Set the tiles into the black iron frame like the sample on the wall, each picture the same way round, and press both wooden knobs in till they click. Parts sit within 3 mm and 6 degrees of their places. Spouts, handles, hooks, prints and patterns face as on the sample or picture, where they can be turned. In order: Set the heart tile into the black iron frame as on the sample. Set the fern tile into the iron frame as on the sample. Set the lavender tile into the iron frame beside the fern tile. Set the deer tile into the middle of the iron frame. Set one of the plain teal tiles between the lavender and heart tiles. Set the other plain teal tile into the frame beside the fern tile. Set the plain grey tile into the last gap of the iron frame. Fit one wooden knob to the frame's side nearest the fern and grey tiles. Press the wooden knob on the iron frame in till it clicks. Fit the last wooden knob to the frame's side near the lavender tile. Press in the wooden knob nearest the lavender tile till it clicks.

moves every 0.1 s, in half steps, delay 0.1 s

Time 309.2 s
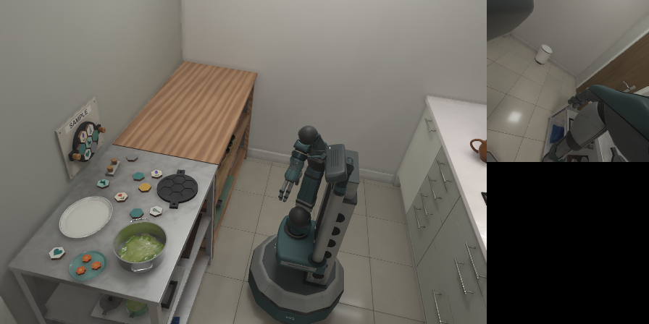C539 R565756521500600500445500416096t515488623i521606624m504606625e608773595

hold
R500498500
R500490500e500490500
R500480500e501478502
R500470500e501470502
R500464500e500464500
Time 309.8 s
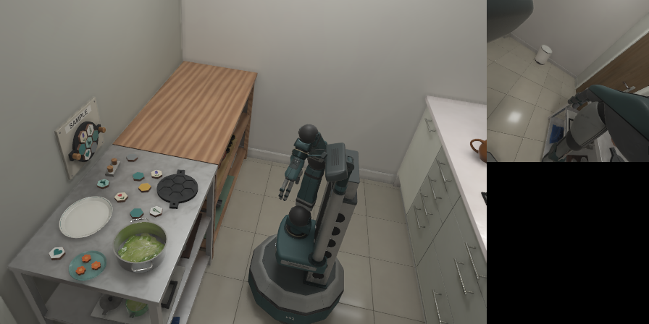C539 R565753521500600500445500416096t515488623i521606624m504606625e608769595

R500454500e497460497
R500446500e495456491
R500452500e496456495
R500458500e499458498
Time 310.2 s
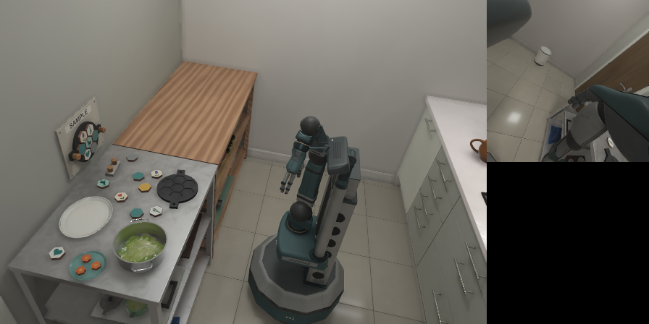C539 R565743521500600500445500416096t515488623i521606624m504606625e607760593

R501458502e500460500
R500460500e501460502
R500460500e501460502
R500460500e501460502
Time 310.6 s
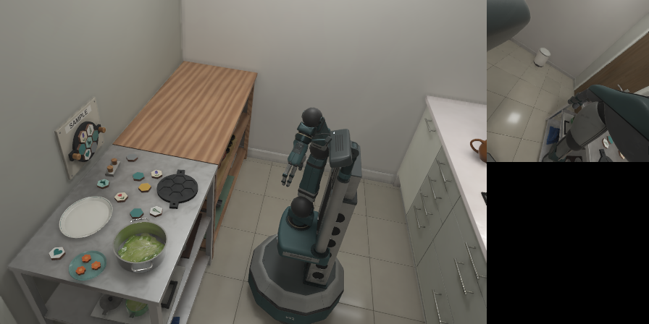C539 R565734521500600500445500416096t515488623i521606624m504606625e607751593

R500460500e500460500
R500460500e501460502
R500458500e500458500
R500460500e501458502
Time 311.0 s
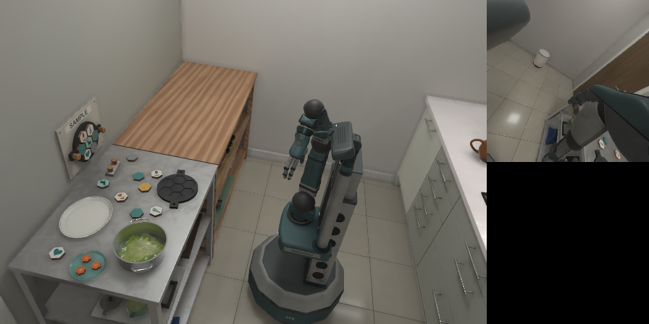C539 R565725521500600500445500416096t515488623i521606624m504606625e607742593

R500460500e501458502
R500458500e500458500
R500458500e500458500
R500460500e501458502
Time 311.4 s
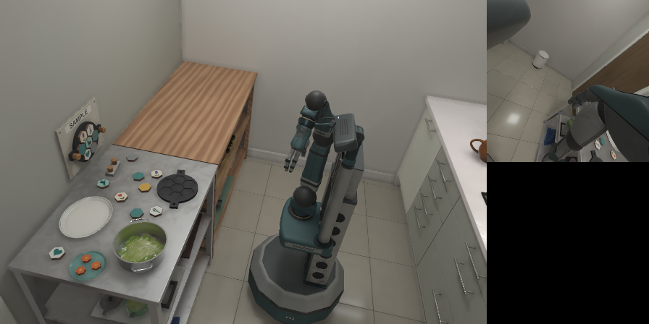C539 R565716521500600500445500416096t515488623i521606624m504606625e607732593

R500458503e501458502
R498458501e500458500
R500458500e499458498
R500458500e500458500
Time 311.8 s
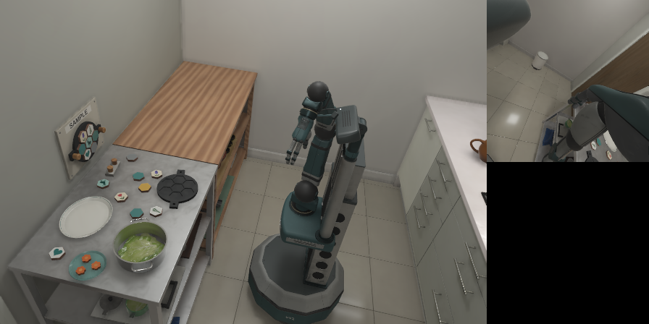C539 R565707521500600500445500416096t515488623i521606624m504606625e607723593

R500460500e501458502
R500464500e504458505
R500472500e506462511
R500480500e505474506
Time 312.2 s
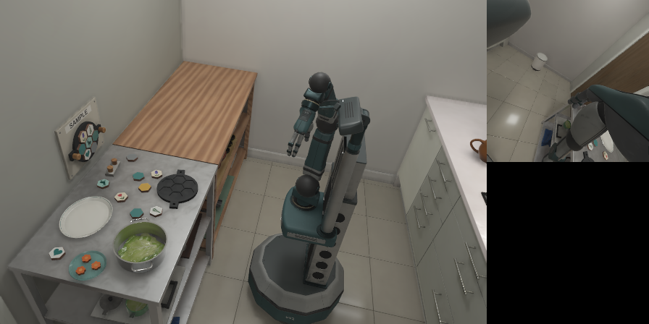C539 R565698521500600500445500416096t515488623i521606624m504606625e608715595

hold
hold
hold
hold
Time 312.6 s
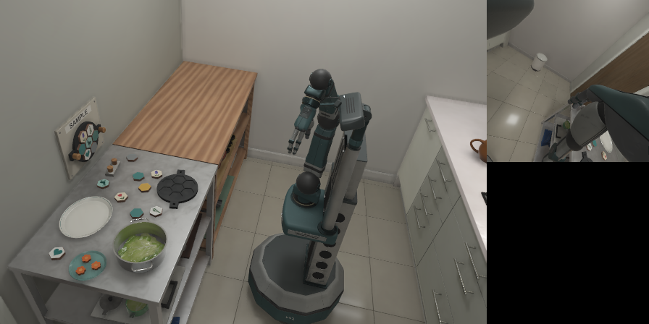C539 R565697521500600500445500416096t515488623i521606624m504606625e608713595

hold
R500496500
R500492500e500492500
R500484500e501482502
R501474502e501472502
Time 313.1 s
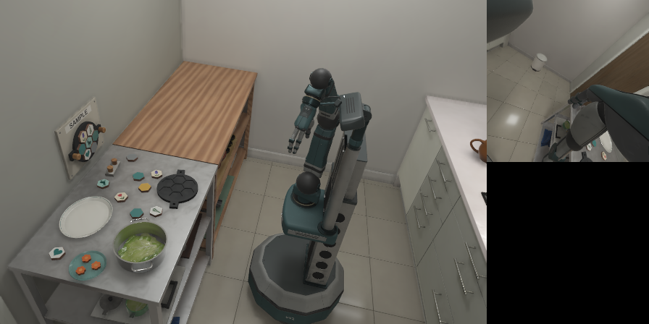C539 R565696521500600500445500416096t515488623i521606624m504606625e608711595

R501464502e500464500
R500456500e497458497
R500448500e495456491
R500450500e497456493
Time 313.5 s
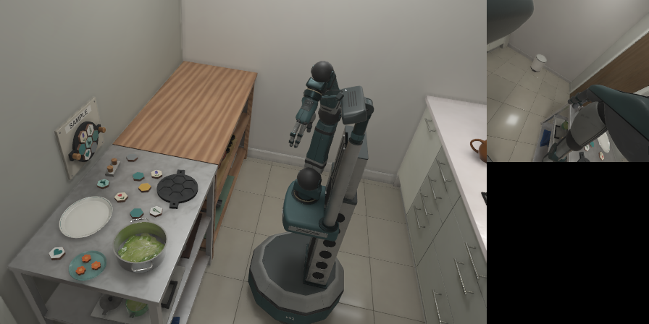C539 R565687521500600500445500416096t515488623i521606624m504606625e608703594

R500454500e497458497
R500458500e499458498
R500458500e499458498
R500460500e501460502
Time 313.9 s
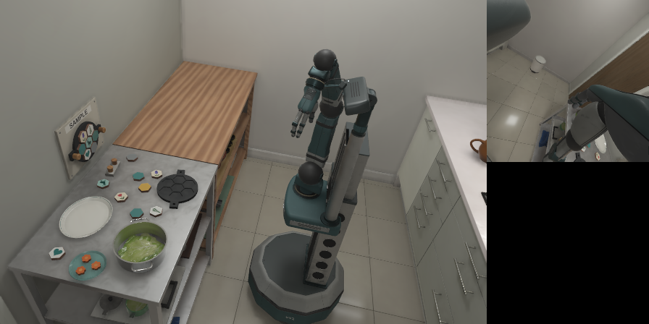C539 R565677521500600500445500416096t515488623i521606624m504606625e607694593

R500460500e501460502
R500460500e501460502
R500458500e500458500
R500460500e501458502
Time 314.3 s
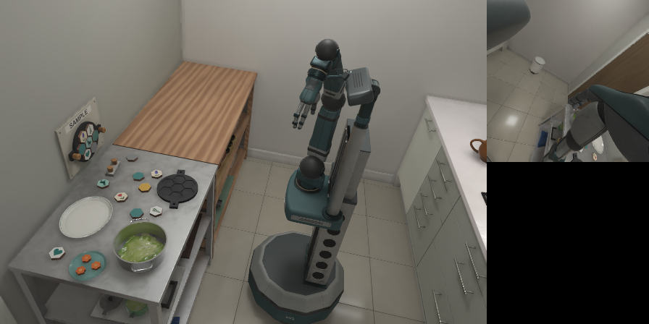C539 R565668521500600500445500416096t515488623i521606624m504606625e607685593

R500458500e500458500
R500456500e500458500
R500456500e500458500
R500458500e500458500
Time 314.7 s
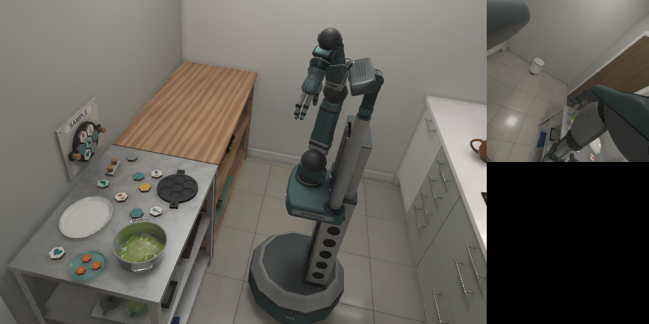C539 R565659521500600500445500416096t515488623i521606624m504606625e607675593

R500460503e501458502
R498458501e500458500
R500460500e501460502
R500460500e500460500
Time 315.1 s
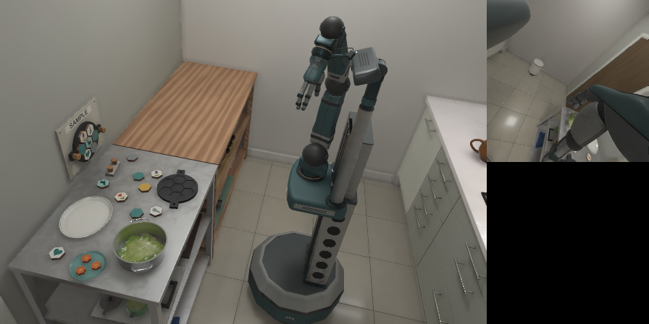C539 R565649521500600500445500416096t515488623i521606624m504606625e607666593

R500460500e501460502
R500460500e501458502
R500462500e503458503
R500468500e505460509
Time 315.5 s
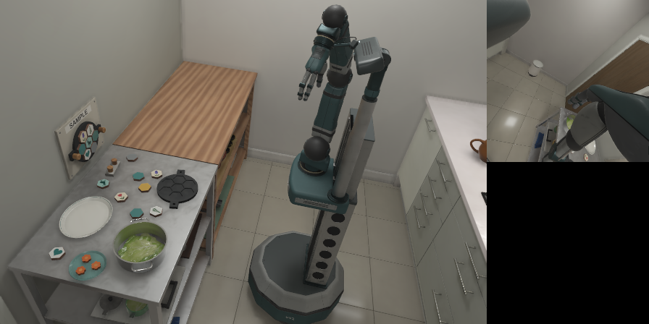C539 R565641521500600500445500416096t515488623i521606624m504606625e608657594

R500478500e505470509
R500488500e503486503
hold
hold
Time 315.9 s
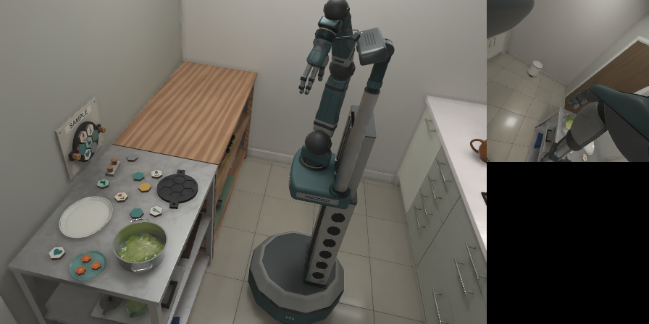C539 R565637521500600500445500416096t515488623i521606624m504606625e608653595

hold
hold
Rm500499500
Ri498500500m500485500
Ri496500500m500453485
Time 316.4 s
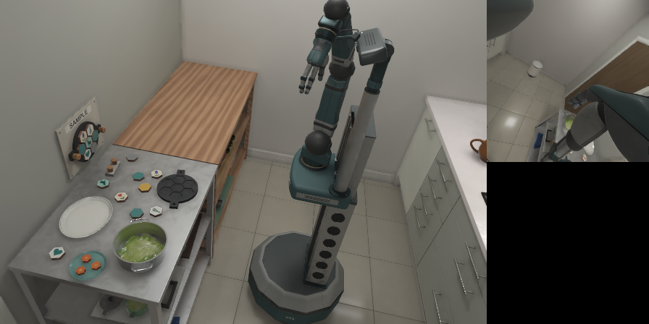C539 R565637521500600500445500416096t515488623i521606624m504602625e608653595

Ri495500500m501445465
Rm502460454
Ri498500500m502483465
hold
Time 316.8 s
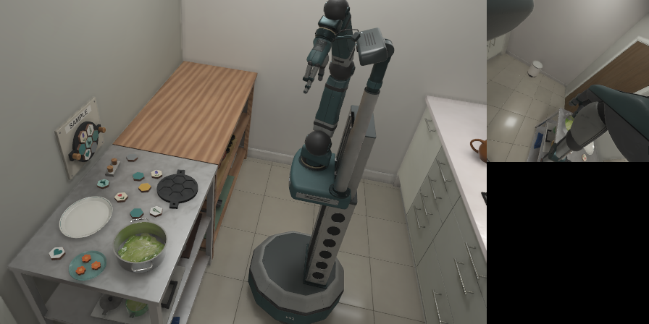C539 R565637521500600500445500416071t515488623i516604624m506545580e608653595

hold
hold
B500500501
B501500506
B501500512
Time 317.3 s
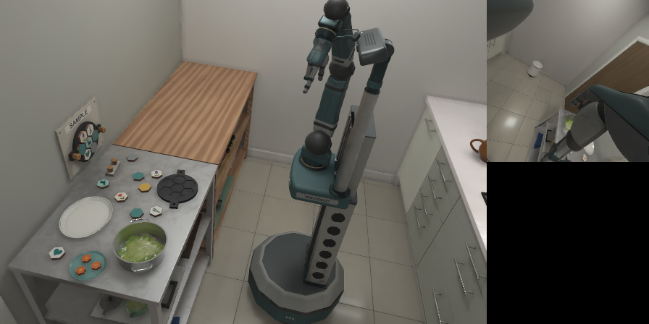C539 R565637521500600500445500416071t515488623i516605624m506543575e608653595

B502500519
B502500524
B503500531
B504500536
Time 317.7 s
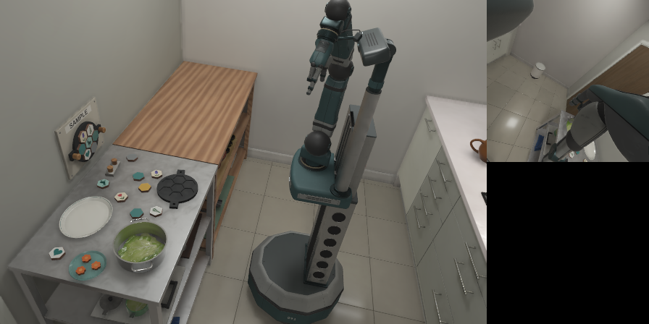C539 R567637518500600500451500413071t515488623i516606624m506543575e606653595

B504500542
R500500500 B505500547
B505500552
B506500557
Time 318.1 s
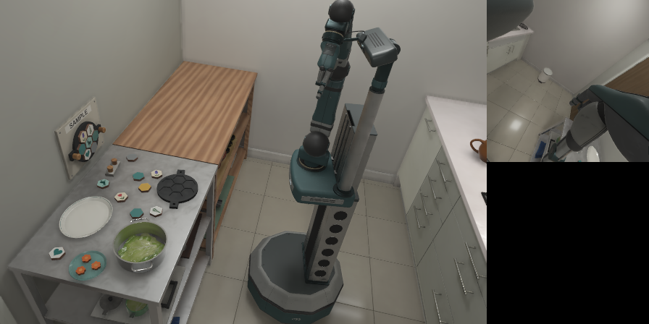C539 R574637513500600500462500407071t515488623i516606624m506543575e601653594

B506500562
B507500566
B507500570
B507501574
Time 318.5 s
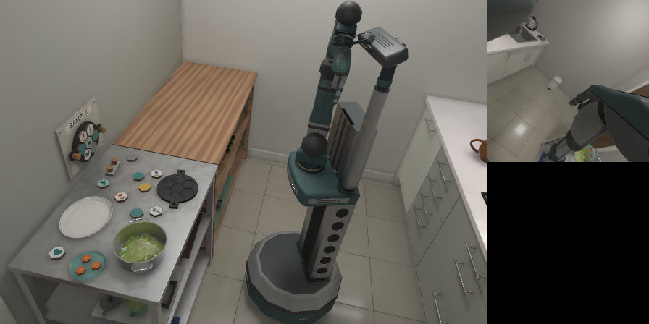C539 R584637507500600500481500402071t515488623i516606624m506543575e596653591

B507501576
R503500500 B508501578
B509501581
B509501583
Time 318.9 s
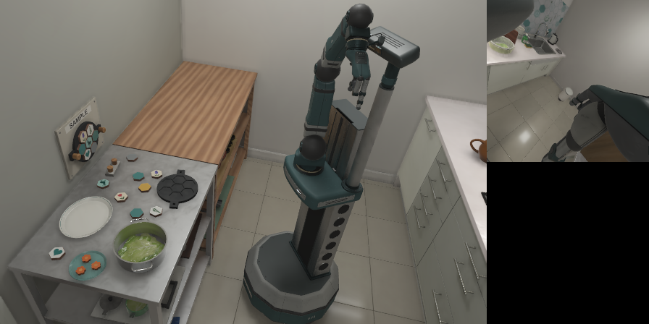C539 R598637502500600500504500400071t515488623i516606624m506543575e589653587

B508501584
B508501585
B508501585
B509501586
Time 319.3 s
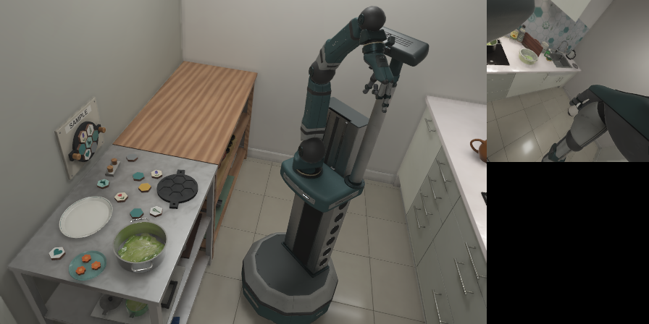C539 R614637501500600500529500404071t515488623i516606624m506543575e584653581

B509501585
B508501583
B508501582
B508501580
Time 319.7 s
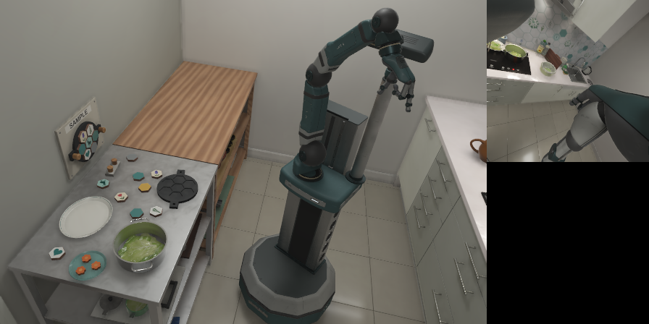C539 R630637504500600500553500415071t515488623i516606624m506543575e581653574

B508501577
B507501575
B507501572
B507501568
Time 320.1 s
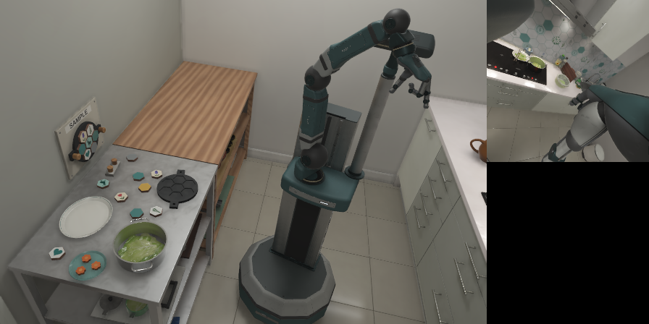C539 R643637510500600500571500430071t515488623i516606624m506543575e579653567

B507501564
B506501560
B505501555
B505501551
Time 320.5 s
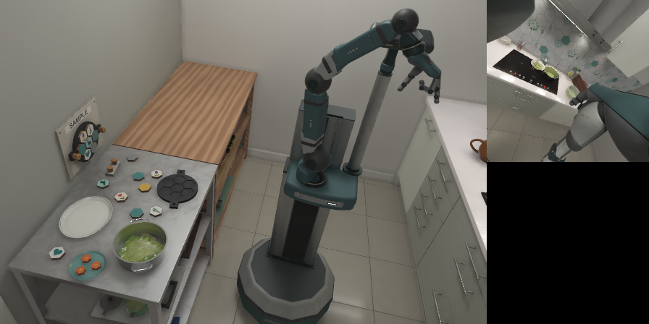C539 R653637517500600501583500445071t515488623i516606624m506543575e579653561

B504501546
R499500498 B504501540
B503501534
B503501528
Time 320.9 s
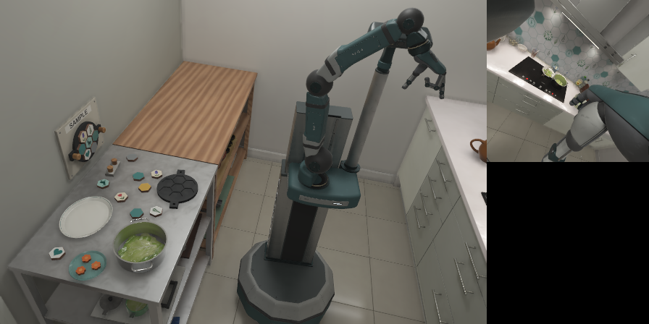C539 R659637523500600500590500456071t515488623i516606624m506543575e580653557

B502501522
B501501516
R499498498 B500501510
hold
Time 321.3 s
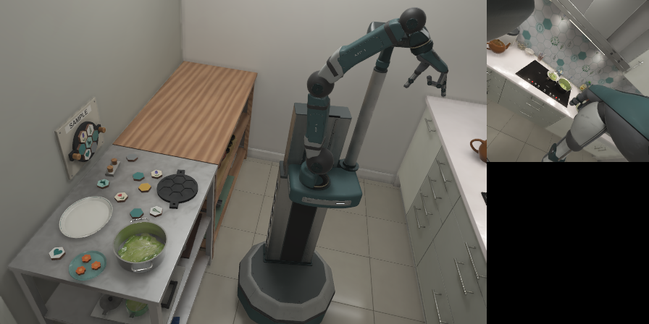C539 R661637526500600500592500462071t515488623i516606624m506543575e580653555

hold
hold
B501500498
B504500493
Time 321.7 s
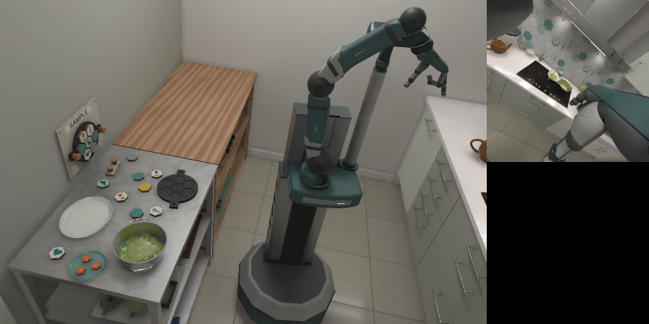C539 R661637526500600500592500462071t515488623i516606624m506543575e580653555

B509500484
B515500473
B520499463
B524499454
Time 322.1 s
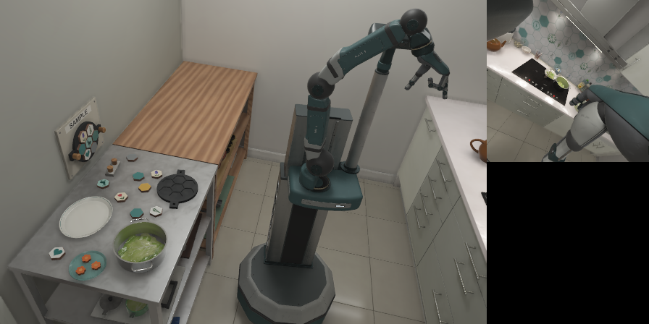C539 R658637517500600500590500456071t515488623i516606624m506543575e579653550

R499500498 B527498447
B531498440
B535497434
B539497429
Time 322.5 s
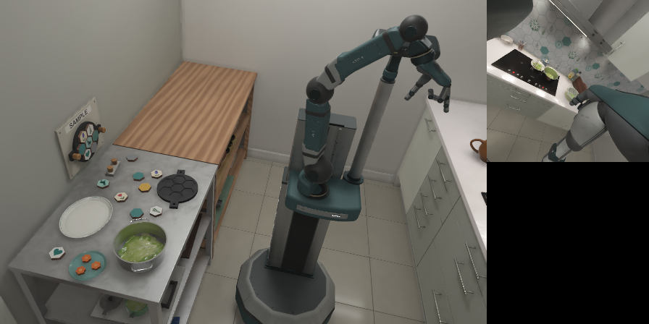C539 R649637494500600500582500442071t515488623i516606624m506543575e576653540

B542496425
B544496422
R497500500 B545495419
B546495418
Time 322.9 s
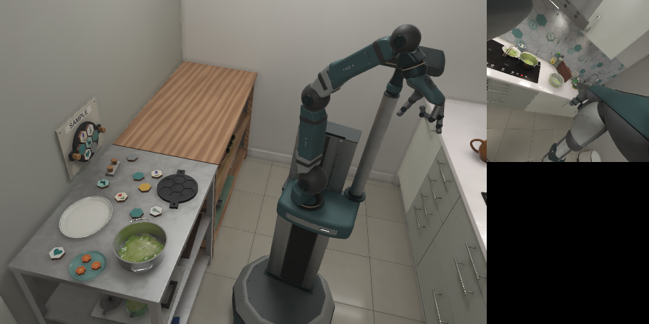C539 R629637465500600500566500425071t515488623i516606624m506543575e569653527

B548495418
B549495419
B548495419
B547495421
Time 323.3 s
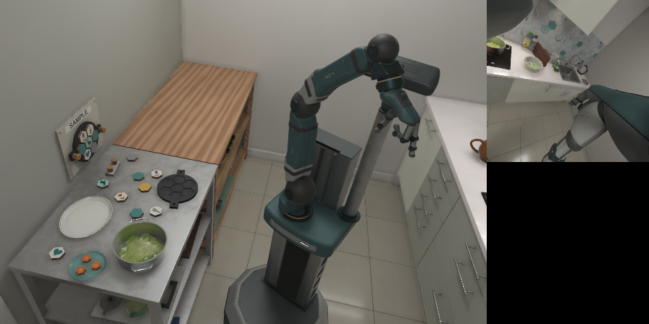C539 R599637439500600500545500411071t515488623i516606624m506543575e557653514

B546496424
B545496427
B542496430
B539496434
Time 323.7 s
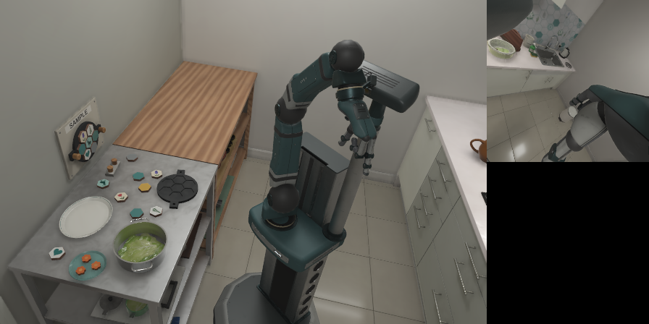C539 R567637422500600500523500403071t515488623i516606624m506543575e544653505

B536497440
B533497447
B529497453
R501498502 B525498460
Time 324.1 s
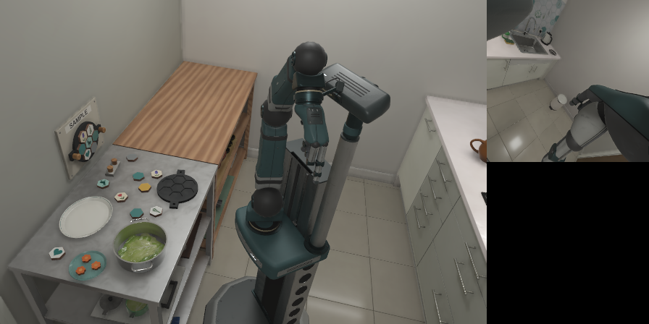C539 R541637415500600500505500400071t515488623i516606624m506543575e533653501

B520498469
B515498476
B511498483
R503500500 B506499491
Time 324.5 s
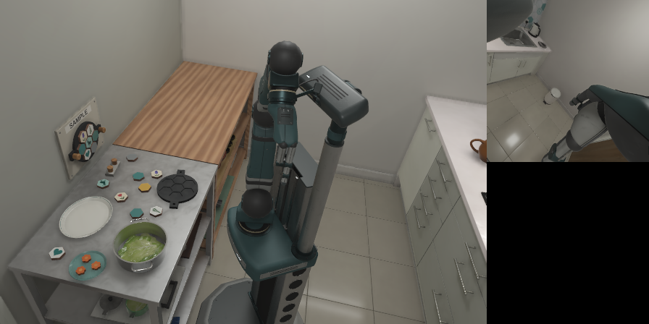C539 R528637413500600500497500400071t515488623i516606624m506543575e527653499

hold
hold
hold
hold
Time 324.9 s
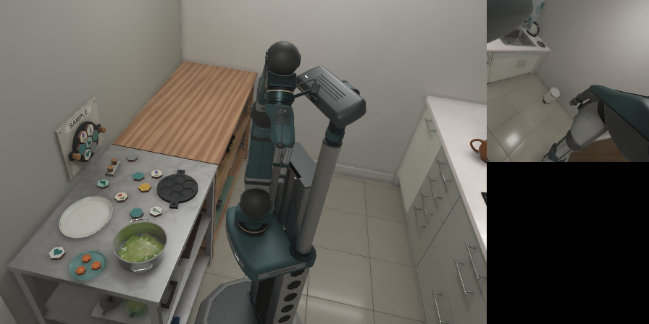C539 R529637413500600500497500400071t515488623i516606624m506543575e527653499

hold
hold
hold
hold
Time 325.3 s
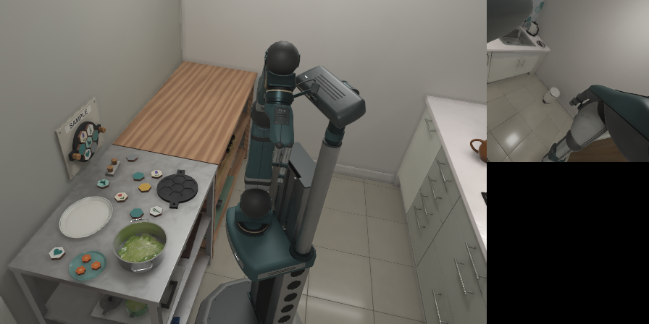C539 R528637413500600500497500400071t515488623i516606624m506543575e527653499

R492504491500502500500t500509501i500491501 B500500500
R484512477500504503500t500511501i500489501
R466524455498506504500t500514501i500487501
R450536438498508507500t500509501i500491501m500500499
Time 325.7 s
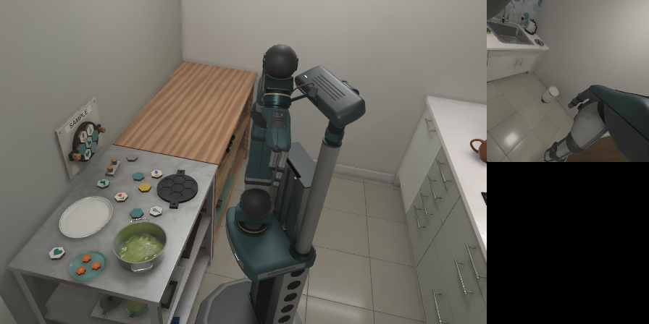C539 R524639408499600500494500400054t515499624i516594625m506543575e527653497

R434546428498510507500t500504500i500496500
R420552426498512507500t500509500i500491500
R408556431499514508500t501518499i501482499m500500497
R401558438499514508500t500499500i500502500m500500501
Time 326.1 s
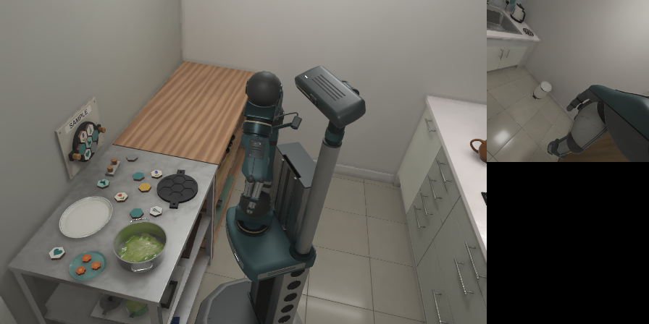C539 R508650392494600500485499401035t516511625i516581626m506543573e528652491

R396558445498514510500i499509500
R393558453499514508500
R389558461499514508500
R385558470500514510500
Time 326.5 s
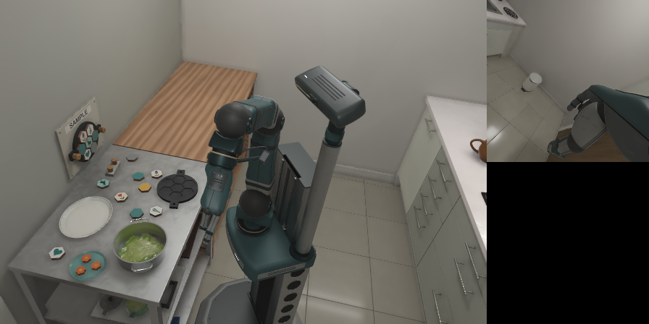C539 R486663381488599501475498403046t515505625i515589626m506543575e527652483

R383558479500512510500
R382558485500512510500
R381558493500514510500
R382558500502514509500
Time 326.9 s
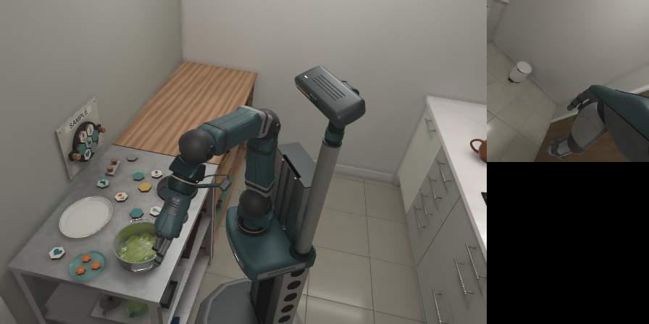C539 R462676378482598503466497406047t515504625i515589626m506543575e522652476

R381560509502514509500
R380560515502514509500
R383560520502512509500
R385560526502512509500
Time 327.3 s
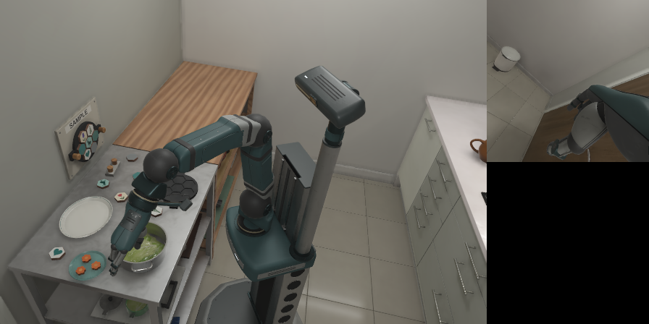C539 R437689380478597507458497410047t515504625i515589626m506543575e515653470

R387560535503512507500
R389560541503512507500
R392560544503512507500
R394562550503512507500
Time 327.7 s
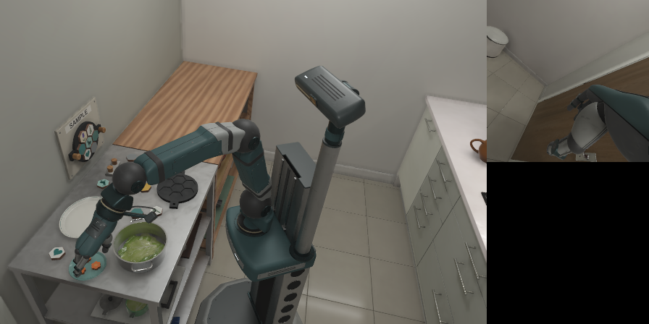C539 R414702387475596512450497414047t515504625i515589626m506543575e506656465

R396562556503512507500
R400562561503512507500
R405564564503512507500
R409566569505512506500
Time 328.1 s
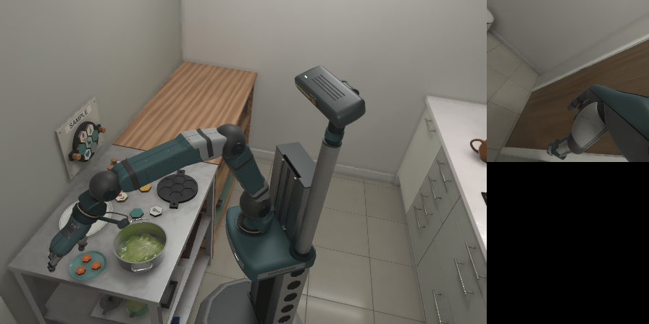C539 R393716399472594516442497418047t515504625i515589626m506543575e496659463

R411568575505512506500
R415566576504512505500
R419568578504512505500
R423570580505510506500
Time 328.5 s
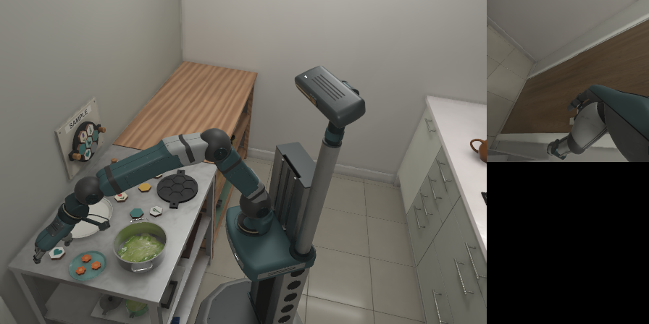C539 R375730415471593522435498424047t515504625i515589626m506543575e486664464

R429572584505510506500
R433574585504510505500
R437576587505510503500
R441578586505510503500
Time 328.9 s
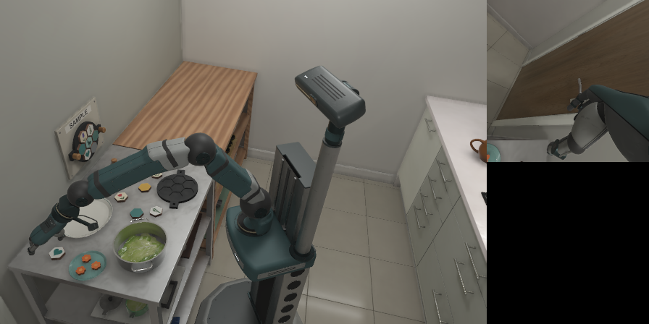C539 R360747433470591528430499429047t515504625i515589626m506543575e475671466

R448582586505510503500
R453586585504510505500
R456590582504508505500
R462594577505508503500
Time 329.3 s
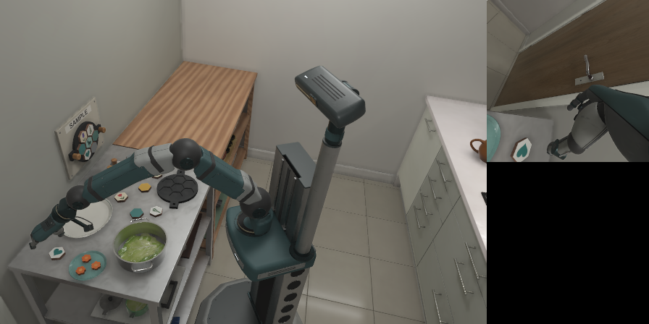C539 R350765451470589533425499434047t515504625i515589626m506543575e464680470

R470602571504506502500
R477604560504506502500
R483590542
R490570526501502502500
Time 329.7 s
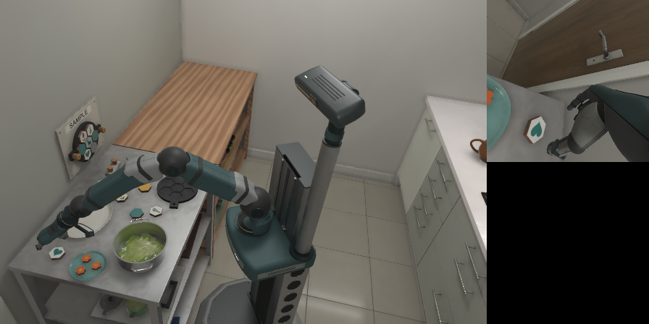C539 R344787464471588537422500438047t515504625i515589626m506543575e454691474

R497546513
R499528506
R500520503
R498516501
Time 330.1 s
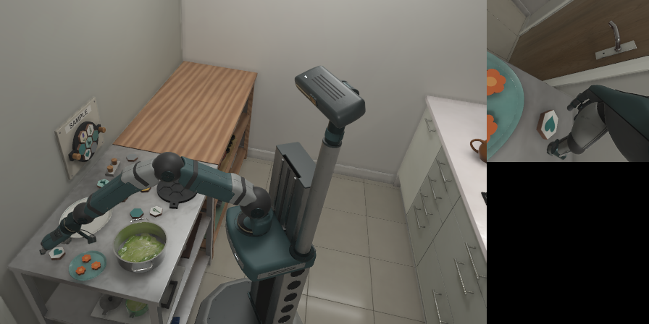C539 R344794466471588537421500438047t515504625i515589626m506543575e452696474

R500510500500500500500
hold
hold
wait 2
R499514498t500503500i500496500
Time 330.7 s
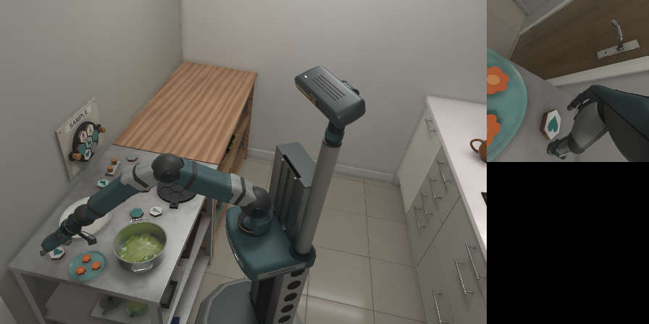C539 R344796466471588537421500438047t515504625i515589626m506543575e451697474

R497530500501498502500
R496534501t500503500i500496500
R497530503t499503500i500496500
R498518501t499503500i500496500
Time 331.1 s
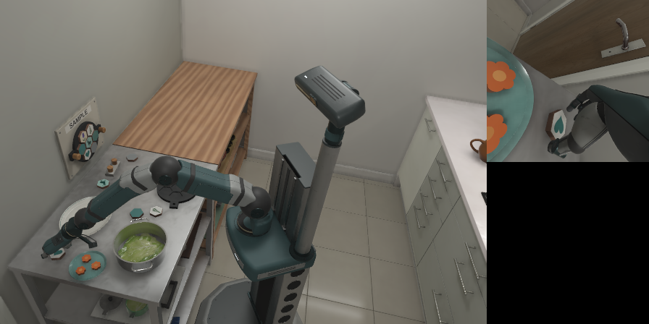C539 R343802466470587538422500438042t515507625i515585626m506543575e449701474

Rt500503500i500496500
Rt500503500i500495500
Rt500503500i500495500
Rt500503500i500495500
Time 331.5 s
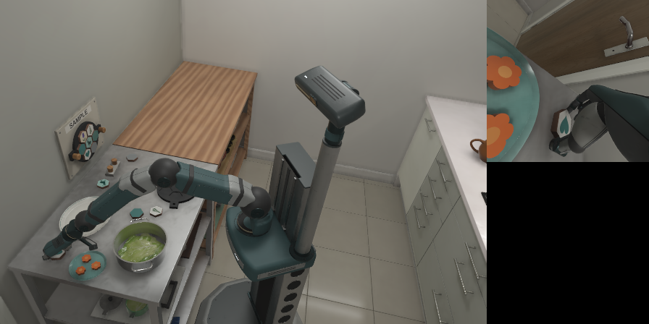C539 R343803466470587538422500438036t515510625i515579626m506543575e449701474

Rt500503500i500495500
Rt500504500i500494500
Rt500501500i500498500
Rt501505499i501495499m500500498
Rm500500497
Rt501507499i501493499m500500497
R498498501495506497500m500500497
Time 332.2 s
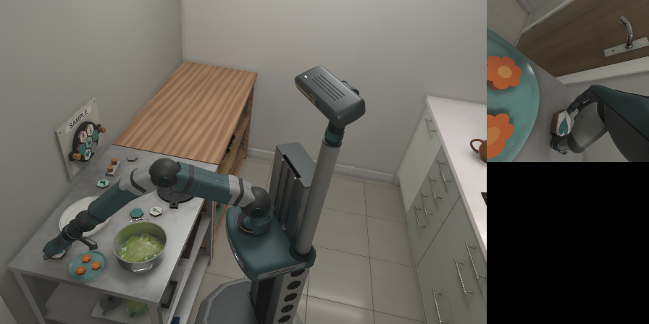C539 R343803466470587538422500438031t515513624i515575625m506543572e449701474

R498498501489512493500t500506500m500500497
R497498503481522487500i500494499m500500497
R495496504473532483500
R495498507468542482500m500500497
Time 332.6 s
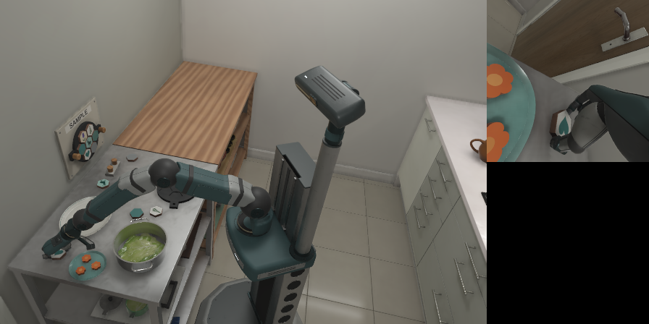C539 R343803466480593531415500448031t515513624i515574625m506543569e448703475

R495500507463548483500
R497500505464548488500
R498498504469542494500
R498500504479530496500
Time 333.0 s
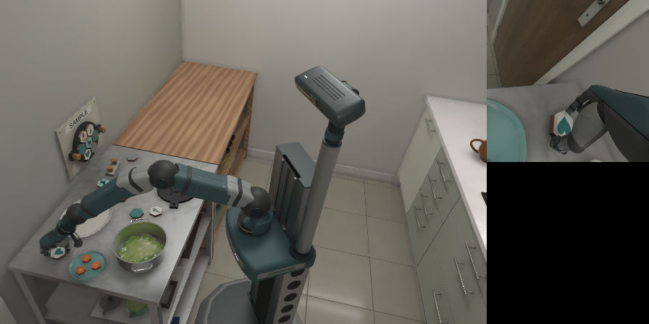C539 R343803466498600510402500480031t515512624i515574625m506543566e447705477

R500498503487518497500
R501490502494510499500
R503478503497504500500
R509466514496508495500
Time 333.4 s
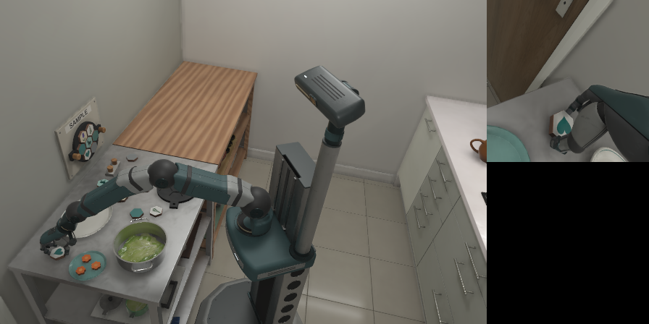C539 R343802467500600501400500492031t515512624i515574625m506543566e448704477

R515456529491518492500
R529458549484530487500
R540464565481542482500
R548472575478548479500
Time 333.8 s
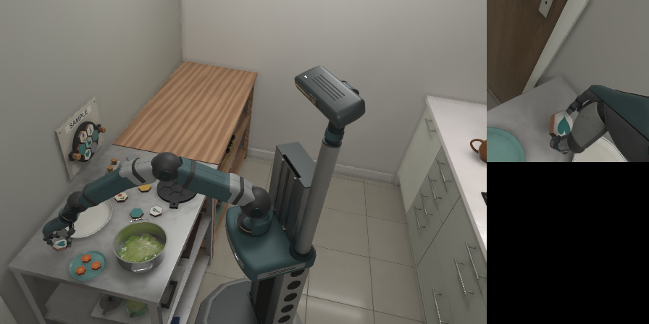C539 R348793474507599492401507510031t515513624i515574625m506543566e452696482

R550478575478550479500
R553482575478554479500
R556486576480554478500
R559490576481554480500
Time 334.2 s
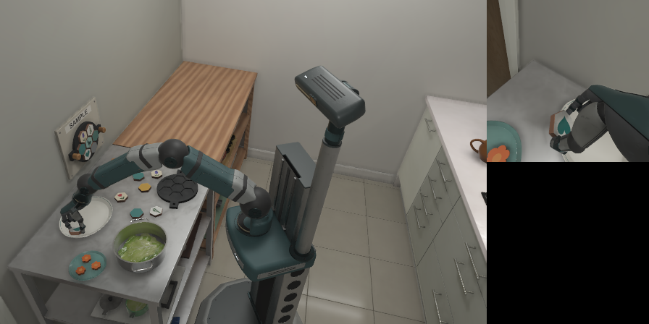C539 R359788489514595471414526544031t515513624i515574625m506543566e456688489

R559494573482556481500
R561494572484556480500
R562494570484556480500
R565496568486558480500
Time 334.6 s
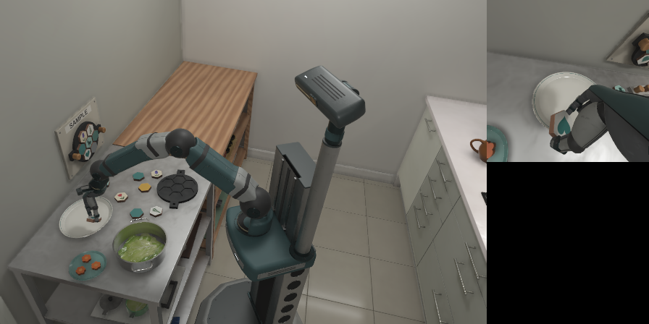C539 R372787503511588453444544570031t515513624i515574625m506543566e461683496

R566496565486558480500
R566498562488558479500
R568498561489558480500
R571500559489560480500
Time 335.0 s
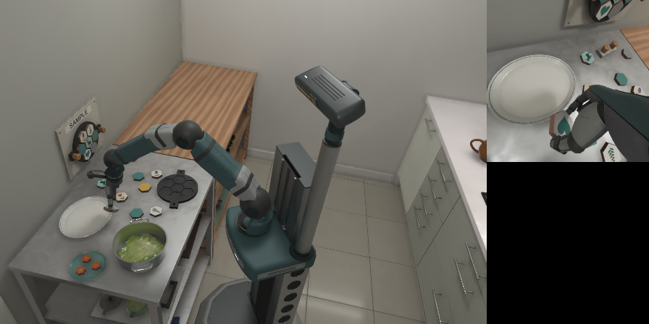C539 R386786517500582442486557581031t515513624i515574625m506543566e467679502

R571500556491560479500
R571502553492560478500
R570500551492560478500
R570500549495558478500
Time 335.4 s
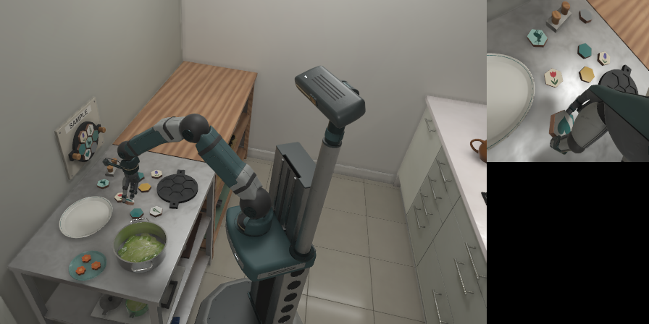C539 R401786529485579441531560573031t515513624i515574625m506543566e472677508

R572502545495558478500
R571502543495560475500
R571502540497560474500
R570504539499560473500
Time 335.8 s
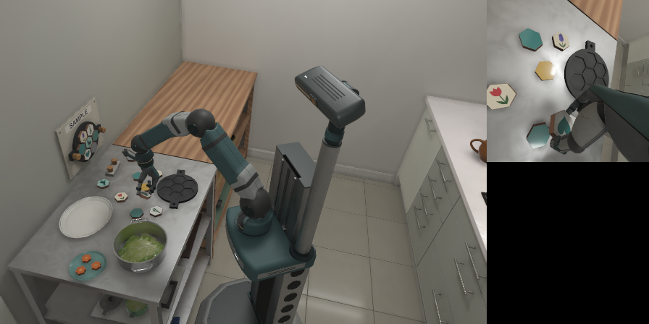C539 R417786539473581448569554548031t515513624i515574625m506543566e476675513

R570504536499560473500
R569506534500558472500
R568506533502558470500
R566508531502558470500t499506499m500501500
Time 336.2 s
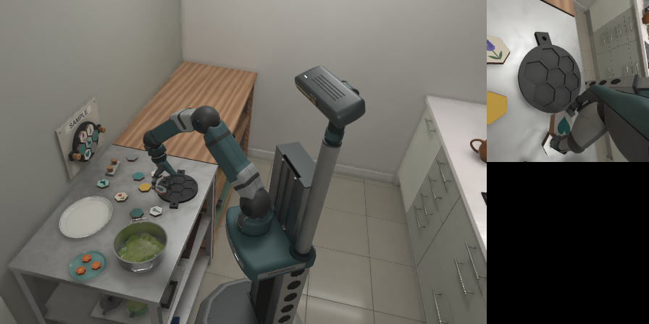C539 R433787548470587461592537511031t515513624i515574625m506543566e479676519

R567508528502556468500
R565510527502556468500
R560514526502552468500
R550514521503542472500
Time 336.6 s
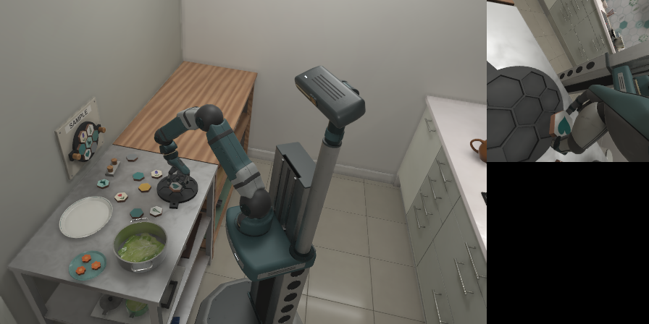C539 R448789556478594475594514470031t514513624i515574625m506544566e481680527

R538514515502532477500
R525514508502522483500
R514512504500512490500
R504510502502504496500
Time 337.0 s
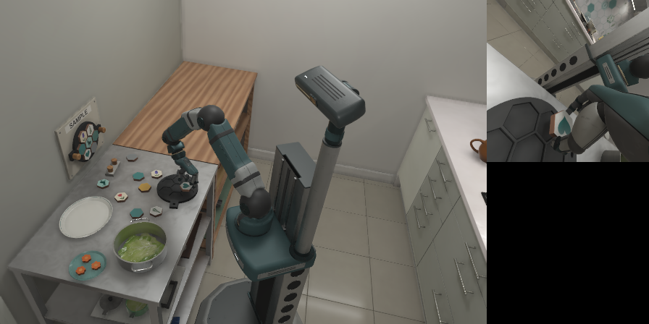C539 R456793559487597480587501450031t514513624i515574625m506544566e482683531

R500506500502502499500
hold
hold
hold
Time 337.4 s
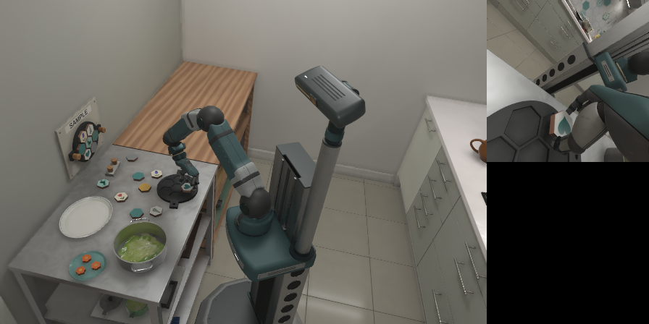C539 R456794559488597480586500449031t514513624i515574625m506544566e481684531

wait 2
R500510503
R498520504502502499500
R498524504
R500520500502502499500
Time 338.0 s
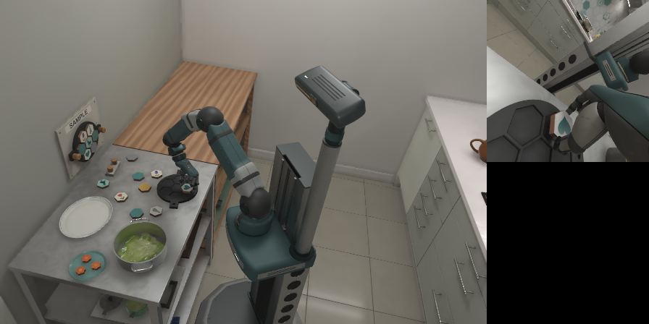C539 R456797560488597481585500448031t514513624i515574625m506544566e480686533

R500510500t501506500
R500504500
hold
hold
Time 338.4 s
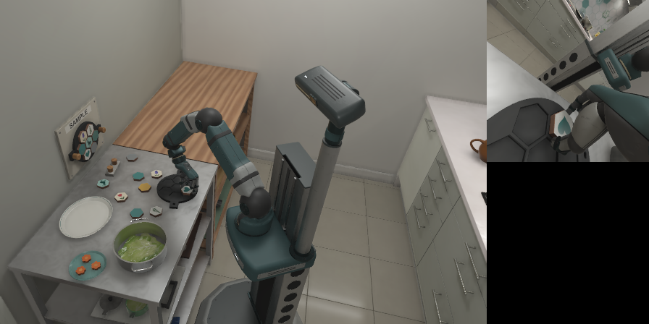C539 R456799560489598481585500448031t514513624i515574625m506544566e480687533

R500500500t501505500i501496500
Rt500502500i500498500
R500502500t500499500i500501500
Rt500497500i500503500
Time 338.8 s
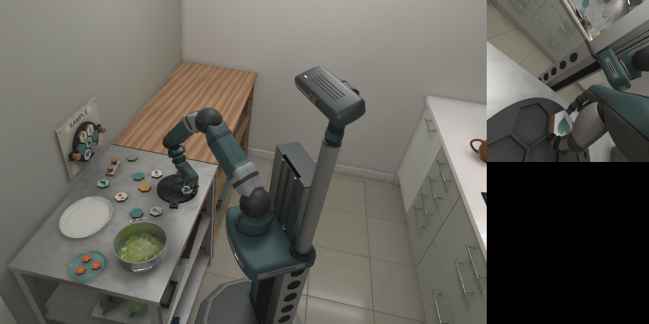C539 R456799560489598481585500448033t515512624i515575625m506544566e480687533

Rt500495500i500505500
hold
Rt500500499
Rt500502500i500503500
R500498500t500497500i500510500m500500502
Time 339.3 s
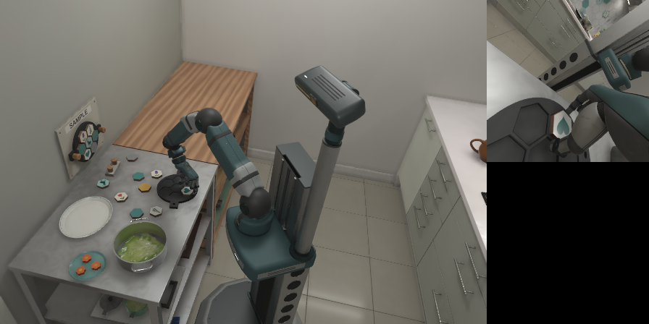C539 R456799560489598481585500448037t515509624i515579625m506544566e480687533

R500488500500498503500t500494501i500515500m500499505
R500474497499494506500t500495500i500510500m500500505
R494462489502482519500i500503500m500500505
R488458482504466533500i500498500
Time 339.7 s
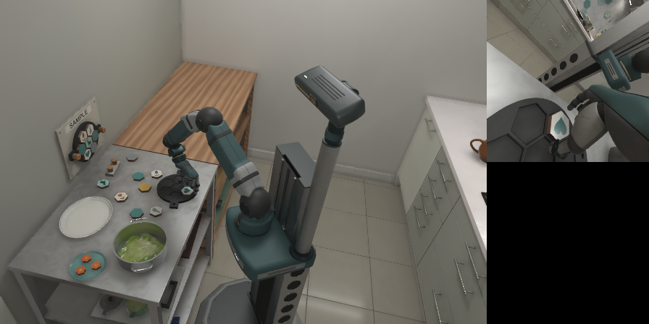C539 R456795560486597481587503451049t515504624i515592625m506544571e482682530

R481464474507450543500m500500502
R479474471510440551500
R476484470513432551500m500500501
R476490470518428547500
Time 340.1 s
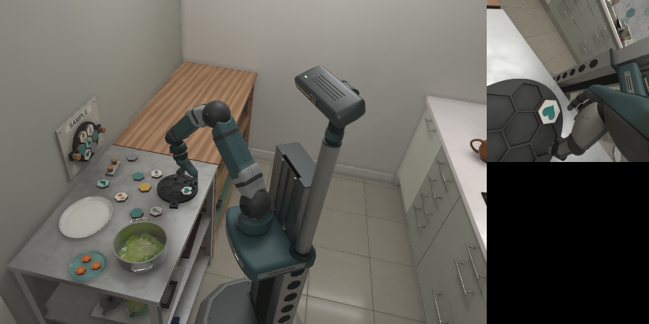C539 R451788554462590476593536488048t515504624i515590625m506544574e490669518

R475494472520426543500
R475498472524426540500
R472500471527426537500
R472502471531426532500
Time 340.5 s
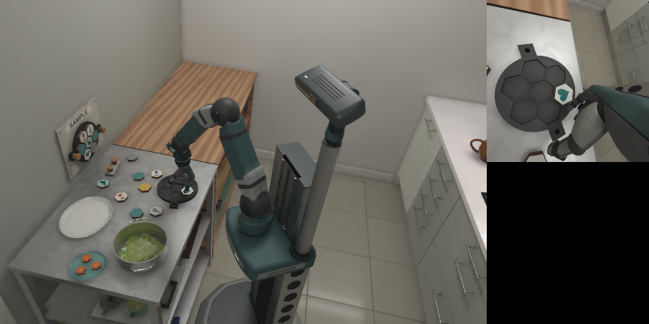C539 R444787547451580465568560543048t515504624i515590625m506544574e497662509

R470504470534426529500
R468504470539424525500
R468506470543426524500
R468510467546428522500
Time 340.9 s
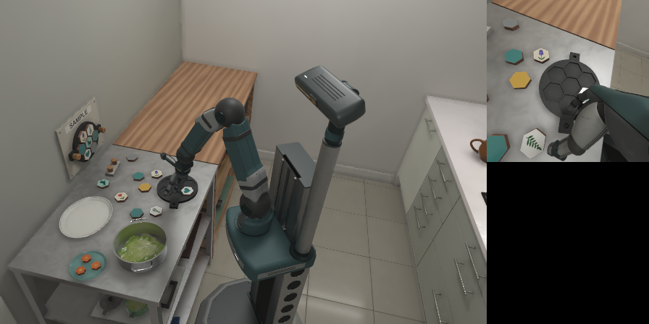C539 R438788540457581460518551584048t515504624i515590625m506544574e498659504

R468514464549430519500
R469516466549436517500
R473518470544446513500
R477520475536458509500
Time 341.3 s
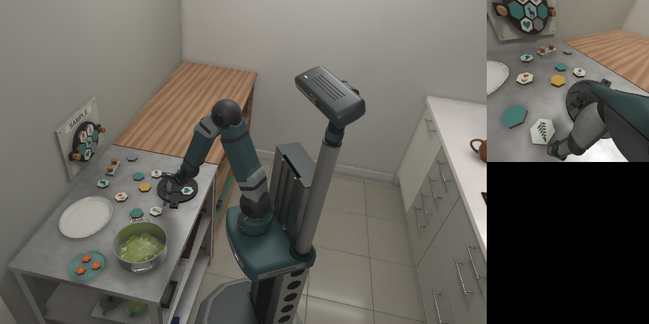C539 R432791534464588471467517593048t515504624i515590625m506544574e493661504

R485520481523474507500
R493518488514486504500
R495512494507494502500
R497506497501498502500
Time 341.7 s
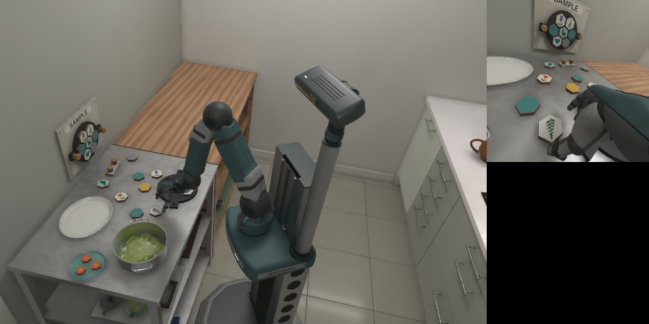C539 R430795531465591479450501587048t515504624i515590625m506544574e488665505

R499502498
hold
R500500500500500500500
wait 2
R493508498500498500500t500506500i500496500
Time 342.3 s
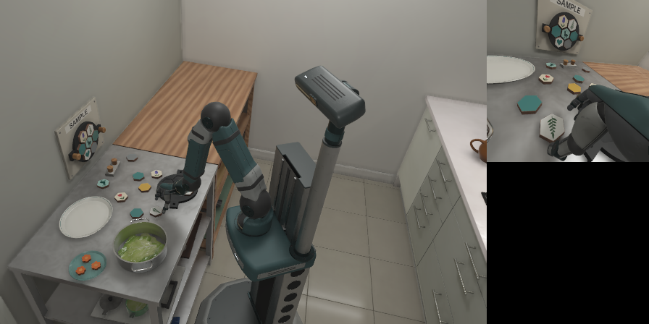C539 R429796531464591479450500586048t515504624i515590625m506544574e487665506

R489516496
R485524491500496500500t500506500i500495500
R484526490500496500500t500505500i500495500
R484524490500496500500t500505500i500495500
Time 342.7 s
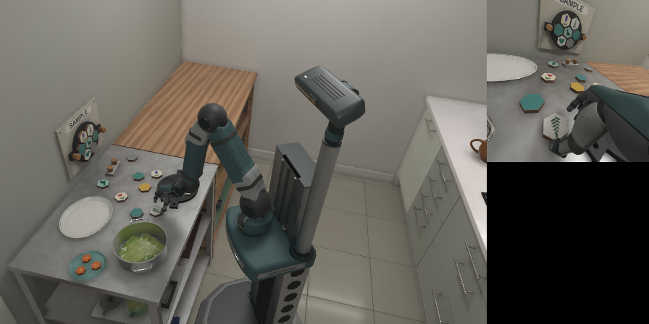C539 R427800530465591478448500585039t515510624i515585625m506544574e482669507

R488518492500496500500i500495500
Rt500503500i500495500
R497502500t500503500i500495500
Rt500503500i500495500
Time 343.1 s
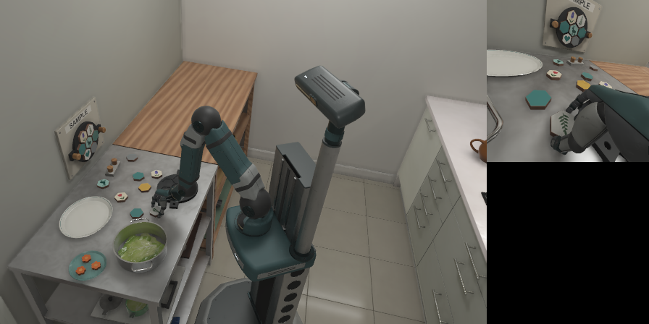C539 R425803528466591478446500584032t515514624i515579625m506544574e479671508

Rt501501500i501498500
Rt501505500i501495500m500500498
Rt501507499i501494499m500500497
Rt500508499i500493499m500500497
Ri500493499m500500497
Rm500500497
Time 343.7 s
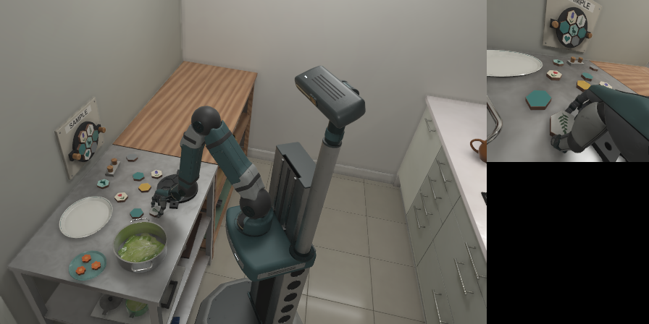C539 R425803528465591478446500584030t515515624i515577625m506544571e479671508

R500498500503492495500m500500497
R497498500510482487500m500500497
R493498498518468478500
R493498495526454471500m500500497
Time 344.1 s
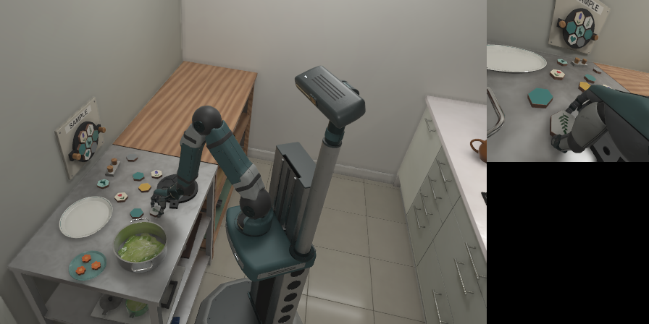C539 R425803528477595481435500576030t515515624i515577625m506544567e480669507

R493498495533444471500
R495498494535438474500
R494500492539436479500
R497500493540436483500
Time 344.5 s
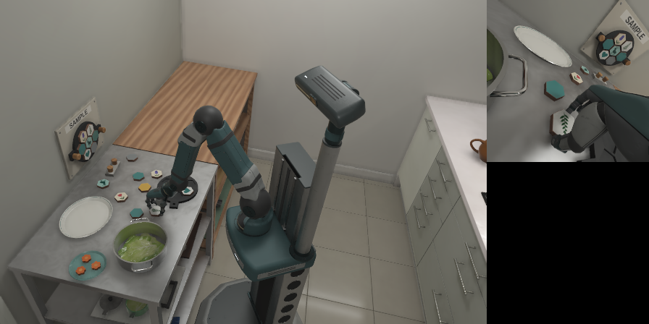C539 R424803528501600503408499540030t515515624i515577625m506544565e481668504

R500502490541440487500
R501502492541446493500
R502502493532460498500
R501500494520474499500
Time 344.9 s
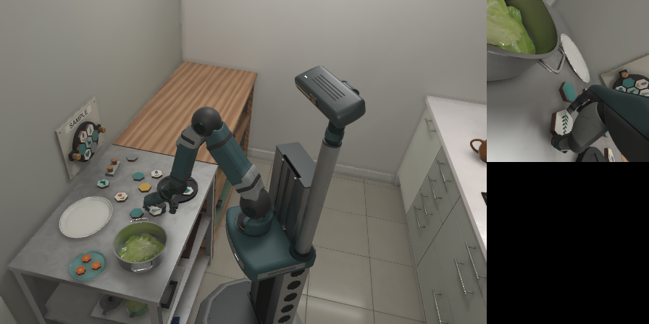C539 R424803528500595531400500502030t515515624i515577625m506544565e480669503

R500490497510488500500
R500480500502498499500
R501470507490512498500
R499464518480526498500
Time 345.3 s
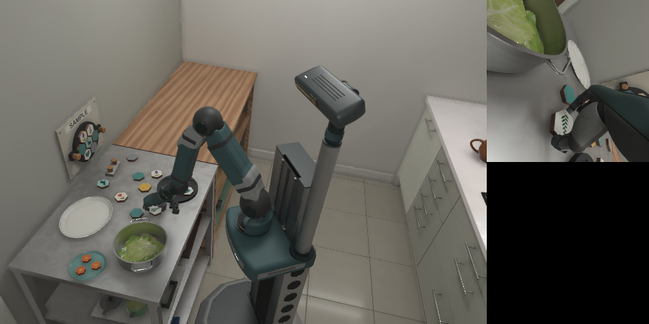C539 R424799528500594533400501500030t515515624i515577625m506544565e483666501

R500466528468544495500
R499470537457560494500
R501476543454570494500
R504482546455572492500
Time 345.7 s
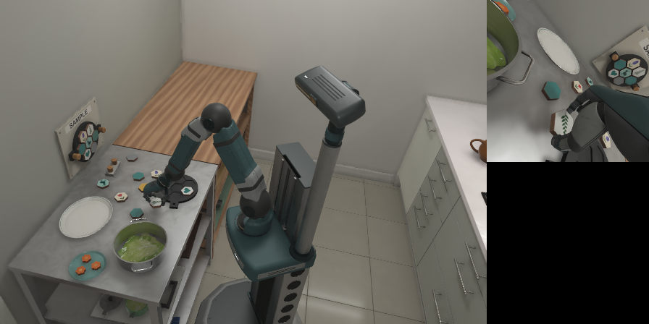C539 R425793534511599502409510539030t515515624i515577625m506544565e488663502

R505486545457574491500
R507490543460576492500
R508492545463580489500
R510494544466580489500
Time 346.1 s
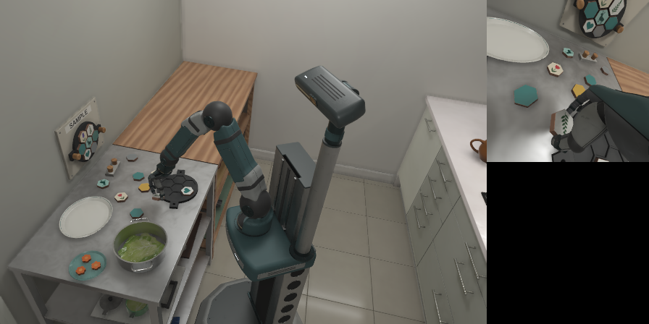C539 R426790541508593465445534576030t515515624i515577625m506544565e488665508

R511496542469580487500
R511498542470580486500
R510498541473582483500
R510498538476582480500
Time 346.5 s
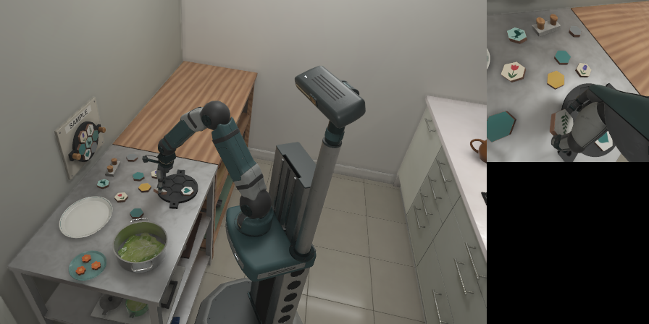C539 R427789549489583445501555583030t515515624i515577625m506544565e486669514

R512498537480582478500
R511500535481582477500
R508500532486580473500
R507500531488580469500
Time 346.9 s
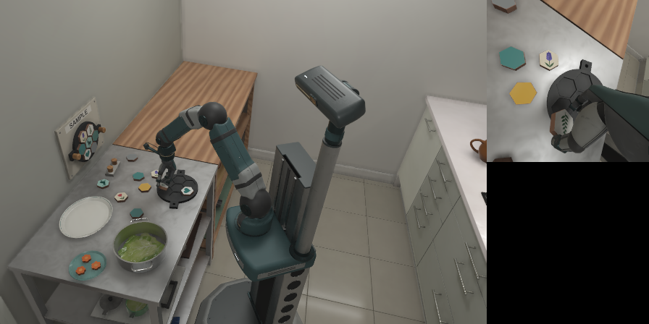C539 R429789557470579447556560557030t515515624i515577625m506544565e483674520

R505500532491580466500
R502500532494578464500
R501502530496576460500
R501502530500574456500
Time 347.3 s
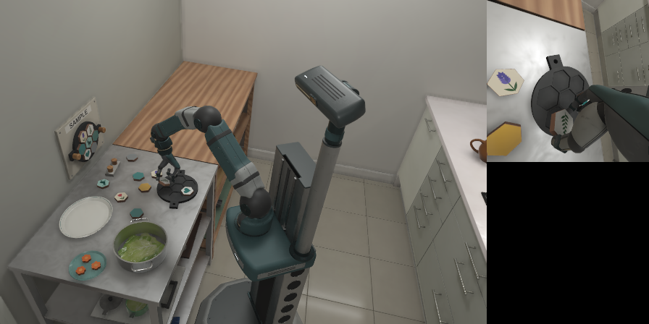C539 R429789565465586462591541509030t515515624i515577625m506544565e478683527

R501504530503572453500
R501508530506568454500
R500510526507556458500
R498512520506542467500
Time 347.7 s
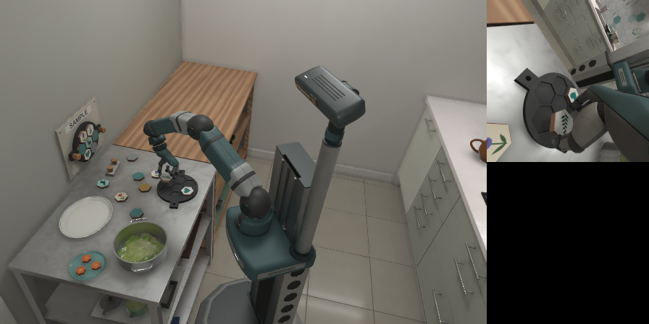C539 R430791572481596480592510463030t515515624i515577625m506544565e471698534

R500510513505526478500
R501510507503516487500
R501508504502508493500
R498506501
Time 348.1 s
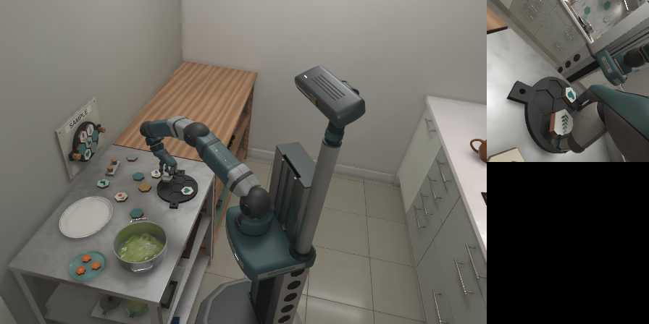C539 R431793574491598485587500450030t515515624i515577625m506544565e468706537

hold
hold
hold
Rt499507499i501493499m500501499
hold
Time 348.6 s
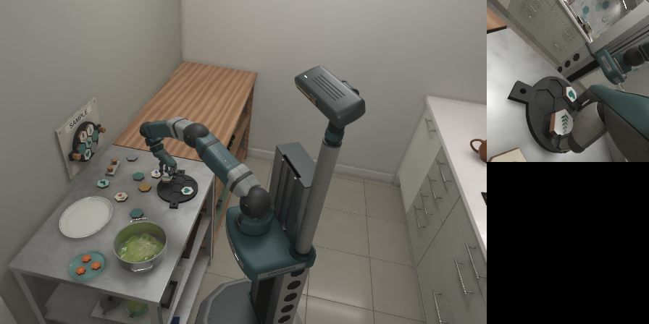C539 R430794574491598485587500450030t515515624i515577625m506544565e468707537

hold
R503510503498498501500
R504520505
R503524503497498500500
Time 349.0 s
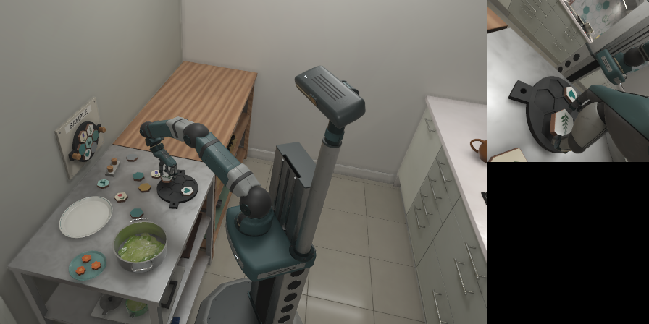C539 R431795574490598484587500451030t514515624i515577625m506545564e468708537

R500522500
hold
R500502500
hold
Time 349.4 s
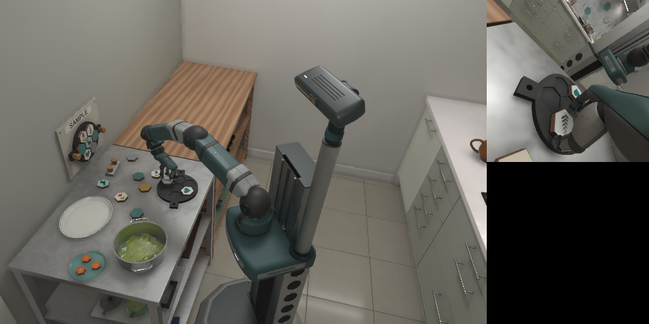C539 R431799574491598483587500451030t514515624i515577625m506545564e468710538

hold
R500502500t501505500i501495500
Rt500502500i500498500
Rt500499500i500501500
Rt500497500i500503500
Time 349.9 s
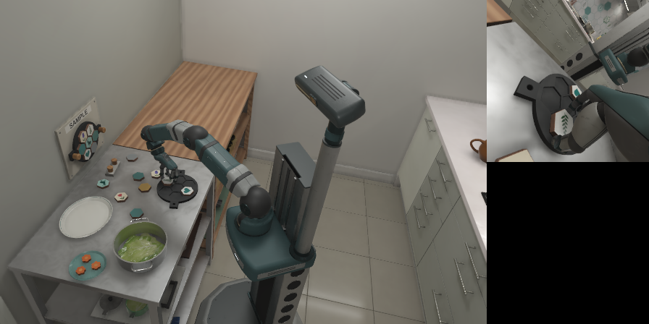C539 R431799575491598483587500451031t514515624i515577626m506545564e468710538

Rt500496500i500504500
hold
Ri500503500m500499504
Rt501499500m500500506
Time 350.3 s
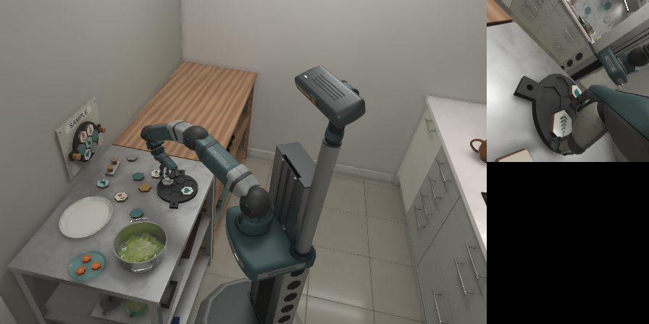C539 R431799575491598483587500451037t514511624i515581626m506545564e468710538

Rt501500500m500500506
R500490500501498502500m500500506
R500480500502496506500m500499504
R500474503502488519500
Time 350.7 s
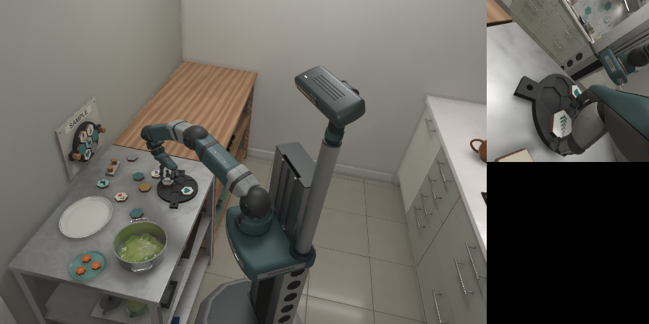C539 R431798575490598483588501452037t515511624i515583626m506544572e468708537

R499474508506476533500m500500501
R497478515512462547500
R497482518518450555500m500500501
R495488519524442555500
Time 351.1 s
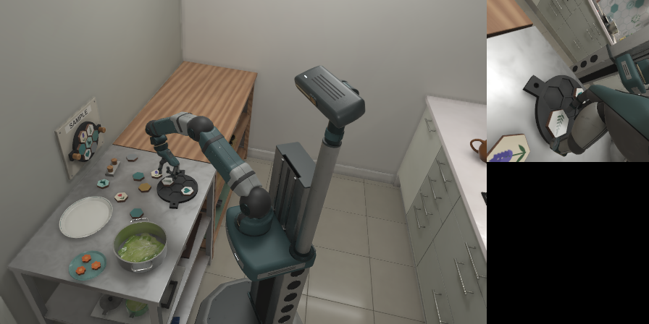C539 R429793577466593485592529473037t515511624i515583626m506544574e476690533

R492492519532438552500
R489496522538436547500
R489498522543436540500
R488500520548436533500
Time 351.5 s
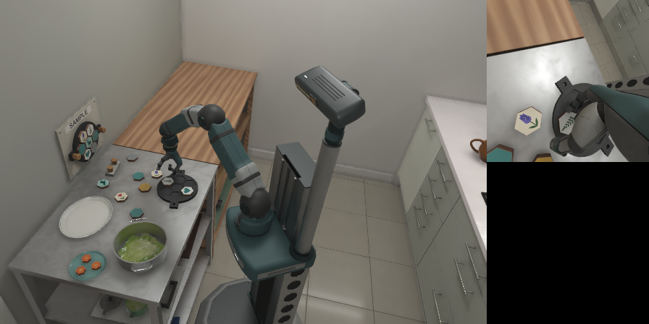C539 R427791582441579483575561525037t515511624i515583626m506543574e485677527

R486500521554436528500
R486502521559438525500
R488506520562442519500
R488508520564446512500
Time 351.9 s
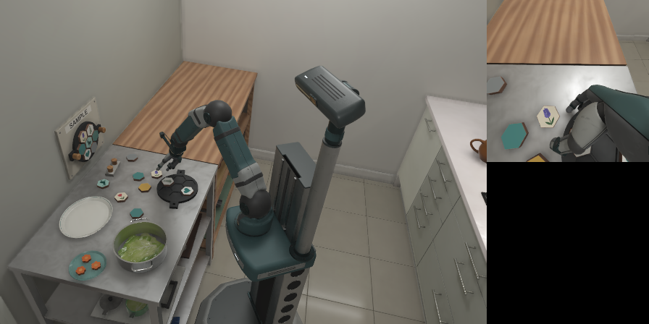C539 R424791586434574484538551577037t515511624i515583626m506543574e488674525

R487512519565452507500
R489514514555462504500
R492514509545474502500
R494514505530482502500
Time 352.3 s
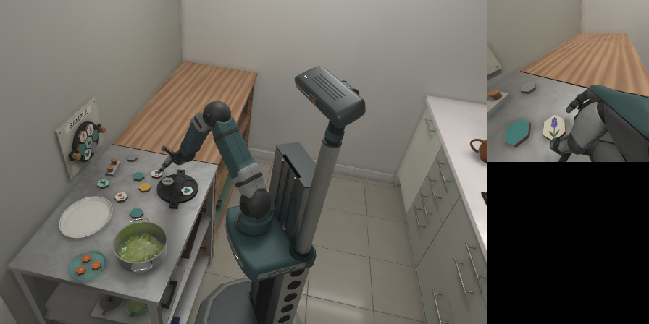C539 R421793589435576495507512599037t515511624i515583626m506543574e486678529

R495514504518490501500
R497510503
R498506501
hold
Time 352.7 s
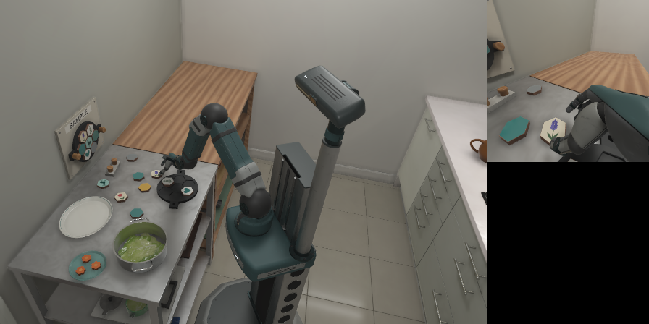C539 R421796590435576500500500600037t515511624i515583626m506543574e485680530

hold
hold
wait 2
R494508499501498502500
R487516497
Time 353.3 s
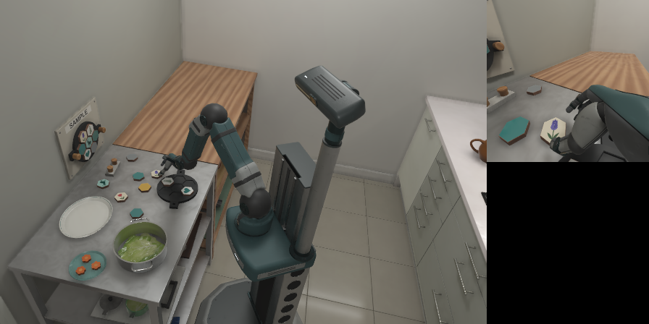C539 R420797590435576500500500600037t515511624i515583626m506543574e484681531

R480524498500496500500
R477526500
R482524499500498500500
R486516499500498500500
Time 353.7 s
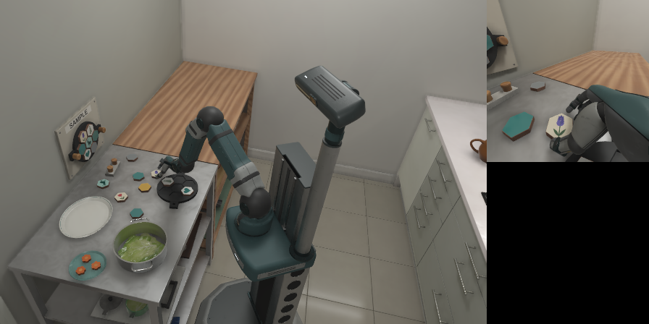C539 R416802590435576498498500600037t515511624i515583626m506543574e480686533

R492508499
hold
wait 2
Rt501505500i500495500
hold
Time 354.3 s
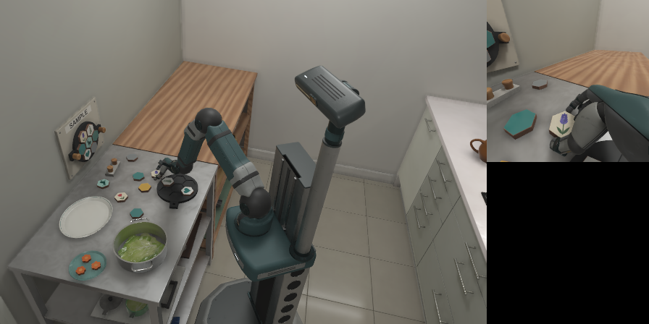C539 R415803590435576498497500600037t515511624i515583626m506543574e480687533

Rt500505500i500495500
Rt500501500i500499500
Rt500504500i500495499m500500498
Rt500506500i500493499m500500497
Rt501507499m500500497
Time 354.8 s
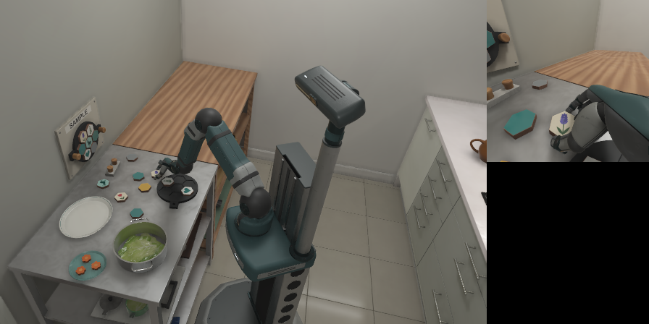C539 R415803590435576498497500600031t515514624i515578625m506544572e480687533

Rt501508500i501493500m500500497
Rm500500497
Rm500500497
Rt500507499m500500497
R500500500502498496500
R497498500501492489500m500500497
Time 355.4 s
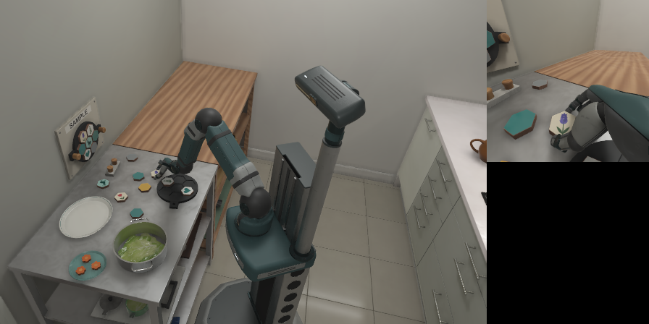C539 R415803590436576498496500600031t515515624i515578626m506544567e480687533

R496496501503482475500
R491496502504470461500
R491496502509460454500
R491496502514450450500
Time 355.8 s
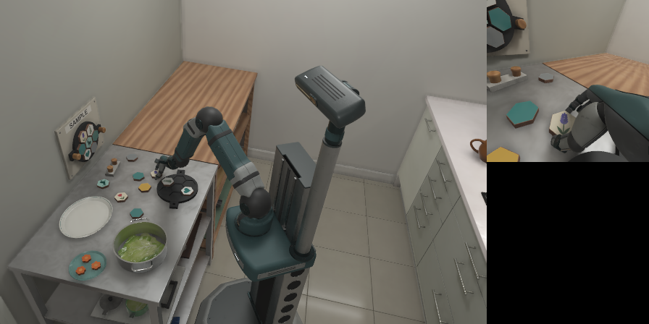C539 R414803590459591490476499597031t515515624i516578626m506544565e480685531

R492496499518444452500
R490498498522442457500
R492498496525440461500
R493500495528440467500
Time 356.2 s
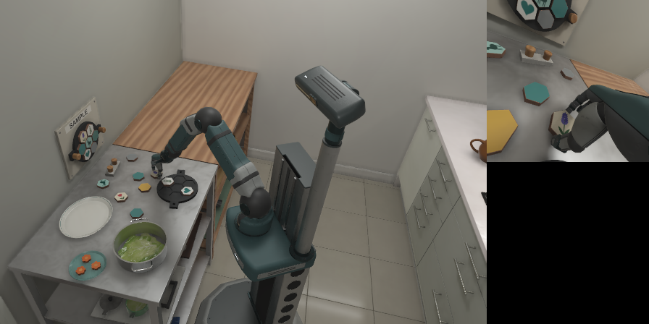C539 R414803590494600496437500578030t515515624i516578626m506544565e479685530

R495500494531440472500
R495502494535440474500
R497502493538442477500
R500502490539446481500
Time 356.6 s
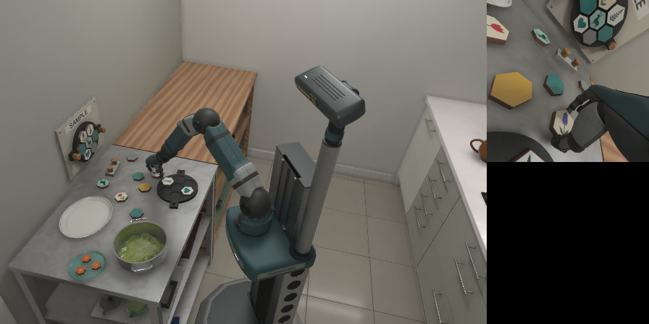C539 R413803590510597523409500542030t515515624i516578626m506544565e478685529

R500502490536458487500
R501502494525472493500
R500496497515486496500
R500486500506494498500
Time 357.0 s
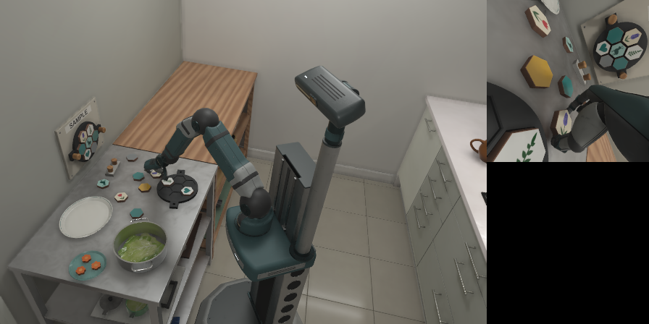C539 R414803589509589544402500520030t515515624i516578626m506544565e477684527

R503470495500500500500
R510452484
R523446461494504502500
R537450434490506503500
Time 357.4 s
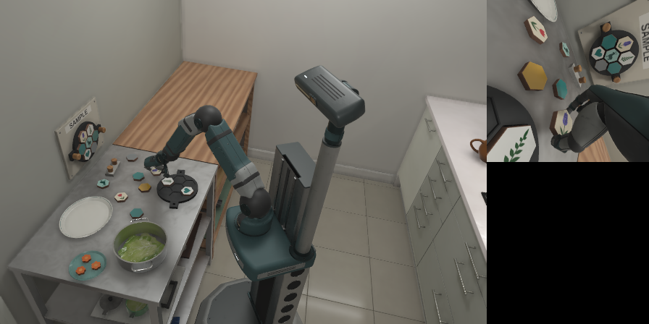C539 R416794585509590543402500521030t515515624i516578626m506544565e482677522

R549464414487508503500
R554482408484508503500
R547500418486508501500
R537512434488506502500
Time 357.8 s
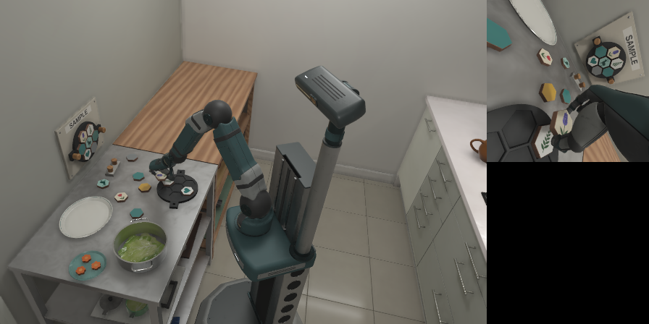C539 R426789566508594533404499526030t515515624i516578626m506544565e489666513

R526518456493504501500
R515518475496502501500
R507516487497502500500
R501510494
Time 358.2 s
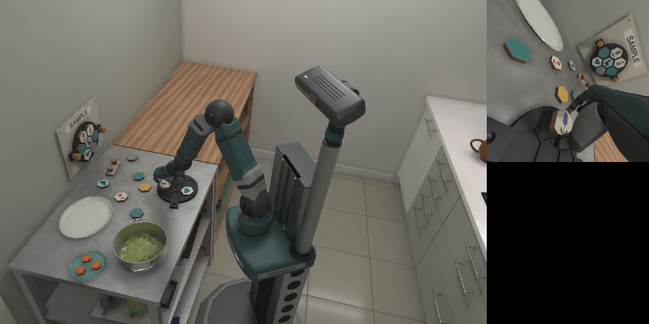C539 R430793559508595530404500528030t515515624i516578626m506544565e489666511

R499504498
hold
hold
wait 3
R500504500496504501500
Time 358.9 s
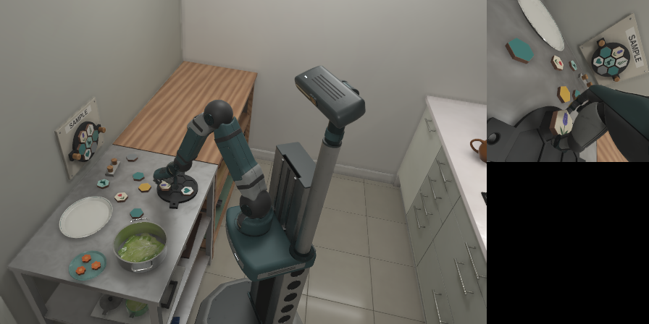C539 R430794559509595529404500528030t515515624i516578626m506544565e489666512

R500508500491508502500
R500514500491510502500
R499518498494508502500
R499518498497506503500
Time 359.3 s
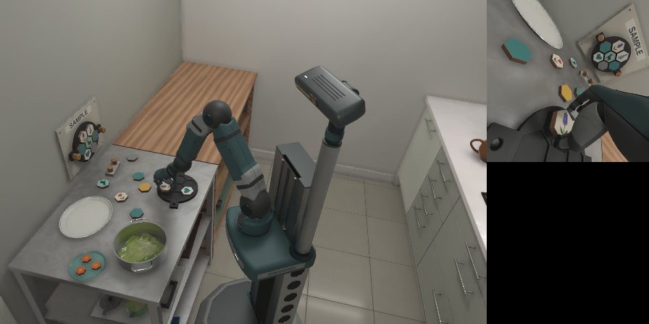C539 R430797559509597524406500535030t515515624i516578626m506544565e487668513

R500516500
R500510500
R500502500
hold
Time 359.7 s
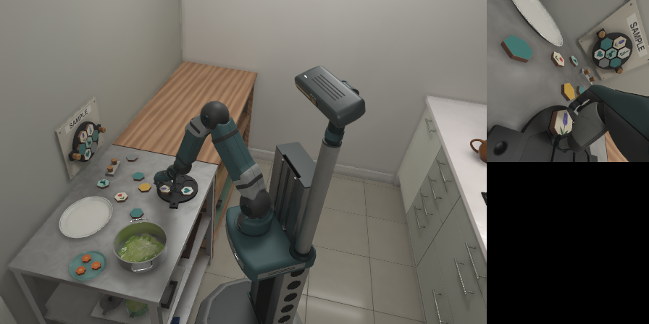C539 R430799559509597523407500536030t515515624i516578626m506544565e486669514

hold
R500502500t501505499i500495499m500501500
Rt500502500i500498500m500501500
Rt500499500i500501500m500499500
Rt500497500i500504500m500499500
Rt500496500i500505500
Rt500497500
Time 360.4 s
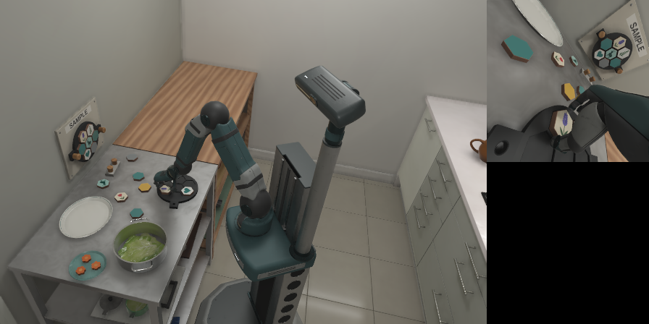C539 R430799559508597523407500536034t515513624i515580626m506543565e486669514

hold
Ri501502500
R500500500t500495500i501507500m500500502
R497490500t500493500i501510500m500500505
R490478500500498500500i500510499m500500506
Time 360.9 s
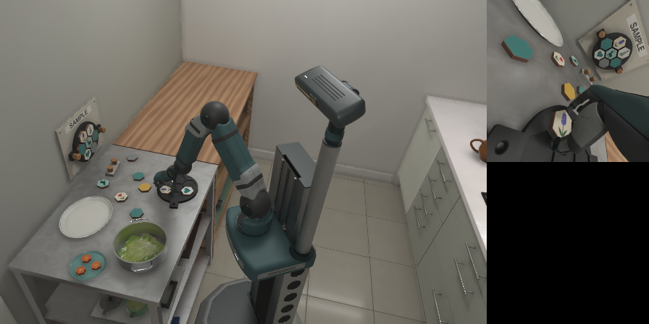C539 R430799559509597523407500536041t515508624i516586626m506543566e486669514

R464470503504492499500i499503500m500500506
R435470506506484498500i499499500
R407476509509480498500i499497500m500500503
R384482509510476500500i500498500
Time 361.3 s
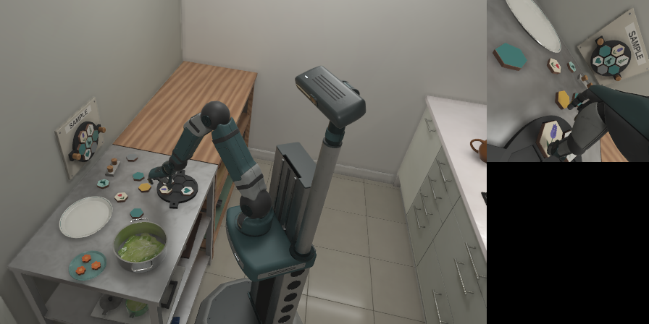C539 R420793560507596527404500528048t515504624i515591625m506543573e484669512

R377488510512476498500
R375494508512476498500
R373498508513476500500
R373502508514476501500
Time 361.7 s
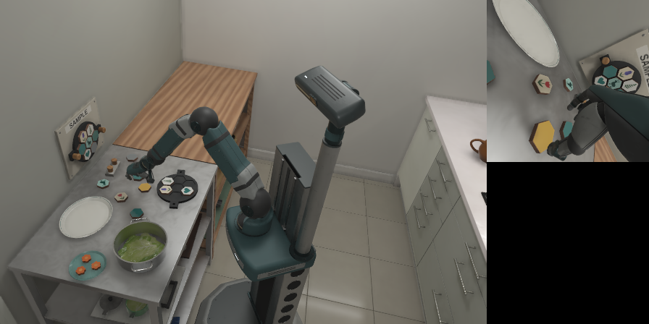C539 R394791563503593535401500510048t515504624i515590625m506543574e472679514

R373506508514478501500
R377510507511480501500
R397514506511484501500
R419516504510486502500
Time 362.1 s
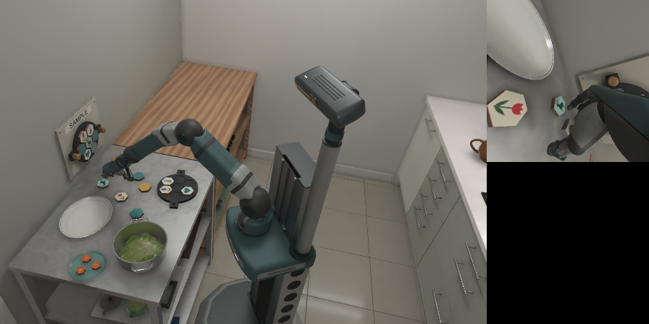C539 R367792566498590544400500494048t515504624i515590625m506543574e460694515

R443516503507490502500
R464516501
R484512500501498502500
R494506499
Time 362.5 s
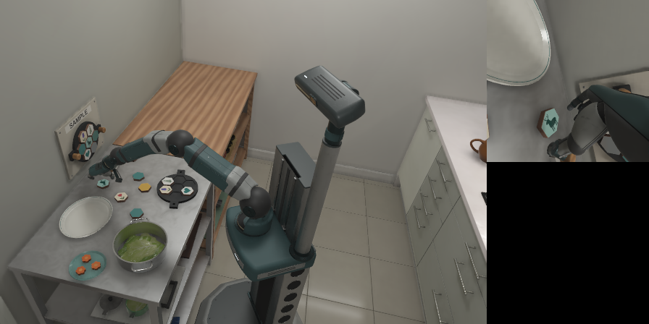C539 R356795567495588547401500489048t515504624i515590625m506543574e456703516

R499502498
hold
hold
hold
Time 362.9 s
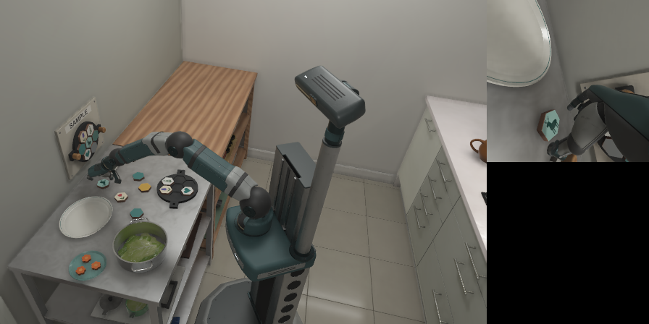C539 R356796566494588547401500488048t515504624i515590625m506543574e456703516

hold
R503514500t500505500i500495500
R506530501
R504534499t500505500i500495500
R503530497t500505500i500495500
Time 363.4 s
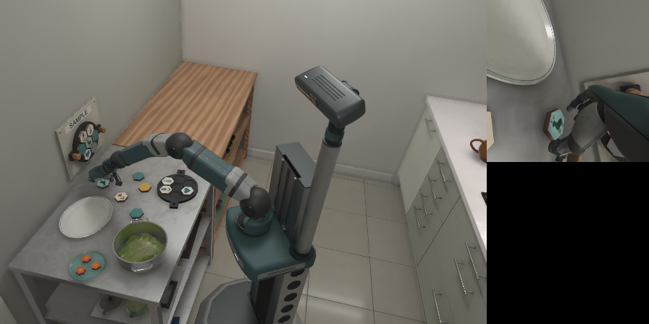C539 R356801567495588547401500488041t515508624i515585625m506543574e455705516

R502518499i500495500
Rt500504500i500495500
Rt500504500i500495500
Ri500495500
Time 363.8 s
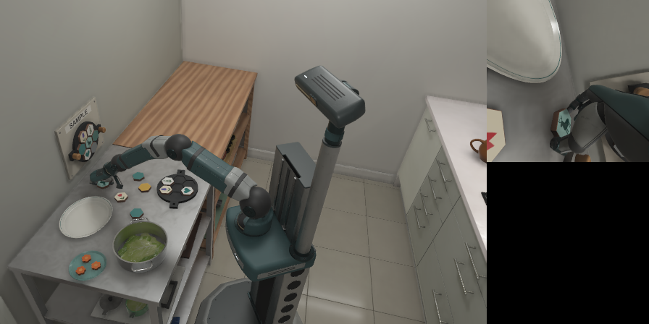C539 R356803566494588547401500488033t515513624i515579625m506543574e454707516

Rt500504500i500495500
Rt500501500i500499500
Rt501505500i501495500m500500498
Rt501506499i501494499m500500497
Rt501508499i501493499m500500497
Ri500493499m500500497
Rm500500497
R500498500494506499500m500500497
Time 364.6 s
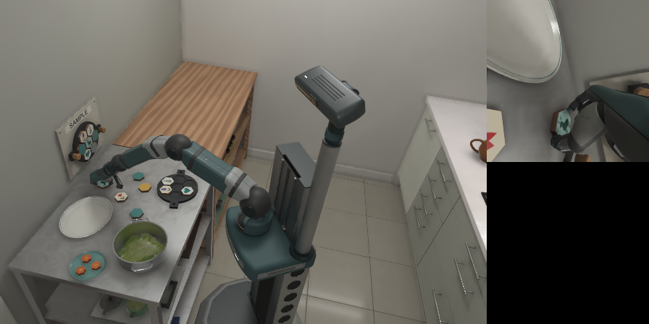C539 R356803566495588547401500488030t515515624i515576625m506543570e454707516

R500498503484514500500m500500497
R497498505472530500500
R496498508460542502500m500500497
R499498508455552505500
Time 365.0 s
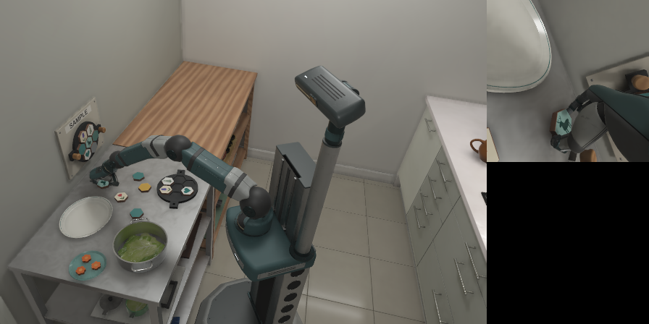C539 R356803567502596529400500509030t515515624i515576625m507543566e454710518

R499498508455558511500
R502500509457560514500t500507499m500501499
R503500507460562520500
R505500506462562526500
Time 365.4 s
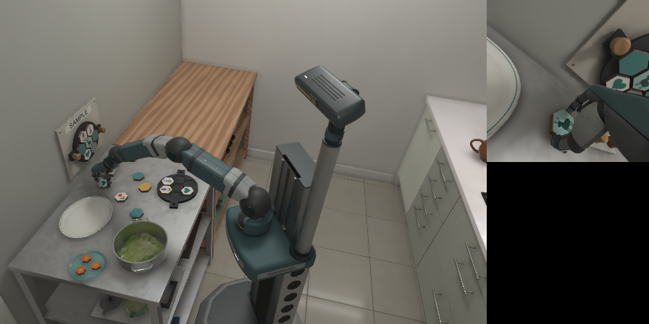C539 R356803567497600496415500552030t515515624i515576625m507544564e454711520

R507502505464560529500
R508502504466558535500
R511502504467554539500
R510504502473548543500
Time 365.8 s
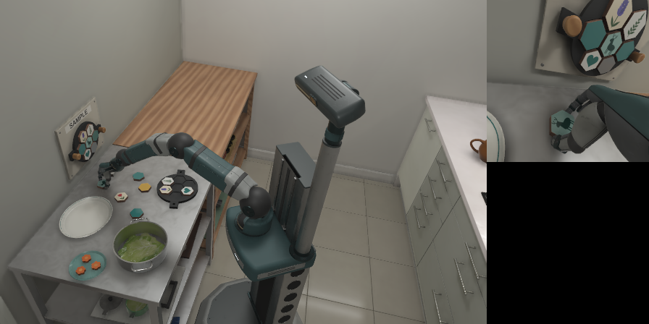C539 R357803567467592479445499584030t515515624i515576625m507544564e457706521

R508506501476542543500
R507506499482530535500
R506502501490518523500
R503490500496508511500
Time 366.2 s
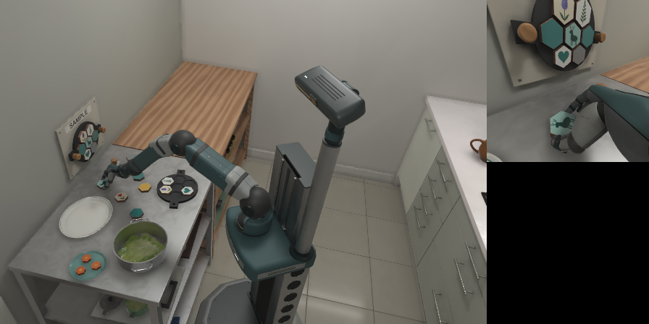C539 R357803568439576478466500594030t515515624i515576625m507544564e457705521

R504478499
R524462498500502500500
R551454500500504500500
R584454499500506500500
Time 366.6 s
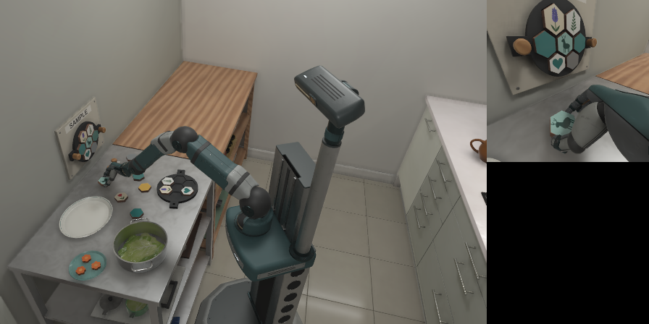C539 R363796567437575479468500595030t515515624i515576625m507544564e461697520

R610466499500508497500
R624474497500510497500
R630482498500512497500
R630490498500512497500
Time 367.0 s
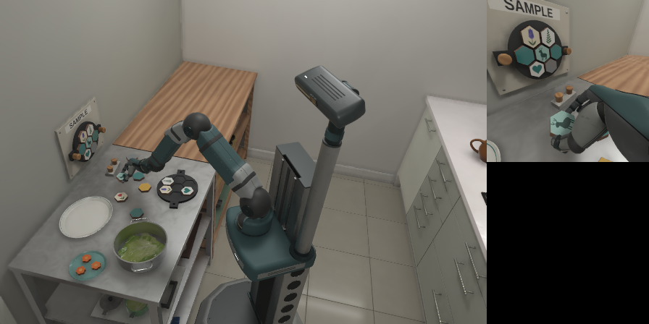C539 R388790567437576484475500597030t515515624i515576625m507544564e474681519

R630494498500514497500
R630498498500514497500
R631500499500516497500t499507500
R628504499500516497500
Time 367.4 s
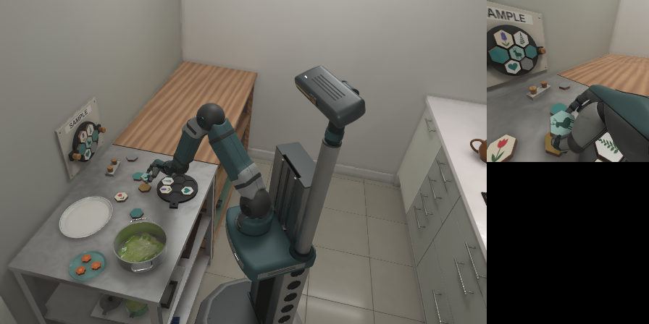C539 R416789567436576491486500599030t515515624i515576625m507544564e485672518

R622510499500518497500
R605514500499516498500
R585516500499514498500
R558516502500510497500
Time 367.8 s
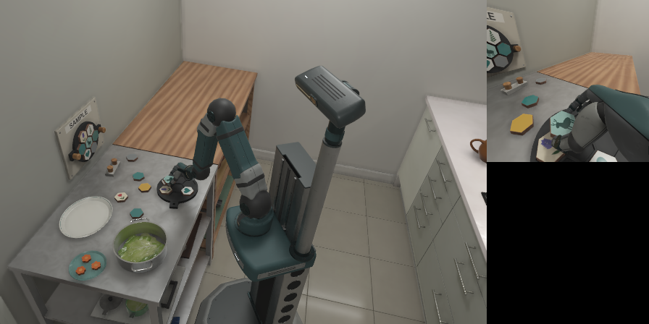C539 R439791567436577499498500600030t514515624i515576625m507544564e492669520

R535516502
R517512502
R507508499500502500500
hold
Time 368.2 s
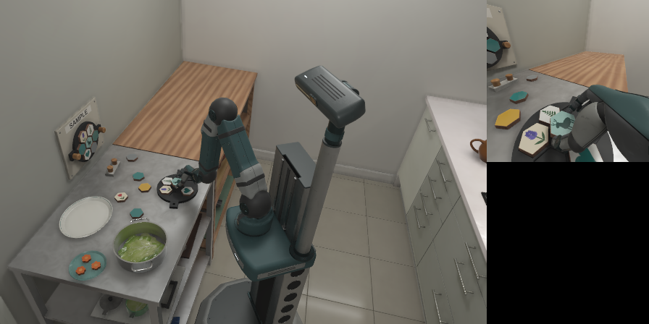C539 R444794567436577501500500600030t514515624i515576625m507544564e493670522

hold
Rt502507499
hold
hold
R500504500500502503500
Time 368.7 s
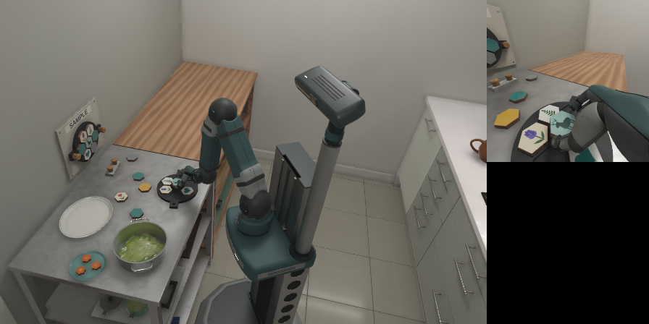C539 R444794567436577501501500600030t515515624i515576625m507544564e493670522

R500510500501504507500
R498516501501504507500
R498520501499504506500
R500518500
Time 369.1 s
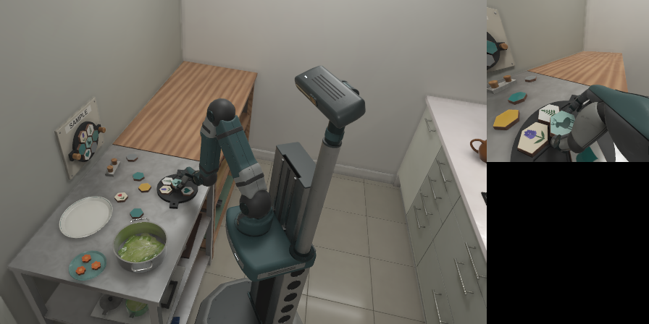C539 R443797567433574502503500600030t515515624i515576625m507544564e490674526

R502514499500502503500
R500508500
hold
hold
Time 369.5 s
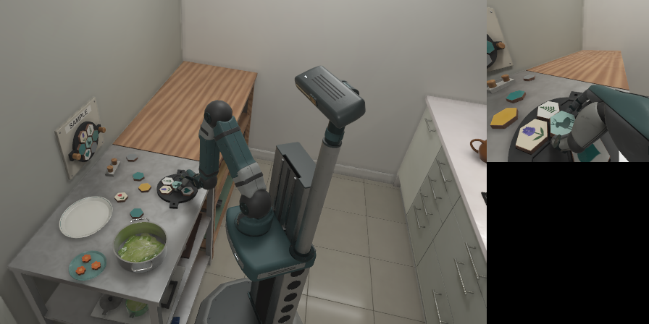C539 R443799567432573503504500600030t515515624i515576625m507544564e488676527

hold
R500500500t500504500i501496500
R500502500t501500500i500499500
Rt500498500i500502500
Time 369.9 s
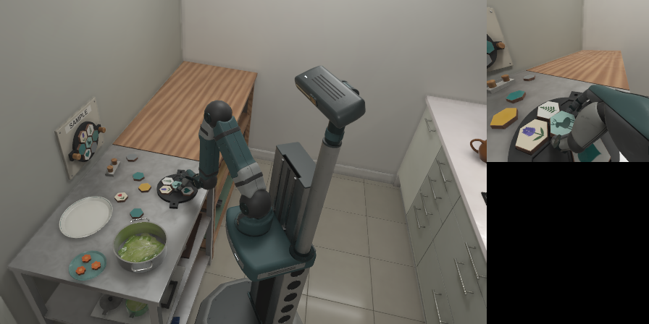C539 R443799567432573503504500600031t515514624i515577626m507544564e488676528

Rt500496500i500504500
Rt500496500i500504500
Rt500498500i500504500m500500502
Rm500499505
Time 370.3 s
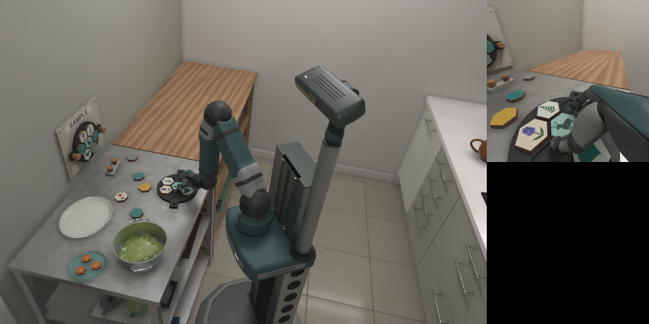C539 R443799567432573503504500600037t515510624i515581626m507544564e488676528

Rm500500506
R500498500t500495500i500506500m500500506
R498488501502498499500t500493500i500507500m500500505
R494478502502496496500i500506500
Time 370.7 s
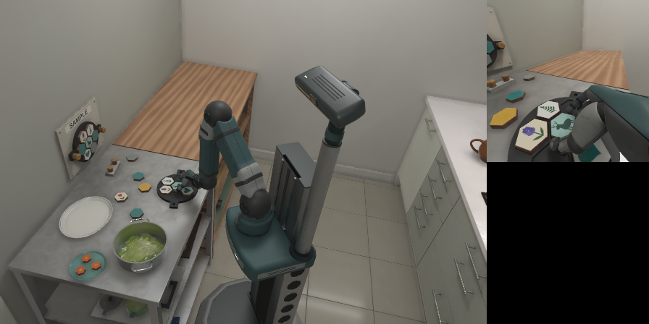C539 R443799567432573503504500600041t515508624i515586626m506544571e489675527

R476470509504488489500
R454468517508478478500
R432472524512468470500m500500501
R417476528515460465500
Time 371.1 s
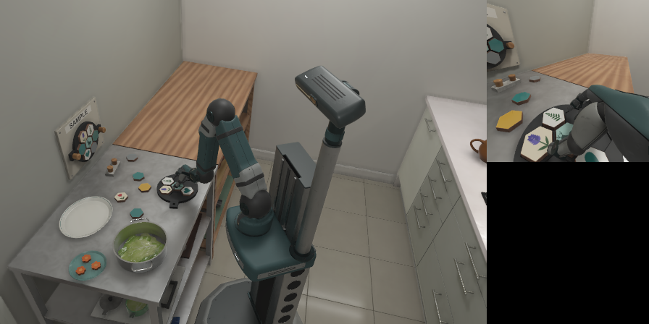C539 R437793570441581499492496600048t515504624i515590626m506543574e491670521

R409482530515456462500
R406488530517454463500
R407494529517454463500
R407498529517454463500
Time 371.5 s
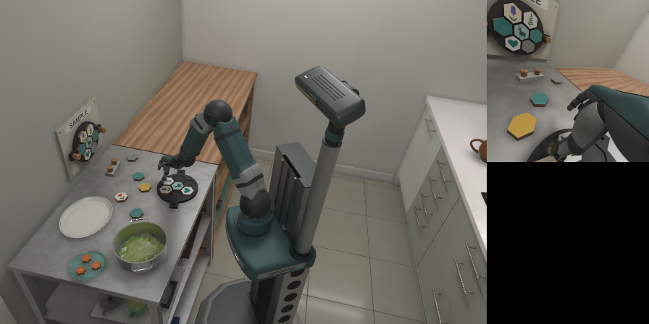C539 R418791576467594494458491590048t515503624i515590626m506543574e485673521

R409502527516454466500
R413508526516454469500
R427512521514462476500
R444516514510470481500
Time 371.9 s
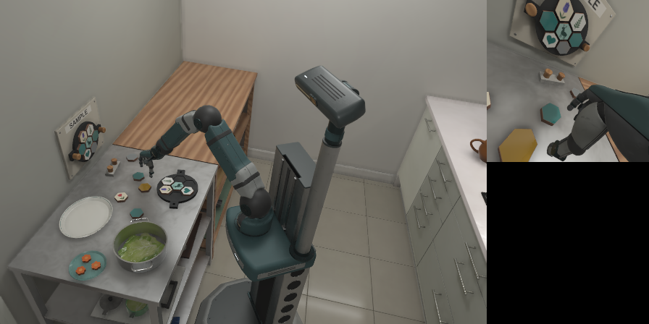C539 R400792583494600499428497569048t515503624i515590626m506543574e476683524

R464516509507480489500
R479514506503490495500
R490508503502496499500
R497506500
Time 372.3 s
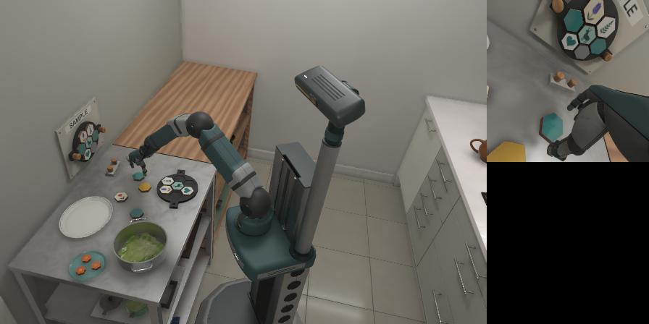C539 R394795585502600502420500560048t515503624i515590626m506543574e472688526

hold
R500500500500500500500
hold
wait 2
R500514497t500506500i500496500
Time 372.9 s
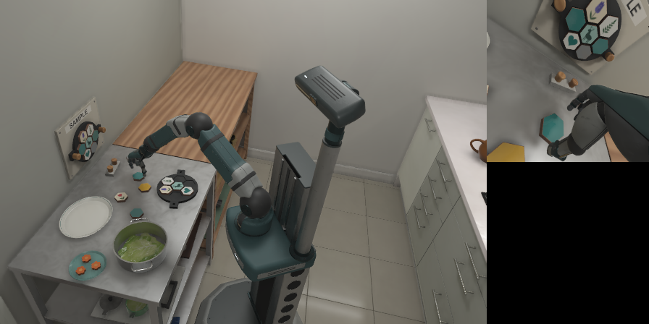C539 R393796585502600502420500559048t515503624i515590626m506543574e472688526

R501528494500498500500
R499534493t500506500i500496500
R498530494t500505500i500496500
R497518497t500505500i500496500
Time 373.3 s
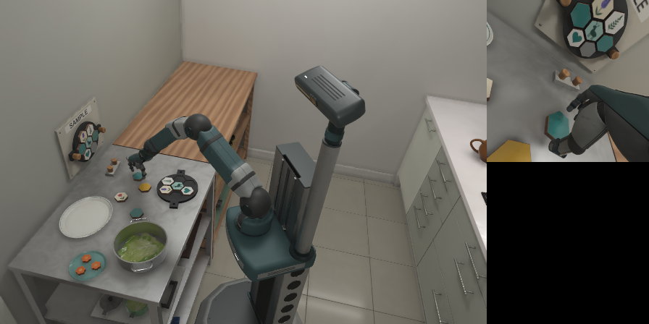C539 R393801584502600503419500559040t515509624i515585626m506543574e470691527

Rt500504500i500496500
Rt500503500i500495500
Rt500503500i500495500
Rt500503500i500495500
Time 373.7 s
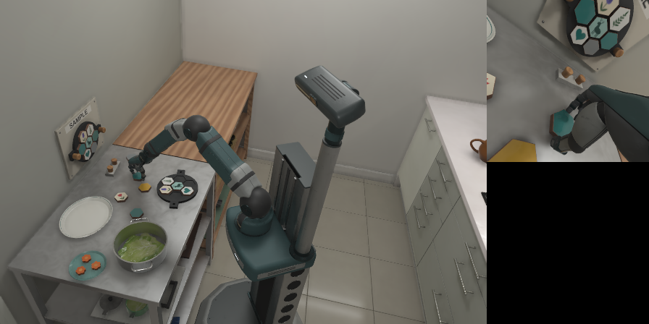C539 R393803583502600503419500559032t515514624i515580626m506543574e470692527

Rt500504500i500495500
Rt500502500i500497500m500500499
Rt501506499i501494499m500500497
hold
Rt501508499i501493499m500500497
R502498499m500500497
R502488499m500500497
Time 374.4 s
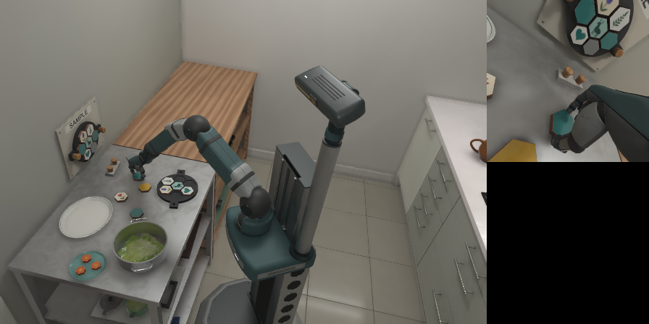C539 R393803583502600503419500559030t515515624i515577625m506544571e470692527

R503474497m500500497
R520458486503498500500
R541448474506496501500m500500497
R572452455506496501500
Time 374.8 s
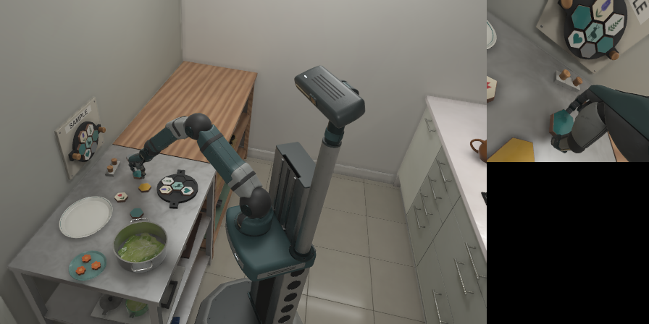C539 R396796582502600504418499558030t515515624i515577625m507544567e474684524

R595462439508494501500
R605476433510492500500m500501498
R611486431510494500500
R611496431510494500500
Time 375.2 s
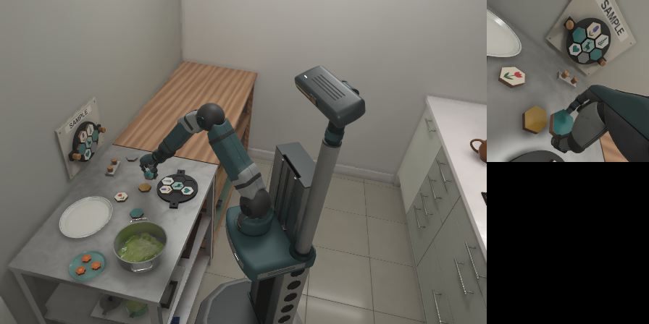C539 R416789569500599511416494554030t515515624i515577625m507544565e487668514

R607504432510494500500
R591512441507496499500
R572518455504498499500
R547520472503498497500
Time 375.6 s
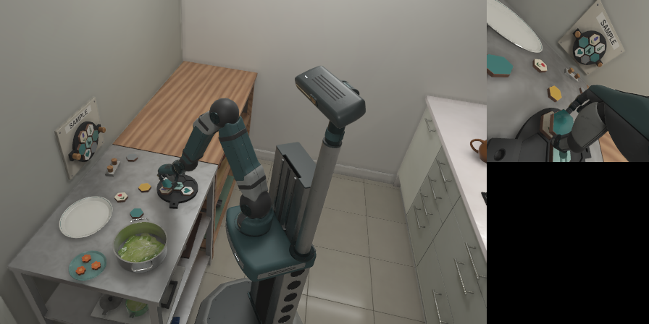C539 R437790555499598518414490550030t515515624i515577625m507545564e495662508

R527518483502498499500
R512512493
R504508499
hold
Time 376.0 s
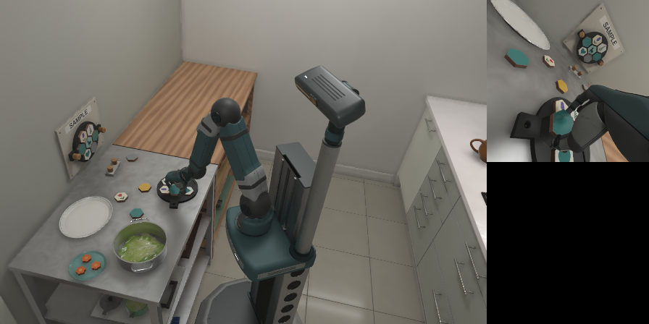C539 R442793552499598520414489549030t515515624i515577625m507545564e495663509

hold
R500500500500500500500
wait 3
R502506499
R500516497498502501500
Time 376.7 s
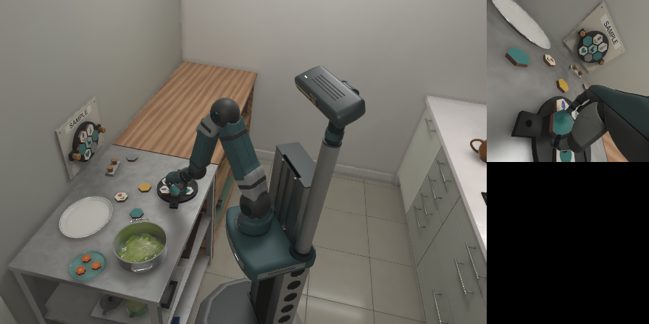C539 R443794552499598519414490549030t515515624i515577625m507545564e494663510

R500518497
R500516500
R500510500
hold
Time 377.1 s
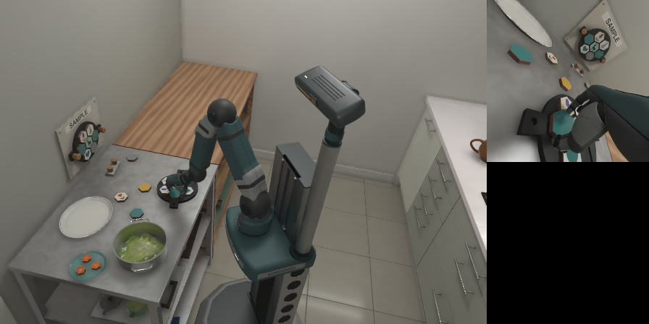C539 R442798552499598519414489550030t515515624i515577625m507545564e492665512

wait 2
Rt500504500i500496500
R500502500t500501500i500499500
Rt500498500i500502500
Rt500496500i500504500
Rt500496500i500504500
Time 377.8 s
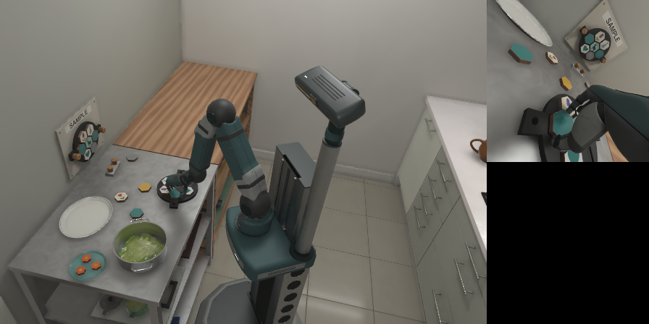C539 R442798552499598519414489550033t515514624i515579626m507545564e491665512

Rt500498500m500500501
Rt500499500i500502500m500499505
Rm500500506
R500498500t500495500i500506500m500500506
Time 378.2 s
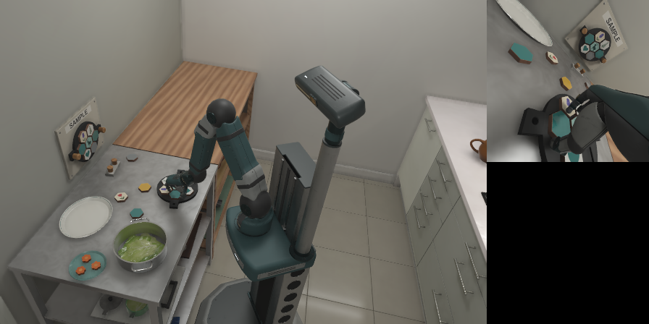C539 R442798552499598519414489550037t515511624i515582626m507544567e491665512

R497488497t500493500i500507500m500500505
R488478492497500500500m500499504
R464472475493496501500
R440470458488494502500i500501500
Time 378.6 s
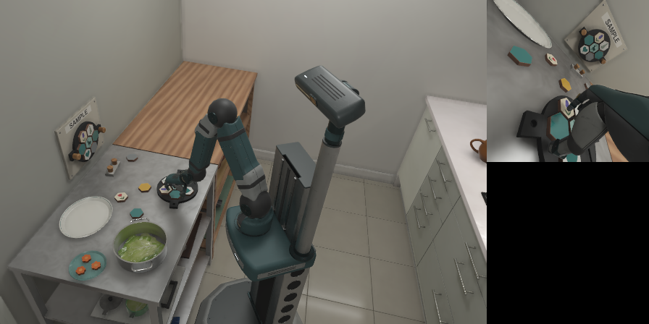C539 R440795550499599517414490550046t515505624i515589626m507543573e493663508

R419474445484492503500
R407484433483492501500
R401496429483492501500
R403506432483494501500
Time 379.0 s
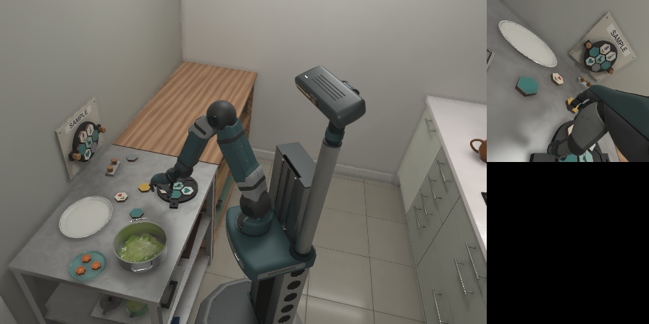C539 R423790538497600506411495546047t515504624i515590626m507543574e489663503

R418512440486496501500
R435516452487498500500
R458518467
R476518480496500501500
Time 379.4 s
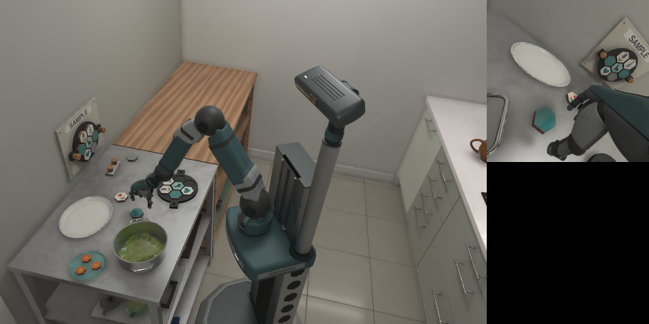C539 R407793527498600496410500544047t515504624i515590626m507543574e480668501

R490512490
R496508495
hold
hold
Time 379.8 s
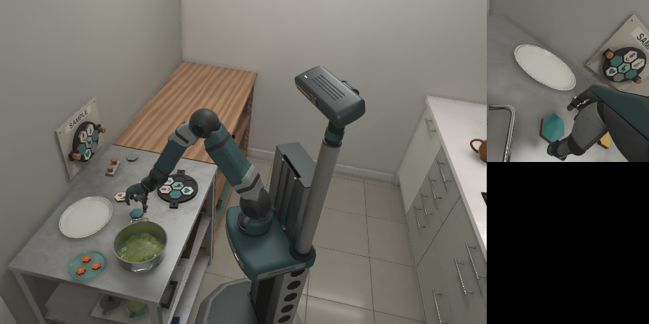C539 R405796525497600495410500544047t515504624i515590626m507543574e478669501

hold
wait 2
R500514497t500506500i500496500
R501528494500498500500
R499534493t500505500i500496500
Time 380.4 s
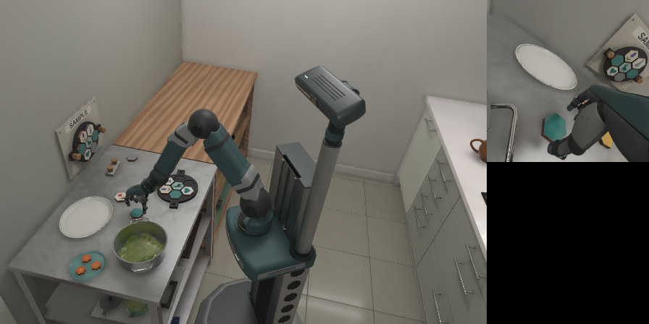C539 R405799524497600495410500544042t515508624i515587626m507543574e476671501

R498528494500498500500t500505500i500496500
R499516496t500505500i500496500
Ri500496500
Rt500504500i500495500
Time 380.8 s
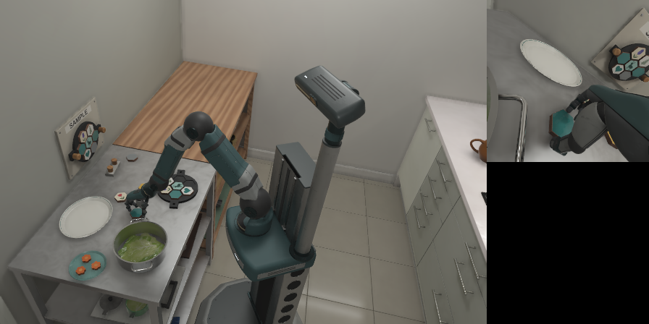C539 R405803523497600495410500543034t515513624i515582626m507543574e473673502

Ri500495500
Rt500503500i500495500
Rt500499500i500499500
Rt500504500i500496500m500500499
Rt501507499i501494499m500500497
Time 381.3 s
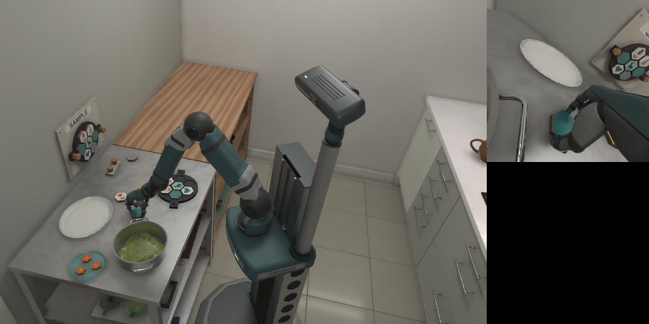C539 R405802523497600495410500543030t515515624i515578626m507543573e474673502

hold
Rt501508499i501493499m500500497
R500500500500498500500m500500497
R500500500503494497500m500500497
R499500498509486495500m500500497
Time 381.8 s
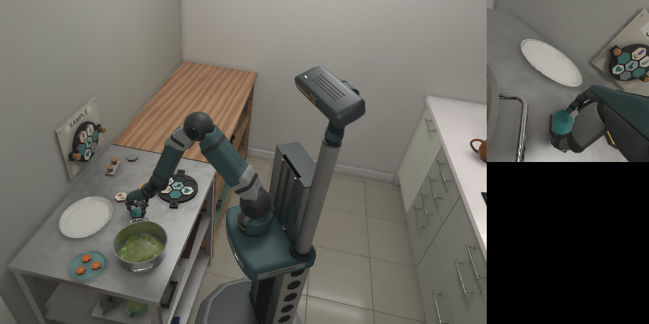C539 R405803523498600496409500541029t515516624i516577625m507543569e473673502

R499500496518474493500
R499500493525462493500m500500497
R499502493533452494500
R501502494537448495500
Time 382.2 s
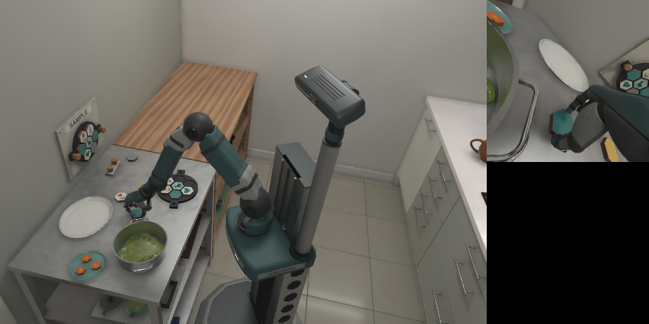C539 R405803523502599514401500515029t516516624i516577625m507543565e473673501

R502502493537452498500m500501499
R502504493534460501500
R503502495524472501500
R502500496514482501500
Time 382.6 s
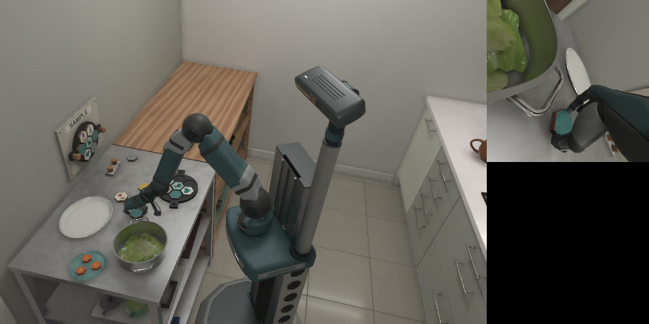C539 R405803523494593537401500485030t516516624i515578625m507544564e472673499

R502492499508492501500
R501482502
R509466514498504501500
R517454530497510500500
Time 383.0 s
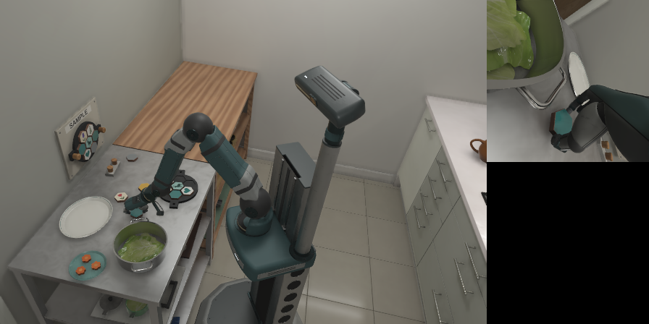C539 R406799524493591540402500482030t516516624i516577625m507544564e475671499

R533456553494518499500
R546464576494526499500
R553472588493530501500
R558480594493532501500
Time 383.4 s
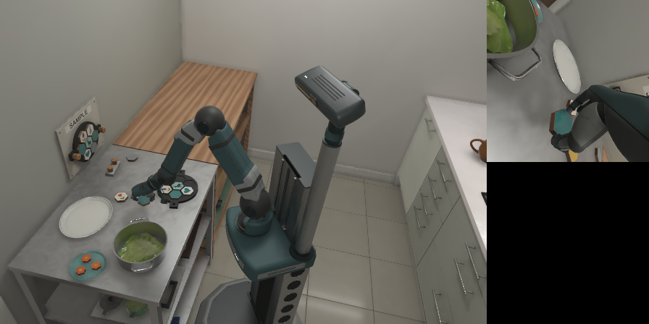C539 R415791538500593537400500500030t516516624i516577625m507544564e485665502

R561486597493534501500
R559492599493534501500
R559494599494534499500
R562500599494532499500
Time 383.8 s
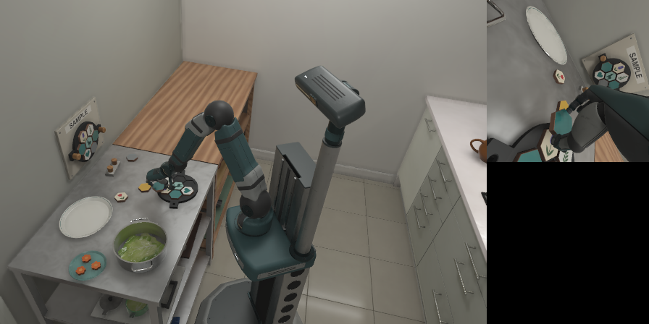C539 R427789557508595530403500525030t516516624i516577625m507544564e491664509

R561504597496532501500
R556508591494530502500
R548512575497524503500
R538514557498518501500
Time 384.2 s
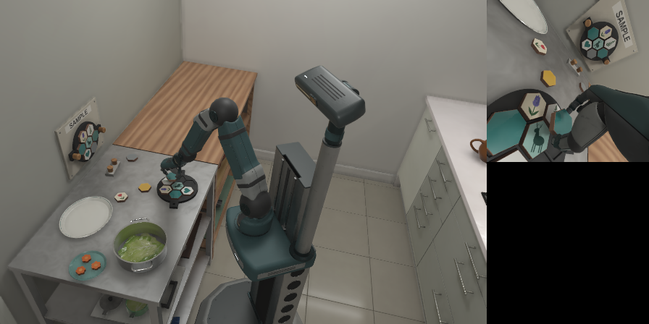C539 R439791575512596524411500545030t516516624i516577625m507544564e494666516

R525514537498512501500
R515514521500506500500
R507510512
hold
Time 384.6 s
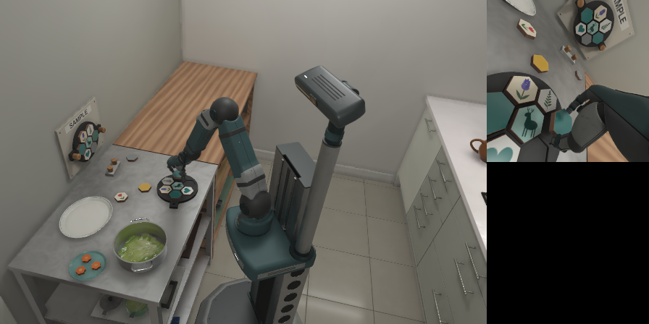C539 R442793581513596523414500550030t516516624i516577625m507544564e494668520

hold
hold
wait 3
R502508499
R502516499
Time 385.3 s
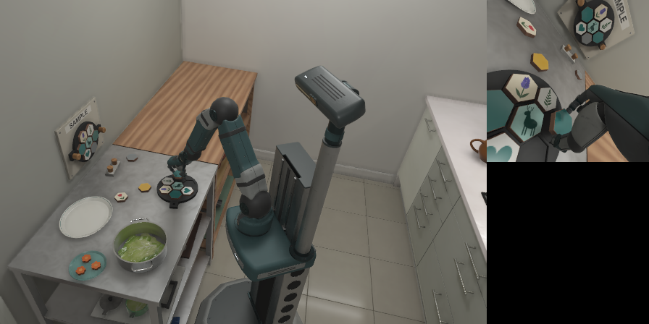C539 R442794581513596523413500550030t516516624i516577625m507544564e493668521

R500520500
R501518502
R502516499
R500512500t499507499
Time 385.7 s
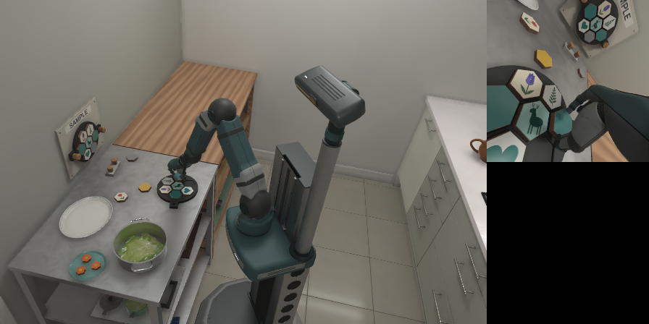C539 R443798581513596523414500550030t516516624i516577625m507544564e492671523

R500506500
R500502500
hold
hold
R500502500t500503500i500496500
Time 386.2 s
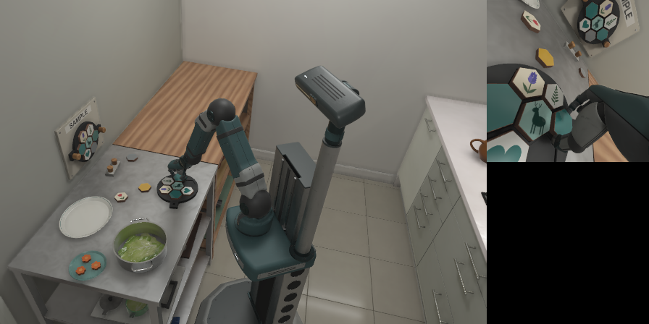C539 R443799581513596523414500550030t515516624i515577625m507544564e491671523

Rt501500500i501500500
Rt500498500i500502500
Rt500496500i500505500
hold
hold
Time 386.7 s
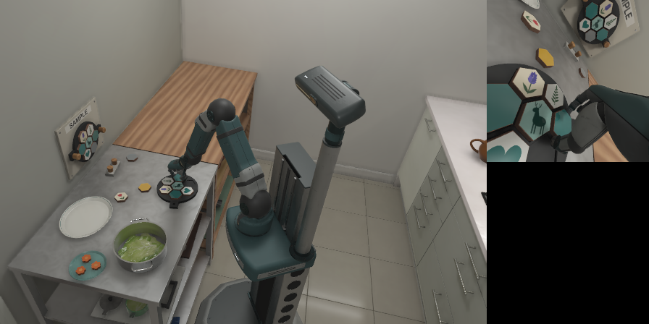C539 R443799581513596523414500550034t515513624i515580625m507544564e491671523

hold
Ri500502500
Rt500496500i500507500m500500502
R498492501t500493500i500511500m500499505
R494480505498502501500i500511499m500499507
R478470518496510508500i500504500m500500506
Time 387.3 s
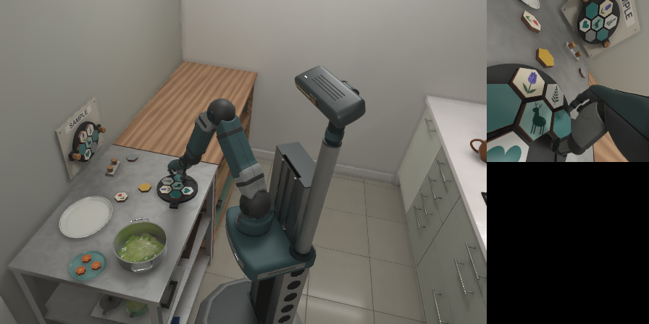C539 R442798581513596523414500550045t514507624i515590625m507543568e492670522

R458468531491520515500i500499500m500500504
R438474545486528521500i500497500m500500503
R424480556484534528500i500498500
R420486560483536529500
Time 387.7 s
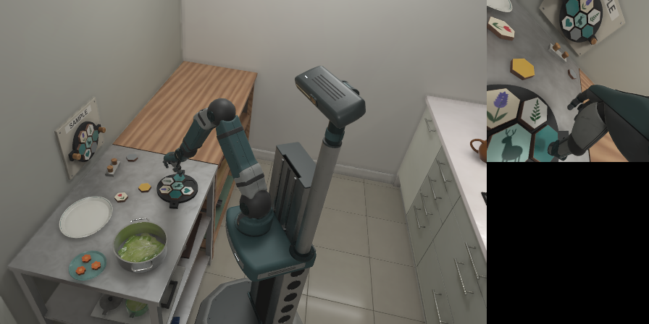C539 R432792588504599514424494564047t515504624i515590625m507543574e489673525

R417490560482536532500
R417494560482538532500
R420498560481536534500
R420502560481536534500
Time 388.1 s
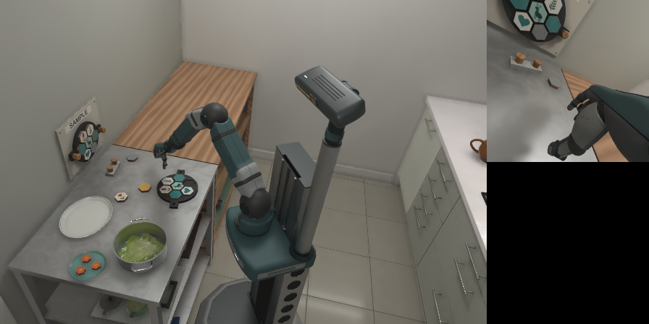C539 R413790601483599501446489584047t514504624i515590625m507543574e482683531

R419506558481536534500
R419510558481534534500
R422512556481532531500
R435514547483528527500
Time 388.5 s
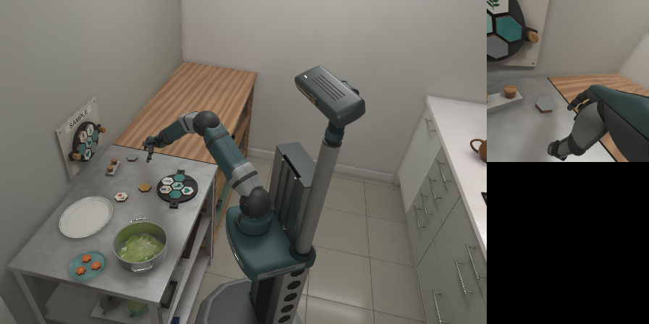C539 R394791613459591494472494596047t515504624i515590625m507543574e475698538

R451518537488522523500
R468518524493514516500
R483516514495508509500
R493510508
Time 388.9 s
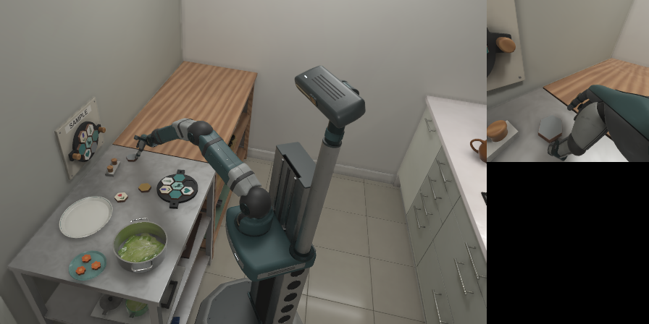C539 R384795620446584493487500599047t515504624i515590625m507543574e471708540

R498506504500502503500
hold
hold
hold
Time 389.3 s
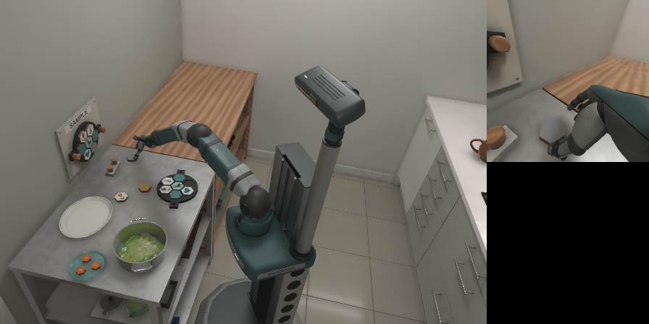C539 R383796621445583493488500599047t515504624i515590625m507543574e471709541

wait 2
R495508497500498500500t501505500i500494500
R488516494
R482524494500498500500t500503500i500498500
R478528495500498500500t500507500i500494500m500500498
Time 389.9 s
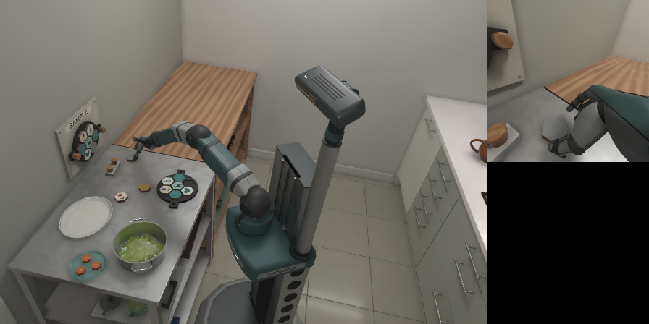C539 R381799620445583493487500599041t515508624i515585625m507543574e470712541

R481524495501498502500t500501500i500499500m499500500
R486518496m500500501
R493508498500498500500
R497502500
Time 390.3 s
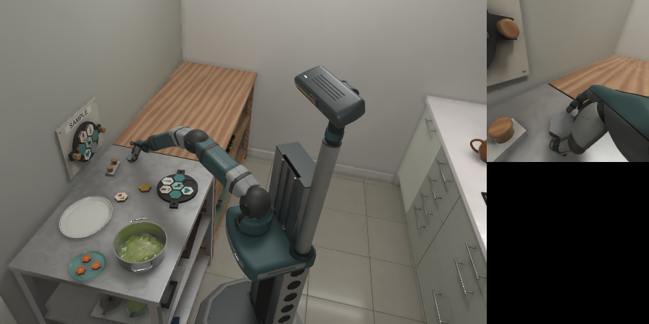C539 R378803619445583492486500599038t515510624i515584625m506543574e468717541

R500500500500500500500
hold
Rt500505500i500495500
hold
Rt500505500i500495500
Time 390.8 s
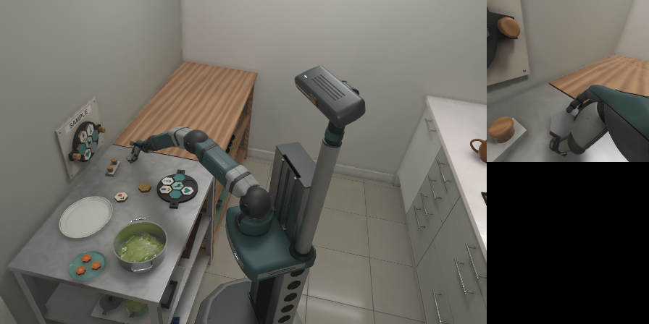C539 R378803619445583492486500599034t515513624i515580625m507543575e468717541

Rt500504500i500495500
Ri500495500
Rt500501500i500498500m500500499
Rt500506500i500495500m500500497
hold
Rt501508499i501493499m500500497
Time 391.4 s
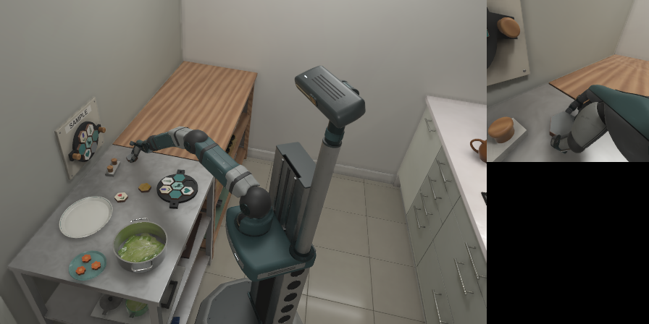C539 R378803619445583492486500599030t515515624i515578626m507543572e468717541

Ri501492499m500500497
Rt500507499m500500497
Rm500500497
hold
Rm500500497
R499500498501496494500
R499498496501488486500
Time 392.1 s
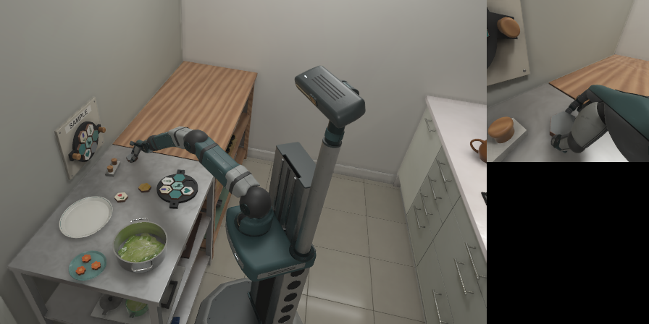C539 R378803619445583492485500599030t515515624i515577625m507543566e468717541

R498498494507478474500m500501498
R496498495511468466500
R495498497512462464500
R493498498514462466500
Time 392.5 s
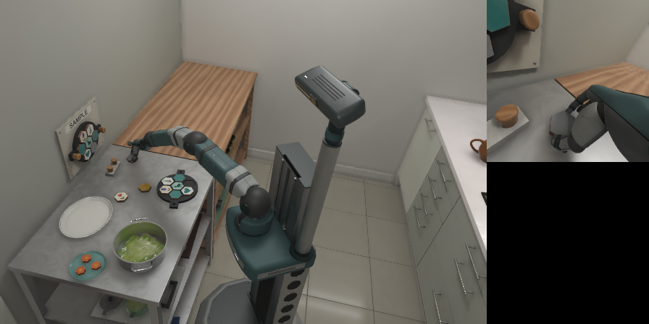C539 R378803618465593488467499594030t515515624i515577625m507544564e467722541

R493498498511470476500
R496498498507480487500
R499490498
R502480499502498499500
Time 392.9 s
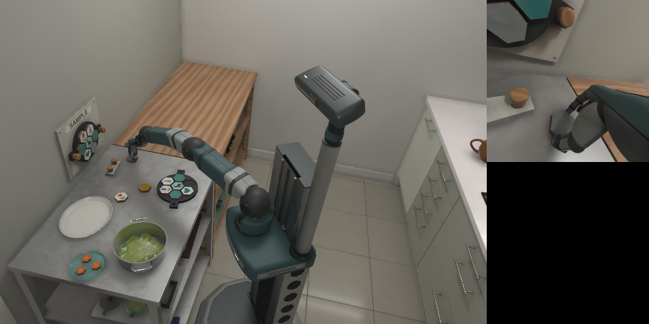C539 R378802618483598490449500586030t515515624i515577625m507544564e466726541

R517466492500502500500
R536456481498504501500
R563456464496508501500
R587466452494512502500
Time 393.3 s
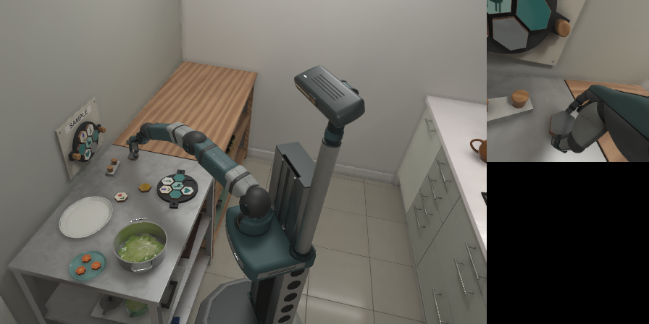C539 R383795615482598490450500587030t515515624i515577625m507544564e470708539

R600474445493514503500
R604480441493514503500
R606486443494514502500
R606492443493516503500
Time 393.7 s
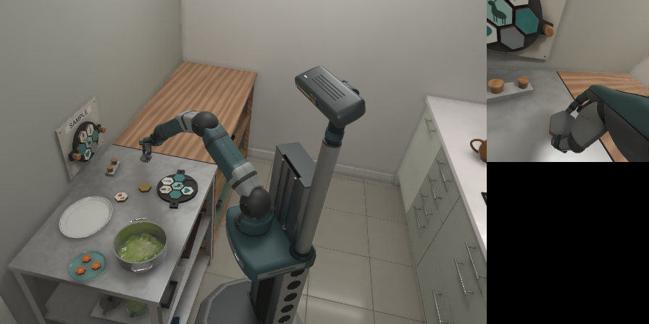C539 R404790603478597488460502591030t515515624i515577625m507544564e481684532

R607496442491516502500
R607498442491516502500
R606500443493518503500
R606502443493518503500
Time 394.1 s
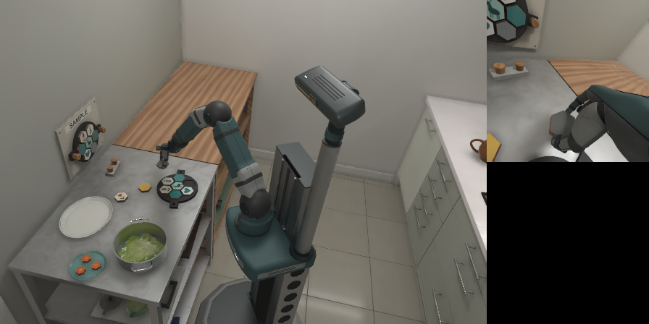C539 R427789590473595486471506596030t515515624i515577625m507544564e492671524

R602506445494518502500
R598512449494518502500
R581514457494516502500
R562514468496512501500
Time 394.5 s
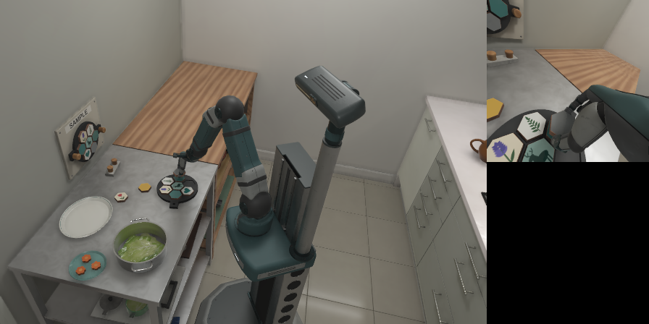C539 R448790578469594487484509598030t515515624i515577625m507544564e500664519

R540516480497508500500
R522514490
R510510497500502500500t501507499
R504506499
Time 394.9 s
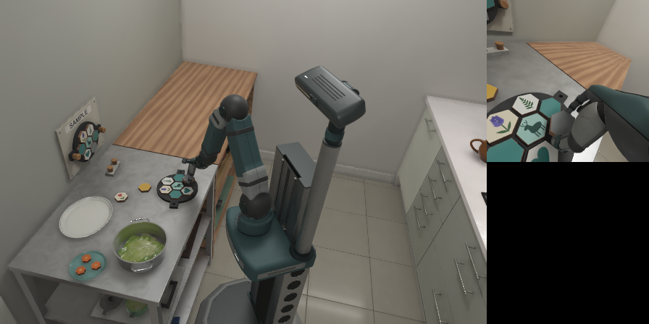C539 R456793574467594487489510599030t515515624i515577625m507544564e502664519

hold
R500500500499500498500
hold
hold
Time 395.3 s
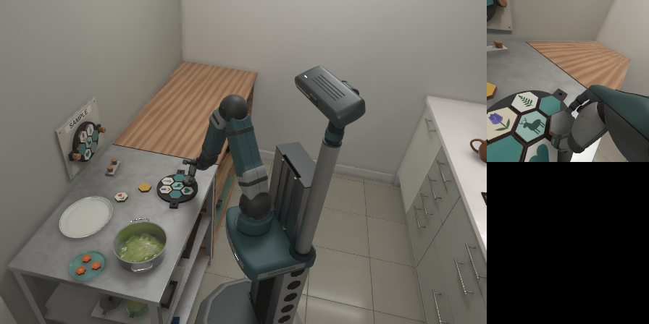C539 R456794574468594487489510599030t515515624i515577625m507544564e502664519

hold
R498506501501502502500
R497514503500502503500
R497518500
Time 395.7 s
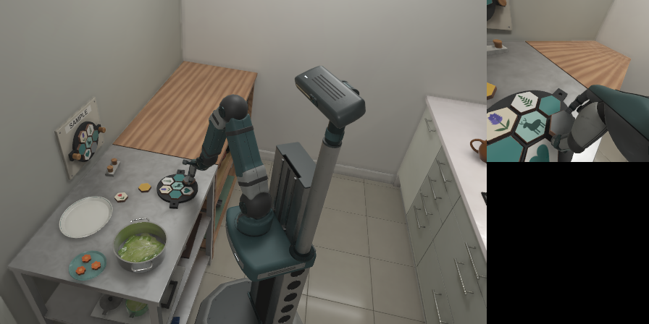C539 R456795574467593487490510599030t515515624i515577625m507544564e501665520

R499516498
R500508500
hold
hold
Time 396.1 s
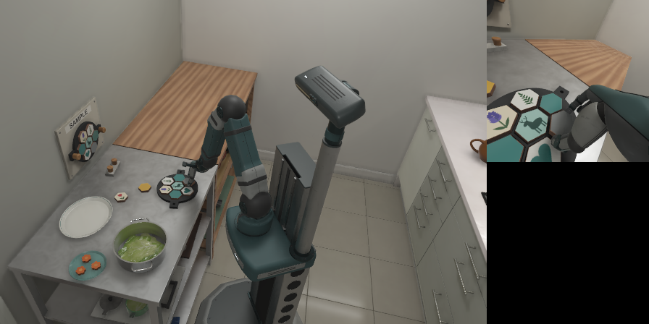C539 R455798574467593487490510599030t515515624i515577625m507544564e500667522

hold
R500502500t501504500i500496500
Rt500501500i500499500
R500502500t500498500i500502500
Rt500496500i500504500
Rt500496500i500504500
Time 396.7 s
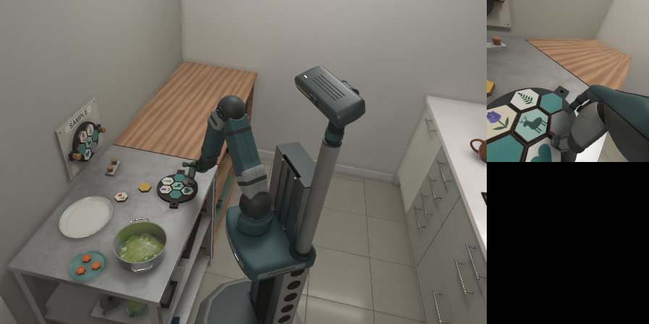C539 R455798574467593487490510599033t515514624i515579626m507544564e499667522

Rm500500502
Rt500499500m500499505
Rm500499507
R500498500t500505500i500496500m500500508
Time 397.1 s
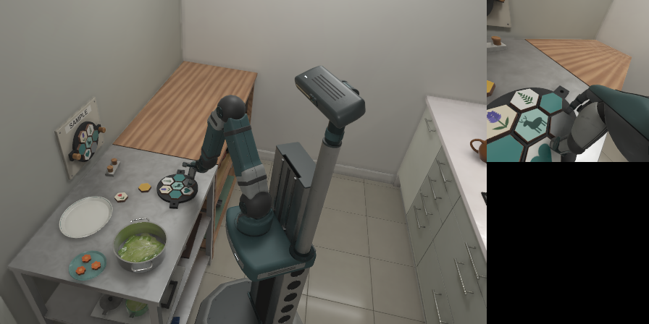C539 R455798574467593487490510599037t515511624i515582626m507544568e499667522

R496488501m500500505
R490476503
R466466512501494502500t500503500i500496500
R438460522503488500500t500499500i500499500
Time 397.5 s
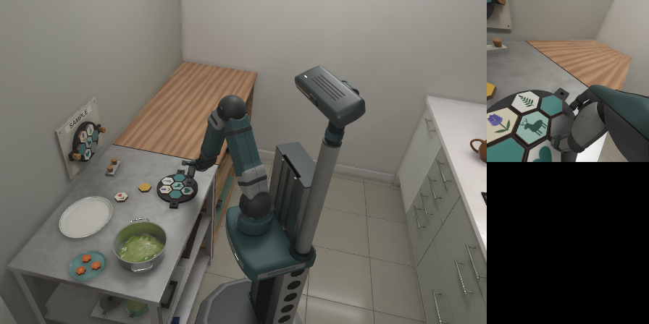C539 R454795575466593487490511599030t515515624i515578626m507543574e500665520

R410464529503484500500t500500501
R394470534503484500500i500501500
R387478535503482500500i500501500
R385482536504482499500
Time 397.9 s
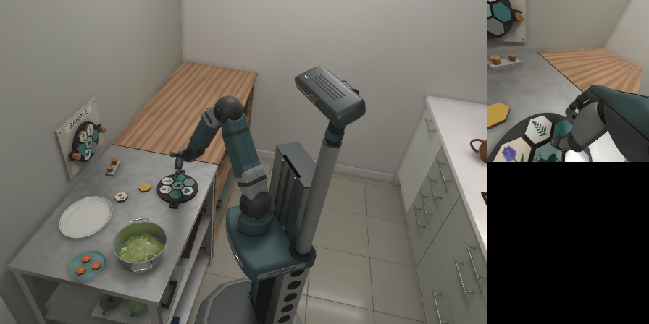C539 R434787582468594485478508597030t515515625i515578626m507543574e494668521

R382486536506484501500
R381490537504486502500
R381494537504488502500
R384498538504488502500t500500499
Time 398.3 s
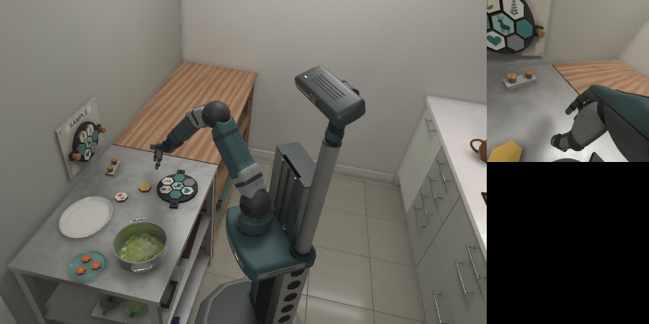C539 R409785590471594484467506594030t515515625i515578626m507543574e482678526

R384500538507488502500
R384502538507488502500
R384506538504490502500
R390510535504490502500
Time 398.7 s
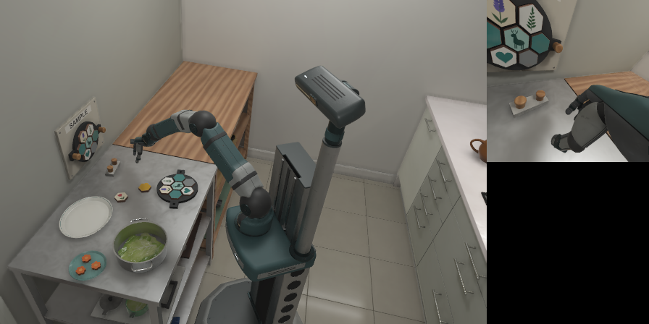C539 R384785598472595484458503591030t515516624i515578626m507543574e470696531

R409514530504492502500
R431514523504494502500
R454514517
R475514510503498503500
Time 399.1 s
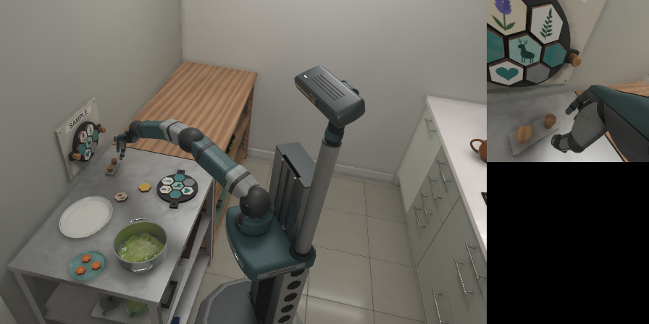C539 R366787604473595484453501588030t515515624i515578626m507543574e462716534

R488510504
hold
R500502500
hold
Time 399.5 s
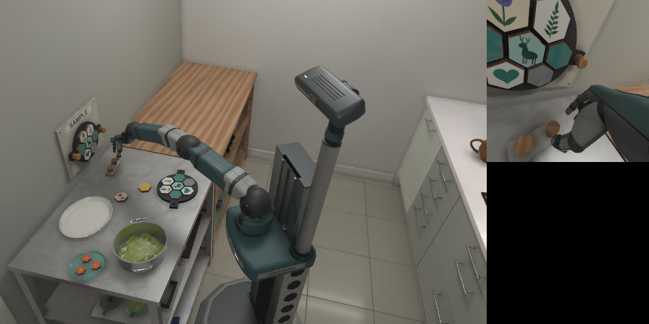C539 R363789605472595485453500588030t515515624i515578626m507543574e461720535

hold
hold
hold
R497506497t500505500i500494500
R493514495
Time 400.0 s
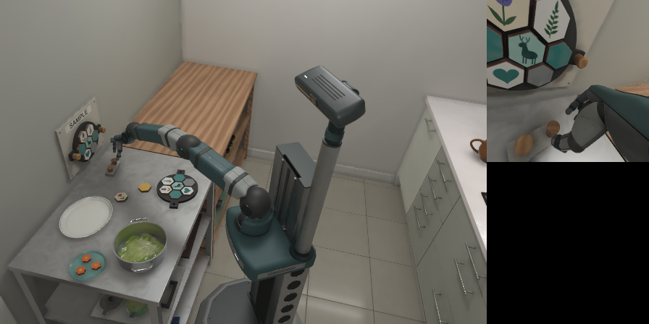C539 R363790605472595485453500588028t515516624i515577626m507543574e461720535

R491524492500498500500i500494500
R490528490t500504500i500494500
R489524493500498500500i500494500
R491518495t500504500i500494500
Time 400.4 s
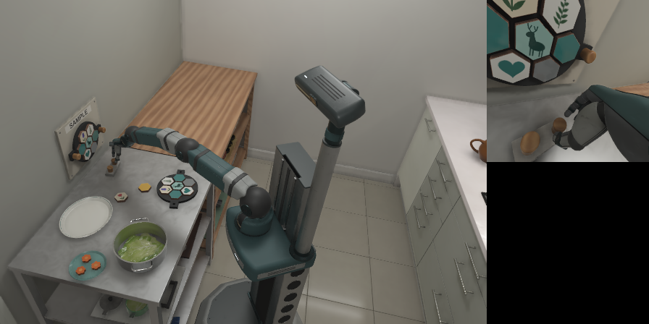C539 R361795603472595485452500588019t515522624i515569626m507543574e460725534

Rt500504500i500494500
Rt500504500i501494500
Rt500504500i500498499
Rt500502500i500495499
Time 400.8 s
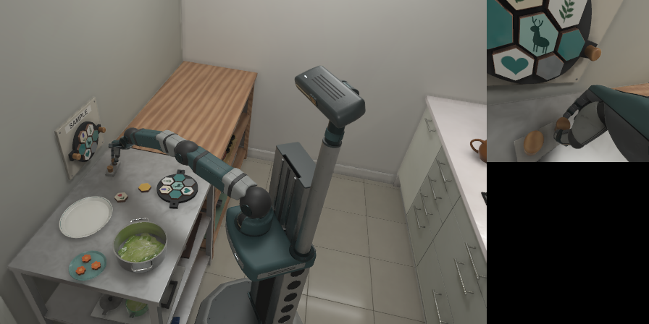C539 R360796603472595485451500587014t515525624i515564626m507543574e460726534

Rt500507498i501490497m500500499
Rt501513496i503484495m500500497
Rt501516496i503484495
R500490500m500500497
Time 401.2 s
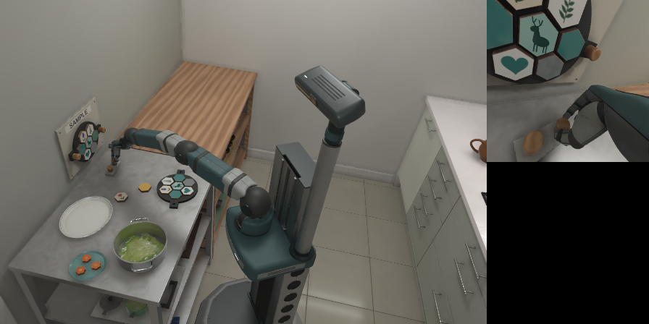C539 R360796603472595485451500587012t515526624i516562625m507543571e460726534

R503478500m500500497
R514468499m500500497
R533466496500502500500i502484495m500500497
R566468493500506500500
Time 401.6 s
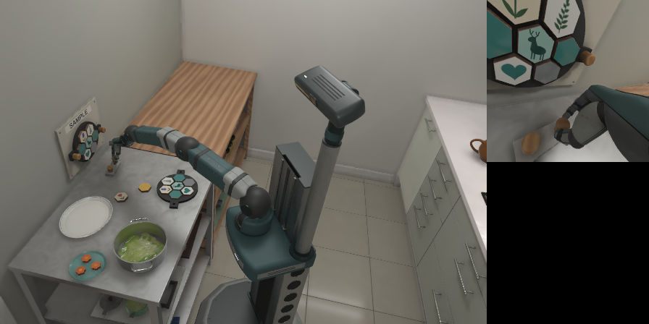C539 R364790603472595485452500588012t515526624i516562626m507544568e462716534

R599472489500508500500t502515496m500500497
R621478487499510498500
R628486486499512498500t502516496m500500497
R629492488499512498500
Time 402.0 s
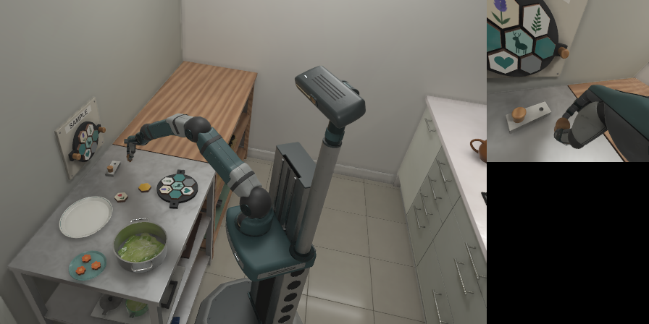C539 R388785600470595487459499591012t516526624i516562626m507544565e474691531

R629496488499512498500
R632500488499514498500i502485495m500501499
R632504488499516498500
R630508489499516498500
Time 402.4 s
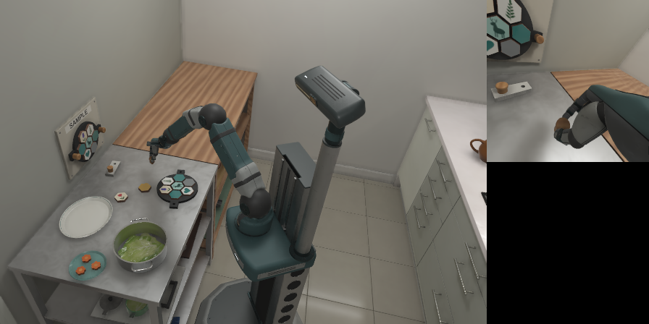C539 R415785597469595491469499595012t516526624i516562626m507544563e487676527

R626510490499516498500
R607514493499514498500
R585518493499512498500
R557518497499508498500
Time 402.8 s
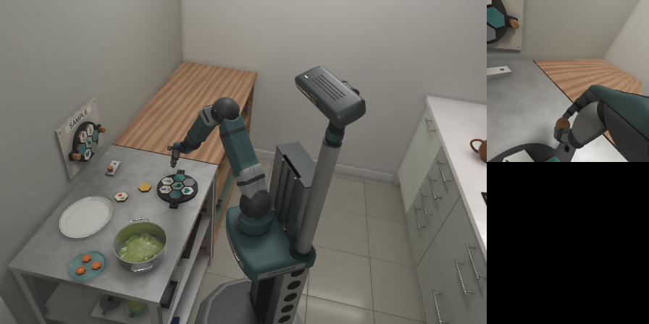C539 R438788594468595494479500598012t516526624i516562626m507545563e496670525

R534514501
R518512501499502498500
R508508501
hold
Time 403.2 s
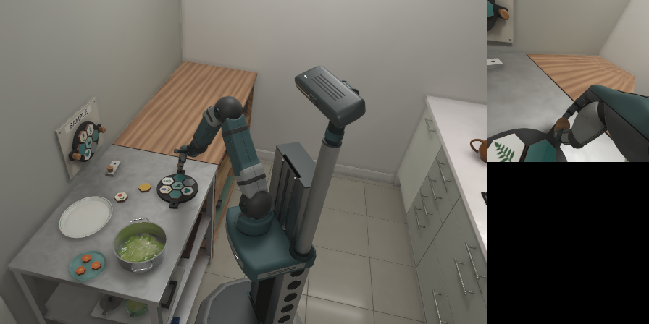C539 R443790594469595494481500598012t516526624i516562626m507545563e497670526

hold
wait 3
R498504501
R498508504499500498500
R498510504497500497500
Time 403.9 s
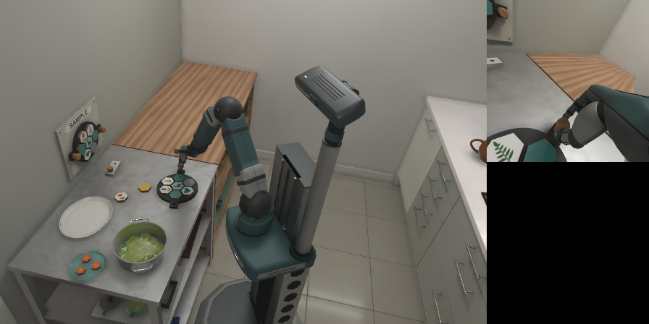C539 R443791595469595494481500598012t516526624i516562626m507545563e496671527

R498512504496500498500
R500512503
R500514500
R500514500
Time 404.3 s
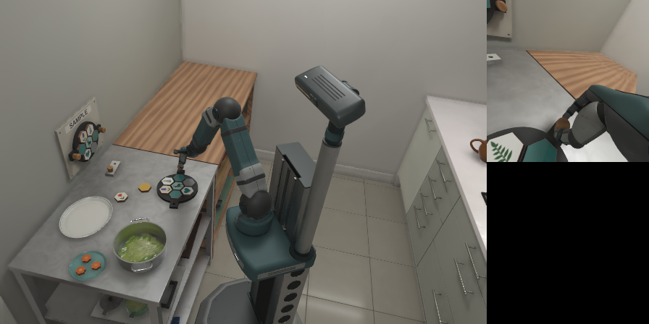C539 R443793595470595492482503598012t516526624i516562626m507545563e495673529

R500514500
R500510500
hold
hold
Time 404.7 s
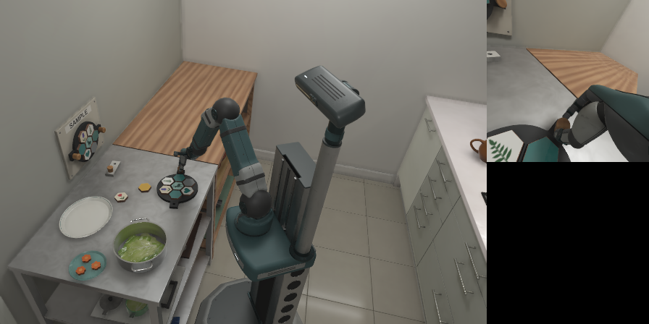C539 R443796595470595492482502598012t516526624i516562626m507545563e495674530

R500498500t502512497i501489496
R500494500500498497500t500504499i500496499
R497488503501492494500t500499500i500501500
R494482505501486489500t499497500i500503500
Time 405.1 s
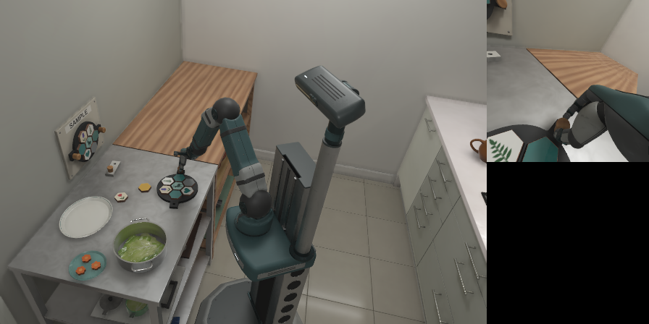C539 R443795595472596492480503598013t516525624i515563626m507545563e495673529

R489484509501478482500t500495500i501505500
R488490510501472476500t500494500i500509500m500501503
R486494511501470476500t500499500i500507500m500499506
R486496511501470479500i500503500m499500506
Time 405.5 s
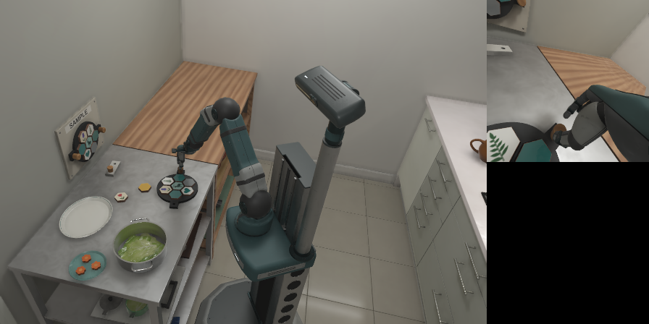C539 R441792597487599489464506593022t515520624i516570626m507545565e494674529

R488498510501470479500m499500506
R489500509501470479500m500500505
R491506505501478486500i499500500m500500502
R494512502499488493500m500500502
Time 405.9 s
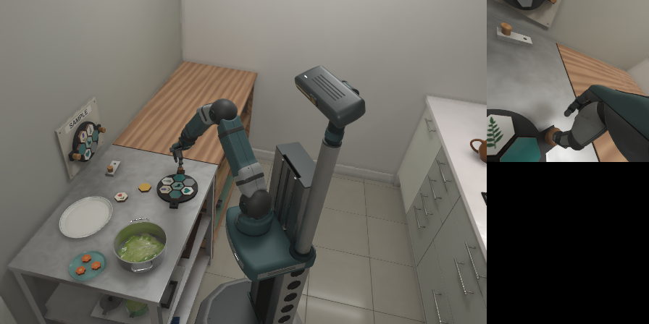C539 R439792599505599488446513583021t516521624i516572626m506544572e492676531

R498520501t500501500
R498526501500498500500
R500534500t499502500m500499501
R502540499500500500500t499504500
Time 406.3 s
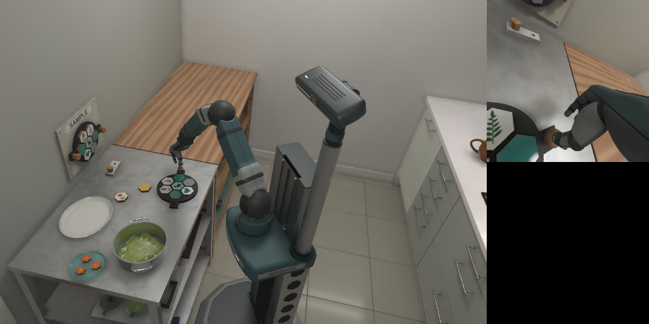C539 R438794600508599489443514581023t515519624i515572626m506544573e491678532

R503542495m500500501
R505540496t500506501
R505530496t500507501
R505518496
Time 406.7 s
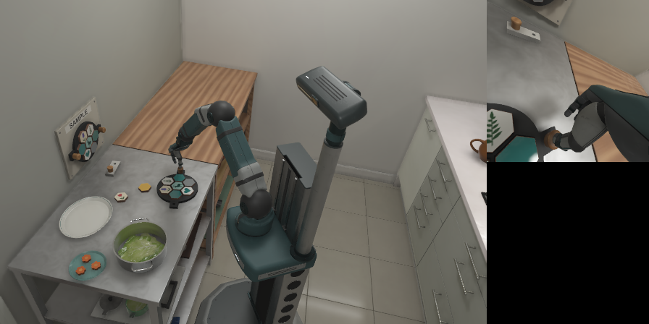C539 R438794600509599487443516581024t514518624i515572626m506544574e490678533

R505504496t501508500
R506492498505500503500
R509488492511500507500
R515490483513500510500t500501500
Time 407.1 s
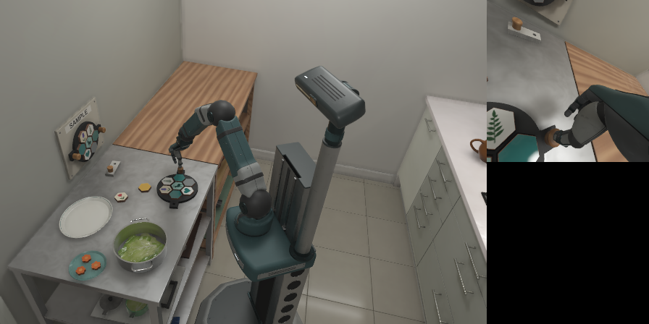C539 R439793599508599489443514581017t515525625i515572626m506544574e492676531

R518502475514500511500t500497500
R517514473514500511500t500496500
R512520483511500507500
R507520492505500503500
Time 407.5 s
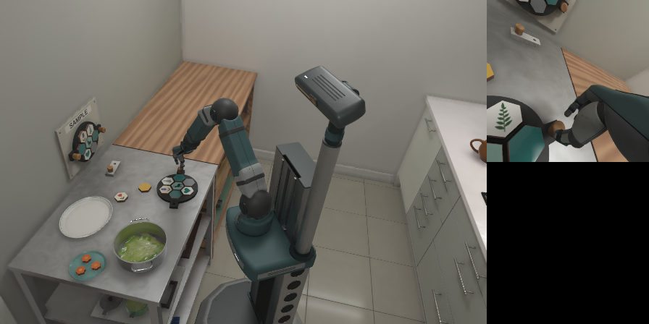C539 R442794595501600499442501582019t515523625i515572626m506544574e494673528

R502514499
hold
hold
hold
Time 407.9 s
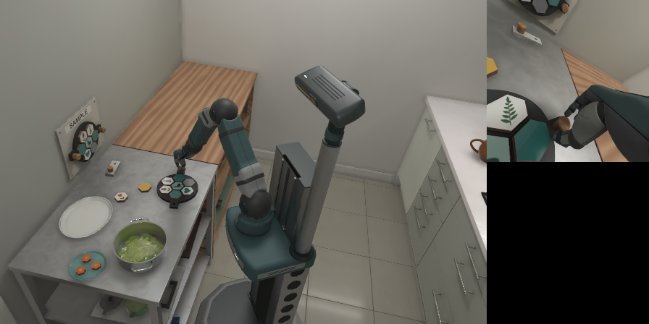C539 R442796594500600500442500582020t515522625i515572626m506544574e493674529

Rt500506500i500494500
hold
Rt500506500i500493500
Rt500501500i500493500
Rt501505499i501494499
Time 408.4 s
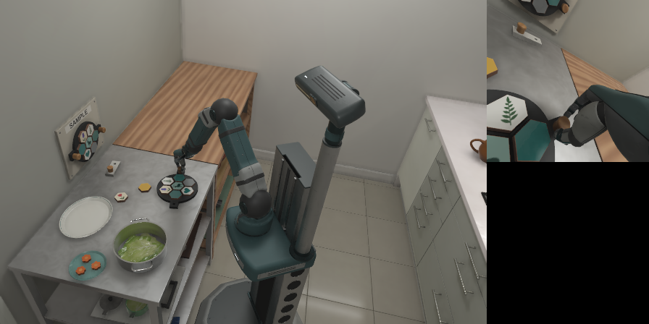C539 R442796594500600500442500582013t515526625i515566626m506544574e493674529

Rt501515495i502486495m500500498
Rt502525492i504478491m500500497
Rt502528490i504475490m500500497
Rm500500497
Rm500500497
R500498500m500500497
R500496500i505475490m500500497
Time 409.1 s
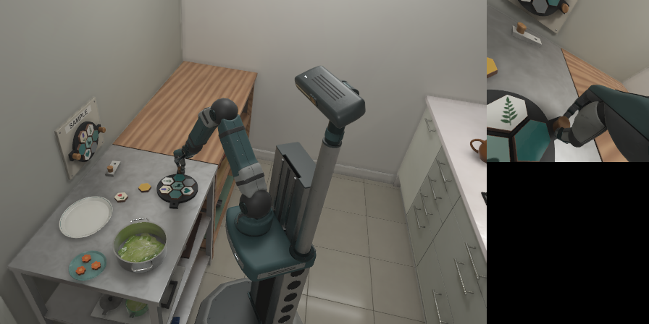C539 R442796594500600500442500582011t515528624i515564625m506544569e493674529

R500494500
Rm500500497
hold
Rt503526491m500500497
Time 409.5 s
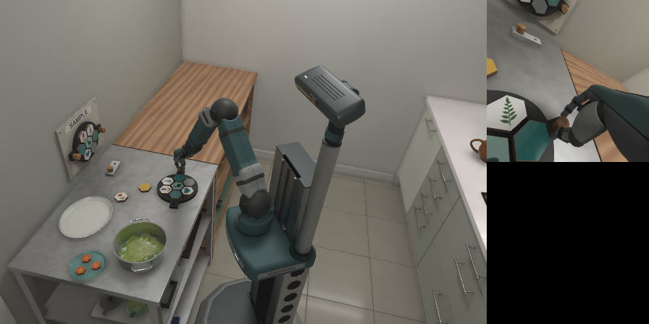C539 R443796594500600500442500582009t515529624i522562625m506544566e494673528

hold
hold
R499500498t502514496i497486495
R499502498t500499500i499500500m500500501
R500504500t500498500i501502500
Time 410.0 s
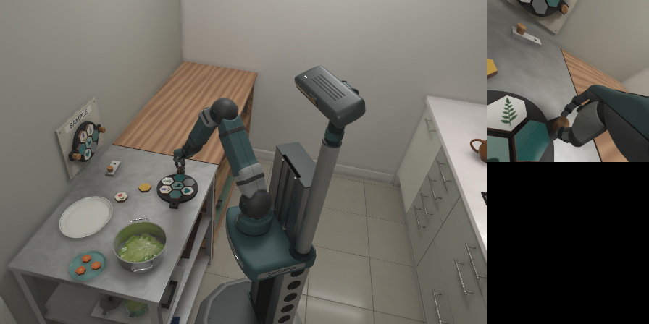C539 R442796594500600501442499582011t514527624i521563625m506544564e493673528

Rt501496500i502504500
R500502500t501493499i500507500m500500503
Rt501494500i497509500m500499506
Rt500497500i496505500m500500506
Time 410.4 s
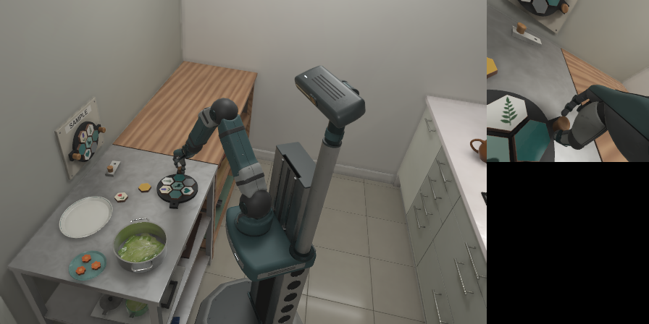C539 R442796594500600500442500582021t515521624i521570626m506544568e493674529

R500494500t500494500i495508500m500500506
R500482500i496506500
R489470499500498500500t500496500
R469464497500496500500m500500501
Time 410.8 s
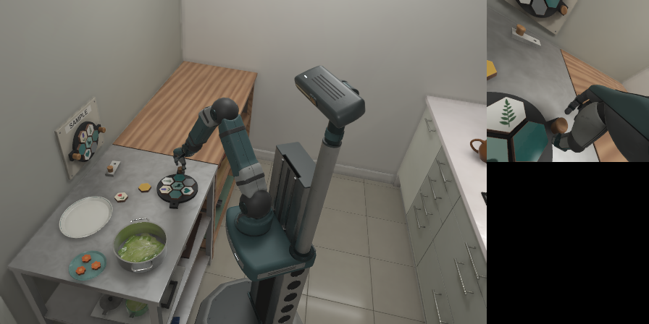C539 R442793594500600500442500581030t515516624i516578626m506544573e494672527

R441464497500490500500
R411470495500486500500i499500500
R388476493500482500500
R376482493500482500500
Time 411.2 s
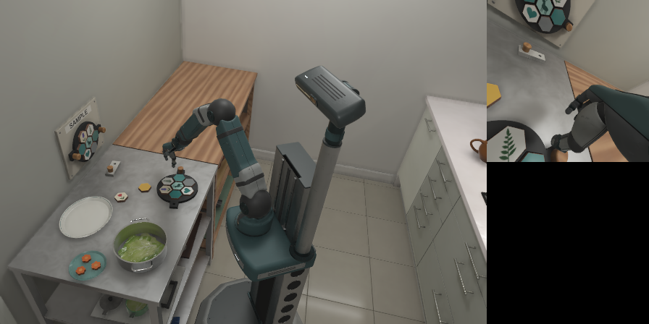C539 R424786594500600500434500575030t515515624i515578626m506544574e489674525

R372488491500482500500
R373494490500484500500
R372496488501484502500
R370500489501486502500
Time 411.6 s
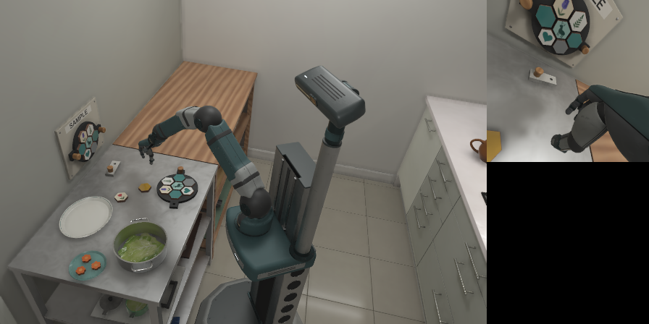C539 R397784592501600500425500566030t515515624i515578626m506544574e476684526

R373504490500486503500
R374508491501488502500
R384510491501490502500
R406514492501492502500
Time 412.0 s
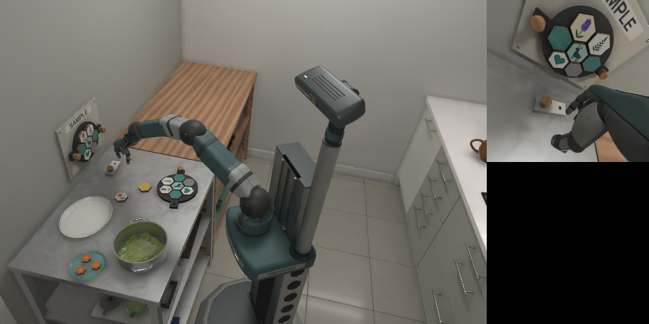C539 R370785591501600500419501559030t515515624i515578626m506544574e463703528

R431516494501494502500
R456516497501496502500
R476514499
R490508500
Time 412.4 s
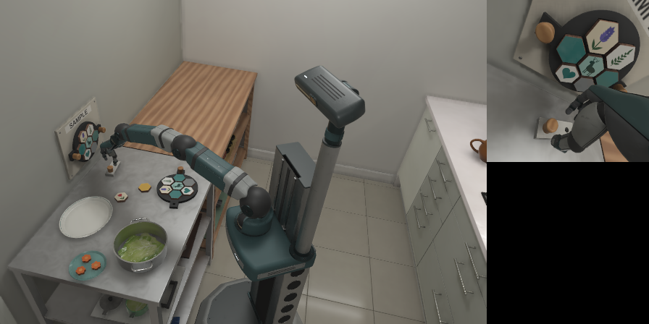C539 R360789590500600500417500556030t515515624i515578626m506544574e457717528

R497504500
hold
hold
hold
R500500500
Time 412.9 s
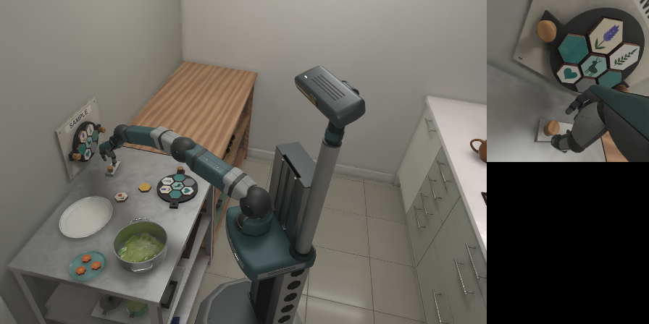C539 R359789590500600500417500556030t515515624i515578626m506544574e457718528

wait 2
R502514496t500505500i500495500
R502528490
R501532489500498500500t500505500i500494500
R499528493t500504500i500494500
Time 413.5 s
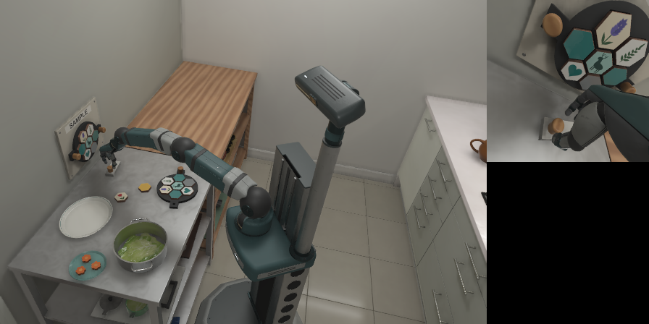C539 R359794588500600500417500555023t515520624i515573626m506543574e457718528

R499518496t500504500i500494500
R499506498t500504500i500494500
Rt500504500i500494500
Rt500504500i501494500
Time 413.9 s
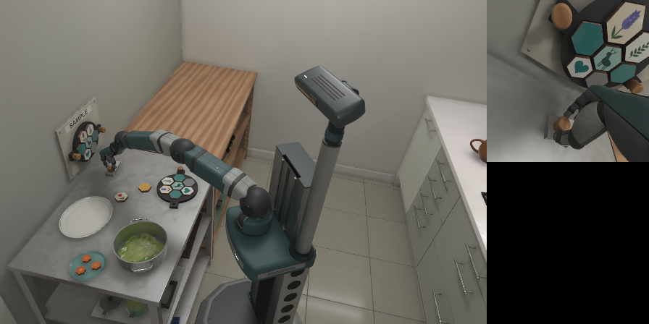C539 R359796588500600500417500555015t515524624i515566626m506544574e457719528

Rt500504500i500498500
Rt500501500i500497499
Rt500506499i501491498m500500499
Rt501512497i502486496m500500497
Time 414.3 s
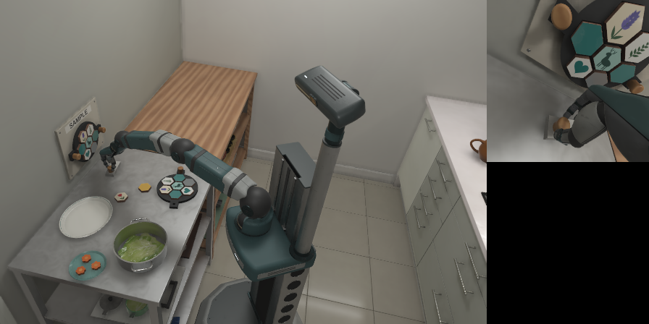C539 R359796588500600500417500555013t515525625i515564626m506544574e457719528

Rt501516496i502484495
Rm500500497
R500498500t501517496i503483495m500500497
R500490500m500500497
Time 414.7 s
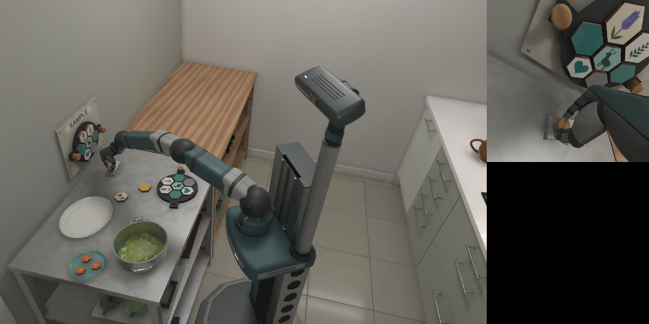C539 R359796588500600500417500555011t515526624i515563625m507544570e457719528

R502480499m500500497
R512470493
R529466485m500500497
R556468467
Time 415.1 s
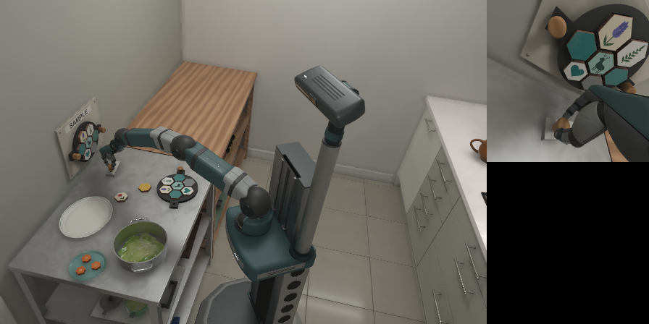C539 R362790586500600500417499555011t515527625i516563626m507544567e459710527

R583474450m500500497
R603480440499502498500
R610486436499502498500
R612492435t502516495m500501499
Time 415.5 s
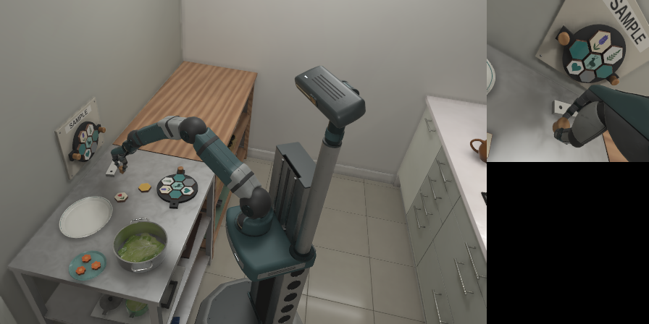C539 R382786574499600501417499556011t515527625i516563626m507544564e470685520

R614496434
R614498434499502498500
R612500435
R612502435499502498500
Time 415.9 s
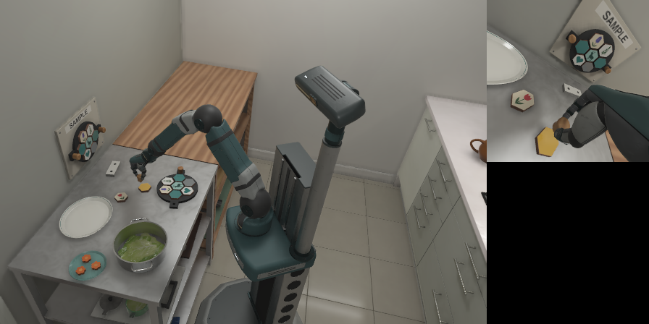C539 R407785560499600501418498557012t516527624i516563626m507545563e484669511

R611506433
R611508433499502498500
R606510437
R589514448497502497500
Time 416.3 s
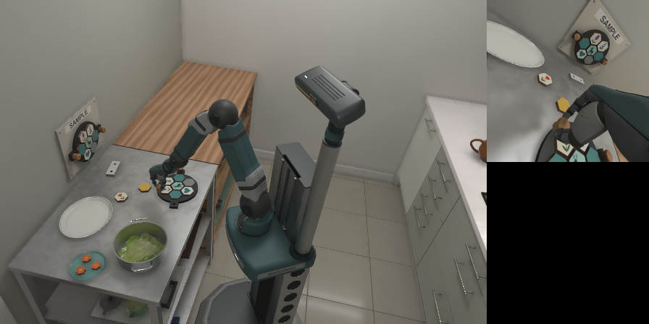C539 R430786545499600501418498558012t516527624i516563626m507545563e496660503

R571516460497502497500
R548516474499502498500
R529516485
R512510493
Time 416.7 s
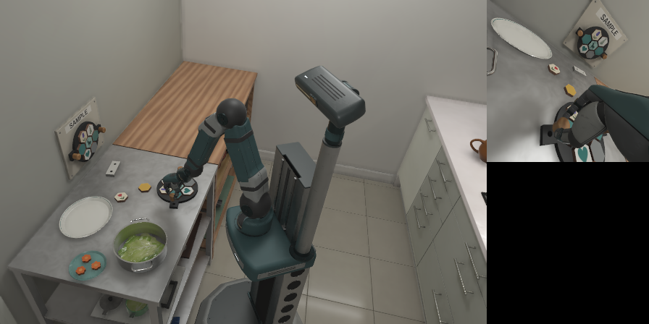C539 R442790539499600500419499559012t516527624i516563626m507545563e500658501

R504506499
hold
hold
hold
hold
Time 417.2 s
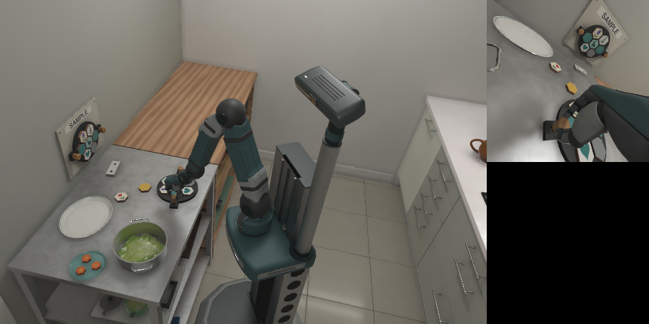C539 R443790538500600500419500559012t516527624i516563626m507545563e499659502

hold
R496508501
R494514502499500498500
R497516503
R498514501
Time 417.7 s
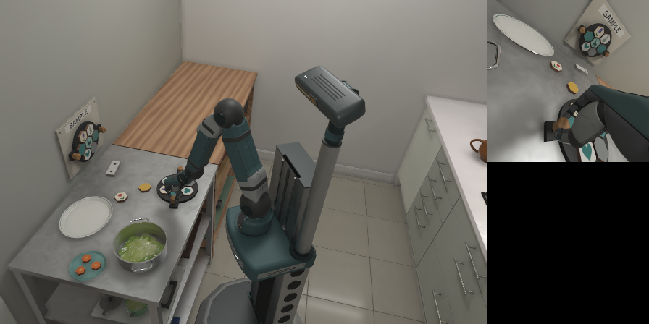C539 R442793539500600500419500559012t516527624i516563626m507545563e497660503

R500518500
R500518500
R500512500
hold
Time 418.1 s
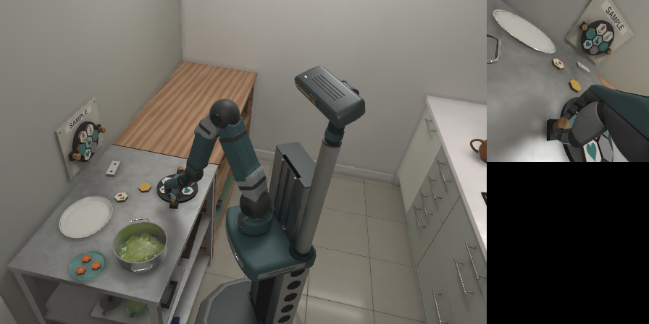C539 R442796539500600500419500559012t516526624i516562626m507545563e494661505

hold
R500498500t502512497i501488496
R498492501499500498500t500504499i500496499
R491484508495500494500t500499500i500501500
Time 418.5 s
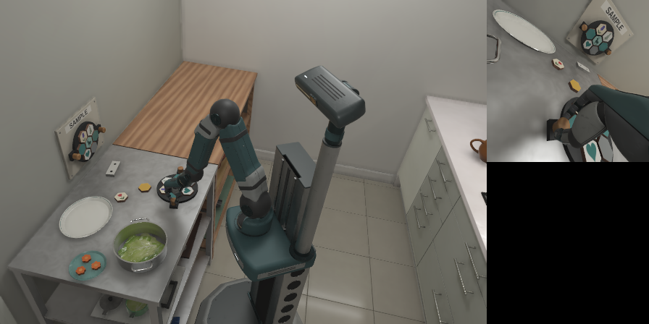C539 R442795539501600499419501559013t516526624i515563626m507545563e495661505

R483478514492500491500t500497500i501503500
R477486516490500488500t500495500i501505500
R477498516490500485500t500494500i500509500m500498503
R486514511t499497500i499506500m500498507
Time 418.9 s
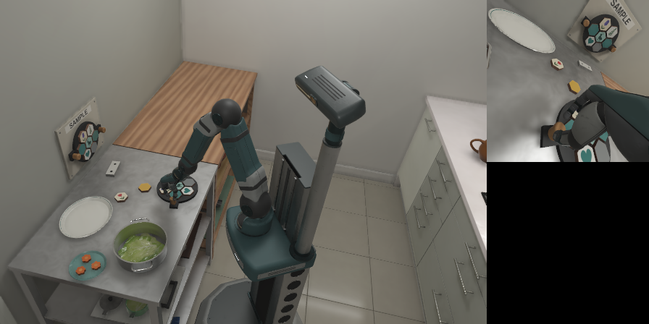C539 R438792542510599493420512559021t516520624i516568626m507544564e495661505

R495524504497500497500m499499509
R500530500
R497528503t500506500m500501504
R497516503t500508500
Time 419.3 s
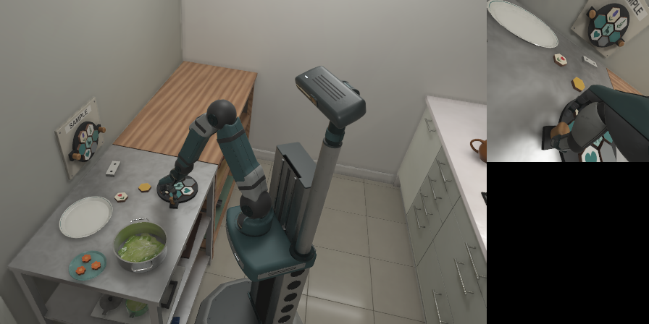C539 R437798542512599491420515558027t515516625i515572626m506543573e491664508

R500502500t500507500
R502490499m500500501
R500482500i500499499
R500476500
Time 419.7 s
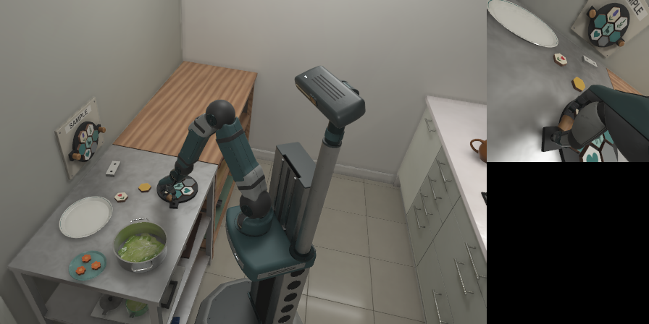C539 R437796542511599492420514558020t515522625i515572626m507543574e492663507

R503474497501500502500
R511480494505500506500
R520492486509500511500
R525506483510500515500
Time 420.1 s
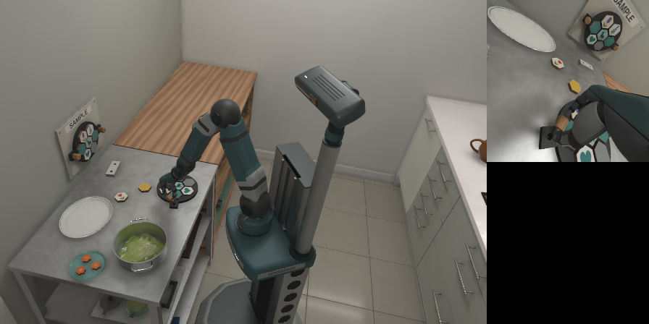C539 R439792541507600495420508559020t515522625i515571625m506543574e496660504

R523514481510500515500
R516520487506500508500
R511526494
R506524498i500497501
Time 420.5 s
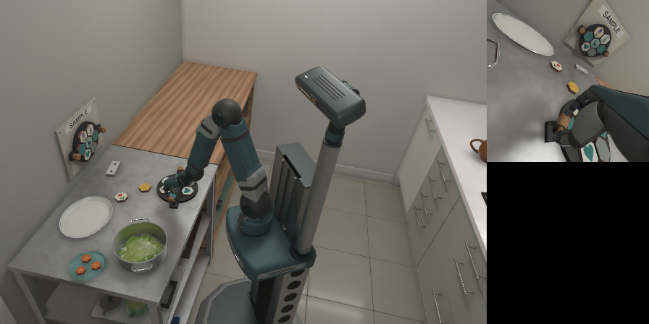C539 R441794539498600502419498559021t515522625i515574625m506543574e495661504

Ri500496501
R507522497
Ri500495501
Ri500494501
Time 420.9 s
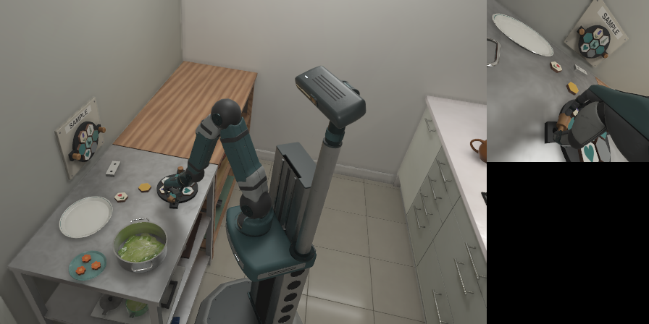C539 R441794539497600502419497559021t515522625i515574625m506543574e495661504

hold
Ri500494500
Ri500494500
hold
R509520498
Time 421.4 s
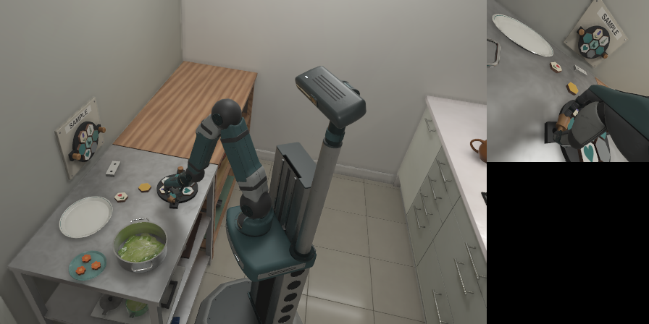C539 R441794539497600502419496559020t515522625i515572626m506543574e495661504

R509518498i501494499
R507514499
R506510498
R506506498i500493499
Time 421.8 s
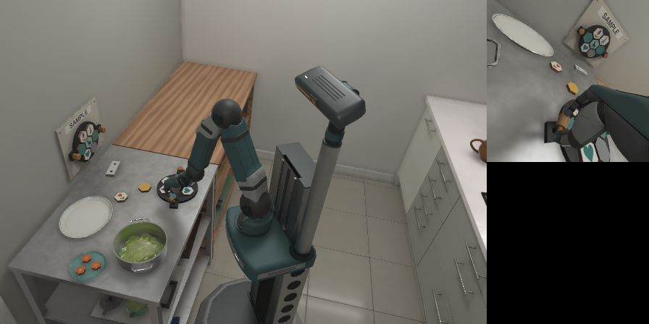C539 R442793539498600501419498559020t515522625i515573626m506543574e496660504

R506502498
R504498499i500494499
R501496502
R500496500i500501500
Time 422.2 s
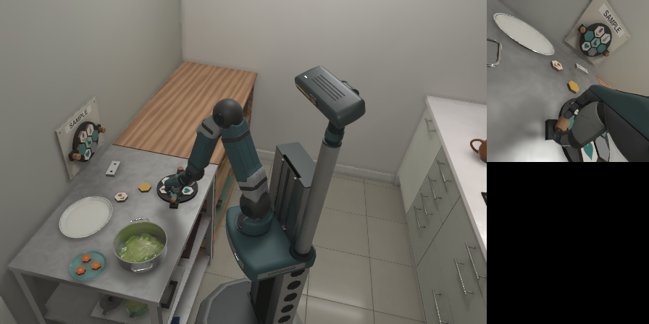C539 R442793539500600500419500559017t515522625i516566625m506543574e497660503

R500498500i500505501
hold
hold
hold
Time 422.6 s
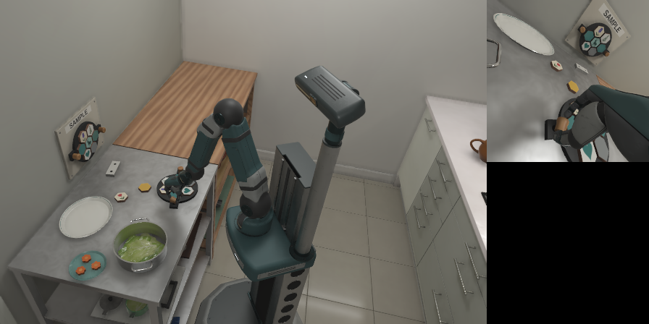C539 R442793539500600500419500559019t515523625i516570626m506543574e497660503

R498498504502496499500t500494500i500506500
R495494507506494498500t500491500i500510500
R495492509506492498500
R493492511506490495500
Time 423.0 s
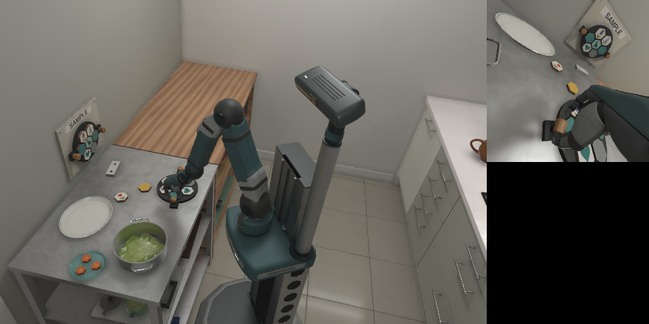C539 R442792540501600503417500556031t515515625i516579626m506543574e498659503

R493492511506492495500
R495492509505494496500
R497496505503496497500
R498498501
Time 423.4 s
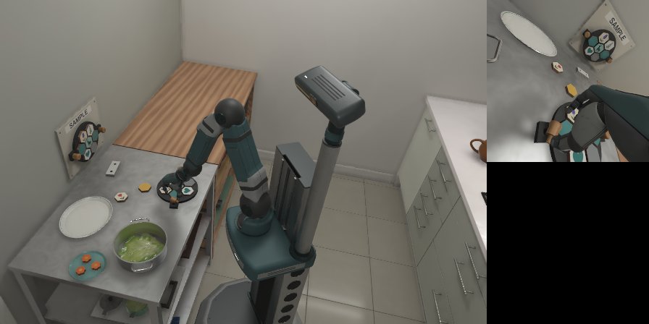C539 R441790542504600506414500551033t515514625i516580626m506543574e498659503

R500500500502498499500
R500500500
hold
hold
hold
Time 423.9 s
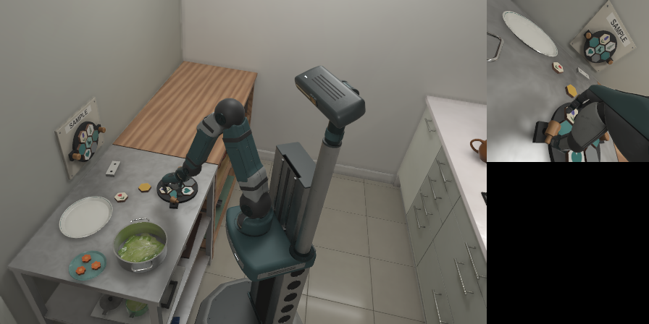C539 R441790542504600507414500550033t515514625i516580626m506543574e498659503

R503504497504496499500
R508510494506490498500
R509518492507488497500
R511522494509488495500
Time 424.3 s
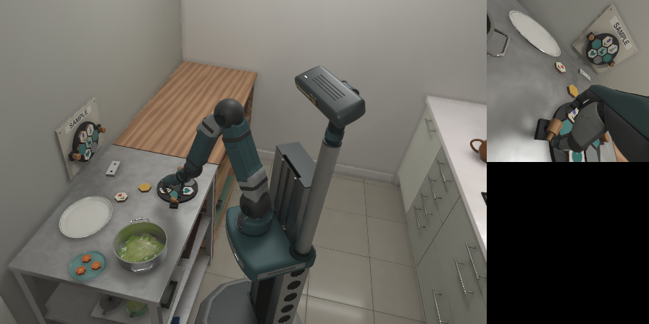C539 R442792541505599511411500545033t515514625i516580626m506543574e497660503

R509526495507490497500
R505526496504494499500
R500522497
R500516500
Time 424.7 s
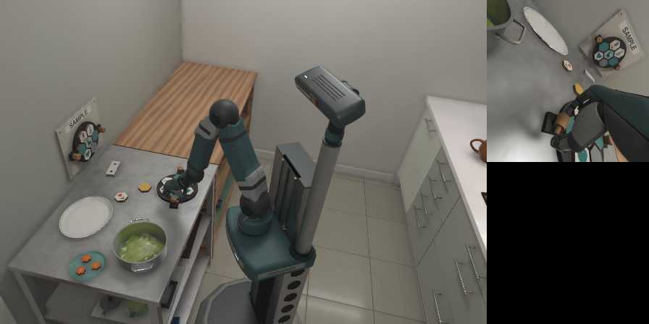C539 R443797541506599515409499541033t515514625i516580626m506543574e493662506

R500510500
hold
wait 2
Rt500507500i500495500
hold
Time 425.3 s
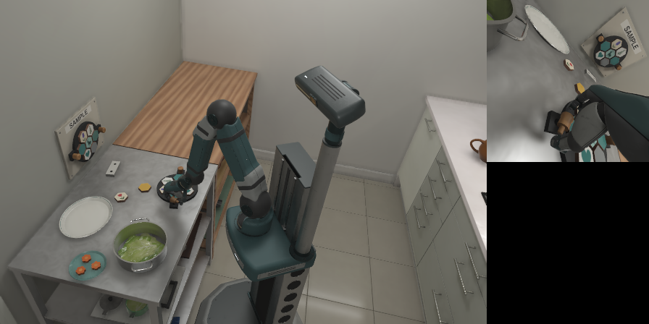C539 R443799541506599515409499541032t515514625i516580626m506543574e492663507

Ri500495500
Rt500505500i500494500
Rt500504500i500494500
Rt500504500i500494500
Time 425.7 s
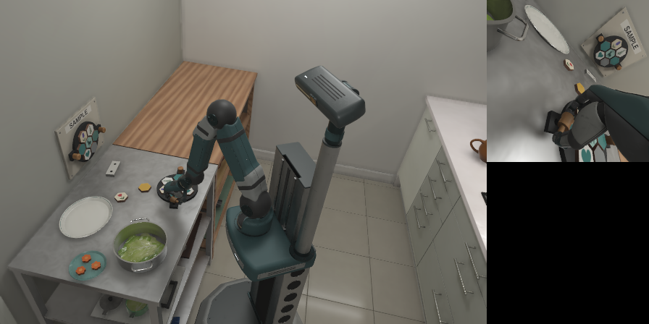C539 R443799541506599515409499541022t515521625i516573626m506543574e492663507

Rt500503499i500496499m500500499
Rt500504499m500500497
hold
Rm500500497
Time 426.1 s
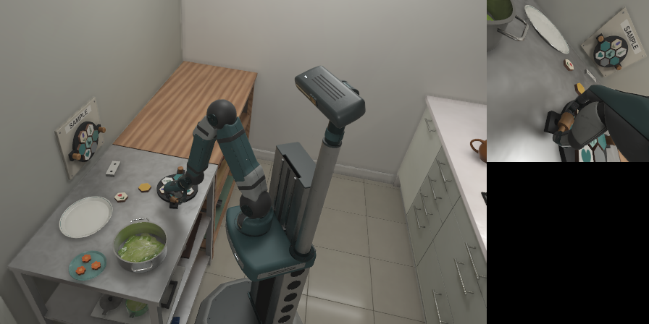C539 R443799541506599515409499541021t515521625i515572625m506543572e492663507

Rm500500497
hold
hold
R502488499
R500476500
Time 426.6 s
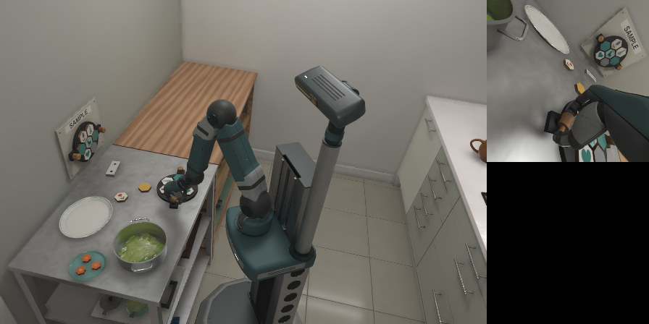C539 R443798541506599515409499541021t515522624i515572625m507543569e493662506

R492470499497508505500
R480472498491518515500
R466478496484530528500
R455482495477540539500
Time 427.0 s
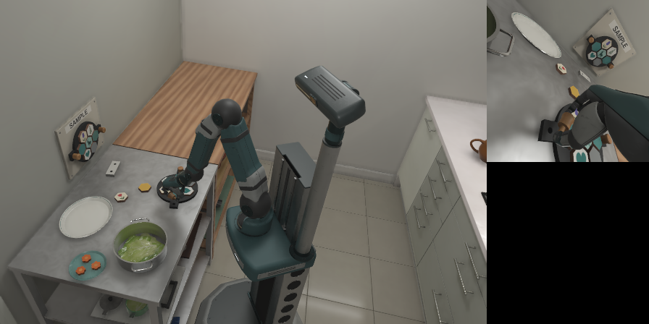C539 R439792540496600508415492553021t515522624i515572625m507543569e496660504

R447490494473544545500
R442498493471544550500
R444508491466542551500
R444514491463540553500
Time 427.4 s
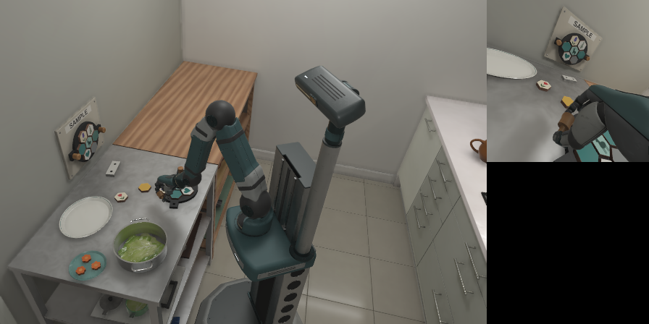C539 R426791538462592493442482579021t515522624i515572625m507543569e488665507

R447520492462536551500
R450526492462530549500
R458532493469522541500
R471534496476516530500
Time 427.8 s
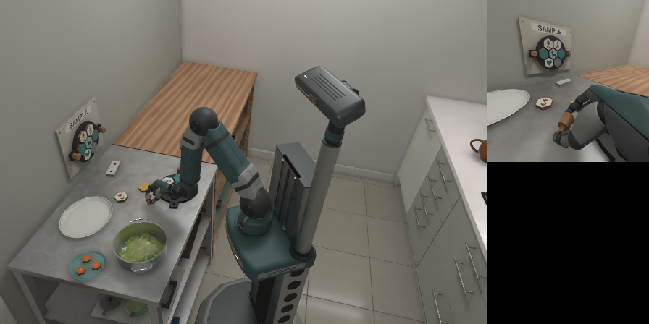C539 R414795536430569483467489594021t515522624i515572625m507543569e474677512

R483530498484510518500
R492524499492504509500
R497514500
R500508500
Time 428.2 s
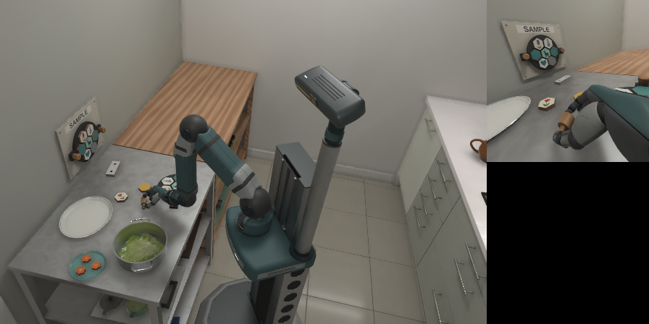C539 R411800536423561482473494596021t515522624i515572625m507543569e468684515

hold
R500500500500500500500
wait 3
R500504500503500503500
R503508500502500506500
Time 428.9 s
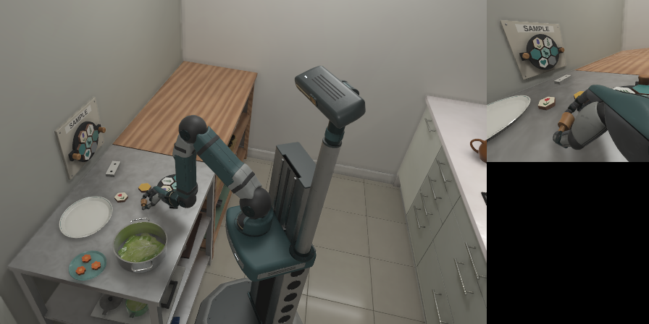C539 R411801536423561482473494596021t515522624i515572625m507543569e467685515

R503508500502500506500
R500508500
hold
hold
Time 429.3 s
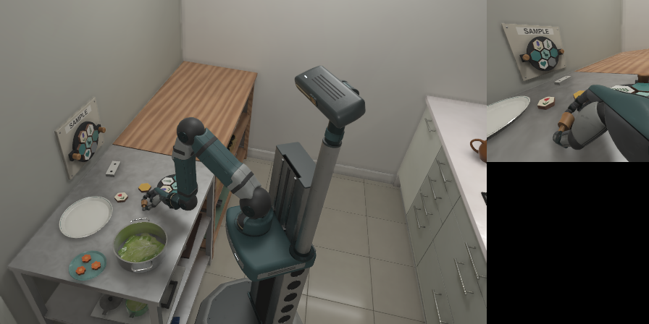C539 R411802536421559483473491596021t515522624i515572625m507543569e465688516

hold
Rt500503500i500497500
Rt500501500i500499500
Rt500499500i500501500
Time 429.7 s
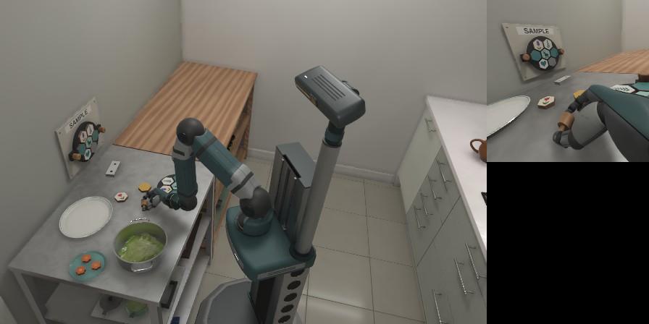C539 R411802536421559483473491596021t515521625i515573626m507543569e465688516

Rt500497500i500503500
Rt500495500i500505500
Ri500504500
Rm500500503
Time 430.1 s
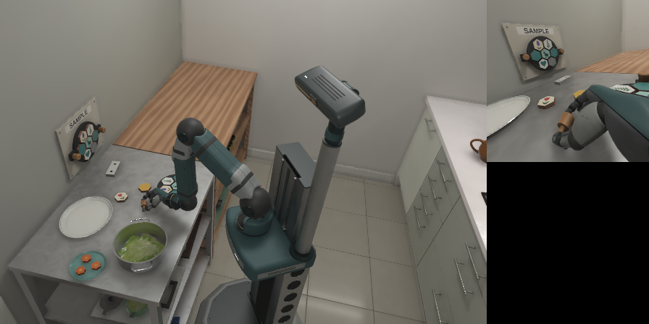C539 R411802536421559483473492596027t515518625i515577626m507543569e465688516

Rm500500504
Rm500500504
hold
Rm500500502
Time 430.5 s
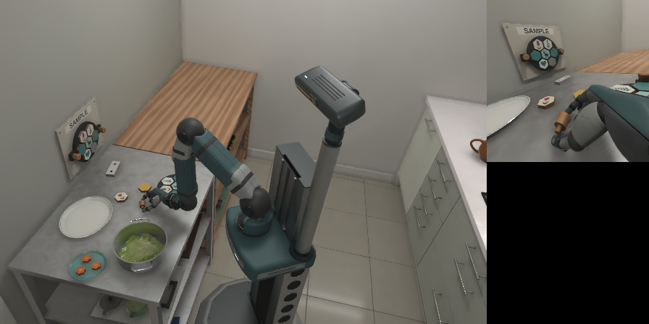C539 R411802536421559483473492596029t515516625i515578626m506543573e465688516

hold
hold
R500486500
R500472500502500499500
R500464500505498496500
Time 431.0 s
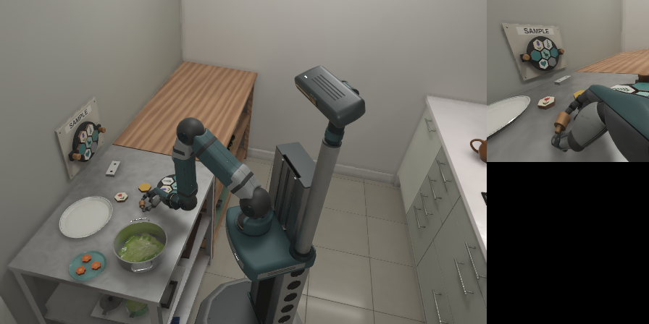C539 R411800536421559483473491596029t515516625i515578626m506543574e467685515

R500464500511494491500
R496466498526484479500
R492470496542472466500
R489476496553462457500
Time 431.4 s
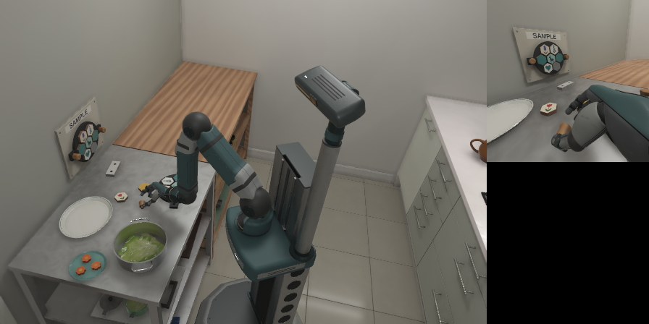C539 R411794536430570486463482591029t515516625i515578626m506543574e474676511

R489482496560456454500
R488486494562450452500
R488490492562448452500
R490496490560446454500
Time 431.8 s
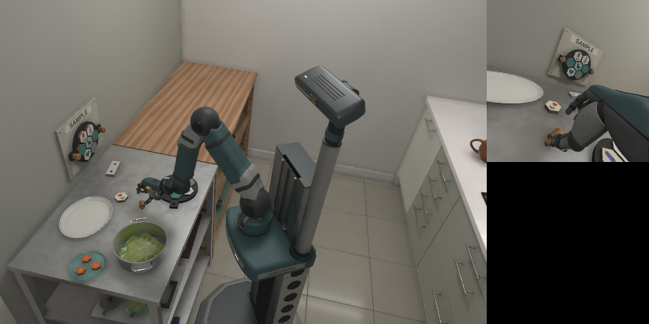C539 R409791536461592504427467560029t515516625i515578626m506543574e480669505

R491500492560444456500
R491502492558442458500
R492506491555442460500
R495510494546450468500
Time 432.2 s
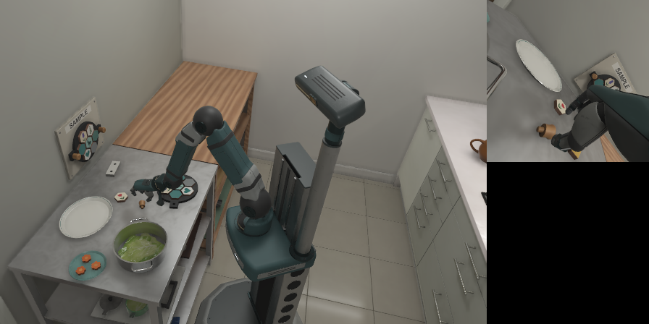C539 R408791535484593534402480509029t515516625i515578626m506543574e481668502

R498512494535460474500
R499512496525472483500
R497510497515484490500
R499508498506492495500
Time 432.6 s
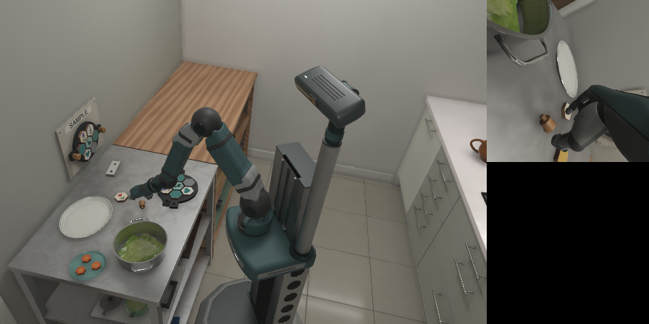C539 R408793535487585552402498479029t515516625i515578626m506543574e479669502

hold
hold
R500500500500500500500
hold
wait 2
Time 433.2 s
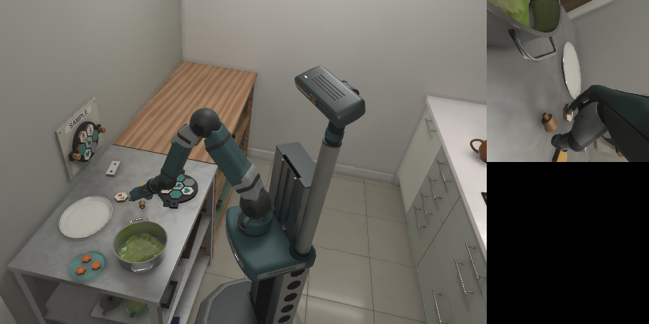C539 R408794535487584553403500477029t515516625i515578626m506543574e479669502

R502512499t500503500i500497500
R503524497t500505499i500495499m500500498
R503532497t500502500i500498500m499500500
R502532499t500504499i500496499m500500498
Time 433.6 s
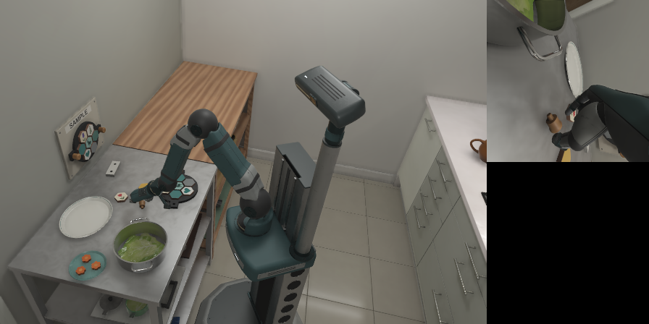C539 R408798535487584553403500477024t515519624i515574625m506543573e476671503

R502528499t500501500i500498500m500500501
R500520500t500503500i500497500m500500498
R499510498t500501500i500499500m500500501
Rt500499500i500501500
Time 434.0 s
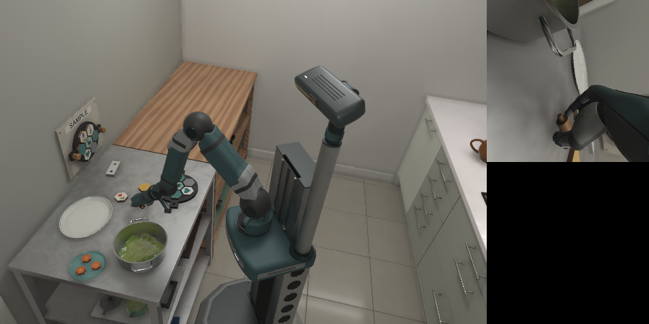C539 R408803535487584553403500477021t515522624i515572625m506543572e473674504

hold
R500500500
Rt500504500i500496500
hold
Rt500504500
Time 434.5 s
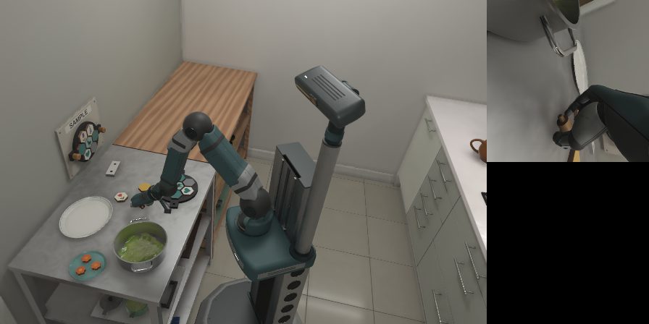C539 R408803535487584553403500477018t515523624i515570625m506543574e473675504

Rt500504500i500496500
hold
Rt500503500i500496500
Rt500503500i500496500
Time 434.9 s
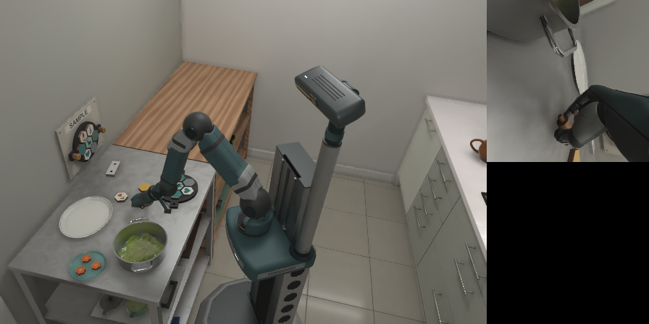C539 R408803535487584553403500477013t515527624i515567625m506543574e473675504

Rt500503500i500496500
Rt500504500i500496500
Rt500502499i500498499
Ri500498499m500500498
Rt500504499i500496499m500500497
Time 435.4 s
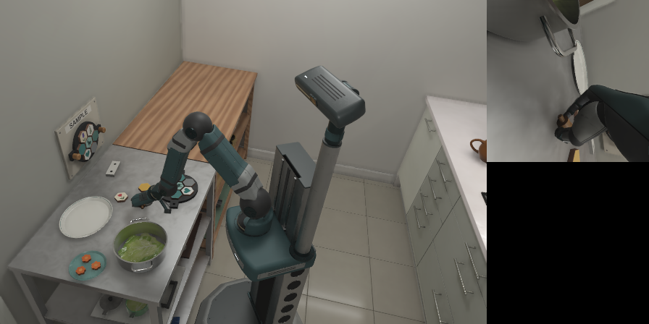C539 R408803534487584553403500477010t515528624i515565625m506543574e473675504

hold
Rm500500498
hold
hold
R500500500494506499500
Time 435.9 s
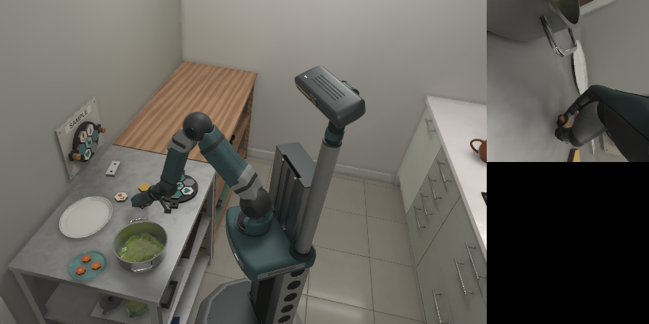C539 R408803535487584553403500477010t515529624i515564625m506543570e473675504

R500498503485514497500
R497498505473526496500
R495496507462538497500
R496496508456550500500
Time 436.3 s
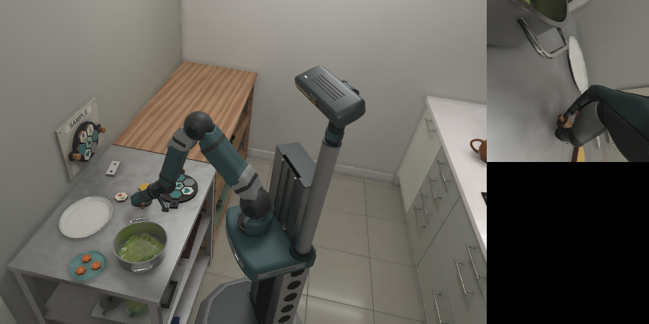C539 R408803535496591541400499491010t515529624i515564625m506543570e474674505

R499498508454556504500
R499498508457558507500
R502500509458558511500
R503500507461560516500
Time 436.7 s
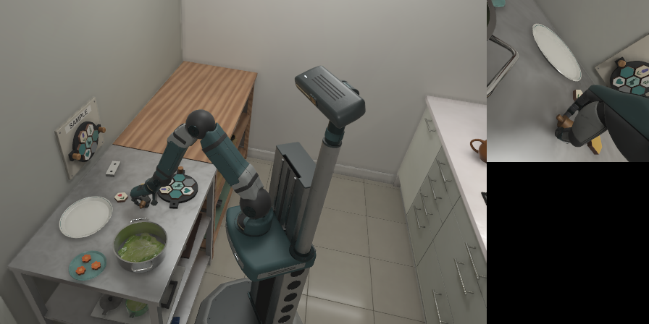C539 R408802535502600508406499533010t515529624i515564625m506543570e475673507

R505502506464560522500
R506502508466560528500
R508502507467558532500
R508504504468554536500
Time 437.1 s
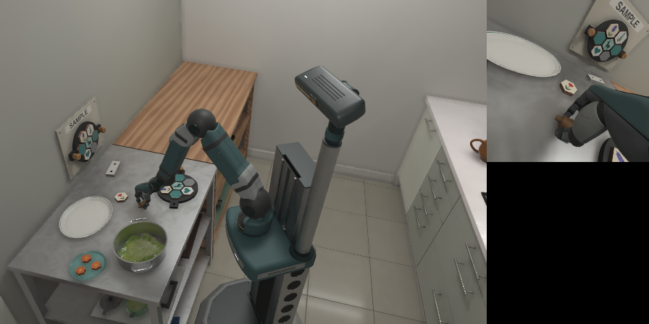C539 R409803536482597483430499571009t515529624i515564625m506543570e475674509

R510504502469552541500
R511506501474544544500
R511506501478536543500
R506504501485526535500
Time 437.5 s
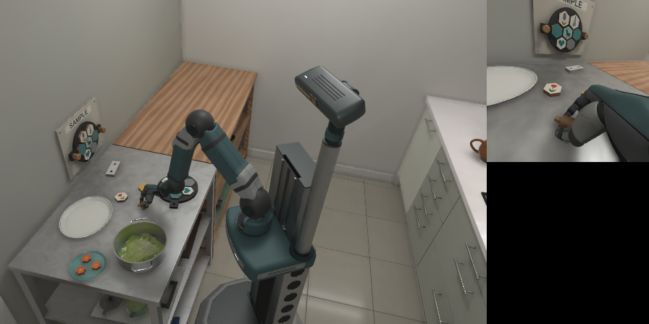C539 R409803536447581477459499591009t515529624i515564625m506543570e472678512

R503502500490516523500
R503494500496508511500
R501482502
R500472500501500502500
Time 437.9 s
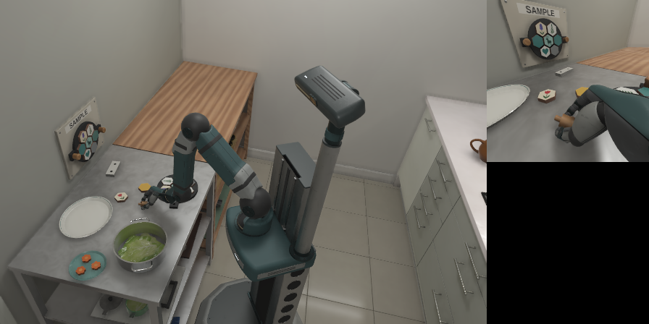C539 R409802536433571478469500595009t515530624i515564625m506543570e471680512

R500470500
R500474500500500500500
R500478500
R499486498
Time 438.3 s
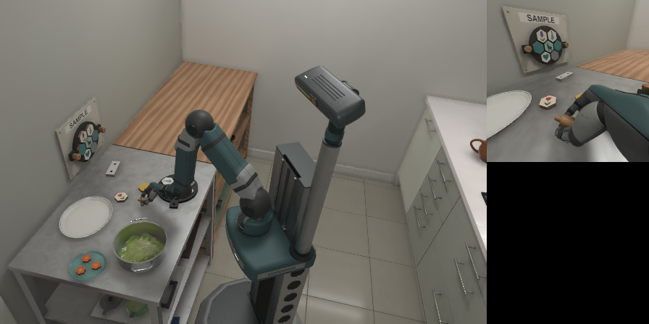C539 R410796536433571478469500595009t515530624i515564625m506543570e475675510

R499492498
hold
hold
hold
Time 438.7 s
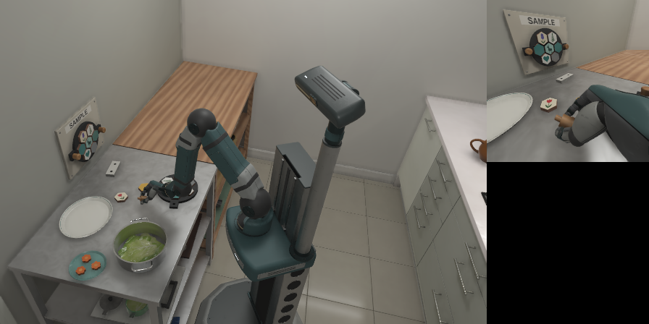C539 R409795536433571478469500595009t515530624i515564625m506543570e475674510

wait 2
R500496500
R500486500e500486500
R500472500e498470501
R500458500e500458500
R500450500e507450497
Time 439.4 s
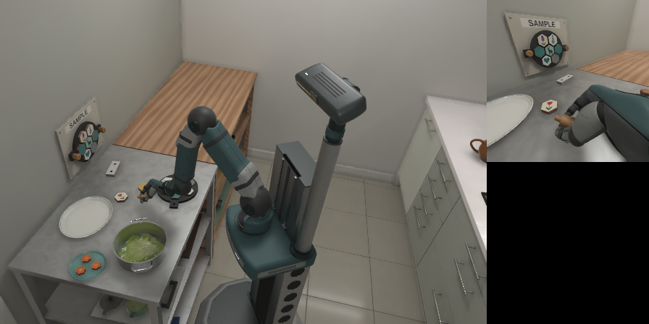C539 R409790536433571478469500595009t515530624i515564625m506543570e476669510

R500450500e507452497
R500456500e503456497
R500460500e500460500
R500462500e498460501
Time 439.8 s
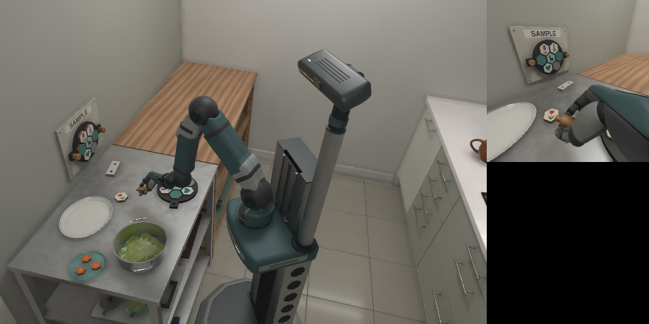C539 R409780536433571478469500595009t515530624i515564625m506543570e477659509

R500460500e498460501
R500460500e500460500
R500462500e500462500
R500462500e500462500
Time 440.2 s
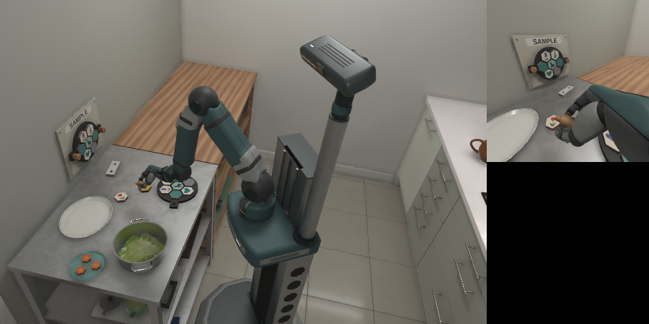C539 R409771536433571478469500595009t515530624i515564625m506543570e477650509

R500464500e497464503
R500474500e489472506
hold
hold
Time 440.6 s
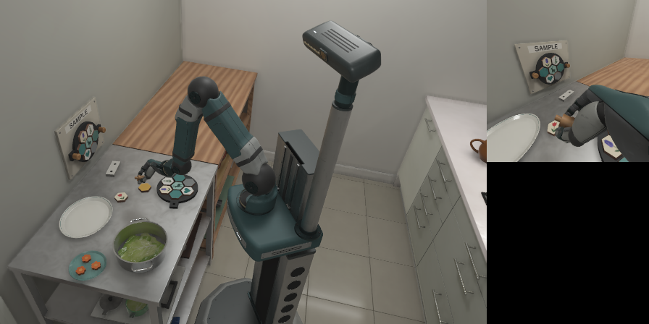C539 R409764536433571478469500595009t515530624i515564625m506543570e475644510

hold
hold
hold
R503504500506496498500
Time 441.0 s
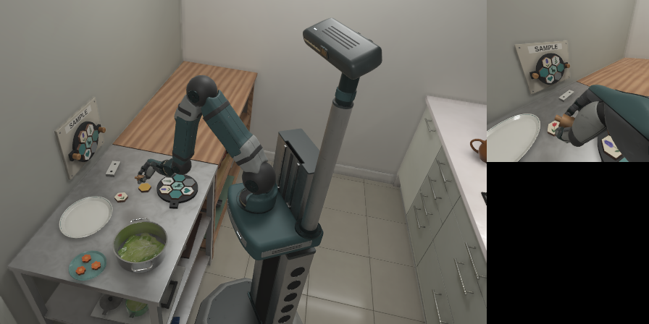C539 R409765536433571478469500595009t515530624i515564625m506543570e475645510

R508510501513492494500
R517514502526484487500
R524514501539474481500
R531516500551466477500
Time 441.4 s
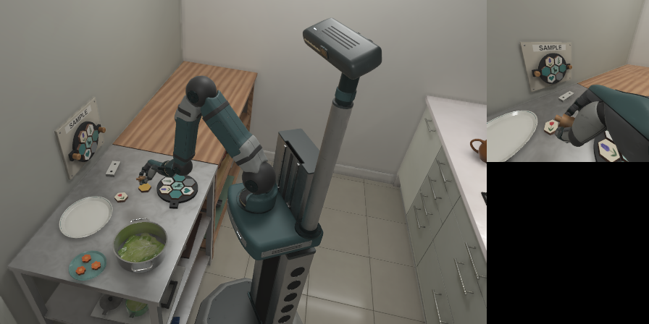C539 R412767536440578483460489591009t515530624i515564625m506543570e475646511

R536516499558462473500
R537518498561458471500
R537518498563458470500
R537520498563460470500
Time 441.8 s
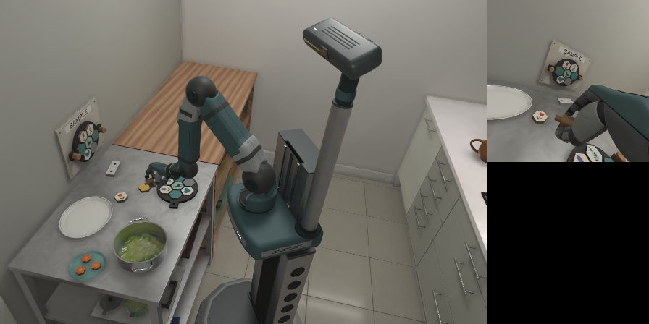C539 R421771537459591506432465564009t515530624i515564625m506543570e474647513

R537522498562460468500
R540526498562460468500
R540530498563460470500
R540534498563462470500
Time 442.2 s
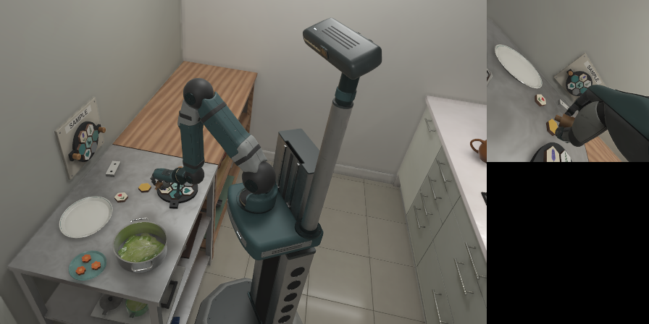C539 R430776538474588539410464522009t515530624i515564625m506543570e470652515

R540538498562462468500
R540544498560464469500
R537550498557468472500
R528550500544476478500
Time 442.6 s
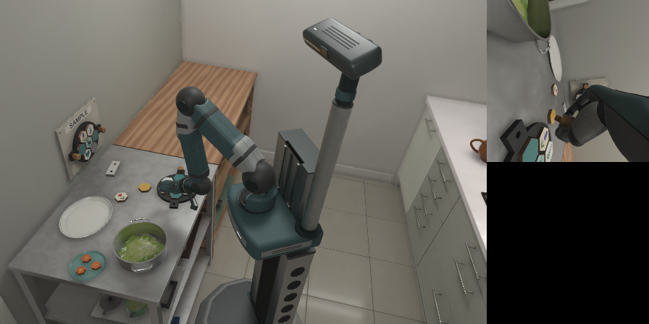C539 R439785539477569569403484484009t515530624i515564625m506543570e462666520

R521548501531484485500
R514536501519490492500
R506524501509496495500
R501516502
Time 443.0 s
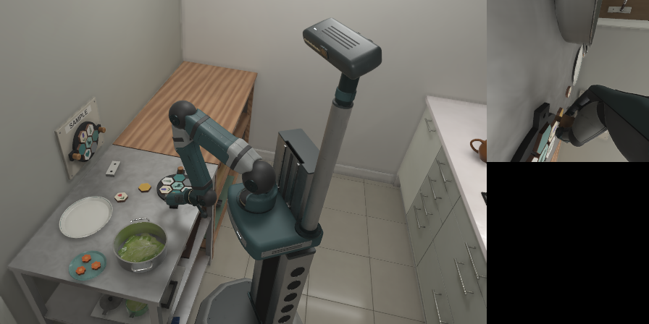C539 R443793539475556579404499471009t515530624i515564625m506543570e457678523

R500508500
R500504500
hold
hold
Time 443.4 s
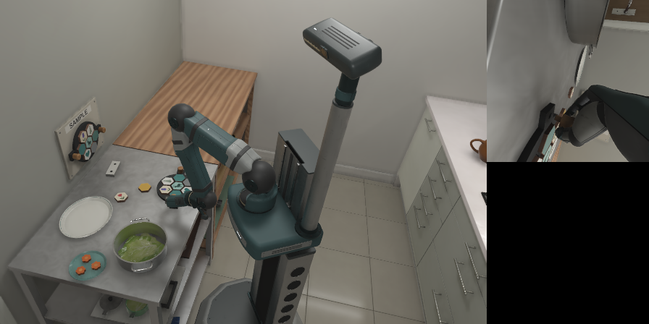C539 R442795539475555580404499471009t515530624i515564625m506543570e457679523

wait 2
R500500500501500502500
hold
R500502500503500503500
R502502499505498503500
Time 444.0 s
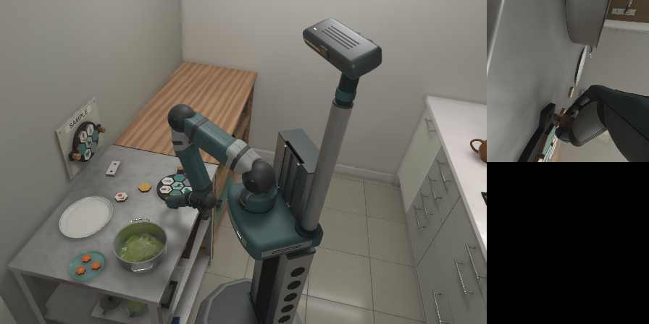C539 R442795539475555580404499471009t515530624i515564625m506543570e457680524

R502504499505498503500
R501504502505500503500
R501504502505500503500
R500504500505500503500
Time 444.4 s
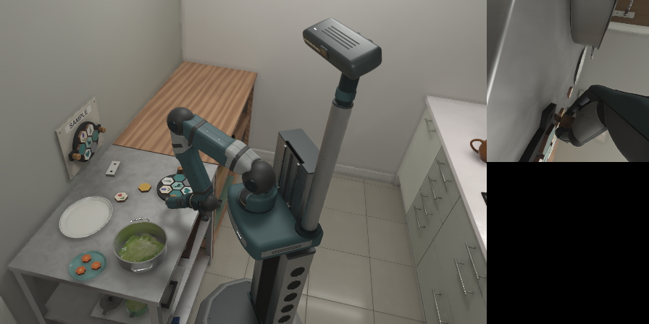C539 R443796540473551582405497470009t515530624i515564625m506543570e456684524

R500504500504500505500
R500506500503500503500
R500510500
R500510500
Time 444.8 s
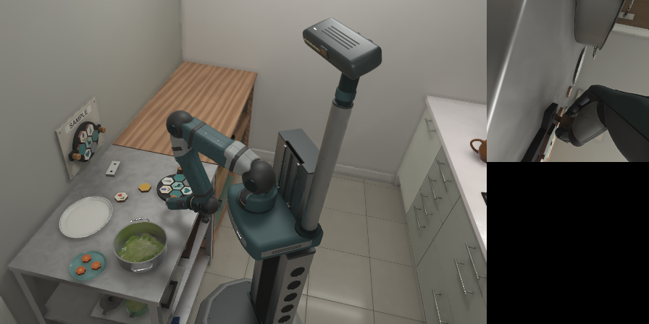C539 R443797540471548583405496470009t515530624i515564625m506543570e455688525

R502510499
R502510499
hold
R500504500
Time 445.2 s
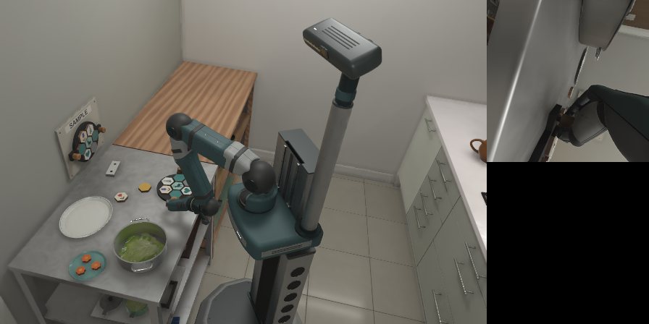C539 R443799539471548583405496470008t515530624i515564625m506543570e454690525

hold
hold
hold
hold
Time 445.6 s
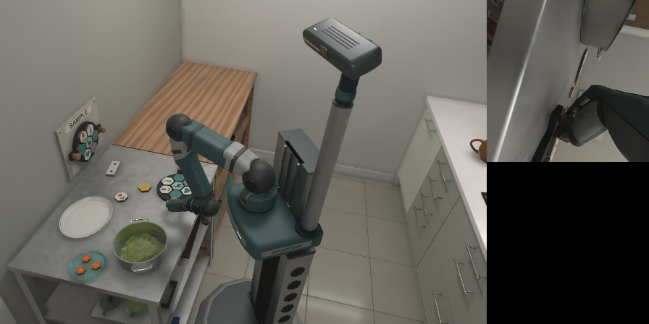C539 R443799539471548583405496470008t515530624i515564625m506543570e454690525

hold
Rt500501500i501498500
Rt500501500i500499500
Rt500498500i500502500
Rt500496500i500504500
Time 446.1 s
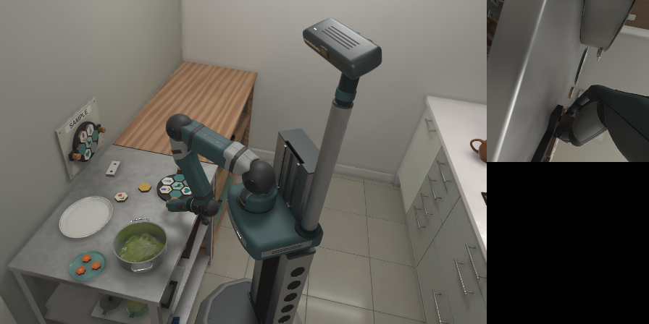C539 R443799539471548583405496470010t515529624i515564625m506543570e454690525

Rt500490500i500510500m500500501
Rm500500502
Rm500500502
Rt500498500m500500503
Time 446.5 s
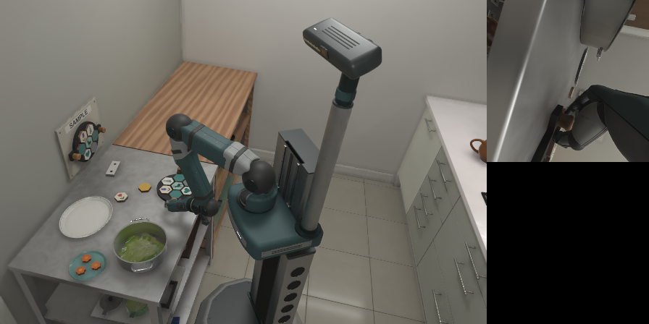C539 R443799539471548583405496470024t515520624i515574626m506543572e454690525

hold
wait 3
R500486500
R500474500
R500466500
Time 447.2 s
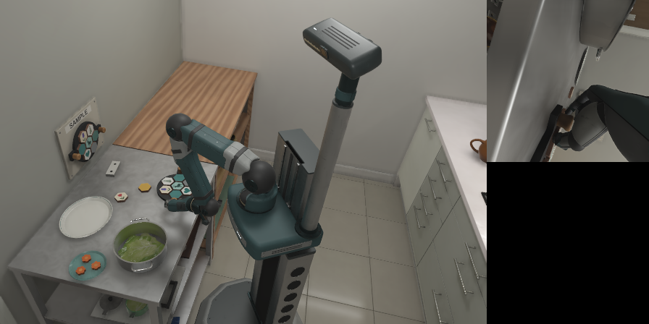C539 R443797540471548583405496470024t515519624i515574626m506543574e455687525

R498464501494502499500
R495468504479508499500
R492474506462518500500
R488480510443528500500
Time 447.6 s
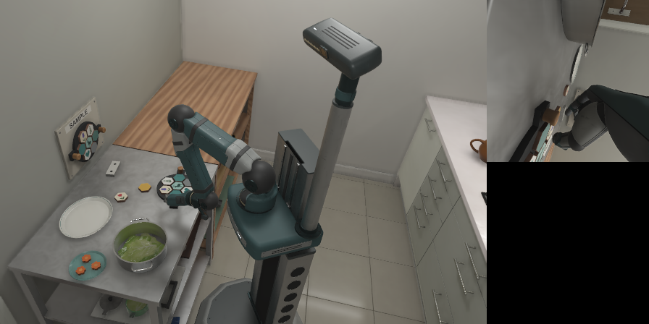C539 R442791540475557578404493474024t515519624i515574626m506543574e459673523

R483482511429538498500
R484486513425548496500
R486490514427554495500
R484496515431556494500
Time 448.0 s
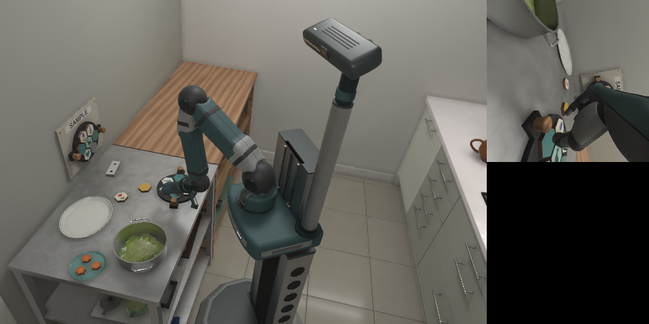C539 R440789541495589545401490510024t515519624i515574626m506543574e471653519

R486500514438558494500
R489504512450552492500
R492506509462542492500
R495508507475528495500
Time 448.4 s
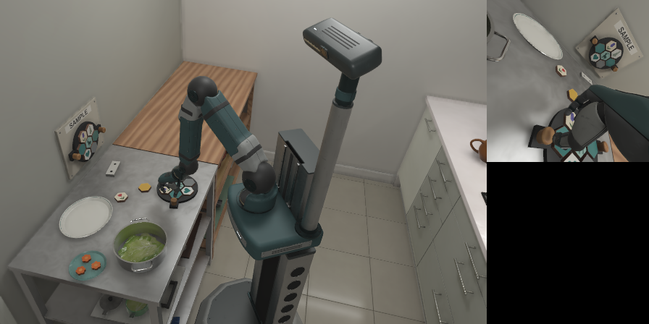C539 R437789542509600503413507550024t515519624i515574626m506543574e476649519

R498510504485518497500
R500508503493510498500
hold
R500502500
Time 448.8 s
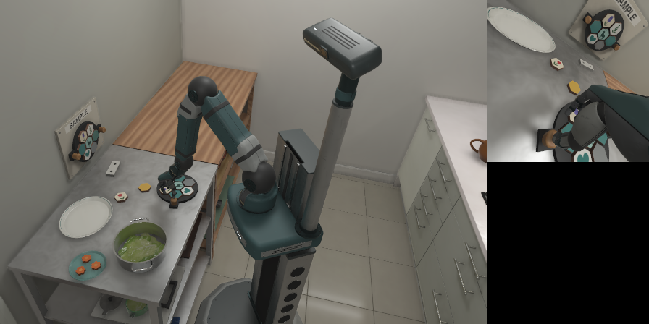C539 R437791543511599491420514559024t515519624i515574626m506543574e475650520

hold
hold
R500500500500500500500
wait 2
R500508500
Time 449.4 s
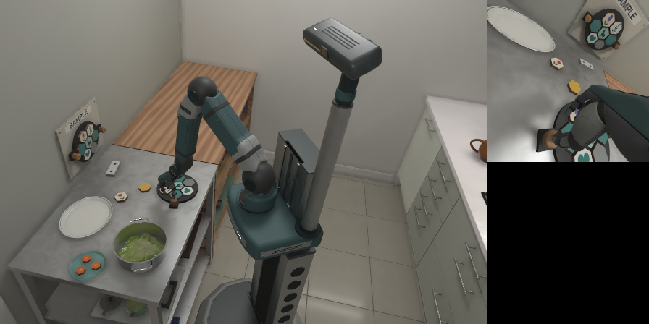C539 R437791543511599492420514559024t515519624i515574626m506543574e475650520

R500518500
R500524500
R500524500
R503530500
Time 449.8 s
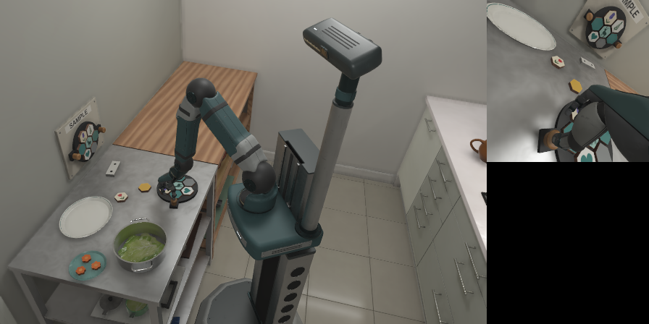C539 R437794543511599491420514559027t515517624i515574626m506543574e473653521

R504536499t500503500
R504536499t500505501
R506530498
R505520496t499508501
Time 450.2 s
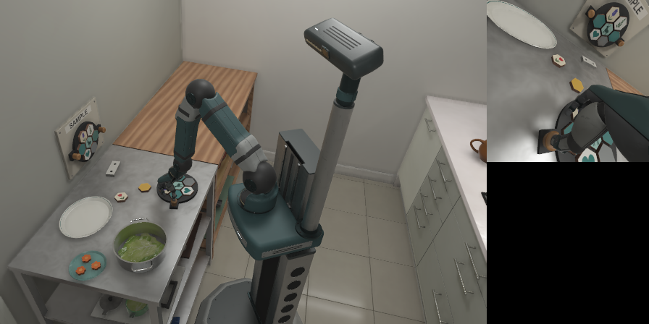C539 R436795543513599490421516559029t517514624i515574626m506543574e473653521

R505510493t498509500
R505500493t498509500
R503490495505500506500
R510488490509500511500
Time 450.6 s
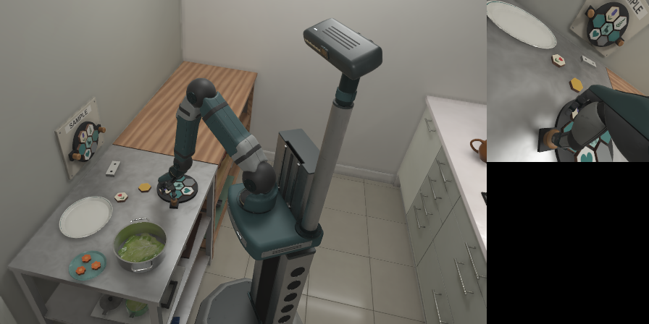C539 R437794543513599490421516559022t515521625i515574626m506543574e474652520

R522490482511500514500t500499500
R526502479513500516500t501496500
R525514480511500514500
R516520487506500508500t500497500
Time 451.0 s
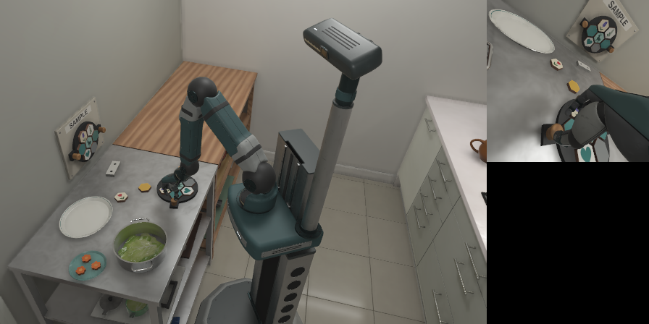C539 R441793540503600498420503559022t515521625i515574626m506543574e473652521

R506520495503500503500
R502514499
hold
hold
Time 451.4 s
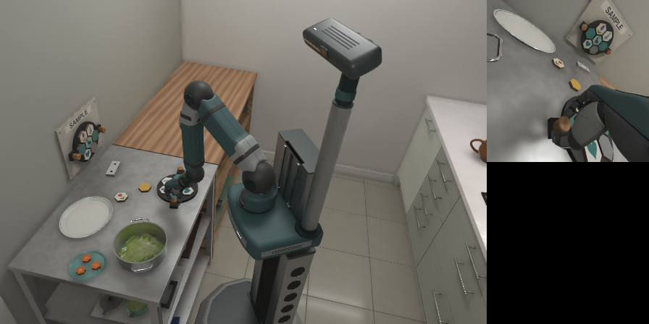C539 R443796539500600500419500559024t515519625i515574626m506543574e471655522

hold
Rt500506500i500495500
hold
Rt500506500i500495500
Rt500505500i500494500
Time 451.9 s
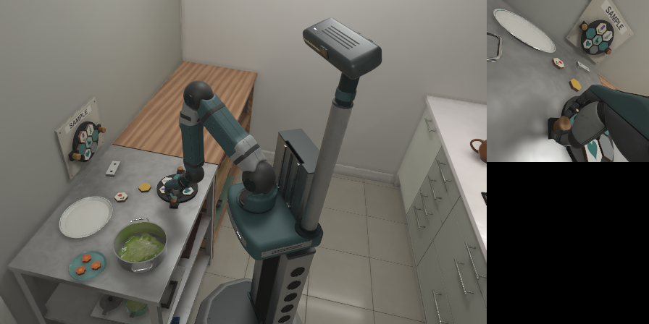C539 R443796539500600500419500559016t515525625i515570626m506543574e471655522

Rt500505500
Rt500500499i500494500
Rt500505499i500495499
Rt501515496i502486496m500500498
Rt502524492i503478491m500500497
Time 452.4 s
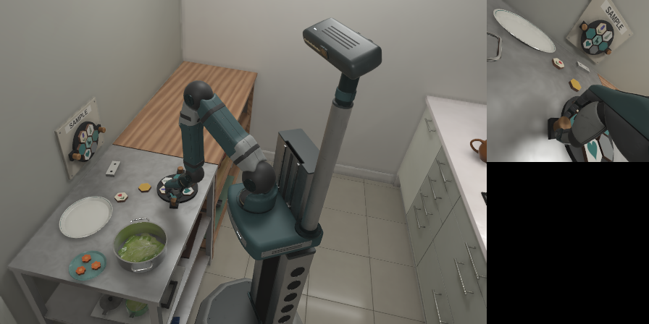C539 R442796539500600500419500559012t515527624i515565626m506543574e471655522

Rt503527491i504475490m500500497
Rm500500497
Rm500500497
Rm500500497
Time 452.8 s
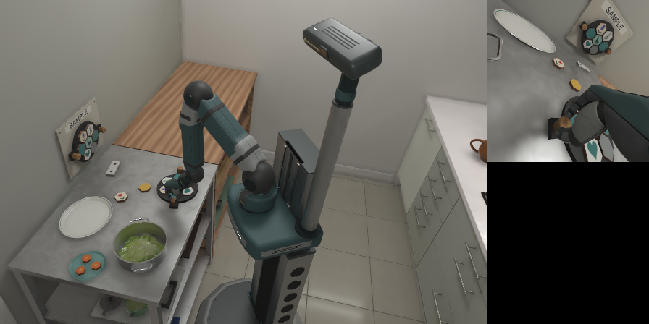C539 R442796538500600500419500559010t515528624i515564625m507544570e471655522

Rm500500497
hold
R500498500m500500497
R500496500
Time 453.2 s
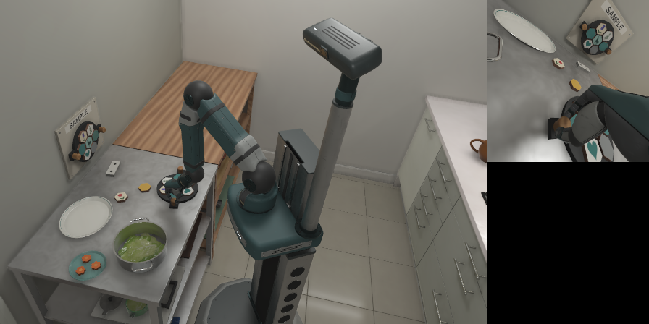C539 R442796538500600500419500559010t515529624i515564625m507544566e471655522

R501494502m500500497
hold
hold
Rm500501499
hold
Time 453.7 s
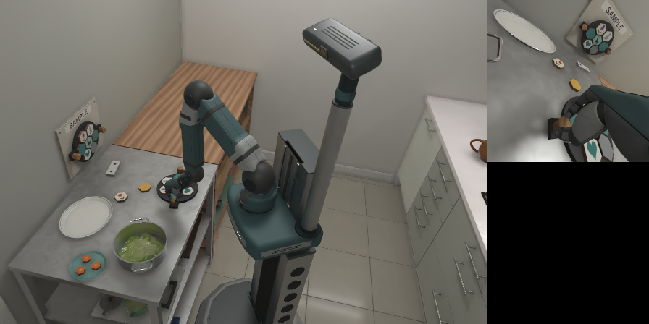C539 R442796538500600500419500559011t515529624i515564625m507545563e472655522

hold
R500498500t501513496i502487496
R500500500t500499500i500500501m500499500
R501502502t500498500i500502500
Rt500496500i500504500
Rt500494499i500507499m500500503
Rt500494500i500507500m500499506
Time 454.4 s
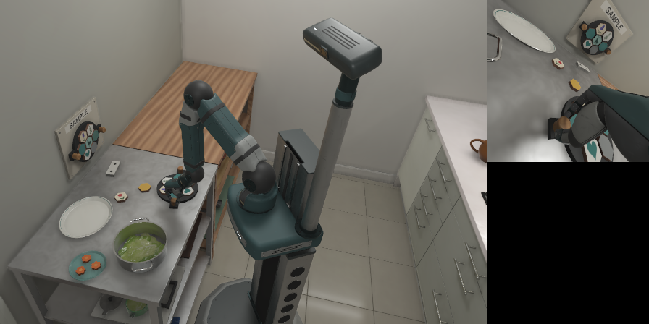C539 R443796539500600500419500559017t515524624i515569625m507544563e472655522

Rt500497500i500503500m499501507
R500494500m499500506
R500484500m500500505
R502468499
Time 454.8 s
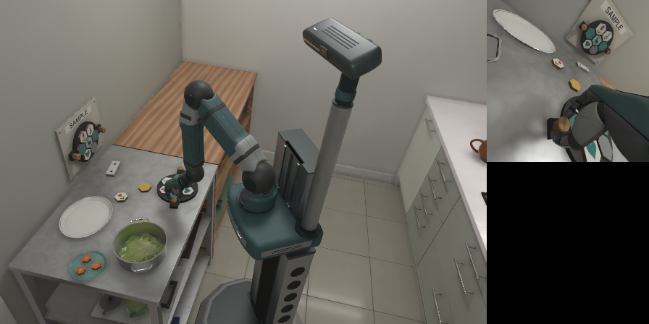C539 R443795539500600500419500559022t515521624i515572625m506543572e472654521

R502444499m500500502
R500422500
R500404500m500501501
R500404500
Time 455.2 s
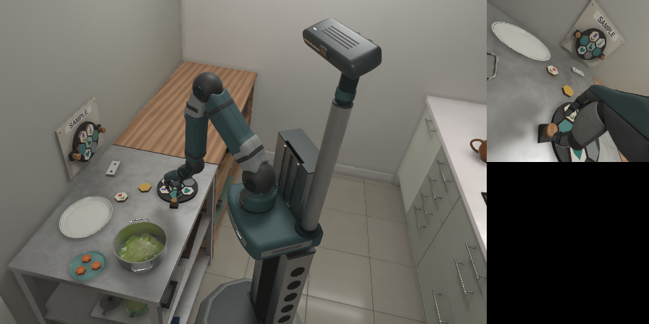C539 R443779539500600500419500559022t515521624i515572625m506543573e484640513

R499420498
R499442498
R500464500
R500478500
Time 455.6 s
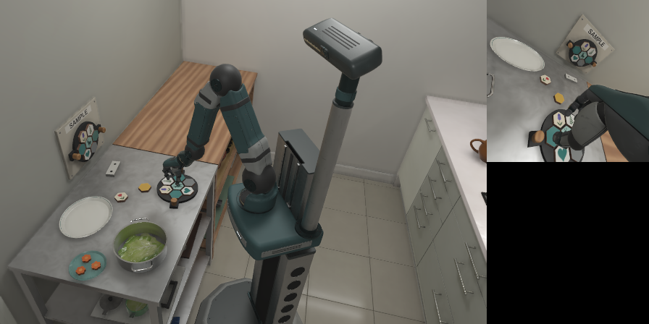C539 R443765538500600500419500559022t515521624i515572625m506544574e495631505

R498488501
hold
hold
R500500500
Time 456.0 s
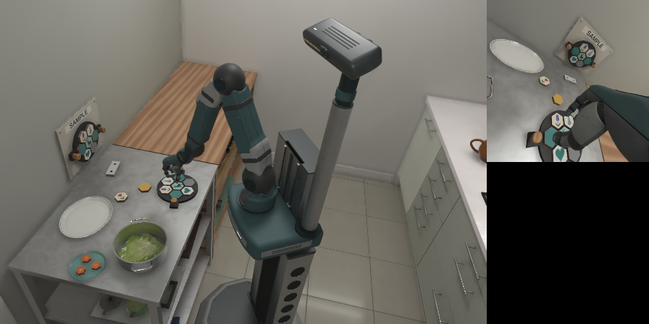C539 R442764539500600500419500559022t515521624i515572625m506544574e496630504

hold
hold
hold
hold
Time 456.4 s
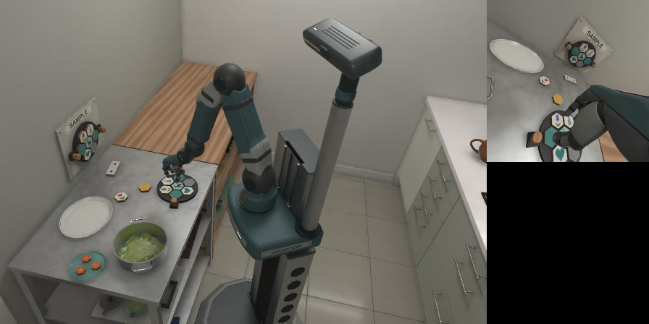C539 R443764539500600500419500559022t515521624i515572625m506544574e496630504

hold
hold
hold
hold
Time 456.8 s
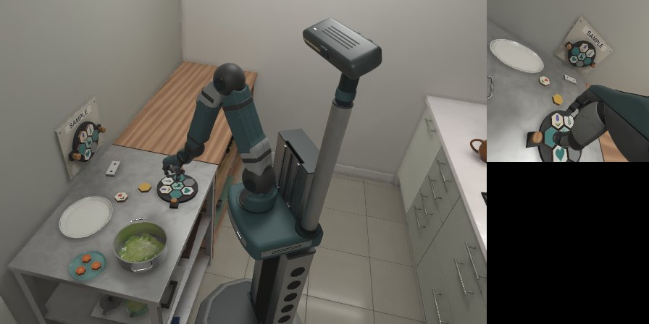C539 R443764539500600500419500559022t515521624i515572625m506544574e496630504

done
